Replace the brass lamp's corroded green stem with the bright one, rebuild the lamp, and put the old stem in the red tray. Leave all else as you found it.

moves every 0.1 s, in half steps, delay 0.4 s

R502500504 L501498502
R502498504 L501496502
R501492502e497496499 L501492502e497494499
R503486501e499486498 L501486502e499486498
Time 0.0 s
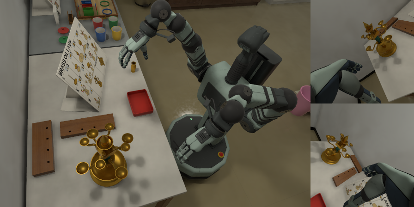C553 R498642404499600501417500445081t513490603i518589604m503589605r489590602e559648450 L550667330500600499584501555081t513510603i518411604m503411605r489410602e633639370

R503478503e499478498 L503478503e498478496
R503470503e497474499 L503470503e497472497
R501464502e497468499 L501464502e497466499
R501460502e495464498 L501458502e496462500
R501454502e489466496 L501452502e494460501
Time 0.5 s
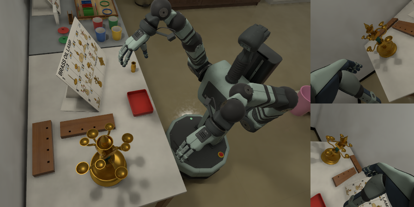C553 R498640404500600501417500445081t513490603i518589604m503589605r489590602e559646450 L549664330500600499584501555081t513510603i518411604m503411605r489410602e633638370

R502448504e481472493 L501448502e491460504
R502450504e485470496 L501450502e493460503
R502458504e495462498 L502456504e496460500
R503458503e497462497 L503458503e497460497
R504456500e497462497 L503456501e497460497
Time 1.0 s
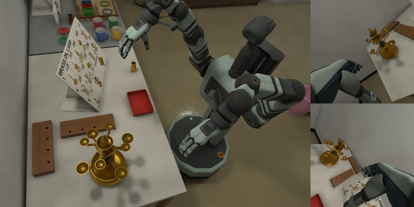C553 R498628404500600501417500445081t513490603i518589604m503589605r489590602e558637450 L550653330499600499584501555081t513510603i518411604m503411605r489410602e632628370

R503458501e497460499 L503458501e495460498
R502462504e503458501 L501462502e497460499
R502460504e499460498 L501460502e497460499
R503458503e495464498 L502454504e496460500
R503460501e495462498 L502456504e495462498
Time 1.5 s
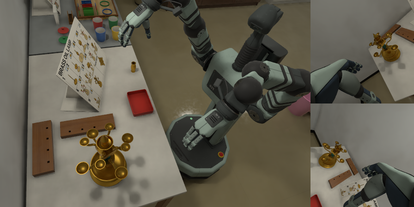C553 R498616404500600501417500445081t513490603i518589604m503589605r489590602e556627449 L550641330499600499584501555081t513510603i518411604m503411605r489410602e632616371

R502462504e500460500 L501460502e497462497
R502458504e495462498 L503458501e496460500
R503458503e495462498 L503458501e496460500
R502460504e499460498 L501460502e497460497
R503458503e497460499 L502458504e495460498
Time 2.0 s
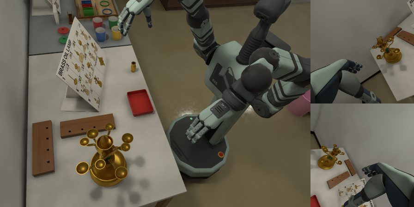C553 R498605404500600501417500445081t513490603i518589604m503589605r489590602e556615449 L550629331500600499584501555081t513510603i518411604m503411605r489410602e632605371

R503458501e496462500 L502456504e496460500
R502460504e497460499 L501458502e497460499
R502458504e497460499 L503458501e497460497
R503460503e499460498 L503458503e497460497
R503460503e497462497 L502456504e496460500
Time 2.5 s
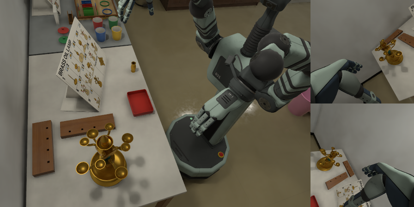C553 R498593404500600501417500445081t513490603i518589604m503589605r489590602e556604449 L550618330500600499584501555081t513510603i518411604m503411605r489410602e632594371

R503460503e499460498 L501460502e495460498
R502460504e498460501 L501458502e497460497
R502458504e497460499 L503458503e497460497
R502456504e493462499 L503454503e496460500
R503458503e495462498 L501456502e496460500
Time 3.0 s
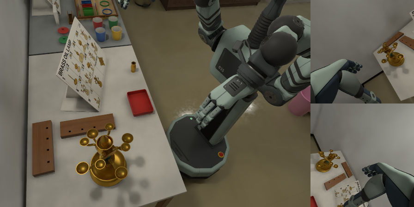C553 R498582404500600501417500445081t513490603i518589604m503589605r489590602e556592449 L550607330500600499584501555081t513510603i518411604m503411605r489410602e632582371

R503462503e499460498 L501460502e495460498
R503460503e499460498 L502460504e497460497
R503458503e495462498 L503456503e495460498
R503458503e495462498 L503456501e496460500
R502460504e498460501 L501458502e496460500
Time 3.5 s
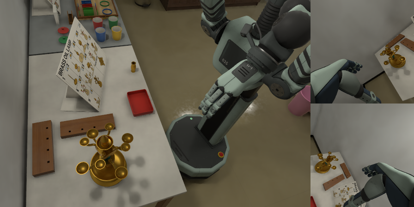C553 R498571404500600501417500445081t513490603i518589604m503589605r489590602e556581449 L549595330500600499584501555081t513510603i518411604m503411605r489410602e632571371

R502460504e498460501 L502458504e495460498
R503462505e500458500 L502460504e497460497
R504466505e507454501 L502466504e499460494
R503472503e512456501 L503472503e501466493
R503480503e504472500 L503480501e498476496
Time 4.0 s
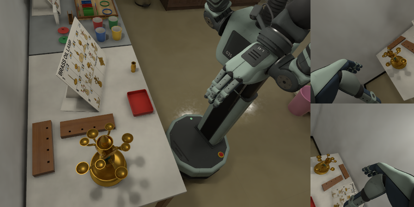C553 R497559404500600501417500445081t513490603i518589604m503589605r489590602e557569450 L550584330500600499584501555081t513510603i518411604m503411605r489410602e632559371

R503490503e497490499 L503488501e495490498
Re497500497 Le495498498
R502498504
hold
hold
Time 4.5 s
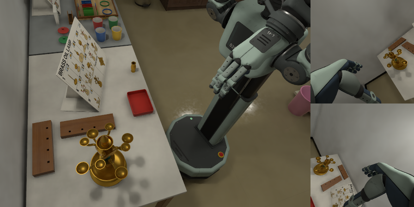C553 R498552404500600501417500445081t513490603i518589604m503589605r489590602e559558450 L550577330500600499584501555081t513510603i518411604m503411605r489410602e633549370

hold
L503496503
Ri501500500r500493501
R502500504m501500500r500468497
Ri502500500m502500500r501447475
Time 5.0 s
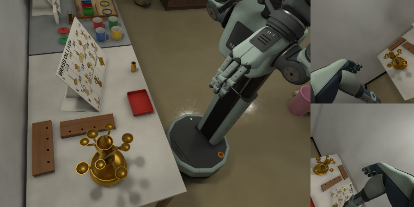C553 R498552404500600501417500445081t513490603i518589604m503589605r489590602e559558450 L549577330500600499584501555081t513510603i518411604m503411605r489410602e633549370

Rr502456458
Rr501479463
Rr501496480
hold
Rr500500495
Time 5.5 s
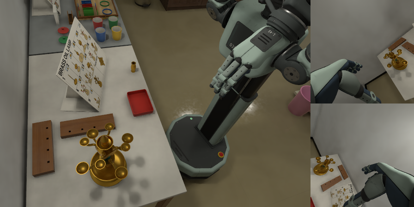C553 R498552404500600501417500445081t513490603i519589604m505589605r491544588e559558450 L550576330500600499584501555081t513510603i518411604m503411605r489410602e633549370

hold
Li501500500r500507501
Lm501500500r500532497
Li502500500m502500500r501553476
Lr502545460
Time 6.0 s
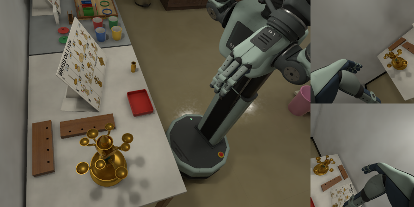C553 R498552404500600501417500445081t513489603i520589604m505589605r491534557e559558450 L550576330500600499584501555081t513510603i518411604m503411605r489410602e633549370

Lr501522460
Lr501504477
hold
Lr500499497
R511510504498504501500t500503501i500494501m500497500
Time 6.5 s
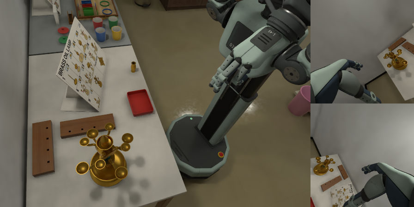C553 R498552404500600501417500445081t513489603i520589604m505589605r491534556e559558450 L550576330500600499584501555081t513510603i520411604m505411605r491466571e633549370

R522532505498512501500t500505501i500492501m500495500 Lr500500499
R539554508500520500500m500495500
R554576512502528499500t500504500i500496500m500495500
R560588514502534499500t500505500m500495500
R557594513502536499500t500508501i500497500r500500499e509478566
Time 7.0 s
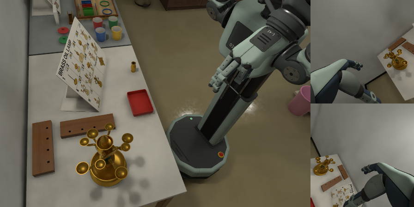C553 R498554404499600500415499447081t513491604i520585605m505588605r491534556e561557450 L549576330500600499584501555081t513511603i520411604m505411605r491466556e633549370

R545596508502536499500t501524501i499489501m500489500r500500498e505488548
R534600497500534500500t500504500i500499500m500498500r501500500e499496518
R525602486500534500500t500494499i500504500m500502500r500500501
R517604479500534500500r500500501
R510604473500536500500m500502500e486514451
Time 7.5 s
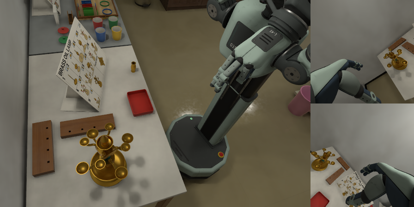C553 R512576407500600500404500473066t513501605i520578605m505580605r491534555e571548465 L550576330499600499584501555081t513511603i520411604m505411605r491466556e633549370

R503602474500536500500e488520437
R502602475500534500500e477530431
R502602475500534500500e465540430
R500602476499534498500
R499602474499534498500
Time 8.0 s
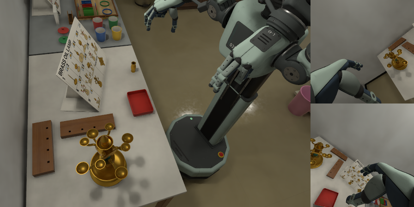C553 R516604402499600500400499506067t513500605i520579606m505580605r492534555e569549463 L549576330500600499584501555081t513511603i520411604m505411605r491466556e633549370

R499602474500534500500
R502600475501532502500
R502584479499528503500e476572438
R502562486498522501500e477562455
R502538495499514498500
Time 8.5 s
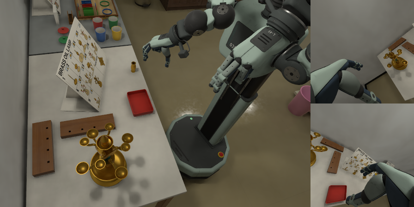C553 R516633394500600500407500538068t513499604i520580606m505580605r492534555e561560443 L549576330500600499584501555081t513511603i520411604m505411605r491466556e633549370

R501516502
hold
hold
hold
hold
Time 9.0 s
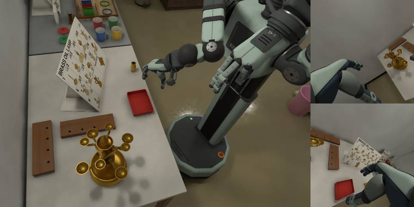C553 R516651389500600500417500556068t513499604i520580606m505580605r492534555e557576429 L550576330500600499584501555081t513511603i520411604m505411605r491466556e633549370

hold
R500498504
hold
hold
hold
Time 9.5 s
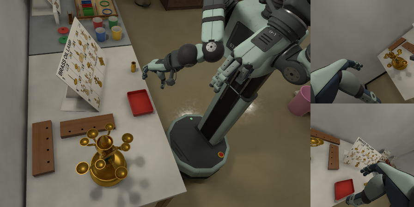C553 R516651389500600500417500556068t513499604i520580606m505580605r492534555e557576429 L550576330500600499584501555081t513511603i520411604m505411605r491466556e633549370

hold
B502500501
B508500503
B516499506
B524498510
R494504501500500500500 B532498513
B538498516
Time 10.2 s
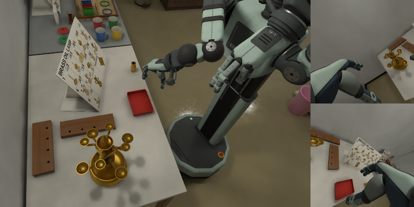C553 R516650389500600500417500556068t513499604i520580606m505580605r492534555e557576429 L550576330499600499584501555081t513511603i520411604m505411605r491466556e633549370

R498500501 B543498518
B546498519
B549498520
B550498520
B549498520
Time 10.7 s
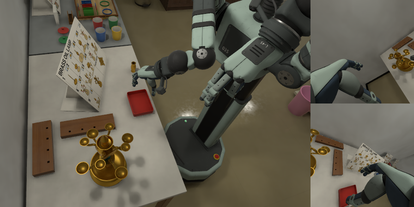C553 R506651377500600500415500552068t513499604i520580606m505580605r492534555e545576418 L542576319500600499581501558081t513511603i520411604m505411605r491466556e623549362

B547498519
B543498518
B539498516
B532498513
B525499510
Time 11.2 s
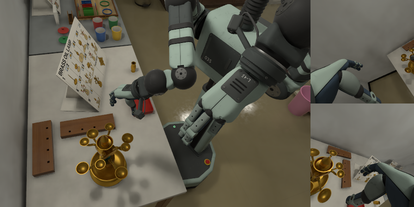C553 R489651354500600500411500545068t513499604i520580606m505580605r492534555e525576398 L529576299500600499577501564081t513511603i520411604m505411605r491466556e607549348

B517499507
B508499503
hold
hold
hold
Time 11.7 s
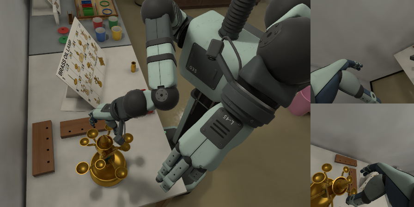C553 R477651335500600500409500540068t513499604i520580606m505580605r492534555e511576382 L521577283500600500573500568081t513511603i520411604m505411605r491466556e597549337

hold
hold
hold
hold
hold
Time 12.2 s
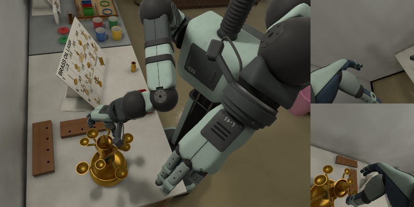C553 R477650334500600500408500540068t513499604i520580606m505580605r492534555e509576380 L521576283499600499573501569081t513511603i520411604m505411605r491466556e595549336

R503502505t500501500i500502500
R503522505t500504500i500498500m500496500
R503546505t500507500i500494500m500493500e495518489 L499500503
R500562504t500510500i500490500m500490500e496522486
R500564504t500511500i500490500m500489500e494528483
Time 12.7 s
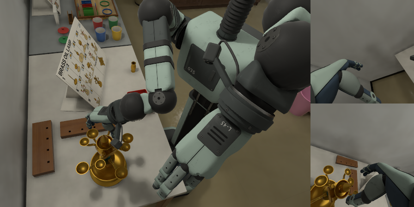C553 R476651334500600500408500540068t513499604i520580606m505580605r492534555e509576380 L520576281500600499573501569081t513511603i520411604m505411605r491466556e595549336

R502552504t500511500i500490500m500489500e498524486
R502534504t500511500i500490500m500489500
R503516505t499510500i500490500m500489500
Rt499510500i500489500
Rt500503500i500493500m500495500
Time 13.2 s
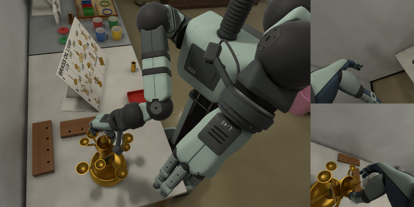C553 R477663334500600500408500540048t513509605i520571606m505569605r492534555e508580377 L520577281500600499573501569081t513511603i520411604m505411605r491466556e595549335

Rt500499500i500498500m500499500
Rt501505499i500496499m500498499r500500499
Rt501511497i500495498m500496498r500500498
Rt501514496i499494498m500495498r500500497
Rt501512496i499494498
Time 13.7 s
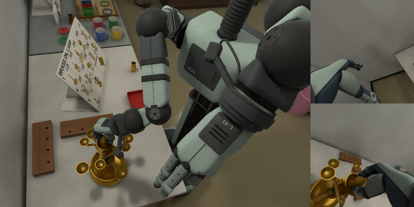C553 R477668334500600500408500540022t512522605i520557606m505555606r492534555e508583376 L520576282500600499573501569081t513511603i520411604m505411605r491466556e595549335

Rt501513497i499491498m500494498r500500498
Rr500500498
R499498503498498501500t501516495i499490497m500493497r500500498
R501498502498490501500t503525490i498486495m499489495r500500498
R501498502500480500500t503530487i498484494m499487494r500500498
R501496502500460500500t504530487i497483494m500486494r500501498
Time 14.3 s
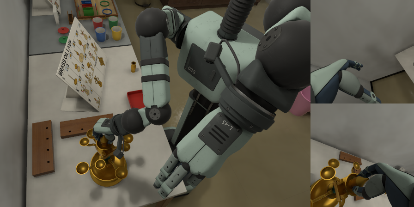C553 R477668334500600500408500540019t513523604i520556606m505554605r492534552e508583376 L520576282500600499573501569081t513511603i520411604m505411605r491466556e595549335

R499496503500442500500r500501498
R499496503499422498500
R501496502497416499500
R503498501497446499500r500501499
R504498500500480500500t504526490i498485495m499488495
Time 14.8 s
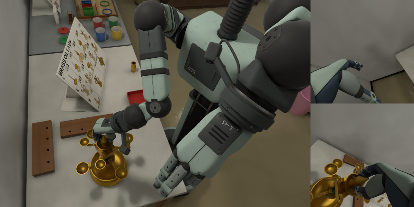C553 R477668334500600500402499518017t511524604i520555605m505553605r492534549e506579379 L520576282500600499573501569081t513511603i520411604m505411605r491466556e595549335

Rt504523492i498487496m499490496r500501499
Rt503520493i499488496m499491496
R504498500499494498500
R503498501499456498500t504518494i499488497m499491497
R503498501499416498500t504516495i498490497m499493497
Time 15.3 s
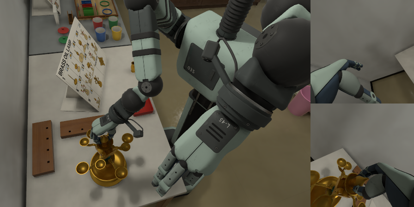C553 R477668335500600500404500471017t512524604i520555605m506553605r491536547e500571389 L519576282500600499573501569081t513511603i520411604m505411605r491466556e595549335

R503498501499398498500t504513496i498491498m500494498
R503498501499394498500t504511497i498491498m500495498
R505498502497394499500t503510498i499492498m500496499
R507498501498394501500t502506498i499494498m500498499
R507498501500394500500i499493498r500500501e448540540
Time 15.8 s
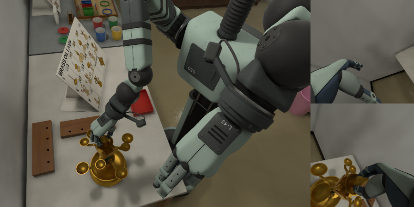C553 R476668335500600500425500434018t512524604i520556606m505553605r491536547e494569396 L520576282500600499573501569081t513511603i520411604m505411605r491466556e595549335

R508498503500394500500t501507498m500497499
R507498506500392500500t502508498
R507498506500392500500
R507498506502394499500
R505498506502394499500
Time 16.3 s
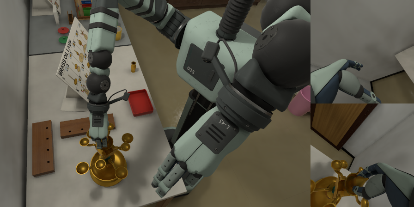C553 R476668334500600500513500401019t513523604i520557606m505553605r491536547e476574414 L519576282500600499573501569081t513511603i520411604m505411605r491466556e595549335

R506498508503392501500
R504498509503394501500
R504498509503394501500t502507499
R502500510503394501500
R501500511503394501500
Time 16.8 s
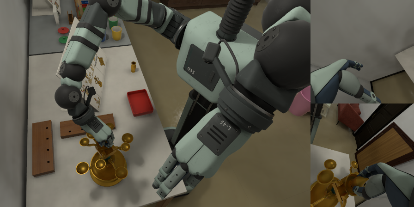C553 R476668333500600499591499458019t512523604i520557606m505554605r491536548e474584404 L520576281500600499573501569081t513511603i520411604m505411605r491466556e595549336

R501500511503394501500e548554436
R500500509501394502500
R498498510501394502500
R497498508502394504500
R499500507502402504500
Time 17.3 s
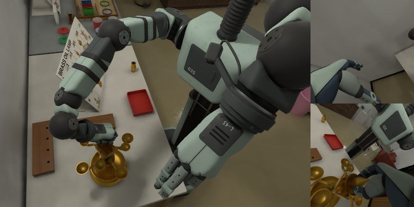C553 R477668334500600499584500554019t512523605i520556606m505553605r491536548e481599385 L520576281500600499573501569081t513511603i520411604m505411605r491466556e595549336

R499498507502440504500
hold
R496500506501498502500
R496498506501500502500
hold
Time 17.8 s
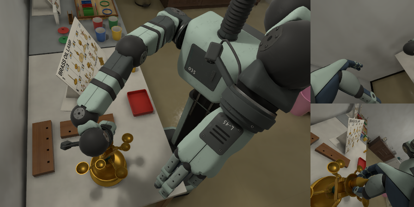C553 R477668334500600499506501600019t512522605i520555605m505552605r491536548e494604374 L520576282500600499573501569081t513511603i520411604m505411605r491466556e595549336

Re492516502
hold
Rt502506499i500497500m500499500e491522500
R499500507501508502500t501502500i500499500m500499500
R501500506501522502500t500499500i500500499m500501500e495504503
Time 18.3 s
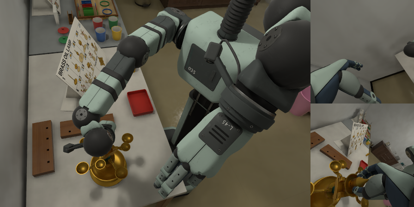C553 R477667334500600499502500600019t512522605i520555605m505552605r491536548e496603373 L520576282500600499573501569081t513511603i520411604m505411605r491466556e595549336

R501498506501558502500i500501500e488492508
R502498504501590502500t501500500i500502500m500502500
R502498504500604500500t501500500i500502500
R501498506500606500500t501497500i500504500m500503500
R502498504502606499500t501495499i500506500m500508500r500499503
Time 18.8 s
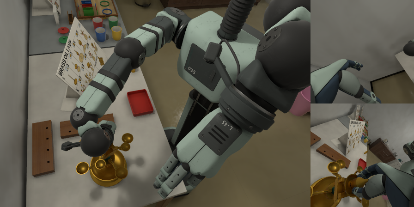C553 R477668334500600500514500599022t511520605i520555605m505553605r491536548e493606374 L520576282500600499573501569081t513511603i520411604m505411605r491466556e595549335

R503498503502606499500t501497499m500508499r500498505
R503498503500606500500m501505500r500498505
R503496501500604500500t500501500m501501500r500499504
R501496502500604500500r500500503
R501498502498604501500
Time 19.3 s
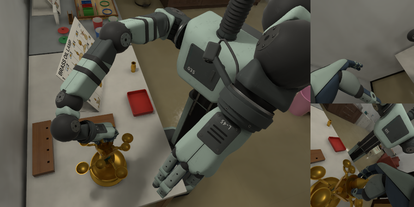C553 R477668334500600501590500543032t512516605i520561605m505560605r492535549e483600384 L520576282500600499573501569081t513511603i520411604m505411605r491466556e595549336

R503498501498604501500e482456570
R502498499500604500500
R500498500500604500500
R500498500500604500500
R502498499500604500500
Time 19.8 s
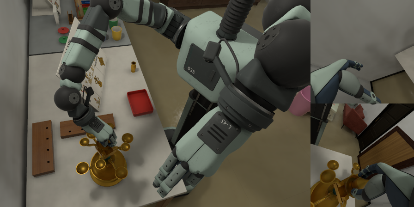C553 R477668334500600501585500447033t513516604i520562605m506562605r492534555e475585402 L520576282500600499573501569081t513511603i520411604m505411605r491466556e595549336

R502498499498606501500
R503498501501606502500
R503498501501604502500
R502498499501606502500
R502500499500606500500
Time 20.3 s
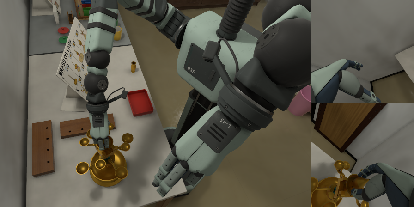C553 R477668334501600501502501400033t513516604i520562605m506562605r492534555e476575413 L520576282500600499573501569081t513511603i520411604m505411605r491466556e595549335

R502500499500606500500e571518414
R500500500501606502500
R499500503501606502500
R502500504500606500500
R503500503500602500500
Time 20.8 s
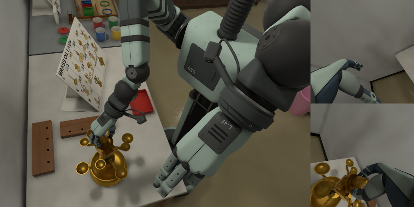C553 R477668334501600500417501444033t513516604i520562605m506562605r492534555e493568398 L520576282500600499573501569081t513511603i520411604m505411605r491466556e595549335

R503500503502592499500e521580440
R503502503502560499500
R501502506499524498500
R501498506500504500500
R501498506
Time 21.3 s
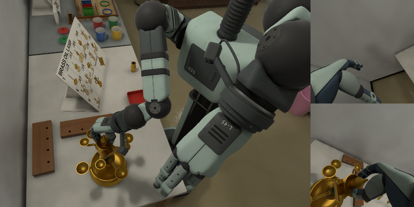C553 R477667334499600499407499537033t513516604i520562605m506562605r492534555e507579379 L520576282500600499573501569081t513511603i520411604m505411605r491466556e595549335

hold
Rt500501500i500499500m500499500
R498500501500496500500t500504500i500495500m500496500
R498500501500494500500t500508500m500492500
R499498503498490501500t500505500i500495500m500495500
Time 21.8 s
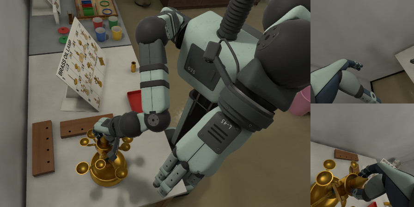C553 R477667335500600500415500553033t513516604i520562605m506562605r492534555e508587374 L520576282500600499573501569081t513511603i520411604m505411605r491466556e595549336

R500498504498486501500t500504500i500495500m500495500
R500498504500472500500t500499500i500495500m499500500e496476515
R499498503500454500500t500504499i500499499m500498499
R499498503500430500500t500508498i500498499m500497499r500500498
R501498502499406498500i500499499
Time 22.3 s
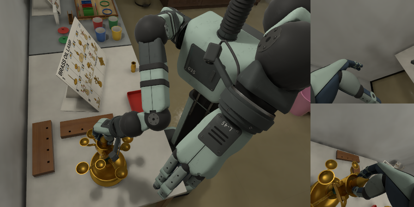C553 R477668334500600500412500548023t513521605i520557605m506556605r492534555e508586374 L520576281500600499573501569081t513511603i520411604m505411605r491466556e595549335

R501498502497394499500t499506499r500500498
R501498502497392499500r500500498
R501498502497392499500r500500498
R501498502500392500500r500500498
R503498501500394500500
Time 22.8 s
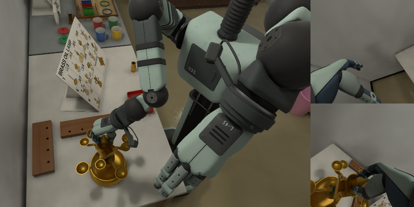C553 R477668334500600500401500487021t513522604i520556605m505555605r492534553e502575384 L520576282500600499573501569081t513511603i520411604m505411605r491466556e595549335

R503498501497394499500i499497500r500501499
R503498501497392499500
R503498501498392501500i500498500e450540534
R503498501498390501500
R504498500500390500500i500497499m500497499
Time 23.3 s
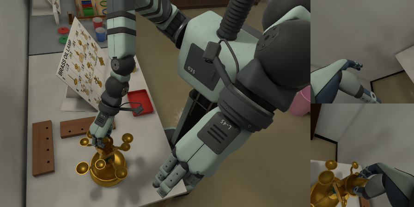C553 R477668334501600501459501409021t513522605i520556605m505555605r492534551e484570406 L520576282500600499573501569081t513511603i520411604m505411605r491466556e595549335

R504498500500390500500t500506499r500500499
R504498500498390501500t500507498
R503498503498390501500m500497499
R503498503500392500500r500501499
R503498503500392500500
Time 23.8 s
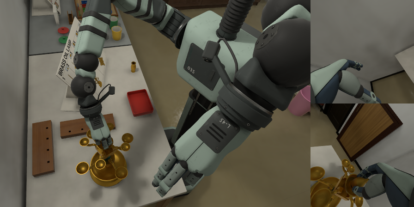C553 R477667334500600501557500418021t513522605i520556605m505555605r492535550e473579412 L520576282500600499573501569081t513511603i520411604m505411605r491466556e595549335

R504498505501392502500
R504498505501392502500e543560425
R503498505501392502500t499504499
R503498507500392500500t499505499r500499500
R503498507500392500500m500498499
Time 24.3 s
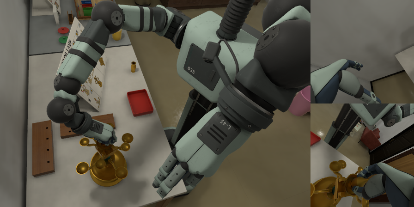C553 R477667334500600500600500507020t513523604i520556605m505555605r491536549e477591394 L520576282500600499573501569081t513511603i520411604m505411605r491466556e595549335

R501500506501392502500i499498500r500499501e553520458
R501500506501394502500r500500501
R501498506500424500500
R501498506500468500500i500498499
hold
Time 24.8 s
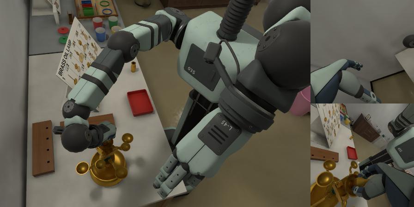C553 R477667334500600500545500589021t513522604i520555605m505554605r492535549e489603378 L520576282500600499573501569081t513511603i520411604m505411605r491466556e595549336

hold
R501498506500506500500t499505499i500499500
R503498505500518500500t500502500m500499500
R502500504500554500500t501500500i500501500m500501500
R500500504500588500500
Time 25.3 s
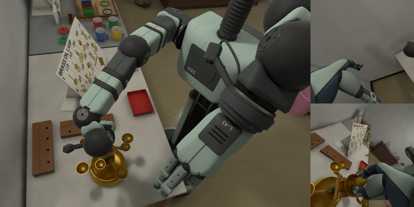C553 R477667334500600500502500600021t513522604i520555605m505555605r492535550e497603373 L520576282500600499573501569081t513511603i520411604m505411605r491466556e595549336

R501498506500602500500t501499500i500501500m500501500
R501498506500604500500i500501500m500501500
R502498504500606500500t500498500i500502500m500502500
R501498502500606500500t500495500i500504500m500504500
R503498503498604501500i500504500m500504500
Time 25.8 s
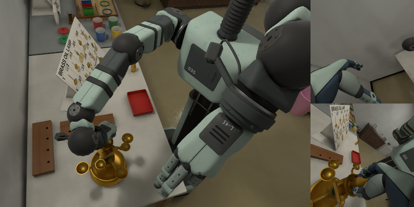C553 R477667334500600500548500588023t513520605i520556605m505556605r492535550e492603376 L520576282500600499573501569081t513511603i520411604m505411605r491466556e595549336

R503496503498604501500t500498500m500504500r500499502
R501496502499604498500r500499504
R500498500499604498500i500501500r500499504
R500498500498604501500r500500503
R502498499498604501500r500500502e483468567
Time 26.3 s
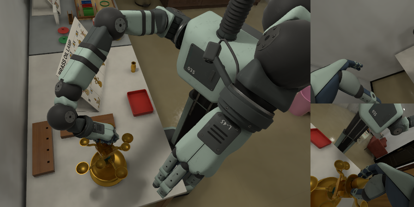C553 R477667334499600501600501506032t513516605i520561605m505560605r492535550e479594390 L520576282500600499573501569081t513511603i520411604m505411605r491466556e595549336

R503498501500604500500
R501498502500604500500
R500498500500604500500
R502498499500604500500
R502498499501604502500
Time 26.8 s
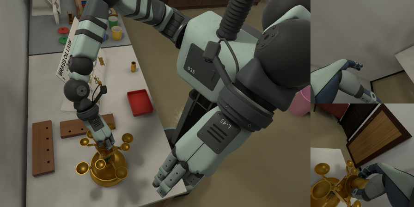C553 R477667334501600501559500419033t513516605i520562605m505562605r492534555e472582410 L520576282500600499573501569081t513511603i520411604m505411605r491466556e595549335

R500498500501606502500
R502498499500606500500e565484421
R502498499500606500500
R502500499501606502500
R501500502501606502500
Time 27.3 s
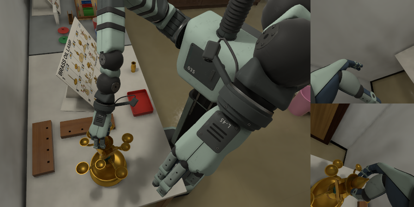C553 R477667334501600501465501406033t513516605i520562605m505562605r492534555e478573412 L520576282500600499573501569081t513511603i520411604m505411605r491466556e595549335

R501500502501606502500
R502500504500606500500
R503502503502602499500
R502502504502594499500
R503500503500564500500e521558459
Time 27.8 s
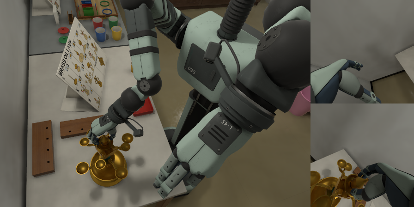C553 R476667334500600500402500478033t513516605i520562605m505562605r492534555e496572390 L520576282500600499573501569081t513511603i520411604m505411605r491466556e595549335

R503500503500526500500
R501500506
hold
hold
hold
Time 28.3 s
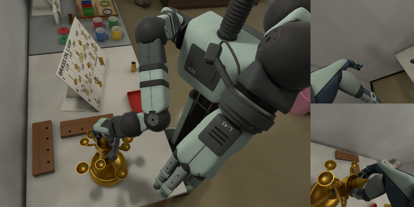C553 R477667334500600500415500553033t513516605i520562605m505562605r492534555e508587374 L520577281500600499573501569081t513511603i520411604m505411605r491466556e595549335

R501500502500496500500t500503500i500498500m500498500
R501500502500492500500t500506500i500494500m500495500
R499498503500488500500i500495500
R499498503498484501500t500505500i500495500m500495500e498484510
R500498504498470501500t500505500i500495500m500495500
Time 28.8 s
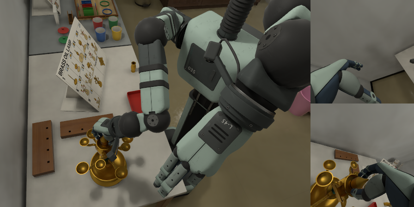C553 R477667334500600500415500553033t513516605i520562605m505562605r492534555e508588374 L520576282500600499573501569081t513511603i520411604m505411605r491466556e595549335

R500498504500452500500t500501500i500498500m500497500e487462528
R500498504499424498500t500505498m500499499
R501498502499402498500t499508498i499498499m500499499r500500497
R502498504500392500500
R500498504498390501500t498508498i500496499m500496499
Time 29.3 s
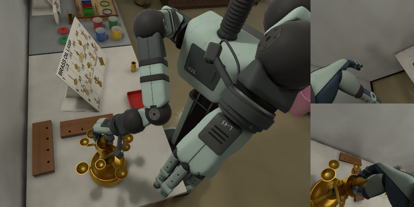C553 R477667334499600500406499535021t514522605i520555606m505555606r492534555e506583376 L520576282500600499573501569081t513511603i520411604m505411605r491466556e595549335

R499498503497392499500r500500498
R499498503499392498500r500500498
R499498503500394500500r500500498
R500498500498394501500
R500498500497394499500i499497499r500501498e436538556
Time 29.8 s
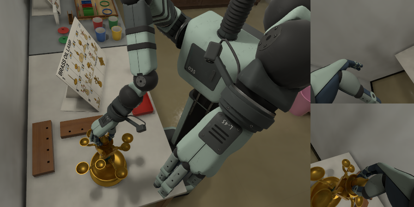C553 R477667334500600500417500445020t514523604i520555605m505556605r492534552e495570393 L520576282500600499573501569081t513511603i520411604m505411605r491466556e595549335

R500498500497390499500
R500498500498390501500
R500498500500390500500
R500498500500390500500
R502498499500390500500
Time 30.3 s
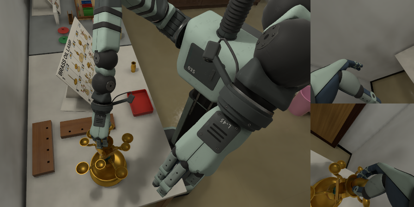C553 R477667334501600501502501400020t513523604i520554605m505555605r492535549e477573413 L520576282500600499573501569081t513511603i520411604m505411605r491466556e595549335

R502498499500390500500
R502498499500390500500
R503498501500390500500
R503498501500390500500
R503498501501388502500e543560427
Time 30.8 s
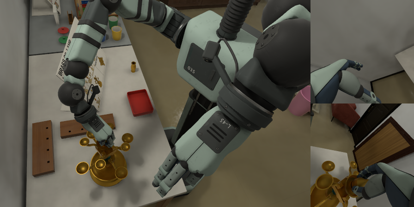C553 R477667334500600500587500450020t514522604i520554605m505555605r492535549e473583406 L520576282500600499573501569081t513511603i520411604m505411605r491466556e595549335

R503498503501388502500
R503498503501390502500
R503498503501390502500
R503498503501390502500
R504498505501394502500
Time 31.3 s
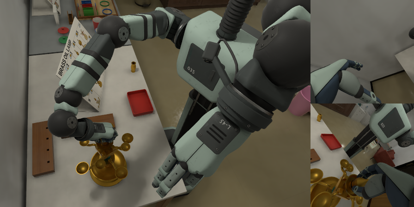C553 R477667334500600500587500550020t514523604i520554605m505555605r492535549e481597386 L520576282500600499573501569081t513511603i520411604m505411605r491466556e595549335

R504498505501432502500t497507499r500501499e536500479
R504498505501474502500
hold
hold
R504500505500506500500t497507498i500499500m500498499
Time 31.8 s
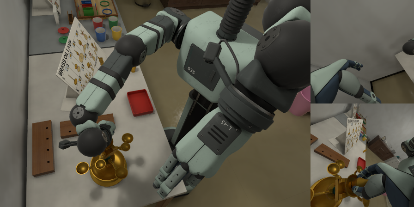C553 R477667334500600500507500600020t514522604i520554605m505555605r492535548e494603374 L520576282500600499573501569081t513511603i520411604m505411605r491466556e595549336

R504500505500518500500t499503500m500499500
R504500505501552502500t501500500i500501500m500501500
R504500505501586502500t501499500
R502498504500602500500i500501500m500501500
R499498503500606500500t501499500i500501500m500501500
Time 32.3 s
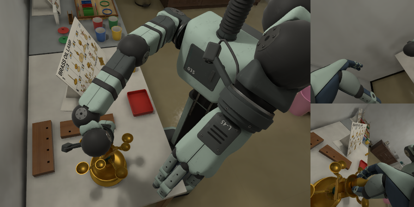C553 R477667334500600500506500600020t513522605i520554605m505555605r492536548e496602373 L520576282500600499573501569081t513511603i520411604m505411605r491466556e595549336

R499498503500606500500t500498500i500503500m500503500
R502498504500606500500t500495499i500506500m500506500r500499502
R503498503500604500500t499496499r500499504
R503496503500604500500t499498500r500498505
R503496501499604498500t499500500r500499505
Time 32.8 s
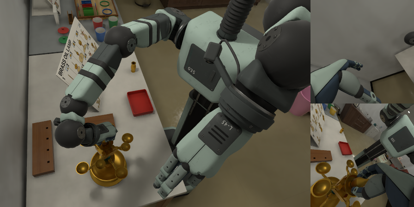C553 R477667334499600500578500562024t514519605i520556605m505557605r492536548e486601380 L520576282500600499573501569081t513511603i520411604m505411605r491466556e595549336

R502498499497604499500
R500498500498604501500t500501500r500500502
R501498502500604500500e483468567
R501498502500604500500r500500501
R500498500500604500500
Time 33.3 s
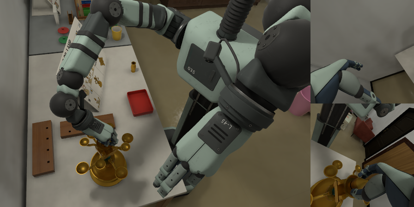C553 R477667334500600501594500467034t513516605i520562605m505562605r492534554e475588398 L520576282500600499573501569081t513511603i520411604m505411605r491466556e595549336

R502498499500604500500
R502498499501606502500e523474492
R502498499501606502500
R500498500498606501500
R502498499498604501500
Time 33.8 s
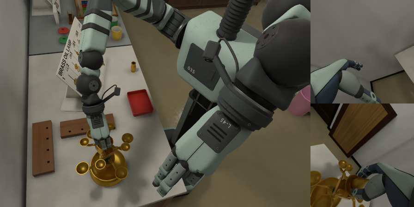C553 R477667334501600501524501403033t513516605i520562605m505562605r492534555e472578415 L520576282500600499573501569081t513511603i520411604m505411605r491466556e595549335

R502498499501604502500
R500498500503606501500
R500500500500608500500
R501500502500608500500
R502502504502606499500
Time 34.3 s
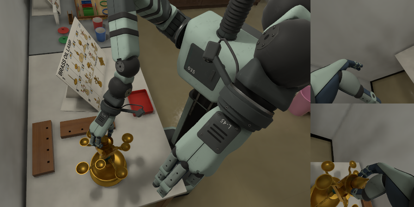C553 R477667334501600500432500427033t513516605i520562605m505562605r492534555e484571405 L520576282500600499573501569081t513511603i520411604m505411605r491466556e595549335

R503502503502598499500
R502500504501590502500
R502500504500566500500e524560456
R503500503500530500500
hold
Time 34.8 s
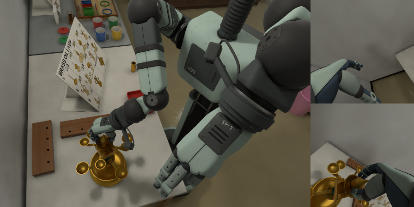C553 R476667334500600500402500518033t513516605i520562605m505562605r492534555e502577383 L520576282500600499573501569081t513511603i520411604m505411605r491466556e595549335

hold
hold
hold
R501500502500496500500t500503500i500498500m500498500
R502500504500492500500t500506500i500495500m500495500
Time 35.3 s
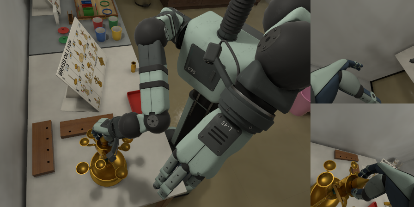C553 R477667334499600500416500554033t513516605i520562605m505562605r492534555e508588374 L520576282500600499573501569081t513511603i520411604m505411605r491466556e595549335

R500498504499488498500m500495500
R500498504499484498500t500505500i500496500m500495500
R500498504500468500500t500505500i500496500m500495500e497472517
R500498504500450500500t500500499i500495500m500495500
R500498504498426501500t500504499i499499500m500499499
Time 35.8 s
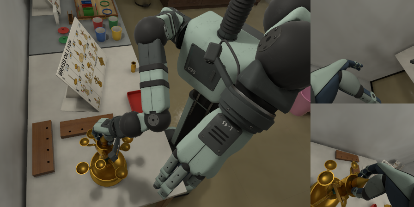C553 R477667334500600500413500550026t513520605i520559605m505559605r492534555e507587374 L520576281500600499573501569081t513511603i520411604m505411605r491466556e595549335

R501500502498404501500t500509497i499498499m500498498r500500498
R501498502499392498500t499507499i499500500m500499499
R499498503499392498500t499507498i500498499m500497499r500500497
R499498503497392499500m500496499
R499498503498390501500t498507498i500497499r500500498
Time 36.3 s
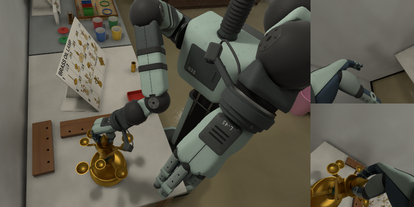C553 R477667334500600500400500503021t514522605i520555606m505555605r492534555e503578381 L520576282500600499573501569081t513511603i520411604m505411605r491466556e595549335

R500498500498392501500r500500498
R500498500498396501500r500500498
R500498500499394498500r500500498
R500498500499392498500
R500498500498390501500
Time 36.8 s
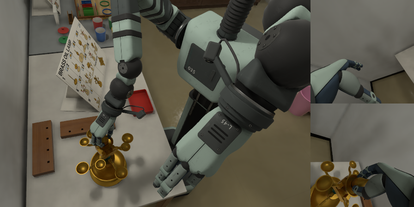C553 R477667334500600500446501416020t514523604i520555605m505556605r492534552e487570403 L520576282500600499573501569081t513511603i520411604m505411605r491466556e595549335

R500498500498390501500r500501499
R502498499500390500500
R502498499500390500500
R502498499500390500500
R502498499500390500500
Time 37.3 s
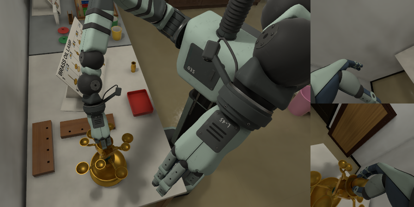C553 R477667334500600500542500409020t513523604i520555605m505555605r492534549e474577414 L520576282500600499573501569081t513511603i520411604m505411605r491466556e595549335

R503498501501392502500
R503498501501390502500
R503498501501390502500e544558424
R503498503501390502500
R503498503501390502500
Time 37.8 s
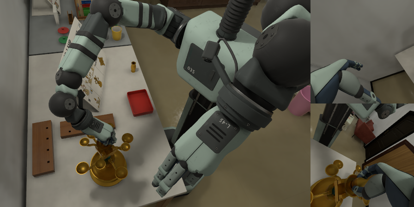C553 R477667334500600500599499490020t514523604i520555605m505555605r492535549e475588398 L520576282500600499573501569081t513511603i520411604m505411605r491466556e595549335

R503498503501390502500
R504498505501390502500t497507499r500501499
R504498505502396504500
R504498505502432504500
R504498505501474502500
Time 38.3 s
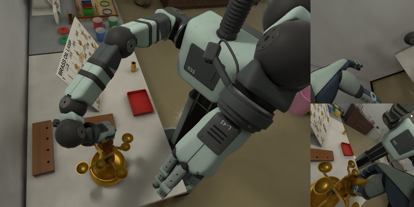C553 R477667334500600499560500580020t514523604i520555605m505555605r492535549e487601380 L520576282500600499573501569081t513511603i520411604m505411605r491466556e595549335

hold
hold
R504498505501506502500t497506498i500499500
R504500505501518502500t499502500i500499500m500499500
R504500505501550502500t500499500i500501500m500501500
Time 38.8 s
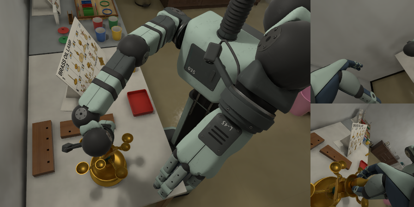C553 R477667334500600500502500600020t513522605i520554605m505555605r492536548e496602373 L520576281500600499573501569081t513511603i520411604m505411605r491466556e595549335

R504498505501584502500
R502500504500600500500i500501500m500501500
R499500503500604500500t501500500i500501500
R500498504500604500500t501498500i500503500m500503500
R502496504500602500500t501495500i500505500m500506500r500499502
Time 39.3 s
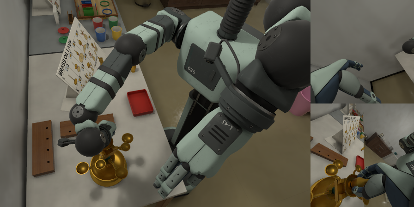C553 R477667334500600500529500596023t513521605i520556605m505556605r492536548e494602374 L520576282500600499573501569081t513511603i520411604m505411605r491466556e595549335

R503496503500602500500t500496500m500505500r500499504
R503498503499600498500i500503500r500499505
R503498501499600498500t499500499r500499504
R500498500500602500500r500499504e468462574
R500498500500602500500
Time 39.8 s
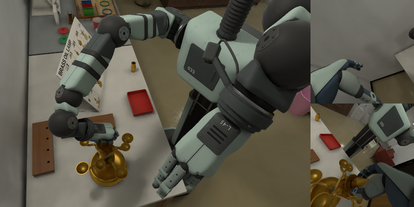C553 R477667334499600501596500529030t513517605i520560605m505560605r492535549e482596386 L520576282500600499573501569081t513511603i520411604m505411605r491466556e595549335

R501498502498600501500
R501496502498600501500
R500498500500602500500e496476544
R502498499500602500500
R502498499500602500500
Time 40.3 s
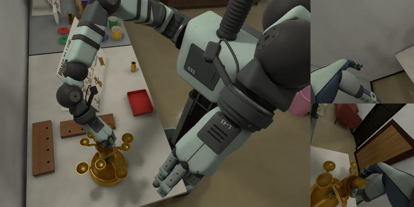C553 R477667334501600501578500438033t513516604i520562605m505562605r492534555e473584405 L520576282500600499573501569081t513511603i520411604m505411605r491466556e595549335

R500498500501602502500
R502498499501602502500
R502498499500602500500e557480432
R502498499500602500500
R500500500501602502500
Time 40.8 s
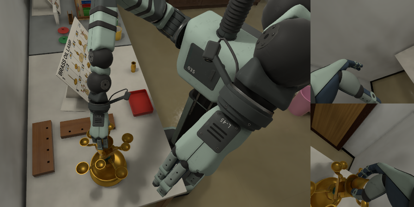C553 R477667334501600501493501400033t513516604i520562605m505562605r492534555e473576416 L520576282500600499573501569081t513511603i520411604m505411605r491466556e595549335

R501500502501602502500
R501500502500604500500
R501500502500604500500
R502500504502604499500
R504502505502596499500e558554434
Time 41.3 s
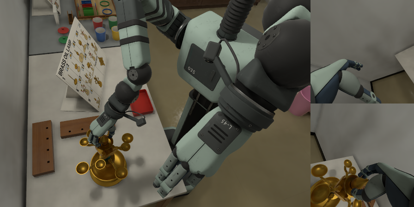C553 R476667334500600500414500448033t513516604i520562605m505562605r492534555e490571398 L520576282500600499573501569081t513511603i520411604m505411605r491466556e595549335

R504500505500560500500
R503498503
R500500504500502500500
hold
hold
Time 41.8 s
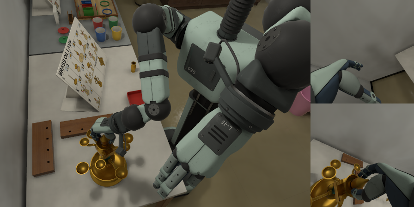C553 R477667334500600500407500537033t513516604i520562605m505562605r492534555e506581378 L520577281500600499573501569081t513511603i520411604m505411605r491466556e595549335

R501498502500496500500t500501500i500499500m500498500
R501498502500492500500t500504500i500495500m500495500
R501498502500488500500t500508500i500492500m500495500
R502500504500484500500t500509500i500496500m500495500
R500498504500470500500t500503500i500498500m500495500
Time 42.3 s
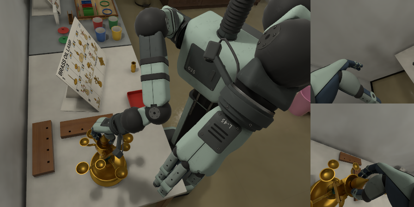C553 R477667334500600500408500540033t513516604i520562605m505562605r492534555e508583376 L520576282500600499573501569081t513511603i520411604m505411605r491466556e595549336

R500498504500452500500t500499500m500499499
R499498503498426501500t500504499i499496499m500497498r500500499
R499498503497404499500t500506498r500500497
R500498504499396498500t499507498i499497499
R500498504499394498500r500500498
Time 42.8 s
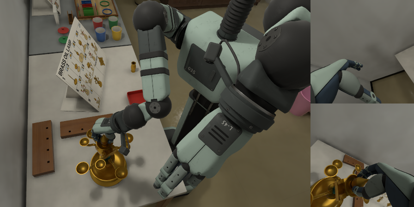C553 R477667334500600500402500520022t513522605i520556605m505556606r492534555e506580379 L520576282500600499573501569081t513511603i520411604m505411605r491466556e595549335

R501498502498394501500m500497500r500500498
R499498503498394501500r500500498
R499498503499394498500i500497500r500500498
R500498500499394498500
R500498500498394501500t498506499r500501498
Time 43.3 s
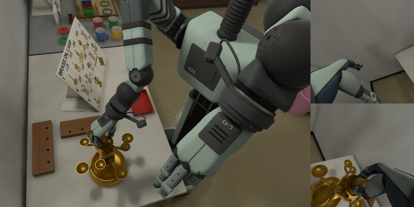C553 R477667334501600500424501435020t514523604i520555605m505556605r492534552e493569396 L520576282500600499573501569081t513511603i520411604m505411605r491466556e595549335

R500498500498394501500
R500498500500394500500
R500498500499392498500
R500498500499392498500
R500498500498394501500
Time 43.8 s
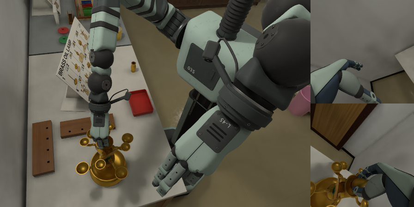C553 R477667334500600501513501401020t513522604i520554605m505555605r492534549e476574413 L520576282500600499573501569081t513511603i520411604m505411605r491466556e595549335

R500498500498392501500
R502498499501392502500
R503500501501392502500
R503500501500394500500
R503500501500394500500e541562431
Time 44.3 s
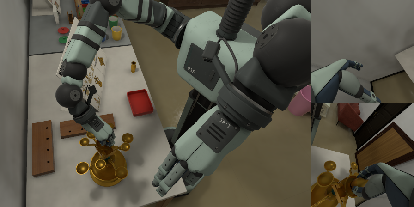C553 R477667334500600500590500457020t513522604i520554605m505555605r492535549e474584404 L520576282500600499573501569081t513511603i520411604m505411605r491466556e595549335

R503500503501394502500
R503500503501394502500
R503500503501392502500
R503498503501392502500
R503498503501400502500t497506498i500498499m500498499r500501499
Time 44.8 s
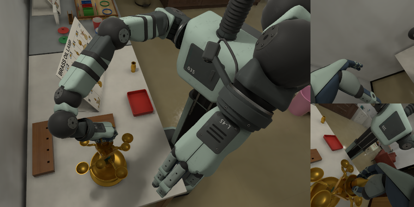C553 R477667334500600499585500553020t514522604i520554605m505555605r492535549e482598385 L520576282500600499573501569081t513511603i520411604m505411605r491466556e595549335

R504498505501436502500
hold
hold
hold
R504498505501504502500t497505499i500499500m500499500
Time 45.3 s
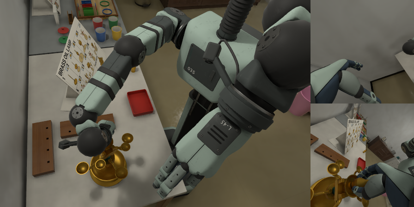C553 R477666334500600500507500600020t513522604i520554605m505555605r492535548e494604374 L520576282500600499573501569081t513511603i520411604m505411605r491466556e595549336

R504498505501516502500t499502500
R504498505500550500500t501500500i500501500m500501500
R504500505500586500500t500499500
R502500504501600502500i500501500m500501500
R499498503501602502500t500499500i500501500m500502500
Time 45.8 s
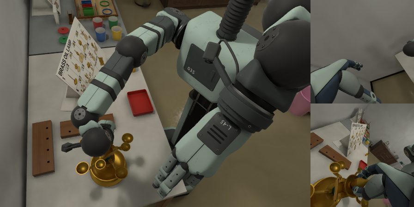C553 R477667334500600500505500600021t513521604i520554605m505555605r492536548e495603374 L520576282500600499573501569081t513511603i520411604m505411605r491466556e595549336

R499498503500602500500t501497500i500503500m500504500
R502498504499602498500t501496500i500504500m500504500
R503496503500600500500t500497500i500504500m500504500r500499503
R503496503500602500500t499499500i500504500r500499504
R503498501498602501500r500498505
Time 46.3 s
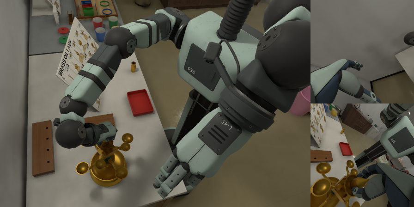C553 R477667334499600501577500564025t513519604i521556605m505557605r492536548e486602380 L520576282500600499573501569081t513511603i520411604m505411605r491466556e595549336

R500498500498600501500i499501500r500499504
R500498500500600500500r500499503e477462570
R500498500499602498500r500500502
R501498502498602501500
R501498502500600500500
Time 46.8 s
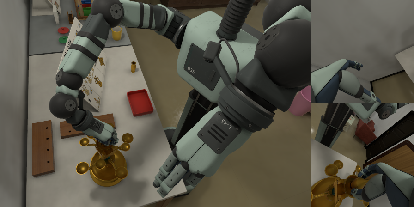C553 R477667334500600501596501472033t513516604i521562605m505562605r492534552e476588397 L520576282500600499573501569081t513511603i520411604m505411605r491466556e595549336

R502498499500600500500
R502498499501602502500
R502498499501604502500
R502498499498602501500
R500498500498602501500
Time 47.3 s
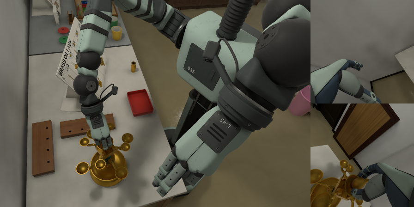C553 R477667334501600501532500405033t513516604i520562605m505562605r492534555e473578414 L520576282500600499573501569081t513511603i520411604m505411605r491466556e595549335

R500498500500602500500e567490421
R500498500501602502500
R501500502503602501500
R503500501502604499500
R503500501500604500500
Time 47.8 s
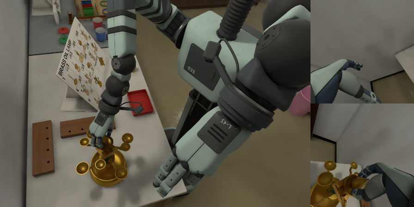C553 R477667334501600500440500420033t513516604i520562605m505562605r492534555e484569406 L520576282500600499573501569081t513511603i520411604m505411605r491466556e595549335

R502500504500604500500
R503500505500596500500
R503500503500560500500
R502500504500520500500
hold
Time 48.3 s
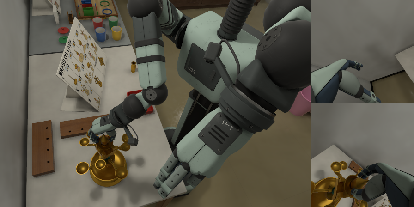C553 R476666334500600500400500504033t513516604i520562605m505562605r492534555e502574385 L520576282500600499573501569081t513511603i520411604m505411605r491466556e595549335

hold
hold
R501500502
hold
R503500501
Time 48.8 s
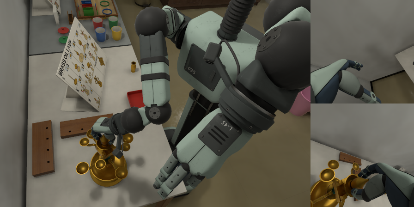C553 R477666334500600499408500540033t513516604i520562605m505562605r492534555e508582377 L520576282500600499573501569081t513511603i520411604m505411605r491466556e595549335

hold
hold
R500500504
hold
R500500504500498500500t500503500i500497500m500497500
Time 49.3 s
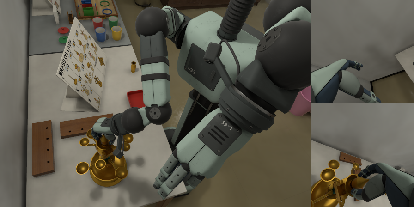C553 R477667334500600500408500540033t513516604i520562605m505562605r492534555e508582377 L520576281500600499573501569081t513511603i520411604m505411605r491466556e595549335

R500498504500496500500t500507500i500494500m500495500
R499498503500492500500t500505500i500496500m500495500
R501498502500488500500t500504500i500496500m500495500
R502498504500476500500t500504500i500496500m500495500
R502498504500460500500t500501500i500499500m500499500
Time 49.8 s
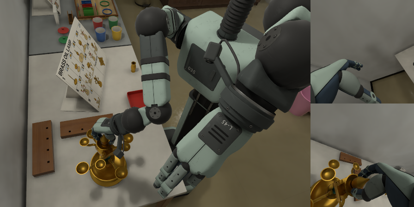C553 R477667334500600500408500539030t513518604i520560605m505560605r492534555e508582377 L520576282500600499573501569081t513511603i520411604m505411605r491466556e595549335

R499498503500440500500t500504499i500498500m500498499r500500499
R499498503498420501500t500506498i500498499m500497498r500500497
R502498504497408499500t499507498i500497499m500496498e447464562
R500498504499406498500t499507498i500497499r500500498
R499498503499406498500m500495499r500500498
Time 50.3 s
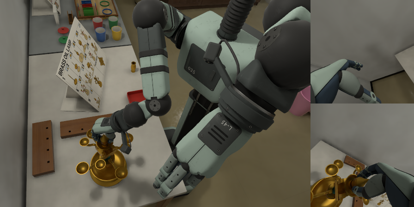C553 R477667334500600500401500515022t513522605i520556605m505556606r492534555e506578380 L520576282500600499573501569081t513511603i520411604m505411605r491466556e595549335

R501498502498404501500r500500498
R501498502498404501500r500500498
R501498502500404500500
R501498502500404500500
R500498500499404498500r500501499
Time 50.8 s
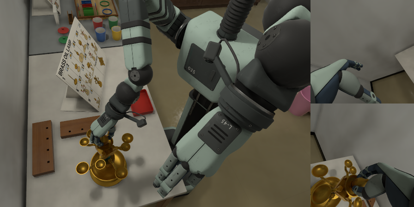C553 R477667334501600500425501434020t514523604i520555605m505556605r492534551e493569396 L520576282500600499573501569081t513511603i520411604m505411605r491466556e595549335

R500498500499404498500
R500498500498404501500
R502498499498404501500
R502498499500404500500i499499500r500501499
R503496501500424500500
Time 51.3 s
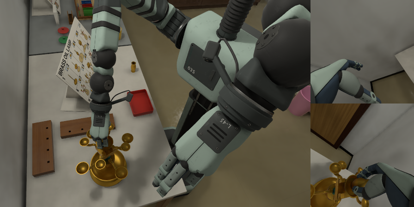C553 R477667334501600501505501400020t513522604i520554605m506555606r492534549e477573413 L520576282500600499573501569081t513511603i520411604m505411605r491466556e595549335

R503490501500462500500
R504488500
hold
R503496501
Rt499506499
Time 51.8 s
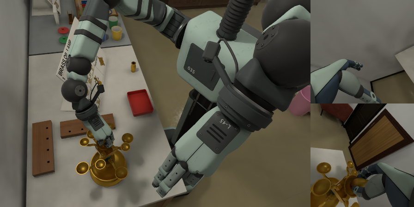C553 R477666334500600500574500433020t513522604i520554605m506555606r492536548e473581408 L520576282500600499573501569081t513511603i520411604m505411605r491466556e595549335

Ri500499500m500497499r500500501
R503490501t499505499
R503472503500504500500r500499501
R510468513500510500500m500496498e500482524
R527482529500522500500
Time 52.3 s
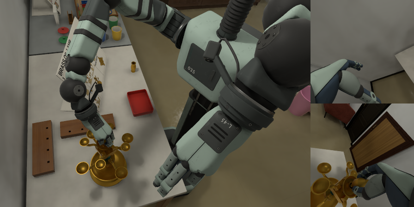C553 R477665334500600500575500434020t513522604i520554605m506555606r492536548e474581408 L520576282500600499573501569081t513511603i520411604m505411605r491466556e595549335

R542506549498530501500t500506499
R554526559498534501500m499495498
R561542556498536501500t501507498i500498499
R563550546498536501500r500501499
R563554531498536501500
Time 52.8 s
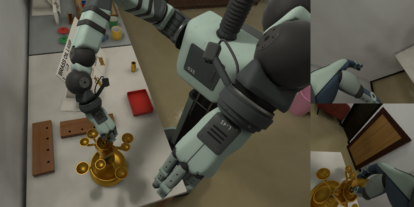C553 R481661337500600500567500426020t512522604i520555605m506556605r492535549e474577413 L520576282500600499573501569081t513511603i520411604m505411605r491466556e595549335

R564560514498538501500t500507499
R565566498501538502500
R566570485501536502500
R562572478499536503500
R559576479497538503500e539560389
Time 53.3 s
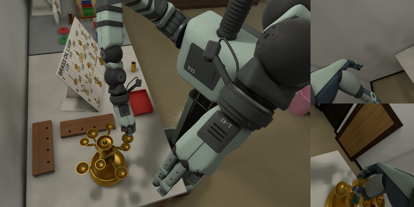C553 R497674349499600498538499407020t513523604i520554605m505556605r492536548e474574420 L520576282500600499573501569081t513511603i520411604m505411605r491466556e595549335

R549580482496538502500
R536584488498538501500
R523590494499538503500
R512594497499536503500e538604439
R504592500499534503500e510618469
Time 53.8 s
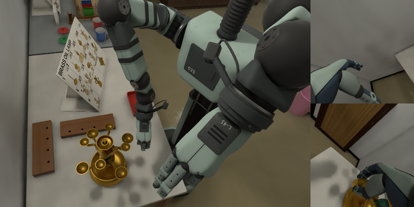C553 R514695345497600499504499400020t513523604i520554605m505556605r492536548e481585394 L520576282500600499573501569081t513511603i520411604m505411605r491466556e595549335

R500584504499530503500e500614487
R498570505498520501500
R497552503e503554503
R499536503500502500500e493538508
R499524503e492528510
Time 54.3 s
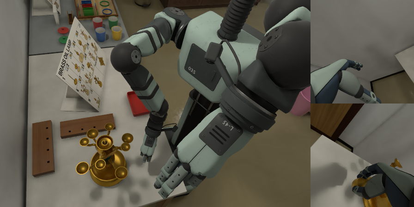C553 R518720343495600499471498404020t513523604i520554605m505556605r492536548e491611375 L520576281500600499573501569081t513511603i520411604m505411605r491466556e595549335

R501512502e494516507
Re495506504
hold
hold
Rt500505499i500499500m500496499
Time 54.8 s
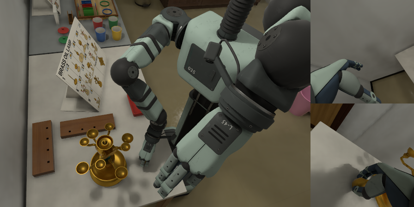C553 R518732343495600499464497407019t513523604i520554605m505556605r492536548e490627375 L520576282500600499573501569081t513511603i520411604m505411605r491466556e595549335

Rt500502500i500499500m500499500
R500498504t500499500i500501500m500501500
hold
R502496504t500499500i500501500m500501500
R501494502t500499500i500502500m500501500
R501492502t500497500i500503500m500503500
R502490504t500494500i500507500m500506500r500499502
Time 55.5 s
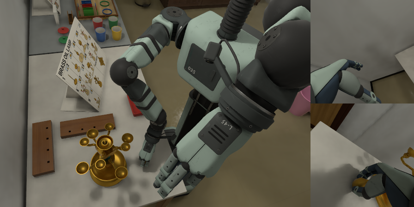C553 R518732343495600499464497407021t513522605i520554605m505556605r492536548e489627376 L520576282500600499573501569081t513511603i520411604m505411605r491466556e595549335

R502482504t500491500i500510500m500509500r500499504
R501472502t500489500i500512501m500511500r500499505
R503446501500502500500t500489500i500512501m500511500r500499504
R503418501500506500500t500489500i500512500m500511500r500499503
R503400501500510500500t500489500i500511500m500511500
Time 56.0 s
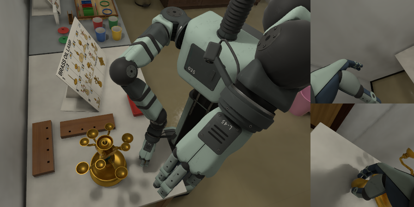C553 R518730343495600499465497407028t513518605i520559605m505560605r492535549e489627376 L520576282500600499573501569081t513511603i520411604m505411605r491466556e595549335

R499392498500514500500t500488500i500511500m500511500
R491390491500516500500t500489499i500510499m500511500
R483394482502516499500t500492498i500507498m500509500
R471400471501516497500e483426534
R461404463499516498500e476440540
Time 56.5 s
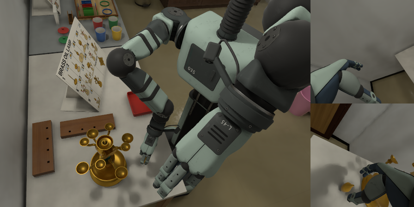C553 R518713343495600499461497408063t513502605i520578606m505577605r492534555e488616377 L520576282500600499573501569081t513511603i520411604m505411605r491466556e595549335

R453412456499516498500
R448418454502514499500i500503499
R440420461502514499500
R432422476499516498500
R420432499499518498500
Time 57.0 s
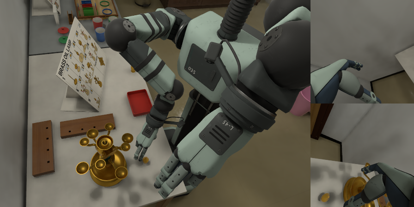C553 R512685336497600500447498415081t513490603i520586605m505590606r492534555e486595383 L520576282500600499573501569081t513511603i520411604m505411605r491466556e595549335

R412442519499518498500
R410460533499518498500e473474561
R414478538499518498500
R445508528500514500500
R477532513500510500500
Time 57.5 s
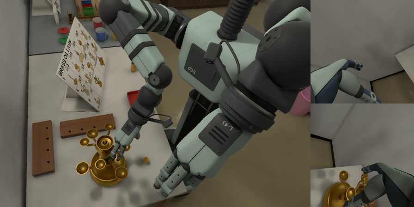C553 R494664328498600501435500424081t513490603i520588605m505590605r492534555e481584395 L520576281500600499573501569081t513511603i520411604m505411605r491466556e595549335

R495526504
R502508499
hold
hold
hold
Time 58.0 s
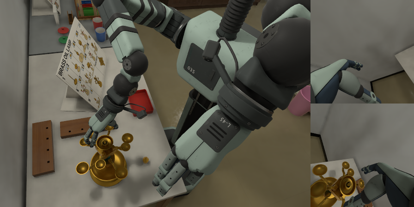C553 R476662335500600501425500434081t512490603i520588605m505590605r492534555e475582405 L520576282500600499573501569081t513511603i520411604m505411605r491466556e595549335

hold
hold
hold
hold
hold
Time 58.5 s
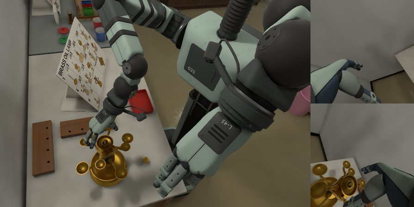C553 R476663334500600501424500434081t512490603i520588605m505590605r492534555e475582404 L520576282500600499573501569081t513511603i520411604m505411605r491466556e595549335

hold
hold
hold
hold
hold
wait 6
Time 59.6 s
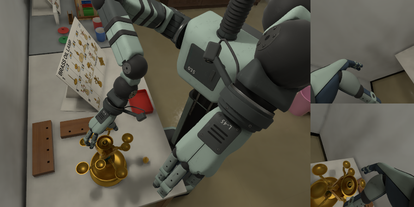C553 R476663334500600501424500434081t512490603i520588605m505590605r492534555e475582404 L520576282500600499573501569081t513511603i520411604m505411605r491466556e595549335

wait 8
R503514501t500507502i500498501m500498500
R504528500497500499500t500510502i500495501m500495500
R504534500t500512501i500492500m500491500
R503534501t500512500i500490500m500490500
R501526502t500509500i500490500m500489500
R501518502t500509500i500490500m500489500
R501508502t500501500i500490500m500489500
Ri500492500m500490500
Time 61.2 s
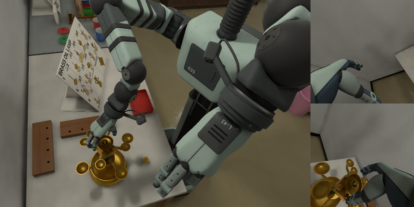C553 R477669334500600500425500434068t513501605i520580606m505583605r492534555e474585402 L520576282500600499573501569081t513511603i520411604m505411605r491466556e595549335

Rt500506500i500501500m500501500
Rt501515499i499501500m500501499r500500498
Rt501520498i499499500m500500499
Rt501515499i499495500m500496499r500500497
Rt501515498i500492499m500493499 L500502504t500499500i500501500m500501500
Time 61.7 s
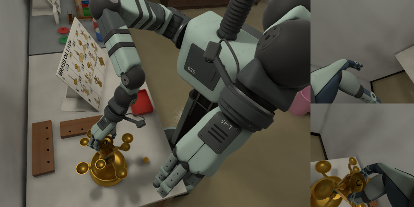C553 R477673334500600500424500434051t513504605i520568606m505568606r492534555e474588401 L520576282500600499573501569081t513511603i520411604m505411605r491466556e595549335

R498484501r500500498 L491520513
R498466501r500500498 L480542524
R501442502r500500498 L474564539
R502428504e506468522 L467578548500502500500
R500422504500494500500i499494500r500501498 L464584552
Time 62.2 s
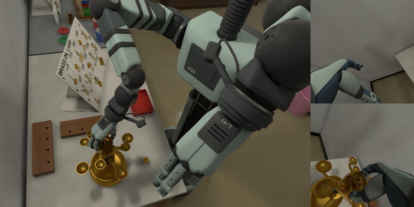C553 R477672334500600500425500434049t513509605i520571606m505571605r492534552e474588401 L520577282500600499573501569081t513510603i520412604m505411605r491466556e595549335

R494432511500488500500 L463588553
R476472538500478500500 L462588551500502500500
R459516563500470500500i499492500r500501499 L462586551
R446542574500466500500 L461586553
R440552570500464500500t501515498i499490499m501493499r500501499 L461586553
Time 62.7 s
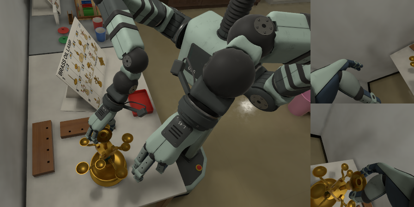C553 R476656334500600500427500432049t513510604i520571605m505570605r492534549e475580406 L511597293500600499573500568081t513510603i520412604m505411605r491466556e596550332

R437558554500464500500e458574594 L462586551501502502500
R436562534498464501500e470572569 L465586549
R435568512500464500500e479562536 L468586546
R432572496500462500500 L467586544
R433578489500462500500 L466588545500502500500
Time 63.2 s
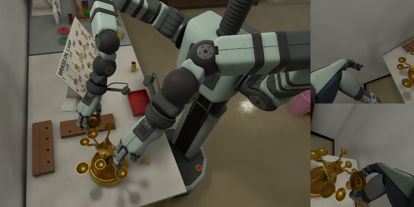C553 R463664350500600500450500414047t513510604i520570606m505569605r492536547e464587431 L500621306500600499574500568081t513510603i520412604m505411605r491466556e587553329

R436580486499464503500 L465588547
R450586488499464503500 L465584549
R465592492498462501500 L467584548
R480598496498462501500 L468584546
R495600498501466502500 L469580543501502502500e434562515
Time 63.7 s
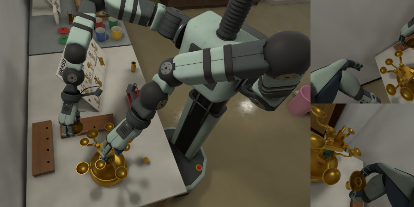C553 R444684351501600500482501402047t513510604i520570605m505569605r492536547e458603439 L489646319500600500575500566081t513510603i520412604m505411605r491466556e569560330

R502592499501472502500 L477564535e450556510
R504578500500478500500 L485544525e466544503
R504558500500488500500 L495520513500500500500e481528498
R504540500 L502504504e492512497
R505526502 Le497504499
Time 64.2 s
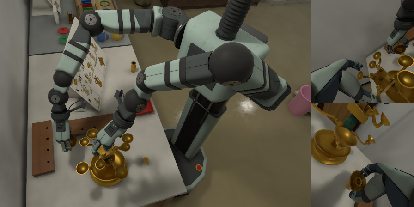C553 R437711349501600501516500401047t513510604i520570605m505569605r492536547e457619425 L479669332500600500575500566081t513510603i520412604m505411605r491466556e550574336

R503516503
R503506501
hold
hold
hold
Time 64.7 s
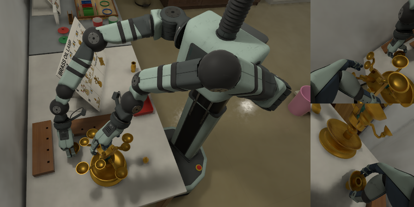C553 R437725349501600500524500403047t513510604i520570605m505569605r492536547e460631418 L477673334500600500575500566081t513510603i520412604m505411605r491466556e545579336

hold
L504498500
L506496499
hold
hold
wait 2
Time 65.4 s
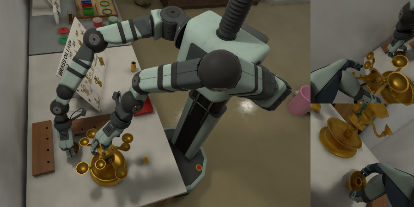C553 R437725349501600500523500403047t513510604i520570605m505569605r492536547e460632418 L477673334500600500575500566081t513510603i520412604m505411605r491466556e545579336

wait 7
L499514498500502500500t500493501i500506501m500502500
L495530498501504502500t500490501i500509501m500506500e488532484
L495538498t500488501i500511501m500509500e486542475
L499540498t500489500i500511500m500510500e485538483
L504530498500500500500t500489500i500511500m500511500
L504520500t500488500i500511500m500511500
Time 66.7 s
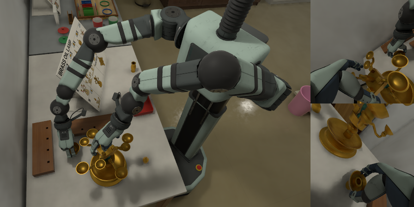C553 R437725349501600500523500403047t513510604i520570605m505569605r492536547e460632418 L477675334500600500576500565079t513506604i520416605m505413605r491466556e545580336

L503508501t500498500i500505500m500511500
Lt500498500i500501500m500504500
L504502500t501484498i499506499m500503499r500500499
Lt502470495i499512499m500508498r500500497
Lt503463490i499518497m500514496
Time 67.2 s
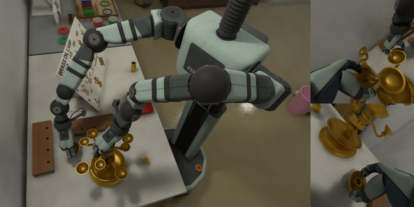C553 R437725349501600500523500403047t513510604i520570605m505569605r492536547e460632418 L476683333500600500577500564051t512493604i520430606m505429605r491466556e542588333

Lt503465491r500500498
Lt503465490i498520497m499517496r500500498
Li498520497r500500498
R503500501t502512499i499494500m500496499 L502498499r500500498
Rt500504500i500498500m500498500 L502486499
R503498501t500499500i500501500m500501500 L502472499m500516496r500500498
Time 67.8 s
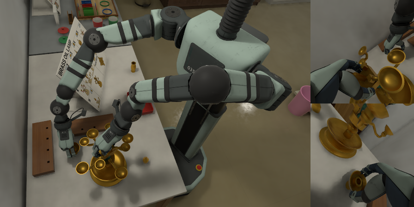C553 R437725349501600500523500403047t513510604i520570605m505569605r492536547e460632418 L476683334500600500577500564048t512490604i520430605m505430605r491466552e542588333

R504496500 L502448499
R504492500t500499500i500501500m500501500 L502426499
Ri500501500m500501500 L502412499r500499498
R504492500t500497500i500503500m500503500 L504412498
R504492500t500493500i500506500m500507500r500499502 L511418490
R503490501t500492500m500506500r500499504 L522426481
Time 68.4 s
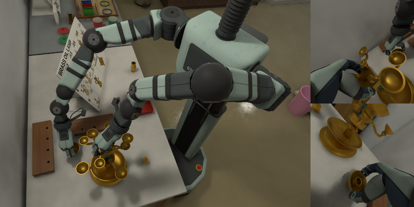C553 R436726349501600500523500403049t513509604i521571605m505570605r492536547e460632418 L476679334500600500577499564048t512490605i520430605m505430605r491466549e544584333

R504484500t500496500i499502500m500503500r500499504 L542450463r500499499
R508476498r500499505 L562474447
R508452498499502498500t500501500r500499504 L573486438
R504426500499506494500 L573486438e560492444
R504408500502512486500r500500502 L570488441e563496446
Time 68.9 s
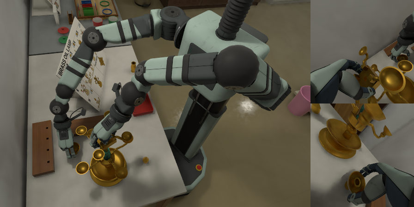C553 R436724349501600500523500403062t513502605i521577605m505576605r492535549e460631419 L478659332500600500576500564048t513490605i520430605m505430605r491465547e553572333

R506404499504518480500 L565492446e559498455
R519408493502522477500e497462521 L546504461e536504468
R534416487502524475500e498470521 L528516478e512510479
R549430482502524475500e499478516 L513512494e499510489
R562442476500522476500 L504500500e497506497
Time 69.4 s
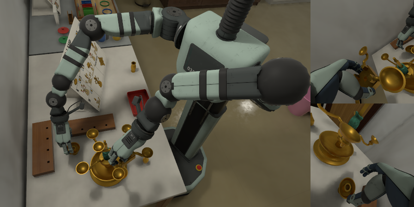C553 R437709349506600501519499402063t512501604i520577605m505577605r492534555e458620423 L495655315500600500576500564048t513490605i520430605m505430605r491464547e570567319

R575456472498522477500 Le496502502
R584464468499522478500
R588470466499520478500
R582476469497520479500
R559496479496518482500
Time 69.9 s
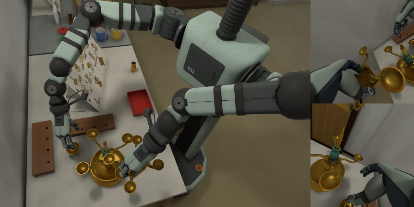C553 R448688344528596499497499400063t512502604i520577605m505577605r492534555e457612430 L502658309500600500577500564048t512490605i520430605m505430605r491464547e575568314

R533514489496512486500
R514514498497506493500
hold
hold
hold
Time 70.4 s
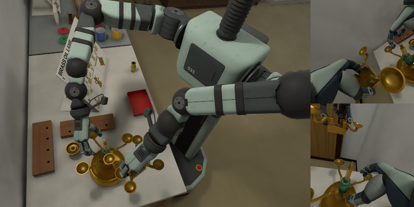C553 R469682336545589490477500403063t512502604i520577605m505577605r492534555e457612431 L502658309500600500577500564048t512490605i520430605m505430605r491464547e575568314

hold
hold
R503498501
hold
hold
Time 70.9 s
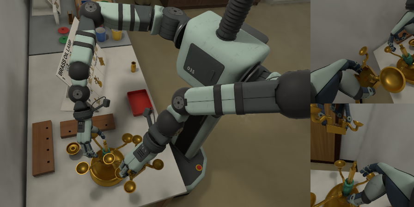C553 R471684335548587487475500403063t512502604i520577605m505577605r492534555e457614431 L502658309500600500577500564048t512490605i520430605m505430605r491464547e575568314

R513512499t500504500i500497500m500496500 L503494503
R522528496t500507500i500493500m500493500
R527536496500502500500t500510500i500491500m500490500
R527536496t500511500i500490500m500490500
R521528497500500500500t500511500i500489500m500489500
R513520499t500510500i500489500m500489500
R508508498t500510500i500489500m500489500
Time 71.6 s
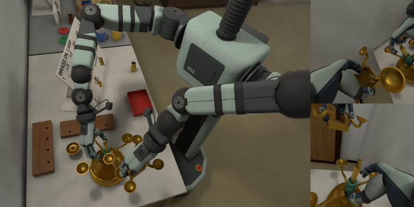C553 R473688334548587487475500403053t513506605i520572605m505571605r492534555e457616430 L502658310500600500577500564048t512490605i520430605m505430605r491464547e575568314

R505502502t500509500i500495500m500495500
Rt500500499i500497500m500499500
Rt500505498i500498499m500497498r500500499
Rt501510497i499495498m500494497r500500497
Rt501515496i499494498m499492497
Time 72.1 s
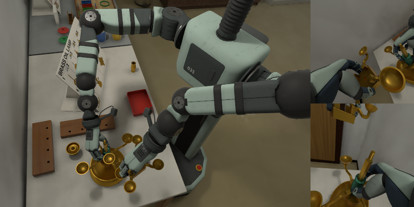C553 R477694333548587487474500403024t513520605i520556606m505556606r492534555e457620427 L502658309500600500577500564048t512490605i520430605m505430605r491464547e575568314

Rr500500498
Ri499494499r500500498
R503496501r500500498
R503484501r500500498
R503466501
R503444501r500500498
R503426501500500500500e499468512
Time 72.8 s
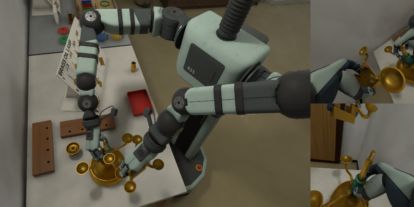C553 R477694334548587487474500403022t513521604i520555605m505556605r492534552e457620428 L502658309500600500577500564048t512490605i520430605m505430605r491464547e575568314

R503420501e502468508
R503420501r500501498
R503422503
R503420501
R503422501
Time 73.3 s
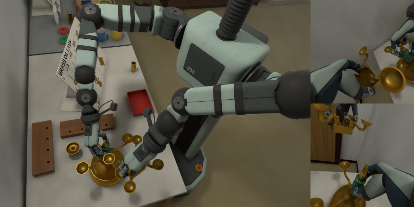C553 R477684334548587487474500403022t512521604i520555606m505556605r492534549e457614430 L502658309500600500577500564048t512490605i520430605m505430605r491464547e575567314

R504424505t501513497i499494498r500501499
R508438518500498500500
R513462534500496500500
R519512546500494500500
R520560557500492500500e493540536
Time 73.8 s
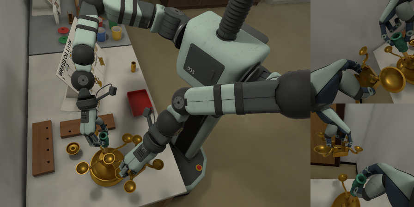C553 R477663334548587487474500403022t512521604i520555605m505556605r492535547e458604433 L502658309500600500577500564048t512490605i520430605m505430605r491464547e575568314

R521584561500490500500
R521586561500492500500
R521584561500492500500
R521584561500492500500
R523584560500492500500
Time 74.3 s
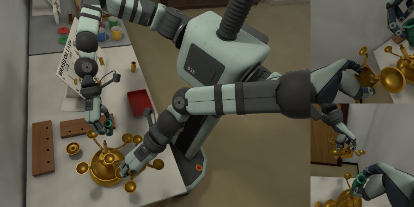C553 R480661343548587489478500402022t512521604i519555605m505556605r492536546e458603442 L502658310500600500577500564048t512490605i520430605m505430605r491464547e575568314

R523586560500492500500
R521586561500492500500
R521584561500492500500e507542525
R521584559501492502500
R520584553501494502500
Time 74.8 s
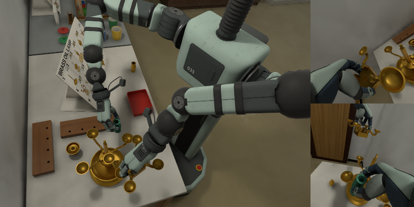C553 R485685359549587493486500401022t512521604i519555605m505556605r492536546e458615452 L502658310500600500577500564048t512490605i520430605m505430605r491464547e575568314

R513582534500496500500
R509574514
R504556505
R503540501
R503528501
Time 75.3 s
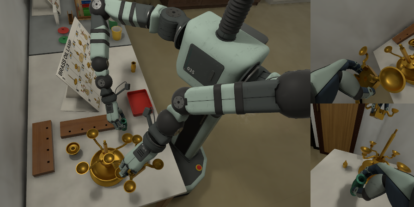C553 R490709375549587497493500400022t512521604i519555605m505556605r492536546e460625458 L502658310500600500577500564048t512490605i520430605m505430605r491464547e575568314

R503518501
R503506501
hold
hold
hold
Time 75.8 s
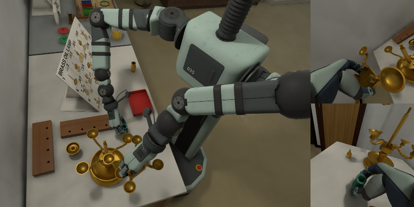C553 R490724377550587497494500400022t512521604i519555605m505556605r492536546e459633453 L502658309500600500576500564048t512490605i520430605m505430605r491464547e575568314

Rt500507499i500497499m500496499
Rt499500500i500500501m500500501
R501498502t500499500i500501500m500501500
hold
R501496502i500501499m500501499
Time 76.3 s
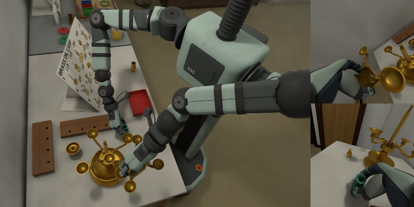C553 R491725377550587497494500400022t513521604i519555605m505556605r492536546e459633452 L502658310500600500577500564048t512490605i520430605m505430605r491464547e575568314

R500494500t500499500i500502500m500502500
R498492501t500495500i500506500m500505500
R498490501t500491500i500510500m500509500r500499504
R496486502t500489500i500512500m500511500
R493480503t500489500i500512500m501512500r500499504
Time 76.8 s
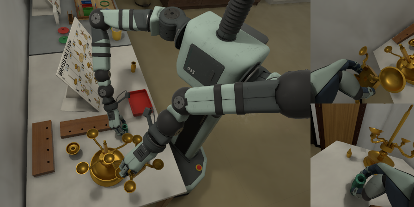C553 R490725377550587497494500400026t513518604i520556605m505557605r492536546e459633452 L502658310500600500577500564048t512490605i520430605m505430605r491464547e575568314

R484462512t500490500i500510500m501511500r500499505
R476448529t500495500
R482462561r500500504
R495484590500498500500r500500502
R504496604
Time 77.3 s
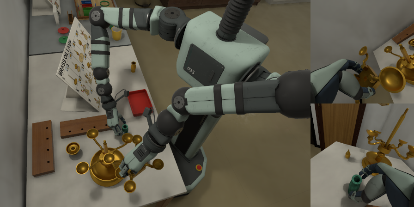C553 R488722377550587497494500400050t513507605i520570605m505570605r492535550e459631454 L502658310500600500577500564048t512490605i520430605m505430605r491464547e575568314

R505498606500498500500
R504500604
R505500601500496500500
R505498601e557498566
R504498604e558494559
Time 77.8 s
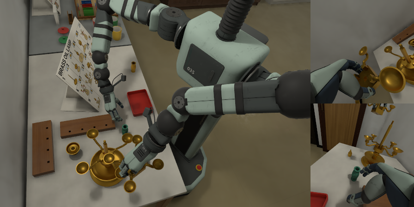C553 R484714395550587497494500400062t513502605i520576605m506577605r492534555e466624473 L502658310500600500577500564048t512490605i520430605m505430605r491464547e575568314

R504498604e554494550
R504500604503498501500
R504498604
R503498602500496500500
R503498602
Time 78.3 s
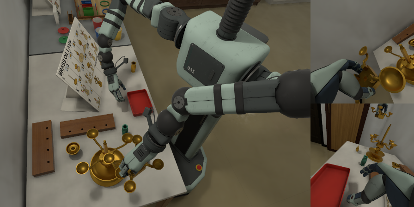C553 R484715424550587498496499400062t513502605i520576605m506577605r492534555e482623493 L502658310500600500577500564048t512490605i520430605m505430605r491464547e575568314

R503500602
R503500602502498499500
R504498604
R505498601
R504498595501498502500 Lt504465490m499516497
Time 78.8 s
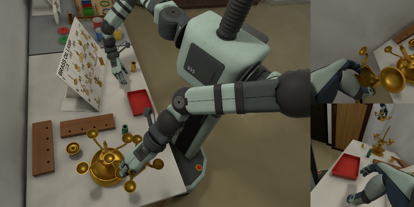C553 R485715452549587499498500400062t513502605i520576605m506577605r492534555e495620502 L502658310500600500577500564048t512490605i520430605m505430605r491464547e575568314

R504498575
R502500552
R503500525
R503498507
hold
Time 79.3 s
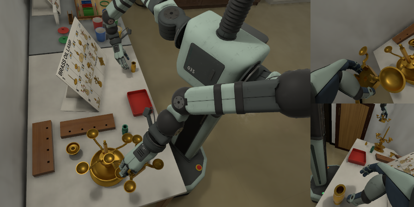C553 R485715480549587499499500400062t513502605i520576605m506577605r492534555e496617502 L502658310500600500577500564048t512490605i520430605m505430605r491464547e575568314

hold
R518510492500498500500t500502500i500498500m500498500
R532524483499498498500t500505500i500495500m500495500
R535536486t500508500i500491500m500491500
R532542494t500510500i500490500m500490500
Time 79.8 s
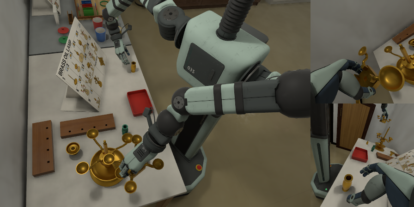C553 R485715487549587500499500400062t513502605i520576605m506577605r492534555e494616502 L502658310500600500577500564048t513490605i519430605m504430605r491464547e575568314

R526536499t500511500i500489500m500489500
R518524501t500511500i500489500m500489500
R509510500t500510500i500489500m500489500
Rt500510500i500495500m500495500 Lt502465490i499520497
Rt500501500i500499500m500497500
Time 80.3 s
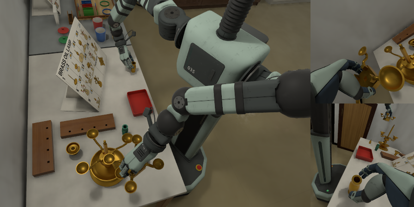C553 R492723484550587500500500400043t513511605i520566605m506567605r492534555e494620502 L502658310500600500577500564048t513490605i519430605m504430605r491464547e575568314

Rt500504499i499497499m500498499
Rt501509497i499494498m499495498r500500498
Rt501514496i499492498m499493497
Ri499493498r500500497
Rt501514496i499492498m500492497
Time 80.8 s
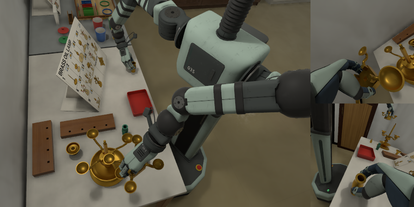C553 R493725484550587500500500400025t513520605i520557606m506557606r492534555e494621501 L502658310500600500577500564048t513490605i520430605m504430605r491464547e575568314

R503496501m500492498r500500498
R503480501r500500498
R504460498
R503434488i499493498r500500498
R500418471
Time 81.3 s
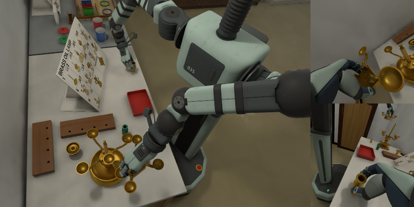C553 R493725485550587500500500400022t513521604i520555605m505556605r492534552e494621502 L502658310500600500577500564048t513490605i520430605m504430605r491464547e575568314

R495426443500502500500r500500498
R494444415500504500500
R492454402500506500500e529504511
R489458399500506500500t500514497r500501499
R489460399499506498500
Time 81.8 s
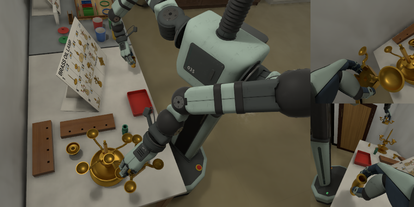C553 R493711480550587500500500400022t513521604i520554605m505556605r492534550e500613505 L502658310500600500577500564048t513490605i520430605m504430605r491464547e575568314

R493458400497506499500 Lt501465490m500516496
R493458400498506501500t501514496r499501499
R493458400
R491458399500506500500
R491458399500506500500
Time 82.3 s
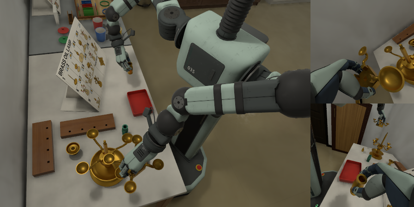C553 R490699453550587498495501400022t512521604i520554605m505556606r492535548e506613507 L502658310500600500576500564048t513490605i520430605m504430605r491464547e575568314

R491458400498506501500
R491458400498506501500
R491458400498506501500 Lt504465490
R493456400498506501500
R493456400500506500500
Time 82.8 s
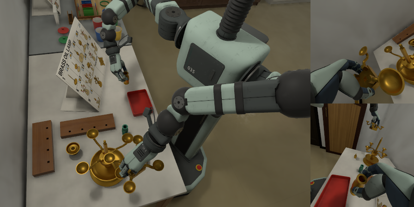C553 R487688425549587496491501400022t512521604i520554605m505556606r491536547e499618504 L502658310500600500577500564048t511490604i520430605m505429605r491464547e575568314

R491458400500506500500
R491458399500506500500
R491458400498506501500
R491458400498506501500
R491456400 Lt505465490
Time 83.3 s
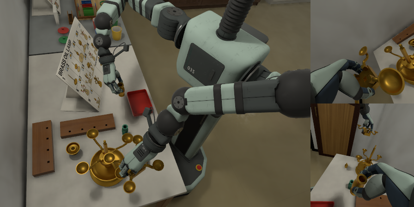C553 R484677397549587493485501401022t512521604i520554605m505556606r491536547e481620492 L502658310500600500577500564048t511490604i520430605m505429605r491464547e575568314

R493456400500504500500
R493456400500506500500
R492456402498506501500e473482404
R492458402498506501500e480486404
R492458402498506501500
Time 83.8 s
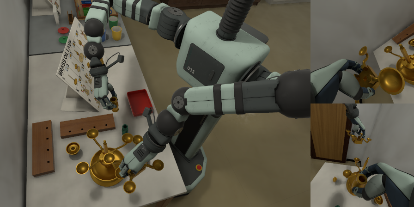C553 R480666369549587491481501402022t512521604i520554605m505556606r491536547e464616470 L502658310500600500577500564048t512490604i520430605m505430605r491464547e575568314

R495462408498506501500
R498484433
R499506461
R500508485500502500500
hold
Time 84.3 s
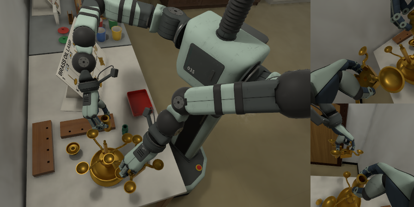C553 R477655342549587488476500403022t512521604i520554605m505556606r491536547e457610444 L502658310500600500577500564048t513490605i520430605m505430605r491464547e575568314

R503498505
Rm500492496
hold
hold
R504508500500500509500
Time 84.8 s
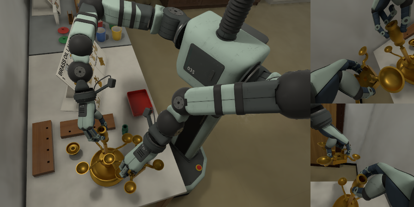C553 R477656334549587488474501403022t512521604i520554605m505556606r491536547e457609433 L502658310500600500577500564048t513490605i520430605m505430605r491464547e575568314

R508518498501500517500
R509524500
R505528502500500504500
R503532503
R503532501
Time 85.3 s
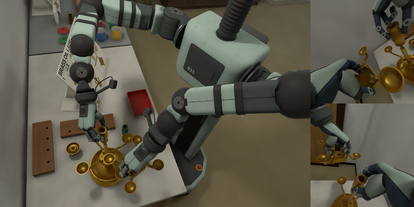C553 R477657334545589488474500403022t512521604i520554605m505556605r491536547e457609433 L502658309500600500577500564048t513490605i520430605m505430605r491464547e575568314

R503542501
R503556503
R503564503e497542493
R503566501
R503566501
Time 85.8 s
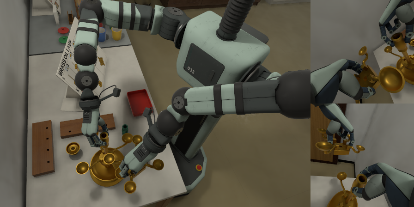C553 R477666333541590488474499403022t512521604i520554605m505556605r491536547e457612432 L502658310500600500577500564048t513490605i520430605m505430605r491464547e575568314

R503564503
R503554503
R502540504
R502526504
R503518503
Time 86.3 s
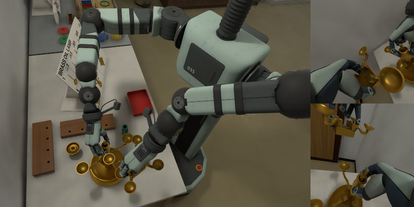C553 R477685333542590488474499403022t512521604i520554605m505556605r491536547e457621431 L502658309500600500577500564048t513490605i520430605m505430605r491464547e575568314

R503508501
hold
hold
Rt501511498i499496499m500494498
Rt500504500i500498500m500498500
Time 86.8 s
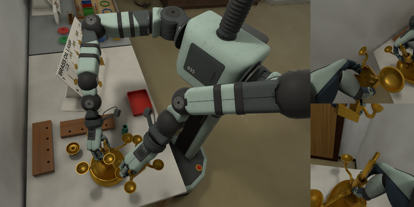C553 R477694333542590488474499403022t513521604i520554605m505556605r491536547e457626430 L502658309500600500577500564048t513490605i520430605m505430605r491464547e575567314

R503496501t500499500i500501500m500501500
hold
R502496504t500499500i500501500
R499492503i500501500m500501500
R495484504t500497500i500503500m500503500
R492472506t500494500i500509500m500507500r500499502
R484448508501498502500t500492500i499513500m500510500r500499504
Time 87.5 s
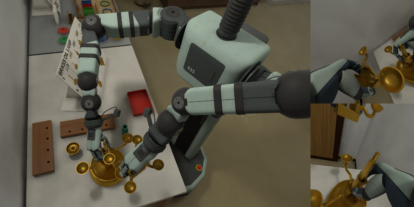C553 R477694333542590488474499403025t513519605i520556605m505557605r491536547e457626430 L502658309500600500577500564048t513490605i520430605m505430605r491464547e575568314

R475434514502496504500t500490500i500513500m500511500r500499504e496472511 L500494504
R472454530502490508500t500489500i500511500m500511500r501499505e497474521 L489496514
R472488553505482515500t500489500i500510500m500511500r501499504e496482528 L474498530
R460516567505478520500t500489500i500510500m500511500r500500503 L457500544
R449538572503476521500t500489499i500510500m500511500r500500502 L447502553
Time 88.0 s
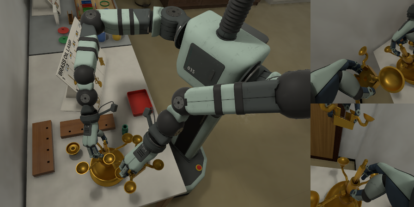C553 R473686335541591489475499403042t512512605i520567605m505566605r491535550e457622431 L502658310500600500577500564048t513490605i520430605m505430605r491464547e575568314

R441552558502476523500t500490498i500510499m500511500 L443500557
R435560537502474523500 L443502557
R434566511502474523500 L446502554
R434568491499476522500 L450502549
R437568483499478522500 L462500537
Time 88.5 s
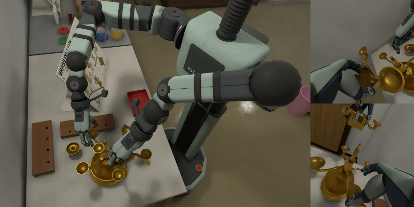C553 R461688350527596497493499400077t512495604i520585606m505584605r492534555e456619441 L491659319500600500577500564048t513490605i520430605m505430605r491464547e565569321

R442566485498480521500 L475498527
R465556490499484516500 L491494513
R488542497497488512500 L503494505
R500520500
R504506500499498503500
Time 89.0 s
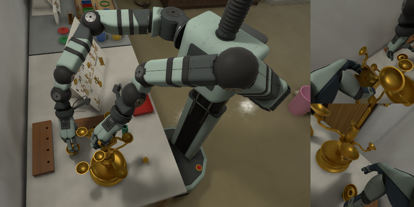C553 R442707350507600501516500401081t512490603i520588605m505589605r492534555e457623432 L477661332500600500576500564048t513490605i520430605m505430605r491464547e552574333

hold
L503494501
hold
hold
hold
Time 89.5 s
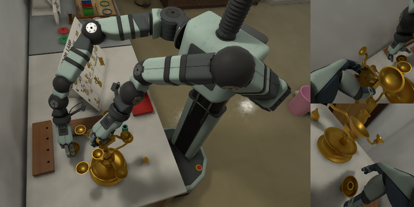C553 R438715349500600500524500403081t512490603i520588605m505589605r492534555e458629425 L476662334500600500577500564048t513490605i520430605m505430605r491464547e550574334

hold
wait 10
L506506499
L506516499502502499500
L504522500
L504524498t502465490i498520497m500516496
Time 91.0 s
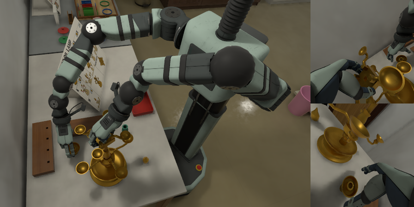C553 R438715349500600500524500403081t512490603i520588605m505589605r492534555e458629425 L476662334500600500577500564048t513490605i520430605m505430605r491464547e550574334

L504526500
L504526500
L505538502
L504548500
L504544500
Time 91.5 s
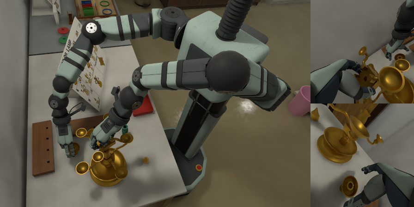C553 R438715349500600500524500403081t512490603i520588605m505589605r492534555e458629425 L476667333501600501577499564048t513490605i520430605m505430605r491464547e548577333

L504532500
R505496502 L504520500
L504512500
hold
hold
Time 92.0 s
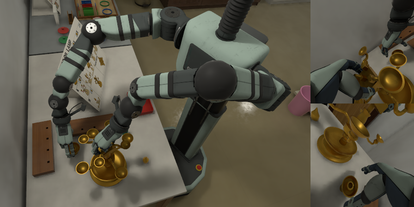C553 R437715349500600500524500403081t512490603i520588605m505589605r492534555e458629425 L476679334501600501577499564048t512490605i519430605m505430605r491464547e544584333

hold
hold
L504496500
hold
hold
hold
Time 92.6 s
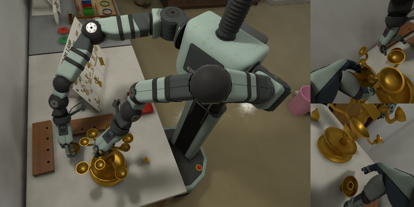C553 R438715349500600500524500403081t512490603i520588605m505589605r492534555e458629425 L476683334500600501577499564048t512490605i519430605m505430605r491464547e542587333

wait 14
R503512501t500507502i500498501m500499500
R502526499t500511502i500495501m500495500
R504534498t500513501i500492500m500492500
R504534498t500512500i500491500m500490500
R503528501t500510500i500490500m500490500
R503516501t500510500i500490500m500489500
R505506502t500502500i500489500m500489500
R504500500i500491500m500489500
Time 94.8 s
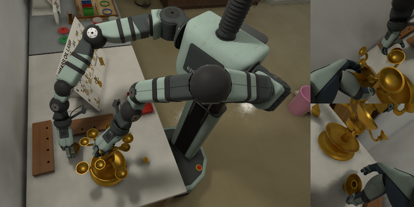C553 R437721349500600500524500403067t513502605i520580606m505583605r492534555e459632423 L476683334500600501577499564048t512490605i519430605m505430605r491464547e542587333

Rt501507500i500501500m500501500
Rt501516499i500501500m500502500r500500498
Rt501521497i499499499m500500499
Rt501516498i499494500m500495499r500500497
Ri499490500m500491499
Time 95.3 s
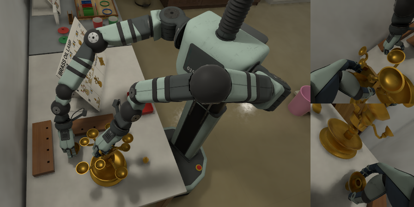C553 R437725349500600500524500403049t512506605i520568606m505568606r492534555e460635421 L476683334500600501577499564048t512490605i519430605m505430605r491464547e542587333

Rt501512498i499489500r500500498
R504496500t501513498r500500498
R504494500m501493499r500500498
hold
Rr500500498
hold
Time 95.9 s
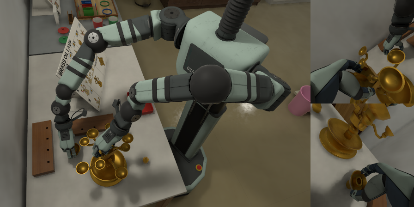C553 R437725349500600500524500403046t513513605i520572606m505572605r492534552e460635421 L476683334500600501577499564048t512490605i519430605m505430605r491464547e542587333

hold
Rr500501499 L504498500t501481497i500510499m500508498
Lt499500500i500501500m500501500
L504496500t500501500i500499500m500499500
R504494500 L504494500
R504480500r500501499e499498503 L504494500t500499500i500499500m500499500
R503460501502502499500 L504494500t500500499m500499500
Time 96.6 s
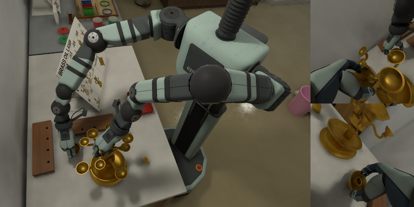C553 R438725349500600500524500403047t513512605i520572606m505571605r492534548e460635421 L476683334500600501577499564048t512490605i520430605m505429605r491464547e542587333

R504434500502510499500 L503484501t500504499i500495500m500495500
R504410500501518502500 L501472502t500509500i500492500m500493500r500501504
R507396501500526500500 L503448501t500510500i500490500m500490500r500501505e514478496
R512394503500532500500 L507428497t501509500i500491500m500490500r500500505
R524396504500536500500e497456546 L526424484t501508500i500491499m500490500r500501505
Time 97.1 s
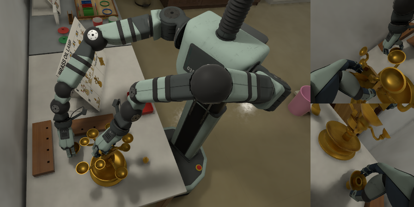C553 R438721349500600500523500403047t513512605i520572606m505571605r492536547e459633423 L476682333500600501577499564053t512493604i520427605m505427605r491464547e543586333

R536402507500536500500e500464542 L546428470t500507500
R549406510500536500500e502464537 L563434460498500501500
R559410513500534500500 L573442453r500500501
R566416514500534500500 L575446452t500501500m500501500
R569420512500534500500 L573446453i500499500
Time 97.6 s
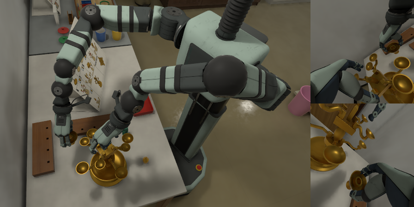C553 R440695349500600501497501400047t513512605i520572606m505571605r492536547e456618436 L478668332500600501577499564080t513506604i520413605m505413606r491465553e549578331

R571426500502536499500 L573446453
R569432483501536497500 L573446453
R567436460501536497500 L574446450
R565444441502536499500e535426389 L574446450500500500500e596492473
R562450429500534500500e558412383 L572448451
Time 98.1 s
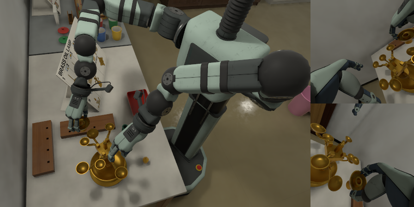C553 R455671353499600500465500406047t513512605i520572606m505571605r492536547e457607443 L496652320500600500577500564081t512510603i520412605m505411606r492466555e570564322

R556458430500532500500e574412393 L569454455
R540482448500528500500e566440414 L550478470
R522506472500522500500e546472441 L529502487
R505510491500512500500e523490469 L510508498
hold
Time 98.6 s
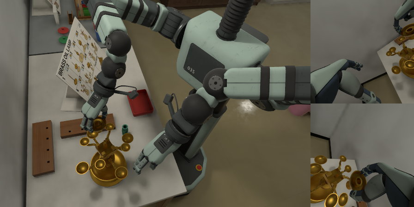C553 R472656342500600501436501423047t513512605i520572606m505571605r492536547e465588419 L515637306500600500577500564081t513510603i520411604m505411606r492466555e597560315

hold
hold
R505496502498500501500
hold
R502504504497500499500
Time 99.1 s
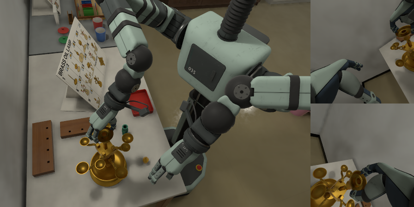C553 R478655333500600501424501435047t513512605i520572606m505571605r492536547e476579406 L523636301500600500577500564081t513510603i520411604m505411606r492466555e606561313

R500514509494500501500
R499520512494500501500
R500524509
R502528504
R503528501
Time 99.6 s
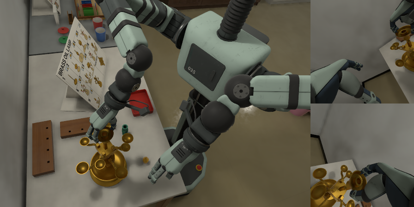C553 R478655333500600500424500435047t513512605i520572606m505571605r492536547e476579406 L523636301500600500577500564081t513510603i520411604m505411606r492466555e606561313

R503528501
R502532504
R500534504
R502532504
R502526504
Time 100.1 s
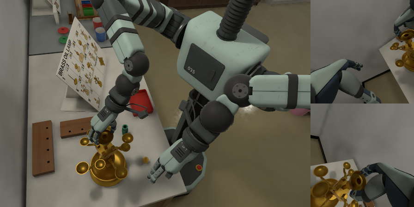C553 R478662335500600497424498435047t513512605i520572606m505571605r492536547e474583405 L523636302500600500577500564081t513510603i520411604m505411606r492466555e606561313

R503518503
R503510503
R503504503
hold
hold
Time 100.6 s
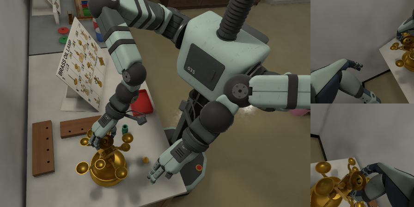C553 R477671335500600497424498435046t512512605i520572606m505571605r492536547e473588402 L523636301500600500577500564081t513510603i520411604m505411606r492466555e606561313

Rt501507499i499496500m500497499
R503498503t501500500i500499500m500499500
R503496503t500499500i500501500m500501500
hold
R501494502t500499500i500501500
R501492502t500499500m500501500
R502482504t500495500i500505500m500505500
R503468503t501491500r500499504
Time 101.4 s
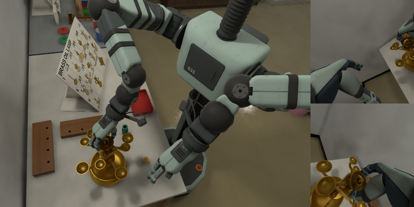C553 R478673335500600497424498435049t512511605i520573606m505573605r492536547e473588402 L523636301500600500577500564081t513510603i520411604m505411606r492466555e606561313

R509446500500498500500t501493500r500498505e504476514
R520436495500494500500t501497500i499500500m501500500r500498505e510472511
R551462481500490500500i500499500m500498500r500499504e525480482
R582502467500486500500i500498500r500500503e537498447
R599526472501484502500i500497500m500498500e541508437
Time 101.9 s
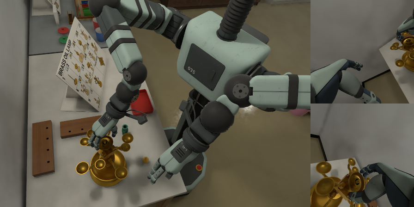C553 R478669335500600497424498435059t512506605i520578606m505577605r492535548e473586403 L523636301500600500577500564081t513510603i520411604m505411606r492466555e606561313

R601534489500482500500r500500501
R592540519502482499500r500500501
R581546546502482499500
R570556560500482500500e527512468
R556568560500484500500e531518462
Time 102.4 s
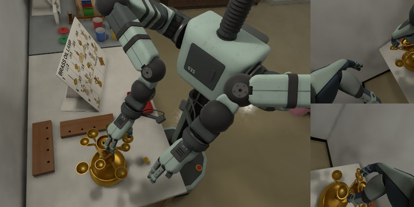C553 R494664329500600497432498427061t513503605i520577606m505576605r492534554e481582396 L523636302500600500577500564081t513510603i520411604m505411606r492466555e606561313

R539586546500484500500e520542458
R522598529502482499500 L500500500
R510604513502484499500
R503608505500484500500
R498606505501484502500
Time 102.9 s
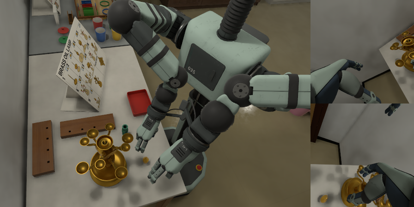C553 R515678340500600498445499417060t513503605i520575606m505576605r492534555e489585385 L523636302500600500577500564081t513510603i520411604m505411606r492466555e606561313

R498600505501486502500
R500578504500488500500
R502554504500492500500
R501526502
hold
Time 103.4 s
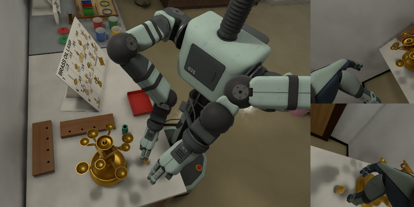C553 R518707343500600500459500409060t513503605i520575606m505576605r492534555e488607378 L523636301500600500577500564081t513510603i520411604m505411606r492466555e606561313

hold
hold
hold
R499500503
R498502505
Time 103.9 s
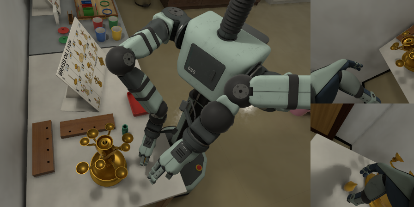C553 R518720343500600500464500407060t513503605i520575606m505576605r492534555e487617377 L523636301500600500577500564081t513510603i520411604m505411606r492466555e606561313

hold
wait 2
R499514503t500503500i500498500m500497500
R496532502499498498500t500506500i500494500m500493500e493526508
R498540501t500509500i500491500m500490500
R499540503t500511500i500490500m500489500
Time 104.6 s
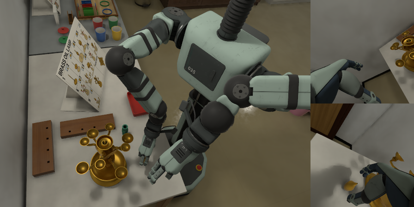C553 R518720343500600500464500407060t513503605i520575606m505576605r492534555e486617377 L523636301500600500577500564081t513510603i520411604m505411606r492466555e606561313

R502532504t500511500i500490500m500489500
R501520502t500510500i500489500m500489500
R501510502t500510500i500491500m500494500
Rt500509500i500494500m500494500
Rt500501500i500495500
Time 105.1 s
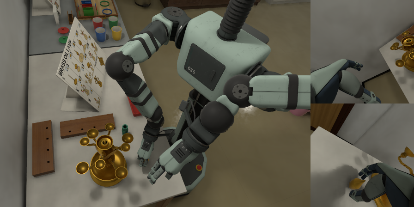C553 R517729343501600500465500406038t513513605i520565606m505564606r492534555e486623378 L523636301500600500577500564081t513510603i520411604m505411606r492466555e606561313

Rt500503499i500496499m500497499
Rt500509497i499495498m500495497r500500498
Rt501514496i499494498m500494497
Ri499495498r500500497
Rt501514496i499493498m499493498
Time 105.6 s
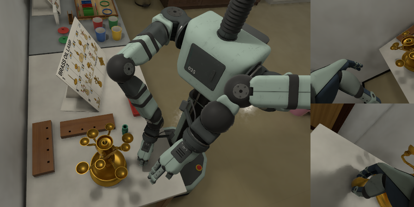C553 R517731343501600500465500406021t513521605i520555606m505555606r492534555e487625378 L523636301500600500577500564081t513510603i520411604m505411606r492466555e606561313

R501494502r500500498
R501480502r500500498
R501460502500496500500
R502442504500486500500r500500498
R501430502498474501500
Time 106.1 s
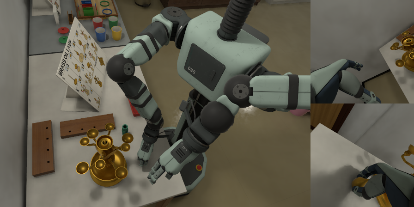C553 R517731343501600500465500406019t513523604i520554605m505555605r492534552e487625378 L523636301500600500577500564081t513510603i520411604m505411606r492466555e606561313

R501432502498468501500t501513497r500500498
R501438502500464500500e481434526
R497444503500462500500
R495444504500462500500r500501499
R492446506499462498500
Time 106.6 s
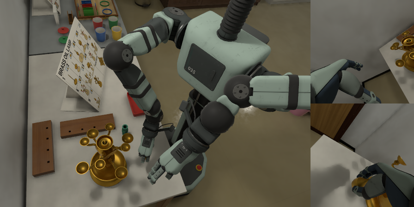C553 R517718343500600500478500402019t513523604i520554605m505555606r492534549e485613379 L523636301500600500577500564081t513510603i520411604m505411606r492466555e606561313

R490448507499462498500
R486448509500464500500
R482450508500464500500r500501499
R480452509500462500500
R476454511500462500500
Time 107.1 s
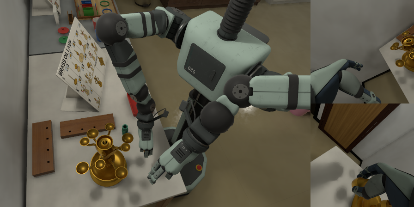C553 R516703344500600500513500401019t513522605i520554605m505554606r492535548e480596388 L523636301500600500577500564081t513510603i520411604m505411606r492466555e606561313

R475454512500464500500
R471456513500464500500
R470458516500464500500
R467458515500462500500
R467458515500462500500
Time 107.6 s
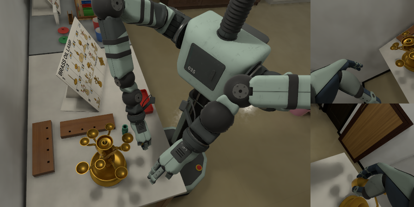C553 R510690346500600500547500412019t513522605i520554605m505554606r492536547e476585400 L523636301500600500577500564081t513510603i520411604m505411606r492466555e606561313

R466458513500464500500
R466460507500464500500
R468462502500464500500
R468466497502464499500
R467468491500462500500
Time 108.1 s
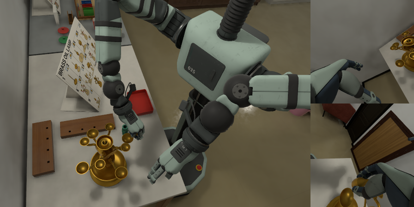C553 R501679350500600500575500434019t513522605i520554605m505554606r492536547e475577409 L523636301500600500577500564081t513510603i520411604m505411606r492466555e606561313

R469470486500462500500
R471470480501464502500
R470472474501464502500
R471474470500464500500
R471474467500464500500
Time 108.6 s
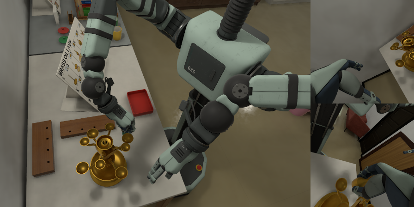C553 R491669348501600500593499464019t513522605i520554605m505554606r492536547e477575409 L523636301500600500577500564081t513510603i520411604m505411606r492466555e606561313

R469476466500462500500
R469478466500462500500
R472484469500466500500
R483500477500468500500
R493514490500472500500
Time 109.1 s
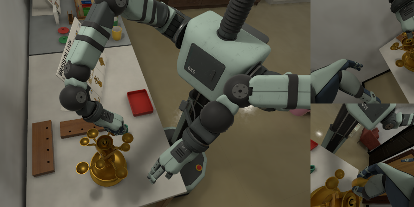C553 R483662340500600500600500498019t513522605i520554605m505554606r492536547e478581400 L523636301500600500577500564081t513510603i520411604m505411606r492466555e606561313

R497512499498484501500
hold
hold
R502498504501500502500
hold
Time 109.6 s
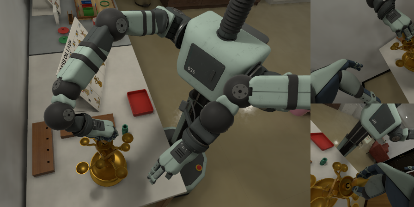C553 R478662333501600501596499528019t513522605i520554605m505554606r492536547e480593389 L523636301500600500577500564081t513510603i520411604m505411606r492466555e606561313

R502498504500500500500
R502498504
R502498504
R502506508497500499500
R499512512497500497500
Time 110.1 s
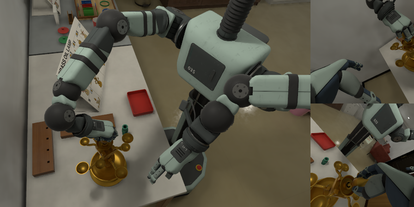C553 R477662333500600500596500528019t513522605i520554605m505554606r492536547e480594388 L523636301500600500577500564081t513510603i520411604m505411606r492466555e606561313

R498514510
R500516504
R502516504
R502512504t500513496m500492497
R502506504
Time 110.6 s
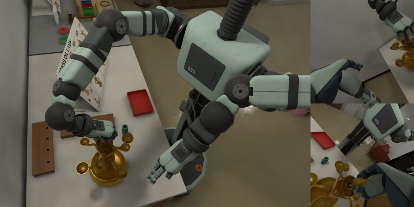C553 R477664334501600499596499528019t513522605i520554605m505554606r492536547e480594389 L523636301500600500577500564081t513510603i520411604m505411606r492466555e606561313

hold
hold
hold
R503502501500542500500
R503502501500586500500t500511498i499495499m500494498
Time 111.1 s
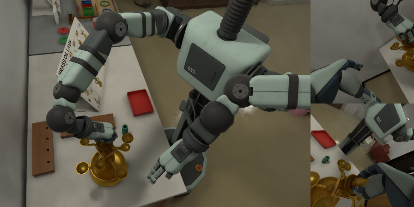C553 R477667334501600499596499528019t513522604i520553605m505554605r492536547e479596388 L523636301500600500577500564081t513510603i520411604m505411606r492466555e606561313

R501500502500602500500t500510498i499496499m500495498
R501500502500602500500e471460575
R502502499500602500500t501509498
R502500499500602500500m500495498
R500500500500600500500i499497499
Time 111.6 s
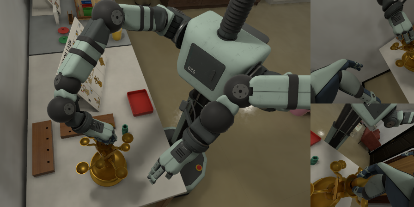C553 R477667334500600498599500488019t512522604i520553605m505554605r492536547e476591394 L523636302500600500577500564081t513510603i520411604m505411606r492466555e606561313

R500500500500600500500t502509498
R500500500500602500500t502508498r500500501
R500500500498602501500
R500500500500600500500
R500500500500600500500
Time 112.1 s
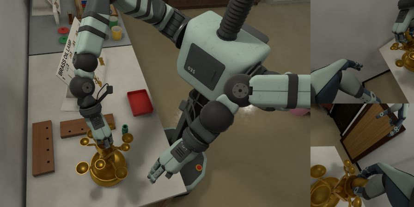C553 R477667334499600499547500412020t512522604i520553605m505554605r492536547e472580413 L523636302500600500577500564081t513510603i520411604m505411606r492466555e606561313

R500502500501602502500
R501500502501602502500
R499500503500602500500
R499502503500602500500
R499500503500602500500
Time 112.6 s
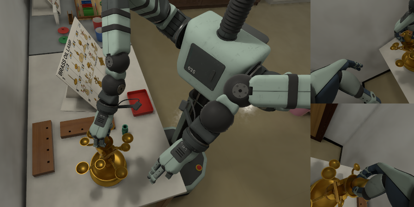C553 R477667334499600500455500411020t512522604i520554605m505554605r492536548e480571409 L523636302500600500577500564081t513510603i520411604m505411606r492466555e606561313

R500500504500604500500
R500502504500604500500m500496499
R500502504500594500500
R500500504500558500500
hold
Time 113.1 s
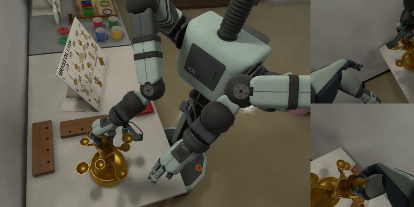C553 R476667334499600502401499486020t512521604i520553605m505554605r492536548e500573387 L523636301500600500577500564081t513510603i520411604m505411606r492466555e606561313

R501500506500502500500
hold
R500502504t501506499i500498500m500496499
R499502503500494500500t500502500i500499500m500499500
R499500503500482500500t499500500i499500500m500501500
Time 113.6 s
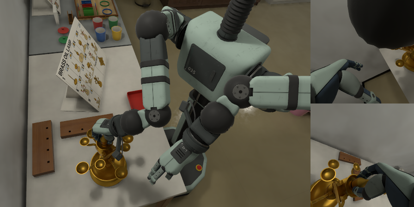C553 R477667334500600502408499540020t512522604i520553605m506555605r492536548e508584376 L523636301500600500577500564081t513510603i520411604m505411606r492466555e606561313

R499500503500448500500t499499500i500501500
R499502503499414498500m500501500
R500500504499400498500t499499500i500501500m500501500
R502498504499398498500t500498500i500503500m500503500
R503496501498398501500t500495500i500506500m500507500r500499502
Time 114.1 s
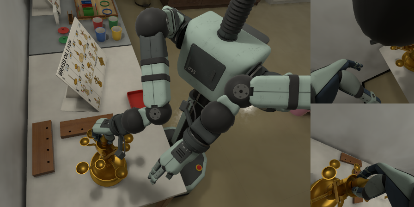C553 R476667334499600502404499530022t513520605i520554606m506555606r492536548e508583376 L523636301500600500577500564081t513510603i520411604m505411606r492466555e606561313

R502498499498398501500t500496500i500506500m500506500r500499504
R501498502499398498500t500498500m500503500r500499505
R499498503499398498500t500501500r500499505
R499498503497398499500
R499500503497398499500r500500502
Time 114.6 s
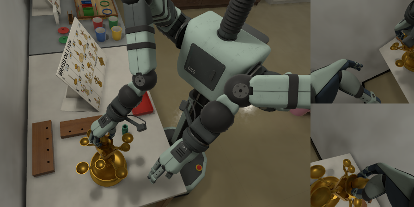C553 R477668334498600502420499440031t512516605i520559606m506561606r492535549e496570393 L523636302500600500577500564081t513510603i520411604m505411606r492466555e606561313

R499498503498396501500
R501498502500396500500r500500501
R501500502500398500500
R501500502500398500500
R502500504500398500500
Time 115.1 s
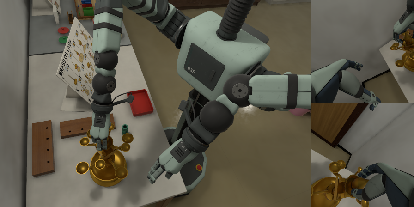C553 R477668334498600499503500400033t512517605i520562606m506562606r492534555e478573412 L523636302500600500577500564081t513510603i520411604m505411606r492466555e606561313

R502500504500398500500
R502500504500398500500
R503500505500398500500
R503500505500398500500
R503498505502398499500
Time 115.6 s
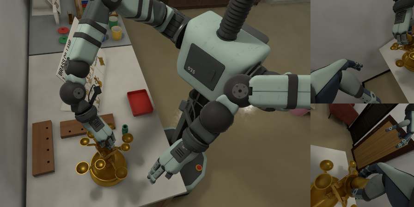C553 R477668334499600498585500447033t512517605i520562606m506562606r492534555e474582406 L523636301500600500577500564081t513510603i520411604m505411606r492466555e606561313

R501498506503400501500e539560436
R500500504501400502500
R502500504500398500500
R503498505500398500500
R501498506500398500500
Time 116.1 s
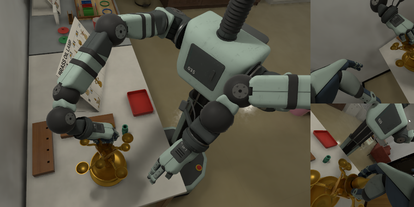C553 R477667334502600498592499540033t512517605i520562606m506562606r492534555e479597388 L523636301500600500577500564081t513510603i520411604m505411606r492466555e606561313

R500500504501406502500
R500498504501444502500
R501498506500482500500
hold
hold
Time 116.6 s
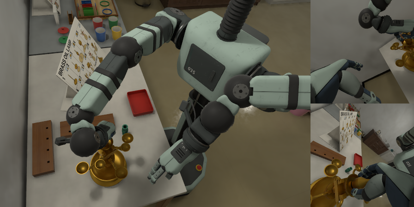C553 R477668334502600500519499598033t512517605i520562606m506562606r492534555e491606375 L523636301500600500577500564081t513510603i520411604m505411606r492466555e606561313

hold
hold
hold
hold
hold
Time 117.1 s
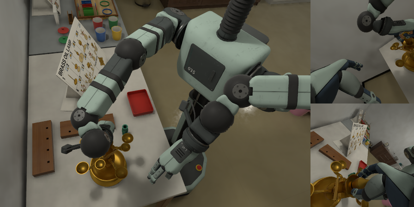C553 R477668334502600501502499600033t512517605i520562606m506562606r492534555e494606374 L523636301500600500577500564081t513510603i520411604m505411606r492466555e606561313

R501500506
hold
hold
R502498504498502501500t500504500i500496500m500495500
R502498504498506501500t500505500i500494500m500494500
R502498504500512500500t500505500i500494500m500494500
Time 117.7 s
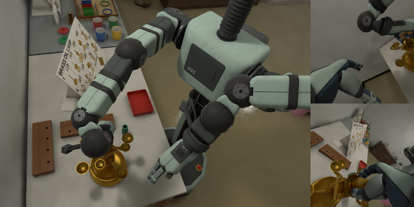C553 R477668334502600501503499600033t512517605i520562606m506562606r492534555e494606374 L523636301500600500577500564081t513510603i520411604m505411606r492466555e606561313

R502498504500518500500t500505500i500494500m500494500
R501500506500530500500t500503499i500499499m500498499
R501500506500548500500t501506498i500498499m499498498r500500498
R503500505500574500500
R501498506500594500500t503509498i500496499m500497499r500500497
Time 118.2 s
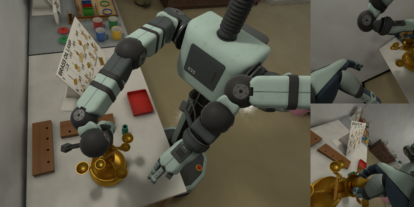C553 R477668334502600501507499600024t512520605i520557606m506557606r492534555e494606374 L523636301500600500577500564081t513510603i520411604m505411606r492466555e606561313

R501498506500604500500
R501498506500606500500r500500498
R503498505500606500500t503508499r500500498
R503498505500606500500r500500498
R502496504499606498500r500500498
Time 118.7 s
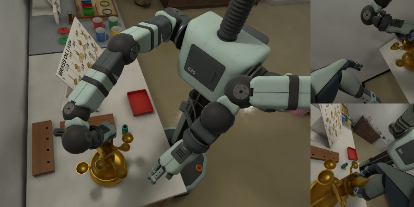C553 R477668334502600500559499581020t511521604i520555605m505554604r492534553e487604379 L523636301500600500577500564081t513510603i520411604m505411606r492466555e606561313

R502498504499606498500
R503498503500606500500e477450574
R503498503500606500500t504508498i499496499r500501499
R503498503500606500500
R503498503500608500500
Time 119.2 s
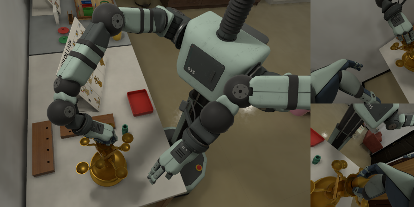C553 R477668333501600499600499494020t511521604i520554605m506554605r492534550e476591395 L523636301500600500577500564081t513510603i520411604m505411606r492466555e606561313

R505498502500608500500
R505496502500606500500
R504498500500606500500
R504498500501606502500
R504498500501604502500e562478434
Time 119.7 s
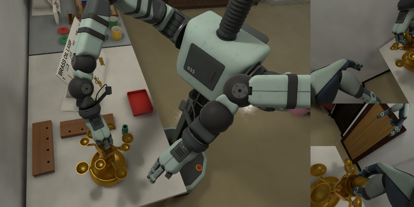C553 R477668334499600499548500412020t512522604i520555605m506554605r492535549e473578412 L523636302500600500577500564081t513510603i520411604m505411606r492466555e606561313

R504498500500606500500
R504498500498608501500
R502498499499606503500
R502498499501606502500
R501498502501608502500
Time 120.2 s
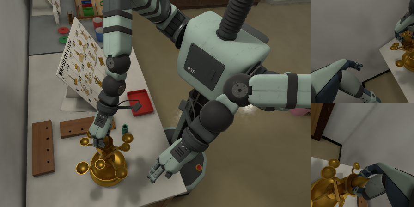C553 R476668334499600501452500412020t512522604i520555605m506554605r492535549e484570405 L523636302500600500577500564081t513510603i520411604m505411606r492466555e606561313

R501498502501606502500
R498498501500598500500e537568437
R501498502500564500500
R501498502498524501500
hold
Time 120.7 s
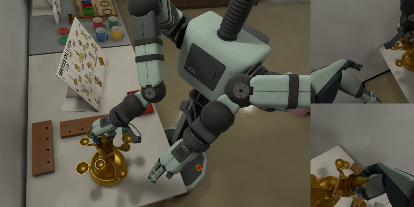C553 R477668334499600502400500493020t512522604i520555605m506554605r492535549e503575384 L523636301500600500577500564081t513510603i520411604m505411606r492466555e606561313

hold
R500498500500496500500t503507499i499497499m500498500r500501499
R498498501500484500500t501503500i500499500m500499500r500501500
R498498501500448500500t500499500i501500500m500500499r500499500
R500498500500414500500i500501500m500501500r500499501
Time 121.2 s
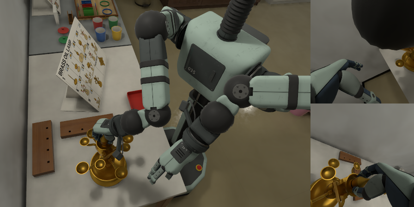C553 R477668334500600502408500540020t512522604i520554605m506554605r492535549e508584376 L523636301500600500577500564081t513510603i520411604m505411606r492466555e606561313

R501498502498400501500t500499500m500501500
R502498504497398499500i500502500m500501500
R502498504499398498500t500497500i500503500m500503500
R502500504500398500500t500495500i500505500m500506500r500500501
R501500502500398500500t500497500r500499504
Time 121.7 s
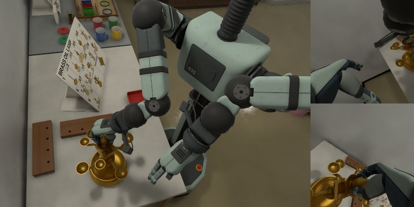C553 R476668334499600503400499504023t512520604i521555605m505555605r492535549e504577382 L523636301500600500577500564081t513510603i520411604m505411606r492466555e606561313

R501498502499398498500t500499500i500503500r500499505
R501498502497398499500
R500500504497398499500r500500502
R500500504500396500500r500500501
R501500502500396500500r500500501
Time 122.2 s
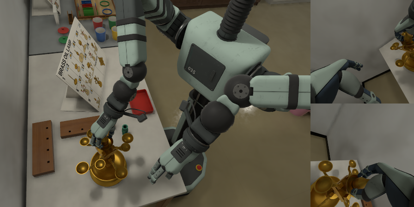C553 R477668334498600502440500420032t512516605i520560605m505561605r492534551e488569402 L523636301500600500577500564081t513510603i520411604m505411606r492466555e606562313

R501500502499398498500
R501500502500398500500
R502500504500398500500
R502500504500398500500
R502500504500398500500
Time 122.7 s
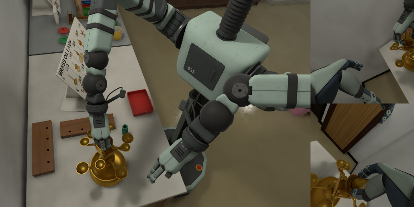C553 R477668334498600499532500405033t512516605i520562605m505562605r492534555e474576413 L523636302500600500577500564081t513510603i520411604m505411606r492466555e606561313

R503500505500398500500
R501500506500398500500
R501500506500398500500
R503500505501398502500e541558432
R503498505501400502500
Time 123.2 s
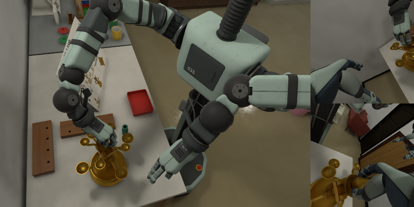C553 R477668334500600498596499473033t512516605i520562605m505562605r492534555e475588399 L523636301500600500577500564081t513510603i520411604m505411606r492466555e606561313

R502498504501400502500
R500498504501398502500
R501498506500398500500
R501500506500406500500
R500500504501442502500
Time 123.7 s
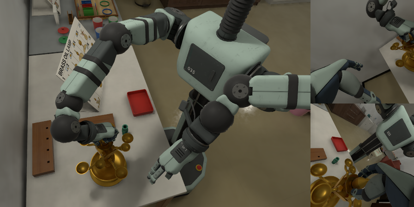C553 R477668334502600498576500565033t512516605i520562605m505562605r492534555e484602382 L523636301500600500577500564081t513510603i520411604m505411606r492466555e606561313

hold
R501498506500498500500
hold
hold
R502500504500504500500t500502500i500499500m500498500
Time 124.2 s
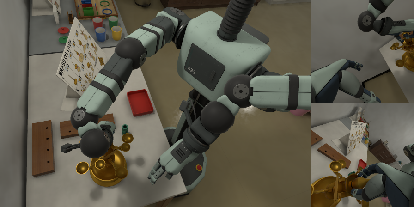C553 R477668334501600501503499600033t512516605i520562605m505562605r492534555e495606374 L523636301500600500577500564081t513510603i520411604m505411606r492466555e606561313

R502500504500508500500t500505500i500496500m500495500
R502498504500512500500t500505500
R500498504500518500500t500505500i500496500m500495500
R500500504500530500500t500505500i500496500m500495500
R501500506500548500500t501500500i500496500m500496500
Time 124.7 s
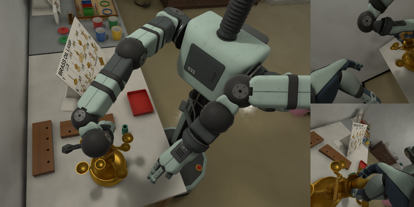C553 R477668334501600501503499600032t512516605i520561605m505561605r492534555e495606374 L523636301500600500577500564081t513510603i520411604m505411606r492466555e606561313

R501498506498574501500t501501500m500499500
R500498504498596501500t501506499i499500500m500499499
R500498504499604498500t502510498i499499500m500498499r500500498
R502498504499604498500t501506499
R503498503500604500500t501506499i500497499m500496499r500500497
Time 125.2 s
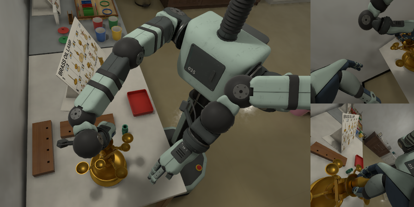C553 R477668334502600501528499596021t512521605i520555605m505555606r492534555e492606375 L523636301500600500577500564081t513510603i520411604m505411606r492466555e606561313

R503498503500606500500t501507499m499495499
R503498503500606500500t501508498m499495498r500500498
R503498501500604500500r500500498
R502498499498604501500r500500498e476454573
R502498499498606501500t502507499m500496499r500501498
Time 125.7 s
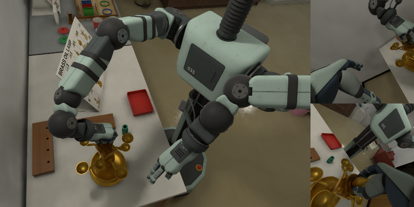C553 R477668334501600499595499532021t512522605i520555605m506556606r492534553e480597387 L523636301500600500577500564081t513510603i520411604m505411606r492466555e606561313

R502496499498604501500i499499500
R502498499500604500500
R502498499500604500500t501508498i499498499
R502498499500606500500i500497499r500501499
R502498499500606500500
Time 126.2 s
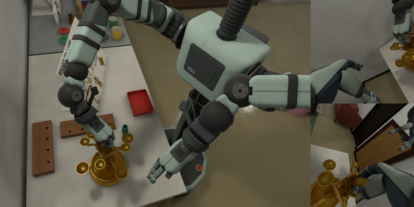C553 R477668334499600499578500437020t512522605i520554605m505555605r492534550e473583407 L523636302500600500577500564081t513510603i520411604m505411606r492466555e606561313

R500498500500606500500m500495498e546474457
R500498500501606502500
R500498500501606502500
R500498500501606502500i499498500
R499498503501606502500
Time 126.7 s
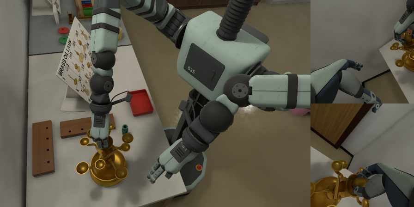C553 R477668334499600500490500401020t512522605i520555605m505555606r492535548e477573412 L523636302500600500577500564081t513510603i520411604m505411606r492466555e606561313

R499498503500608500500
R499498503500608500500
R500498504501604502500t500506499m500496499
R498498505501598502500t501507498r500500501e532570437
R500500504500564500500t501506499
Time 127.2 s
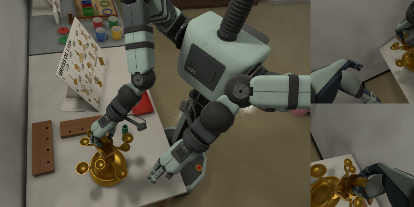C553 R477668334499600502411500454020t512522605i520555605m505555605r492536548e497571392 L523636301500600500577500564081t513510603i520411604m505411606r492466555e606561313

Ri500499500
R501498506
R501498506500500500500
hold
Rt500505499m500497499
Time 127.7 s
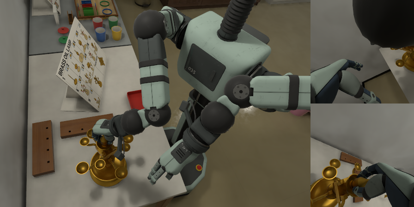C553 R477668334500600502408499539020t511522604i520555605m505555606r492536549e507584376 L523636301500600500577500564081t513510603i520411604m505411606r492466555e606561313

R502498504500494500500t500502500i500499500m500499500
R500498504500484500500t500499500i500501500m500501500
R499498503500454500500
R499500503498418501500t500499500i500501500m500501500
R502498504497402499500t500499500i500502500m500501500
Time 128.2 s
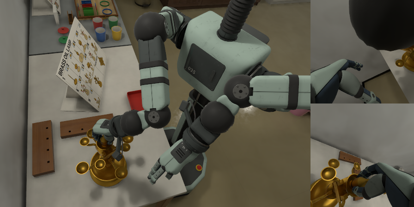C553 R477668334500600502408499540021t512522605i520555606m506555606r492536549e507585375 L523636301500600500577500564081t513510603i520411604m505411606r492466555e606561313

R502498504499398498500t499498500i500503500m500503500
R501498502499398498500t499495500i500506500m500507500r500499502
R503500501497398499500t500497500r500499504
R501500502498398501500m500503500r500499504
R501498502498398501500m500500499r500499504
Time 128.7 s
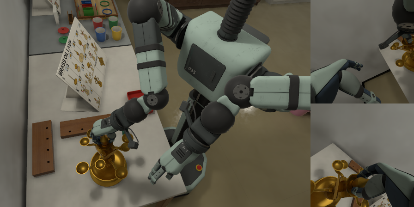C553 R477668334499600502401499487024t513520605i520556606m506557606r492536549e501575385 L523636301500600500577500564081t513510603i520411604m505411606r492466555e606561313

R501498502499398498500
R500500504499398498500
R499498503497396499500
R501498502499396498500
R501500502500396500500
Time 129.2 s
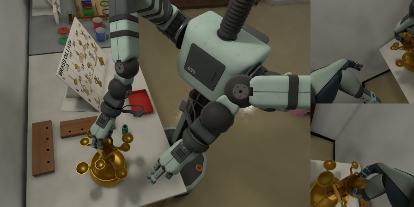C553 R477668333498600501455500411034t513516605i520562606m506563606r492534554e483571406 L523636301500600500577500564081t513510603i520411604m505411606r492466555e606561313

R501500502500398500500
R502500504500398500500
R502500504500398500500
R502500504500398500500
R503500505500398500500
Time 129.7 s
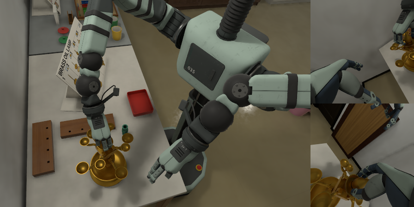C553 R477668334499600499548500412034t513516605i520562606m506562605r492534555e473579412 L523636302500600500577500564081t513510603i520411604m505411606r492466555e606561313

R503500505500398500500
R503500505500398500500
R503500505500400500500
R500498504501400502500
R500498504501398502500e549540449
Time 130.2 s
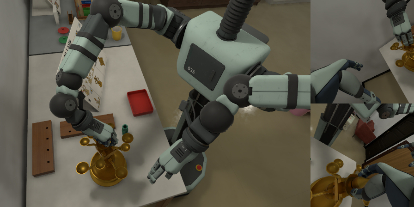C553 R477668334500600498600499491034t513516605i520562606m506562605r492534555e476590396 L523636301500600500577500564081t513510603i520411604m505411606r492466555e606561313

R503498505500398500500
R503498505500400500500
R500500504501404502500
R500500504501438502500
R501498506500478500500
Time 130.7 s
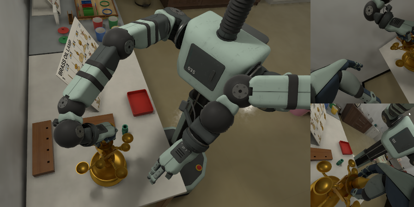C553 R477668334502600499563500577034t513516605i520562606m506562605r492534555e487603379 L523636301500600500577500564081t513510603i520411604m505411606r492466555e606561313

hold
hold
hold
hold
R502498504500504500500t500505499i500495499m500497500
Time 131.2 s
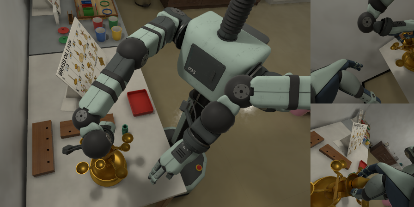C553 R477668334502600501501499600034t513516605i520562606m506562605r492534555e495605373 L523636301500600500577500564081t513510603i520411604m505411606r492466555e606561313

R502498504500508500500t500507499i500494499m500494500
R502500504500512500500t500506500i500494500m500494500
R500500504500516500500t500499500i500496500m500495500
R501500506500530500500i500496500m500495500
R501500506498548501500t500503499i500499500m500499500
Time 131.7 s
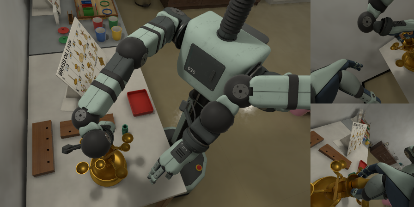C553 R477668334502600501503499600032t513517605i520561605m506562605r492534555e495605373 L523636301500600500577500564081t513510603i520411604m505411606r492466555e606561313

R502500504498574501500t501509499i499498500m500499499r500500499
R502498504500596500500m500499499r500500497
R502498504500604500500i499497499m499496499
R502498504500604500500t501507499i500496499m499495499r500500498
R503498503499604498500i500495499r500500498
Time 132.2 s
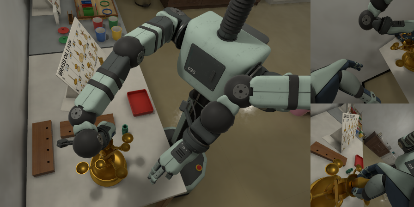C553 R477668334502600500528499596023t512519604i520554605m506555605r492534555e492605375 L523636301500600500577500564081t513510603i520411604m505411606r492466555e606561313

R503498503499604498500r500500498
R503498501500604500500i499496499r500500498
R503498501500604500500
R502498499498604501500t501508498i499497499r500501498
R502498499498606501500
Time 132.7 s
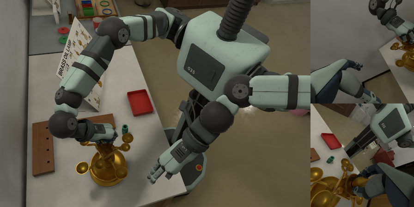C553 R477668334501600499595499532020t512522605i520554605m505555605r492534552e480597387 L523636301500600500577500564081t513510603i520411604m505411606r492466555e606561313

R502498499500606500500e487466563
R502498499500604500500
R502498499500604500500
R502498499500606500500
R500498500500606500500
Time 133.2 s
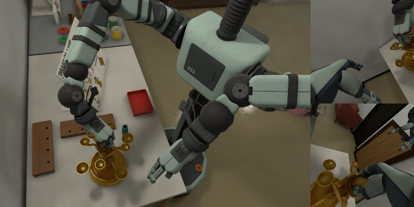C553 R477668334499600499578500437020t512521605i520554605m505555605r492535549e473583407 L523636302500600500577500564081t513510603i520411604m505411606r492466555e606561313

R500498500501604502500
R500498500501604502500
R500498500501606502500
R501498502501608502500
R501498502498608501500
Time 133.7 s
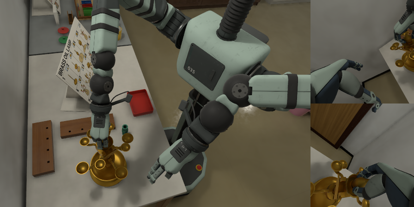C553 R477668334499600500489500401020t511522604i520554605m505555605r492535548e477574412 L523636302500600500577500564081t513510603i520411604m505411606r492466555e606561313

R499498503500606500500
R499498503500608500500
R500500504501608502500e546564428
R500500504503600501500
R502498504502562499500
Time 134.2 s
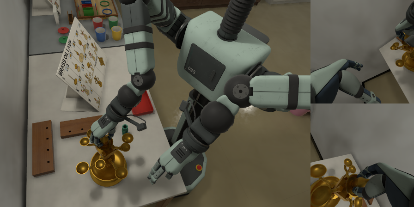C553 R477668334499600501411500454020t511522604i520554605m505555606r492535548e496571392 L523636301500600500577500564081t513510603i520411604m505411606r492466555e606561313

R502498504500522500500t503507498r499501500
Rt503508499
Rt503506499
R502498504500498500500t501504499i500498499m500498499
R502500504500494500500t500501500i500499500m500499500
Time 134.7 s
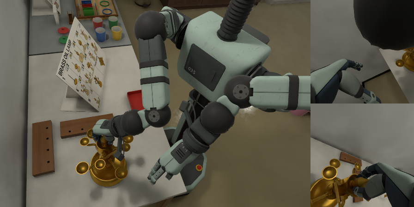C553 R477668334500600503408499539020t511522604i520554605m505555606r492535548e507585375 L523636301500600500577500564081t513510603i520411604m505411606r492466555e606561313

R501498502499482498500t499500500i499500500m500501500
R499498503499448498500t499499500i500501500
R499498503498416501500m500501500
R502498504498402501500t499499500i500501500m500501500
R502498504499398498500t499497500i500503500m500503500
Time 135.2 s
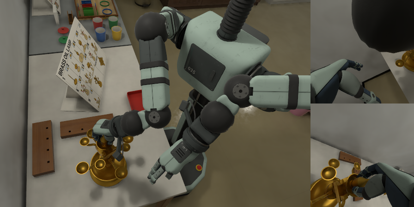C553 R477668334500600502408499538021t513521605i520555605m505555606r491536548e508585375 L523636301500600500577500564081t513510603i520411604m505411606r492466555e606561313

R502498504499398498500t500495500i500506500m500506500r500499502
R501500502497398499500t501497500r500499504
R501500502497398499500r501499505
R501498502498398501500r501499504
R501498502498398501500i500501500r500499503
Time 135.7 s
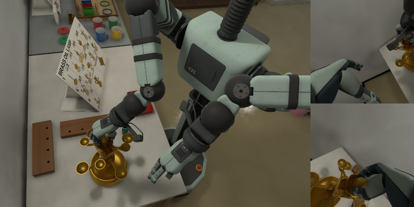C553 R477668334499600502406500466025t512519605i520556605m505557606r491536548e498573389 L523636302500600500577500564081t513510603i520411604m505411606r492466555e606561313

R499500503500398500500e436536556
R499500503499398498500
R501500502499396498500
R501500502500396500500
R502500504500398500500
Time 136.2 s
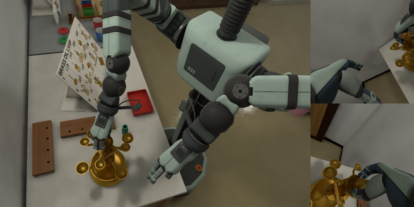C553 R477668333498600500475499403034t512516605i520562605m505563606r492534554e480572410 L523636301500600500577500564081t513510603i520411604m505411606r492466555e606561313

R502500504500398500500
R502500504500398500500
R502498504500398500500
R503500505500398500500
R503500505500398500500
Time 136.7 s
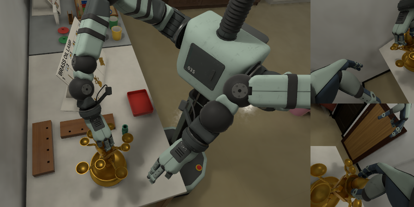C553 R477668333499600498566499424034t512516605i520562605m505563606r491534555e472581410 L523636302500600500577500564081t513510603i520411604m505411606r492466555e606561313

R503500505500398500500
R503498505500400500500
R503498505501400502500
R501500506501398502500
R500500504501398502500e549530458
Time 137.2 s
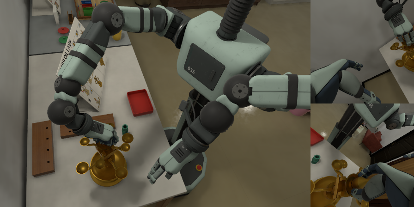C553 R477668334501600498599499512034t512516605i520562605m505563606r491534555e478594391 L523636301500600500577500564081t513510603i520411604m505411606r492466555e606561313

R500498504500400500500
R500498504500406500500
R501498506500442500500
R501498506500480500500
hold
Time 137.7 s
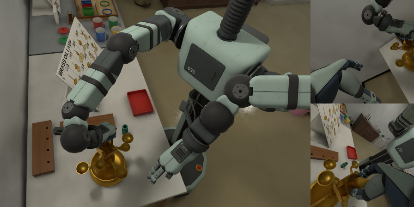C553 R477669334502600499546500589034t512516605i520562605m505563606r491534555e489605377 L523636301500600500577500564081t513510603i520411604m505411606r492466555e606561313

R500500504
hold
hold
R502498504500504500500t500504500i500496500m501495499
R502498504500508500500t500506500i500493500m501494500
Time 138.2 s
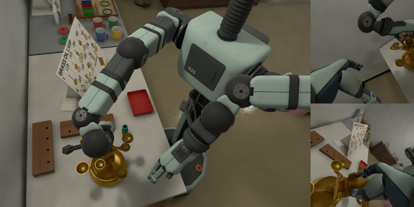C553 R477668334502600501501499600034t512516605i520562605m505563606r491534555e495605373 L523636301500600500577500564081t513510603i520411604m505411606r492466555e606561313

R501500506500512500500t500506500i500495500m500494500
R501500506500518500500t500505500i500495500m500495500
R500500504500530500500t500502499i500499499m500499499
R500500504500548500500t501507498i499498499m500498498r500500499
R503500505498574501500i499498499r500500497
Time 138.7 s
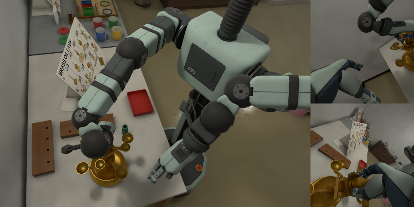C553 R477668334502600501505499600027t513519605i520559605m506559605r491534555e495605373 L523636301500600500577500564081t513510603i520411604m505411606r492466555e606561313

R503498505498594501500t501505499m500498500
R503498505500604500500i500498500r500500498
R502498504500606500500r500501498
R503498503500604500500
R503498503500604500500t502506499i500498500m500497499r500501498
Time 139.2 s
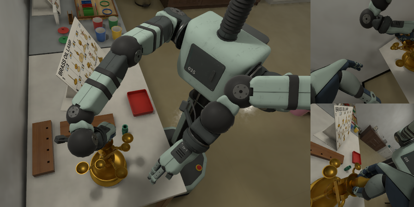C553 R477669334502600500543499590021t512522604i520556605m505556604r491534554e490605376 L523636301500600500577500564081t513510603i520411604m505411606r492466555e606561313

R503498501499604498500
R503498501499604498500
R503498501500604500500
R503498501498606501500t501505499e480460571
R502498499498604501500t501506499
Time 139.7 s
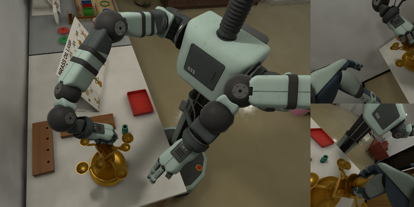C553 R477669334500600499599500513021t512521604i520555605m506555605r491535550e478594391 L523636301500600500577500564081t513510603i520411604m505411606r492466555e606561313

R502498499500604500500t502507499i499498499
R502498499500606500500t502508499i499497499m499496499r500501499
R502498499500606500500
R502498499500604500500e531472481
R502498499501604502500r500500499
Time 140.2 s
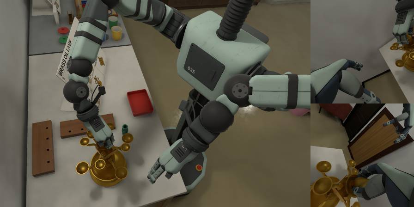C553 R477669334499600499564499423021t512521604i520555605m506555605r491535550e472581410 L523636302500600500577500564081t513510603i520411604m505411606r492466555e606561313

R500498500501606502500
R500498500501606502500
R500498500501606502500
R500498500500606500500e570520413
R501498502500608500500
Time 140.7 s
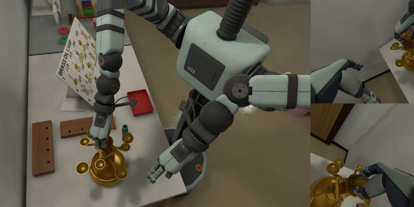C553 R477669334499600500470500405020t512522605i520555605m505555605r491536549e479572410 L523636302500600500577500564081t513510603i520411604m505411606r492466555e606561313

R499500503500608500500
R499500503501606502500
R500498504501598502500
R502500504500562500500
R502500504500524500500t500507498i500498500m500497499
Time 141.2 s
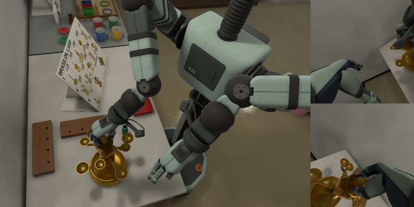C553 R477669334499600502404500473020t512522605i520555605m505555605r491536548e498574388 L523636301500600500577500564081t513510603i520411604m505411606r492466555e606561313

Rt501506499r500500501
Rt501505499
Rt501504499i500498499m500498499
R502500504500494500500t500502500i500499500m500499500
R500498504499484498500t499500500i500501500m500501500r500500499
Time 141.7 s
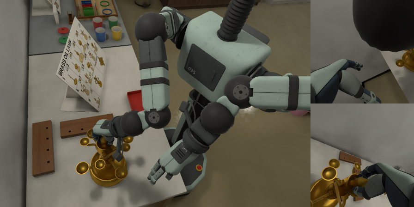C553 R477669334500600502408499540020t512522605i520555605m505555605r491536548e508585375 L523636301500600500577500564081t513510603i520411604m505411606r492466555e606561313

R499498503499452498500t500499500
R499498503500418500500i500501500m500501500
R500498504498402501500t500499500i500502500m500501500
R502498504497398499500t499498500i500503500m500503500
R501498502499398498500t499495500i500506500m500506500r500499502
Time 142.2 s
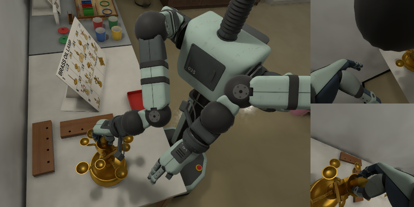C553 R477669334500600502406499535022t512521605i520555606m505556606r491536549e507584376 L523636301500600500577500564081t513510603i520411604m505411606r492466555e606561313

R501500502500398500500t500496500m500505500r500499504
R501500502498398501500t500498500r500499505
R501498502497398499500r500499505
R501498502497398499500t501500500
R499498503499398498500
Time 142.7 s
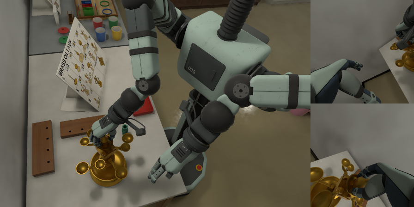C553 R477669334499600502413500450029t512518605i520559605m505560606r491535548e495571392 L523636302500600500577500564081t513510603i520411604m505411606r492466555e606561313

R499498503500396500500r500500501
R501500502498396501500
R501500502499398498500
R501500502500396500500
R502500504498398501500
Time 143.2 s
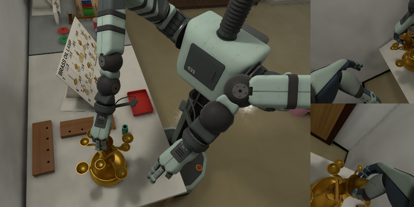C553 R477669333498600500491500400034t513516605i520562605m505563606r491534555e477573412 L523636302500600500577500564081t513510603i520411604m505411606r492466555e606561313

R502500504500398500500
R502500504500398500500
R503500505500398500500
R503500505500400500500
R503498505501398502500
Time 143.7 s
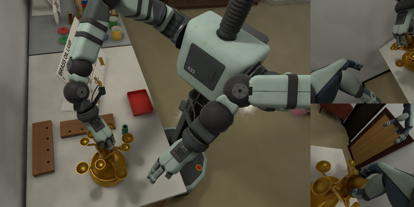C553 R477669333499600498578499437034t513516605i520562605m505563606r491534555e473583406 L523636301500600500577500564081t513510603i520411604m505411606r492466555e606561313

R503498505501398502500
R503500505502400499500e544552442
R501500506502400499500
R500498504501398502500
R500498504499398503500
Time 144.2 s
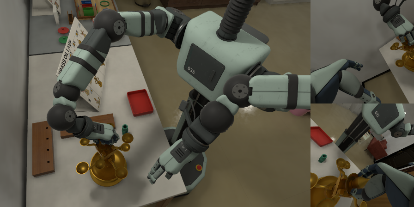C553 R477669334501600498596500530034t513516605i520562605m505563606r491534555e479597388 L523636301500600500577500564081t513510603i520411604m505411606r492466555e606561313

R503500505500404500500
R501498506500438500500
R500498504500478500500
hold
hold
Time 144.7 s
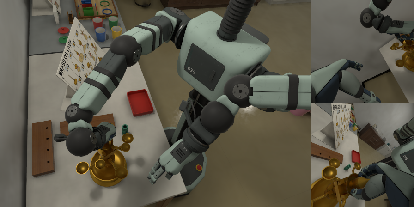C553 R477669334502600500530499596034t513516605i520562605m505563606r491534555e492605375 L523636301500600500577500564081t513510603i520411604m505411606r492466555e606561313

hold
hold
R503498505500504500500t500505500i499496500m500496500
R503498505500508500500t500507500i499494500m500494500
R500500504498512501500m500494500
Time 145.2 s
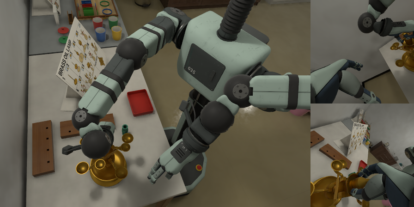C553 R477669334502600501502499600034t513516605i520562605m505563606r491534555e495605373 L523636301500600500577500564081t513510603i520411604m505411606r492466555e606561313

R500500504498516501500i500494500m500494500
R501500506500530500500t500503499i500499500m500499499
R501498506500550500500t501506498i500498499m500499498r500500498
R501498506500576500500i500499499m500499499
R503498505500596500500t502508498i500497499m500497499r500500497
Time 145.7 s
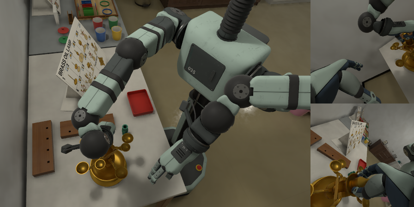C553 R477669334502600500508499600024t513521605i519557605m505557606r491534555e495605374 L523636301500600500577500564081t513510603i520411604m505411606r492466555e606561313

R502498504500606500500
R502498504500608500500t502508498i499496499m500496499r500500498
R503498503500606500500r500500498
R503498503500606500500r500500498
R503498503497608499500r500501498
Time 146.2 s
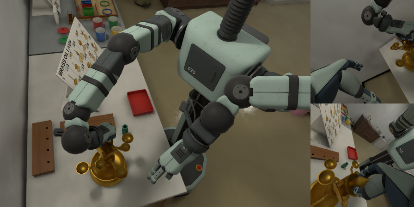C553 R477669334502600500560499580021t512522604i520555605m505556605r491534553e487604379 L523636301500600500577500564081t513510603i520411604m505411606r492466555e606561313

R503498501497608499500t502508499i500497500
R503496501500606500500t502509499r500501499
R503496501500606500500r500501499
R502498499500608500500i499497499
R502498499500608500500e499470545
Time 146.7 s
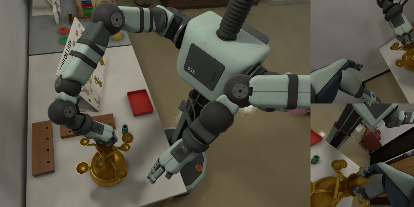C553 R477669334500600498599500489021t512522604i520555605m505555605r491534550e476590396 L523636301500600500577500564081t513510603i520411604m505411606r492466555e606561313

R502498499500608500500
R502498499500608500500
R502498499501608502500
R502498499501606502500
R502498499499604503500
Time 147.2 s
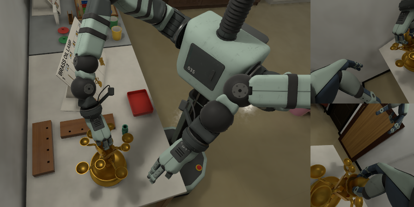C553 R477669334499600500542500409020t512522605i520555605m505555605r491536549e473579412 L523636302500600500577500564081t513510603i520411604m505411606r492466555e606561313

R502500499501604502500
R500500500501606502500
R500498500500604500500
R502498499498570501500t505508498i499496499
hold
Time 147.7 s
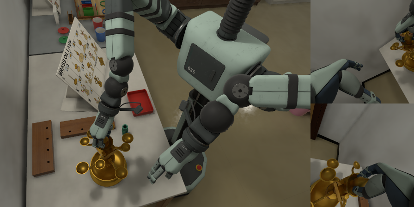C553 R477669334499600501446500416020t512522605i520555605m505556605r491536549e485570404 L523636301500600500577500564081t513510603i520411604m505411606r492466555e606561313

R502500499500506500500
hold
hold
R502500499500506500500
R502500499500516500500t509516496i499493498m500495498
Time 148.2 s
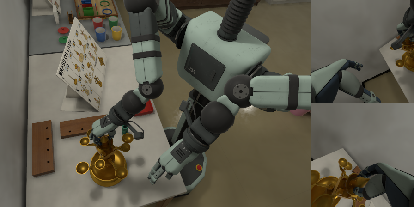C553 R476669334498600501405499470019t509523604i520555605m505554605r491536549e499573388 L523636301500600500577500564081t513510603i520411604m505411606r492466555e606561313

R502500499502532499500t510526491i498488496m500490496
R502500499501546497500t511531486i498485494m499487494
R501500497499560498500r500500499e519538460
R501500497500568500500t511531486i498484494m499487494
R501498497500546500500m500488495r500501499
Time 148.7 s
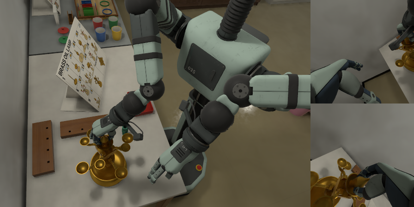C553 R476669334498600501403499476019t509523604i520555605m505554604r491536549e501573386 L523636302500600500577500564081t513510603i520411604m505411606r492466555e606561313

Ri497484494
hold
Rt514528488m501489495
Rt511521493i497488496m501493497
R499498498t504507498i499496499m500497499
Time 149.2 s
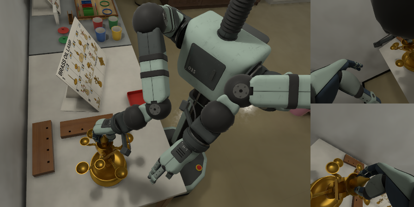C553 R477669334499600502403499524015t508525604i521554605m504552604r491536548e506581378 L523636301500600500577500564081t513510603i520411604m505411606r492466555e606561313

R499496498t499500500i500501500m499500500
Rm499501500
R500494500t501500500i500501500m500501500
R500494500t502500500i500501500m500501500
R500492500t502498500i500503500m500503500
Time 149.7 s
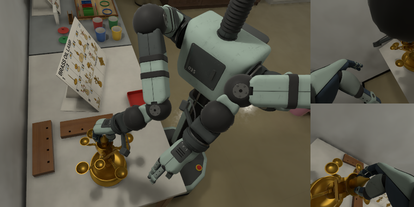C553 R477669334499600502403499524017t507524604i521555605m504552604r491536547e506581378 L523636301500600500577500564081t513510603i520411604m505411606r492466555e606561313

R500482500t504494500i500506500m501507500r500499502
R501468502t506490500i499510500m501513500r500499504
R502448504499496498500t505489500i499511500m502513500r500499504
R501436506497490499500t503490500i499512500m501511500r500499504
R495458518494480501500t501490500i499511500m501510500r500499504
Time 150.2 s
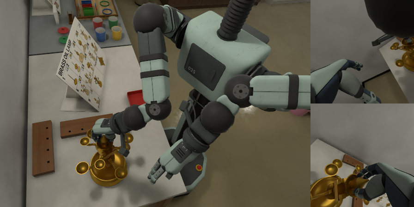C553 R477667334499600502403499525024t507520604i521557605m503556605r491536547e506581378 L523636301500600500577500564081t513510603i520411604m505411606r492466555e606561313

R488490532492472502500t500492500i500508500
R483514543489466501500t500495500i500504500r500499502
R481528549488464499500i500501500
R480532551488464499500
R481532550488464499500
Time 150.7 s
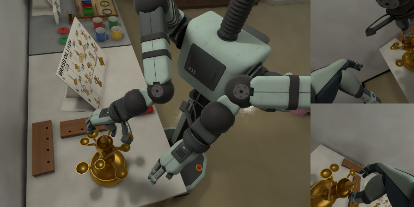C553 R476656336499600499401499514057t513505604i520575605m505574605r491534554e506572385 L523636301500600500577500564081t513510603i520411604m505411606r492466555e606561313

R486534551488464499500
R490534549488466497500
R494536545489466496500
R497538541489464496500e429538575
R501542539489464496500
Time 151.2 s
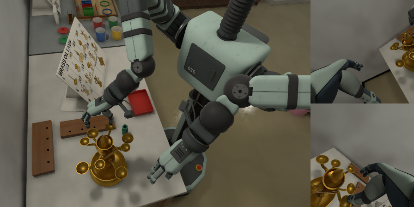C553 R471664348502599489402500480062t513502604i520577605m505576605r491534555e491567401 L523636301500600500577500564081t513510603i520411604m505411606r492466555e606561313

R502544539490464493500
R508544536492464493500
R515544533492464493500
R521546530490464493500
R522548528490464493500
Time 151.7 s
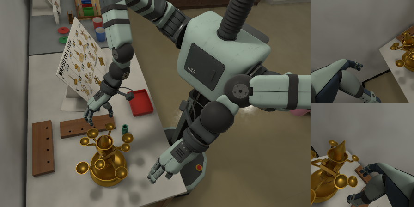C553 R470675359511598481414500449062t513502604i520577605m505576605r491534555e473574421 L523636301500600500577500564081t513510603i520411604m505411606r492466555e606561313

R523548527492464493500
R525548526494464492500
R524550524494464492500
R524550524494464492500
R525550526495464489500
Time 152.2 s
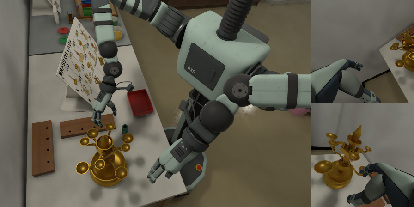C553 R474688367525595479436500423062t513502604i520577605m505576605r491534555e461593445 L523636302500600500577500564081t513510603i520411604m505411606r492466555e606561313

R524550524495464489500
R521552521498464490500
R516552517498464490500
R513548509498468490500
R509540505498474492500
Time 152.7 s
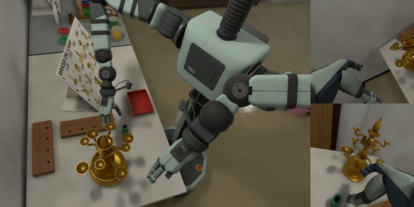C553 R481701374540591486465501406062t513502604i520577605m505576605r491534555e459607452 L523636302500600500577500564081t513510603i520411604m505411606r492466555e606561313

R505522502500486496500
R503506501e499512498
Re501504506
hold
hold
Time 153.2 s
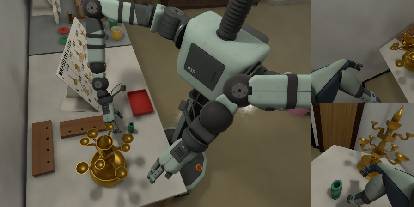C553 R485714377550587497494500400062t513502604i520577605m505576605r491534555e457615444 L523636302500600500577500564081t513510603i520411604m505411606r492466555e606561313

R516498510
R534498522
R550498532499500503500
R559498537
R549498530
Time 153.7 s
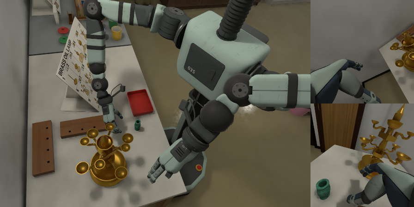C553 R485714377550587497494501400062t513502604i520577605m505576605r491534555e457616444 L523636302500600500577500564081t513510603i520411604m505411606r492466555e606561313

R533498520
R518498509
R506500504
hold
hold
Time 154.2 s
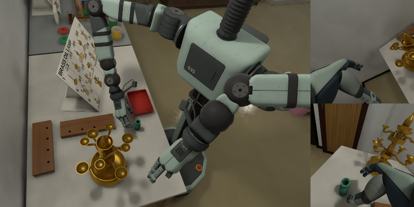C553 R497714385549587497494500400062t513502604i520577605m505576605r491534555e457617449 L523636302500600500577500564081t513510603i520411604m505411606r492466555e606561313

hold
R503498501
R502498499
R503498497
hold
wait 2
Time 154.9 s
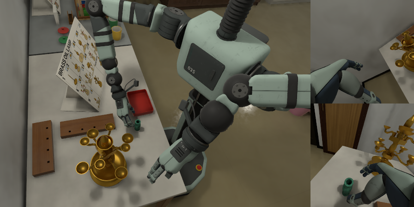C553 R498714386549587497494500400062t513502604i520577605m505576605r491534555e457617450 L523636302500600500577500564081t513510603i520411604m505411606r492466555e606561313

R512514501t500505500i500496500m500496500
R521532502t500508500i500493500m500493500
R525540502t500511500i500490500m500490500
R525540502t500511500i500490500m500489500
R521532502t500511500i500489500m500489500
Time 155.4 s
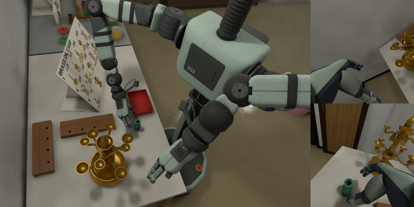C553 R499714385549587497494500400062t513502604i520577605m505576605r491534555e457617450 L523636302500600500577500564081t513510603i520411604m505411606r492466555e606561313

R515520500t500510500i500489500m500489500
R507510501t500510500i500489500m500490500
Rt500508500i500495500m500495500
Rt500501499i500499499m500499499
Rt500506498i499497499m500497498r500500499
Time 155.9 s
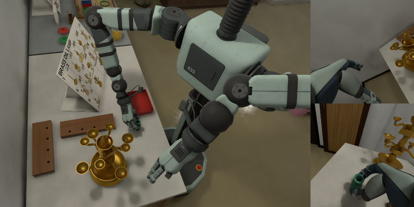C553 R504724386550587497494500400031t513517604i520561605m505561605r491534555e457626444 L523636302500600500577500564081t513510603i520411604m505411606r492466555e606561313

Rt501512496i499494498m500494497r500500497
Rt501513496i499493498m500493497
Rt501513497i499492498m499492498r500500498
Rr500500498
R502496499r500500498
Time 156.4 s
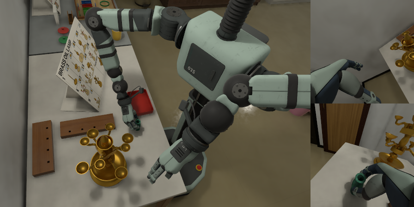C553 R505725386549587497494500400024t513521604i520557605m505557605r491534555e457627443 L523636302500600500577500564081t513510603i520411604m505411606r492466555e606561313

R502484499t501514497i499494499m500493498r500500498
R501466502
R501444511500496500500r500501498
R501432526500490500500e505444548 Le497500499
R500448553500480500500
R500474577499470498500i499493498r500501498
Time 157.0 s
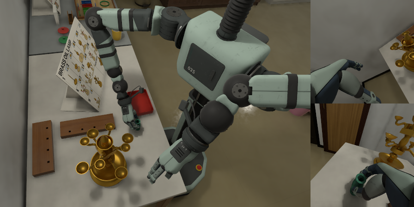C553 R505724386549587497494500400022t513521604i520555605m505556605r491534550e457626444 L523636302500600500577500564081t513510603i520411604m505411606r492466555e606561313

R498488587499466498500
R496492588500466500500
R497494589500466500500
R499494589500466500500
R499492589500466500500
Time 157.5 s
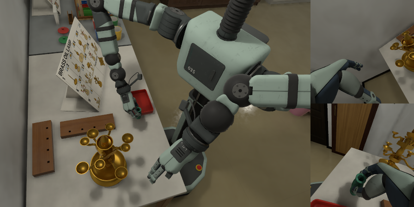C553 R504711397549587504508500400022t513521604i520556606m505556605r491535548e459614456 L523636302500600500577500564081t513510603i520411604m505411606r492466555e606561313

R499496584501466502500
R499510560501476502500
R499520531502488499500
R501514513502494499500
R502504504
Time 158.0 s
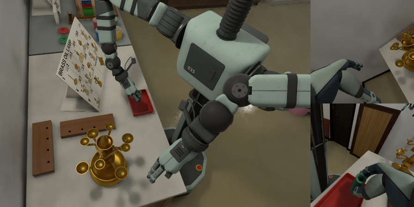C553 R503710422546587519539499408022t513521604i520555605m505556605r491535547e462606463 L523636302500600500577500564081t513510603i520411604m505411606r492466555e606561313

hold
hold
R505518497498502505500
R507538497495502509500
R506542499
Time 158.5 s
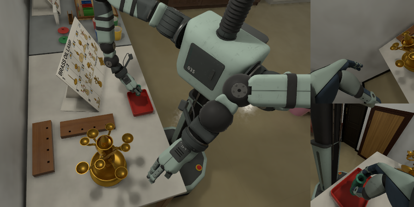C553 R502713431543587525550500413022t513521604i520555605m505556605r491535547e461606460 L523636302500600500577500564081t513510603i520411604m505411606r492466555e606561313

R503536501499500503500
R500526500
R502518499
hold
hold
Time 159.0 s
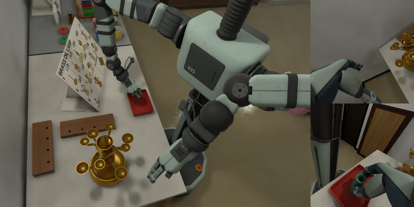C553 R503720430540589523549500413022t513521604i520555605m505556605r491535547e460612460 L523636302500600500577500564081t513510603i520411604m505411606r492466555e606561313

R503500501
hold
R503502501t500510497i499496499m500495498r500501500
R503500501t500504499i500499499m500498499r500501500
R500498500t500499500i500501500m500501500r500499500
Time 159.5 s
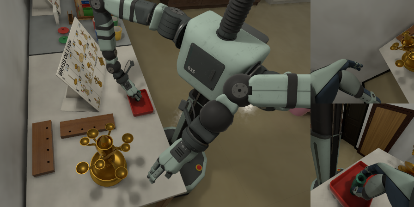C553 R503724430540589523549500413022t513521605i520555605m505556605r491535547e460616459 L523636302500600500577500564081t513510603i520411604m505411606r492466555e606561313

Rr500499500
R500496500i500501500m500501500
Rt500499500i500501500m500501500
R500496500t500497500i500503500m500503500
R499494498t500493500i500508500m500506500r500499502
R499490498t500492500i499510500m500509500r500499504
R498486496t500491500i499511500m500511500r500498505
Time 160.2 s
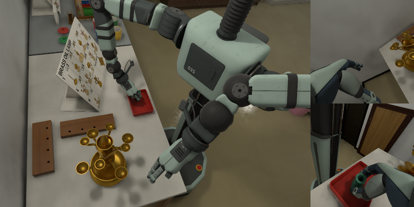C553 R503724430539589523549500413026t513519605i521557605m505557605r491535547e460616459 L523636302500600500577500564081t513510603i520411604m505411606r492466555e606561313

R496478495t500490500i500510500m500511500r500499505
R487454491t500489500i500510500m500511500r500500504e509460514
R479430488t500489500i500511500m500511500r500501503
R484414490t500489500i500511500m500511500
R492408493t500489499i500509500m500511500r500500501
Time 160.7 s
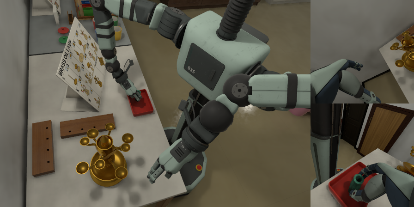C553 R502722429539589522549500413044t513511605i520568605m505567605r491534551e460614459 L523636302500600500577500564081t513510603i520411604m505411606r492466555e606561313

R497424495i500507499m500508500
R501446497
R502472499
hold
R501498502
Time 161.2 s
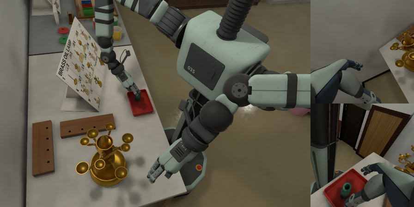C553 R497703427539589522549500413080t513493604i520586605m505585606r491534555e464596463 L523636302500600500577500564081t513510603i520411604m505411606r492466555e606561313

hold
hold
hold
hold
hold
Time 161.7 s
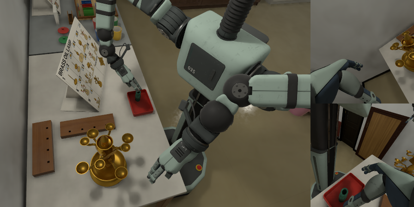C553 R497696427539589523549501413081t513490603i520589604m505589605r491534555e467589463 L523636302500600500577500564081t513510603i520411604m505411606r492466555e605561313

hold
hold
hold
hold
hold
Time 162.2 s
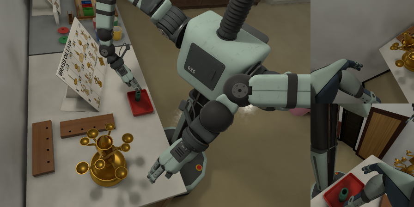C553 R497696427539589523549501413081t513490603i520589604m505589605r491534555e467589462 L523636302500600500577500564081t513510603i520411604m505411606r492466555e606561313

hold
hold
hold
hold
hold
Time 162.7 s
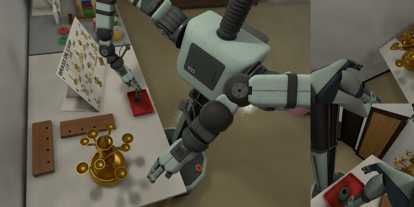C553 R497696427539589523549501413081t513490603i520589604m505589605r491534555e467589462 L523636302500600500577500564081t513510603i520411604m505411606r492466555e606561313

done
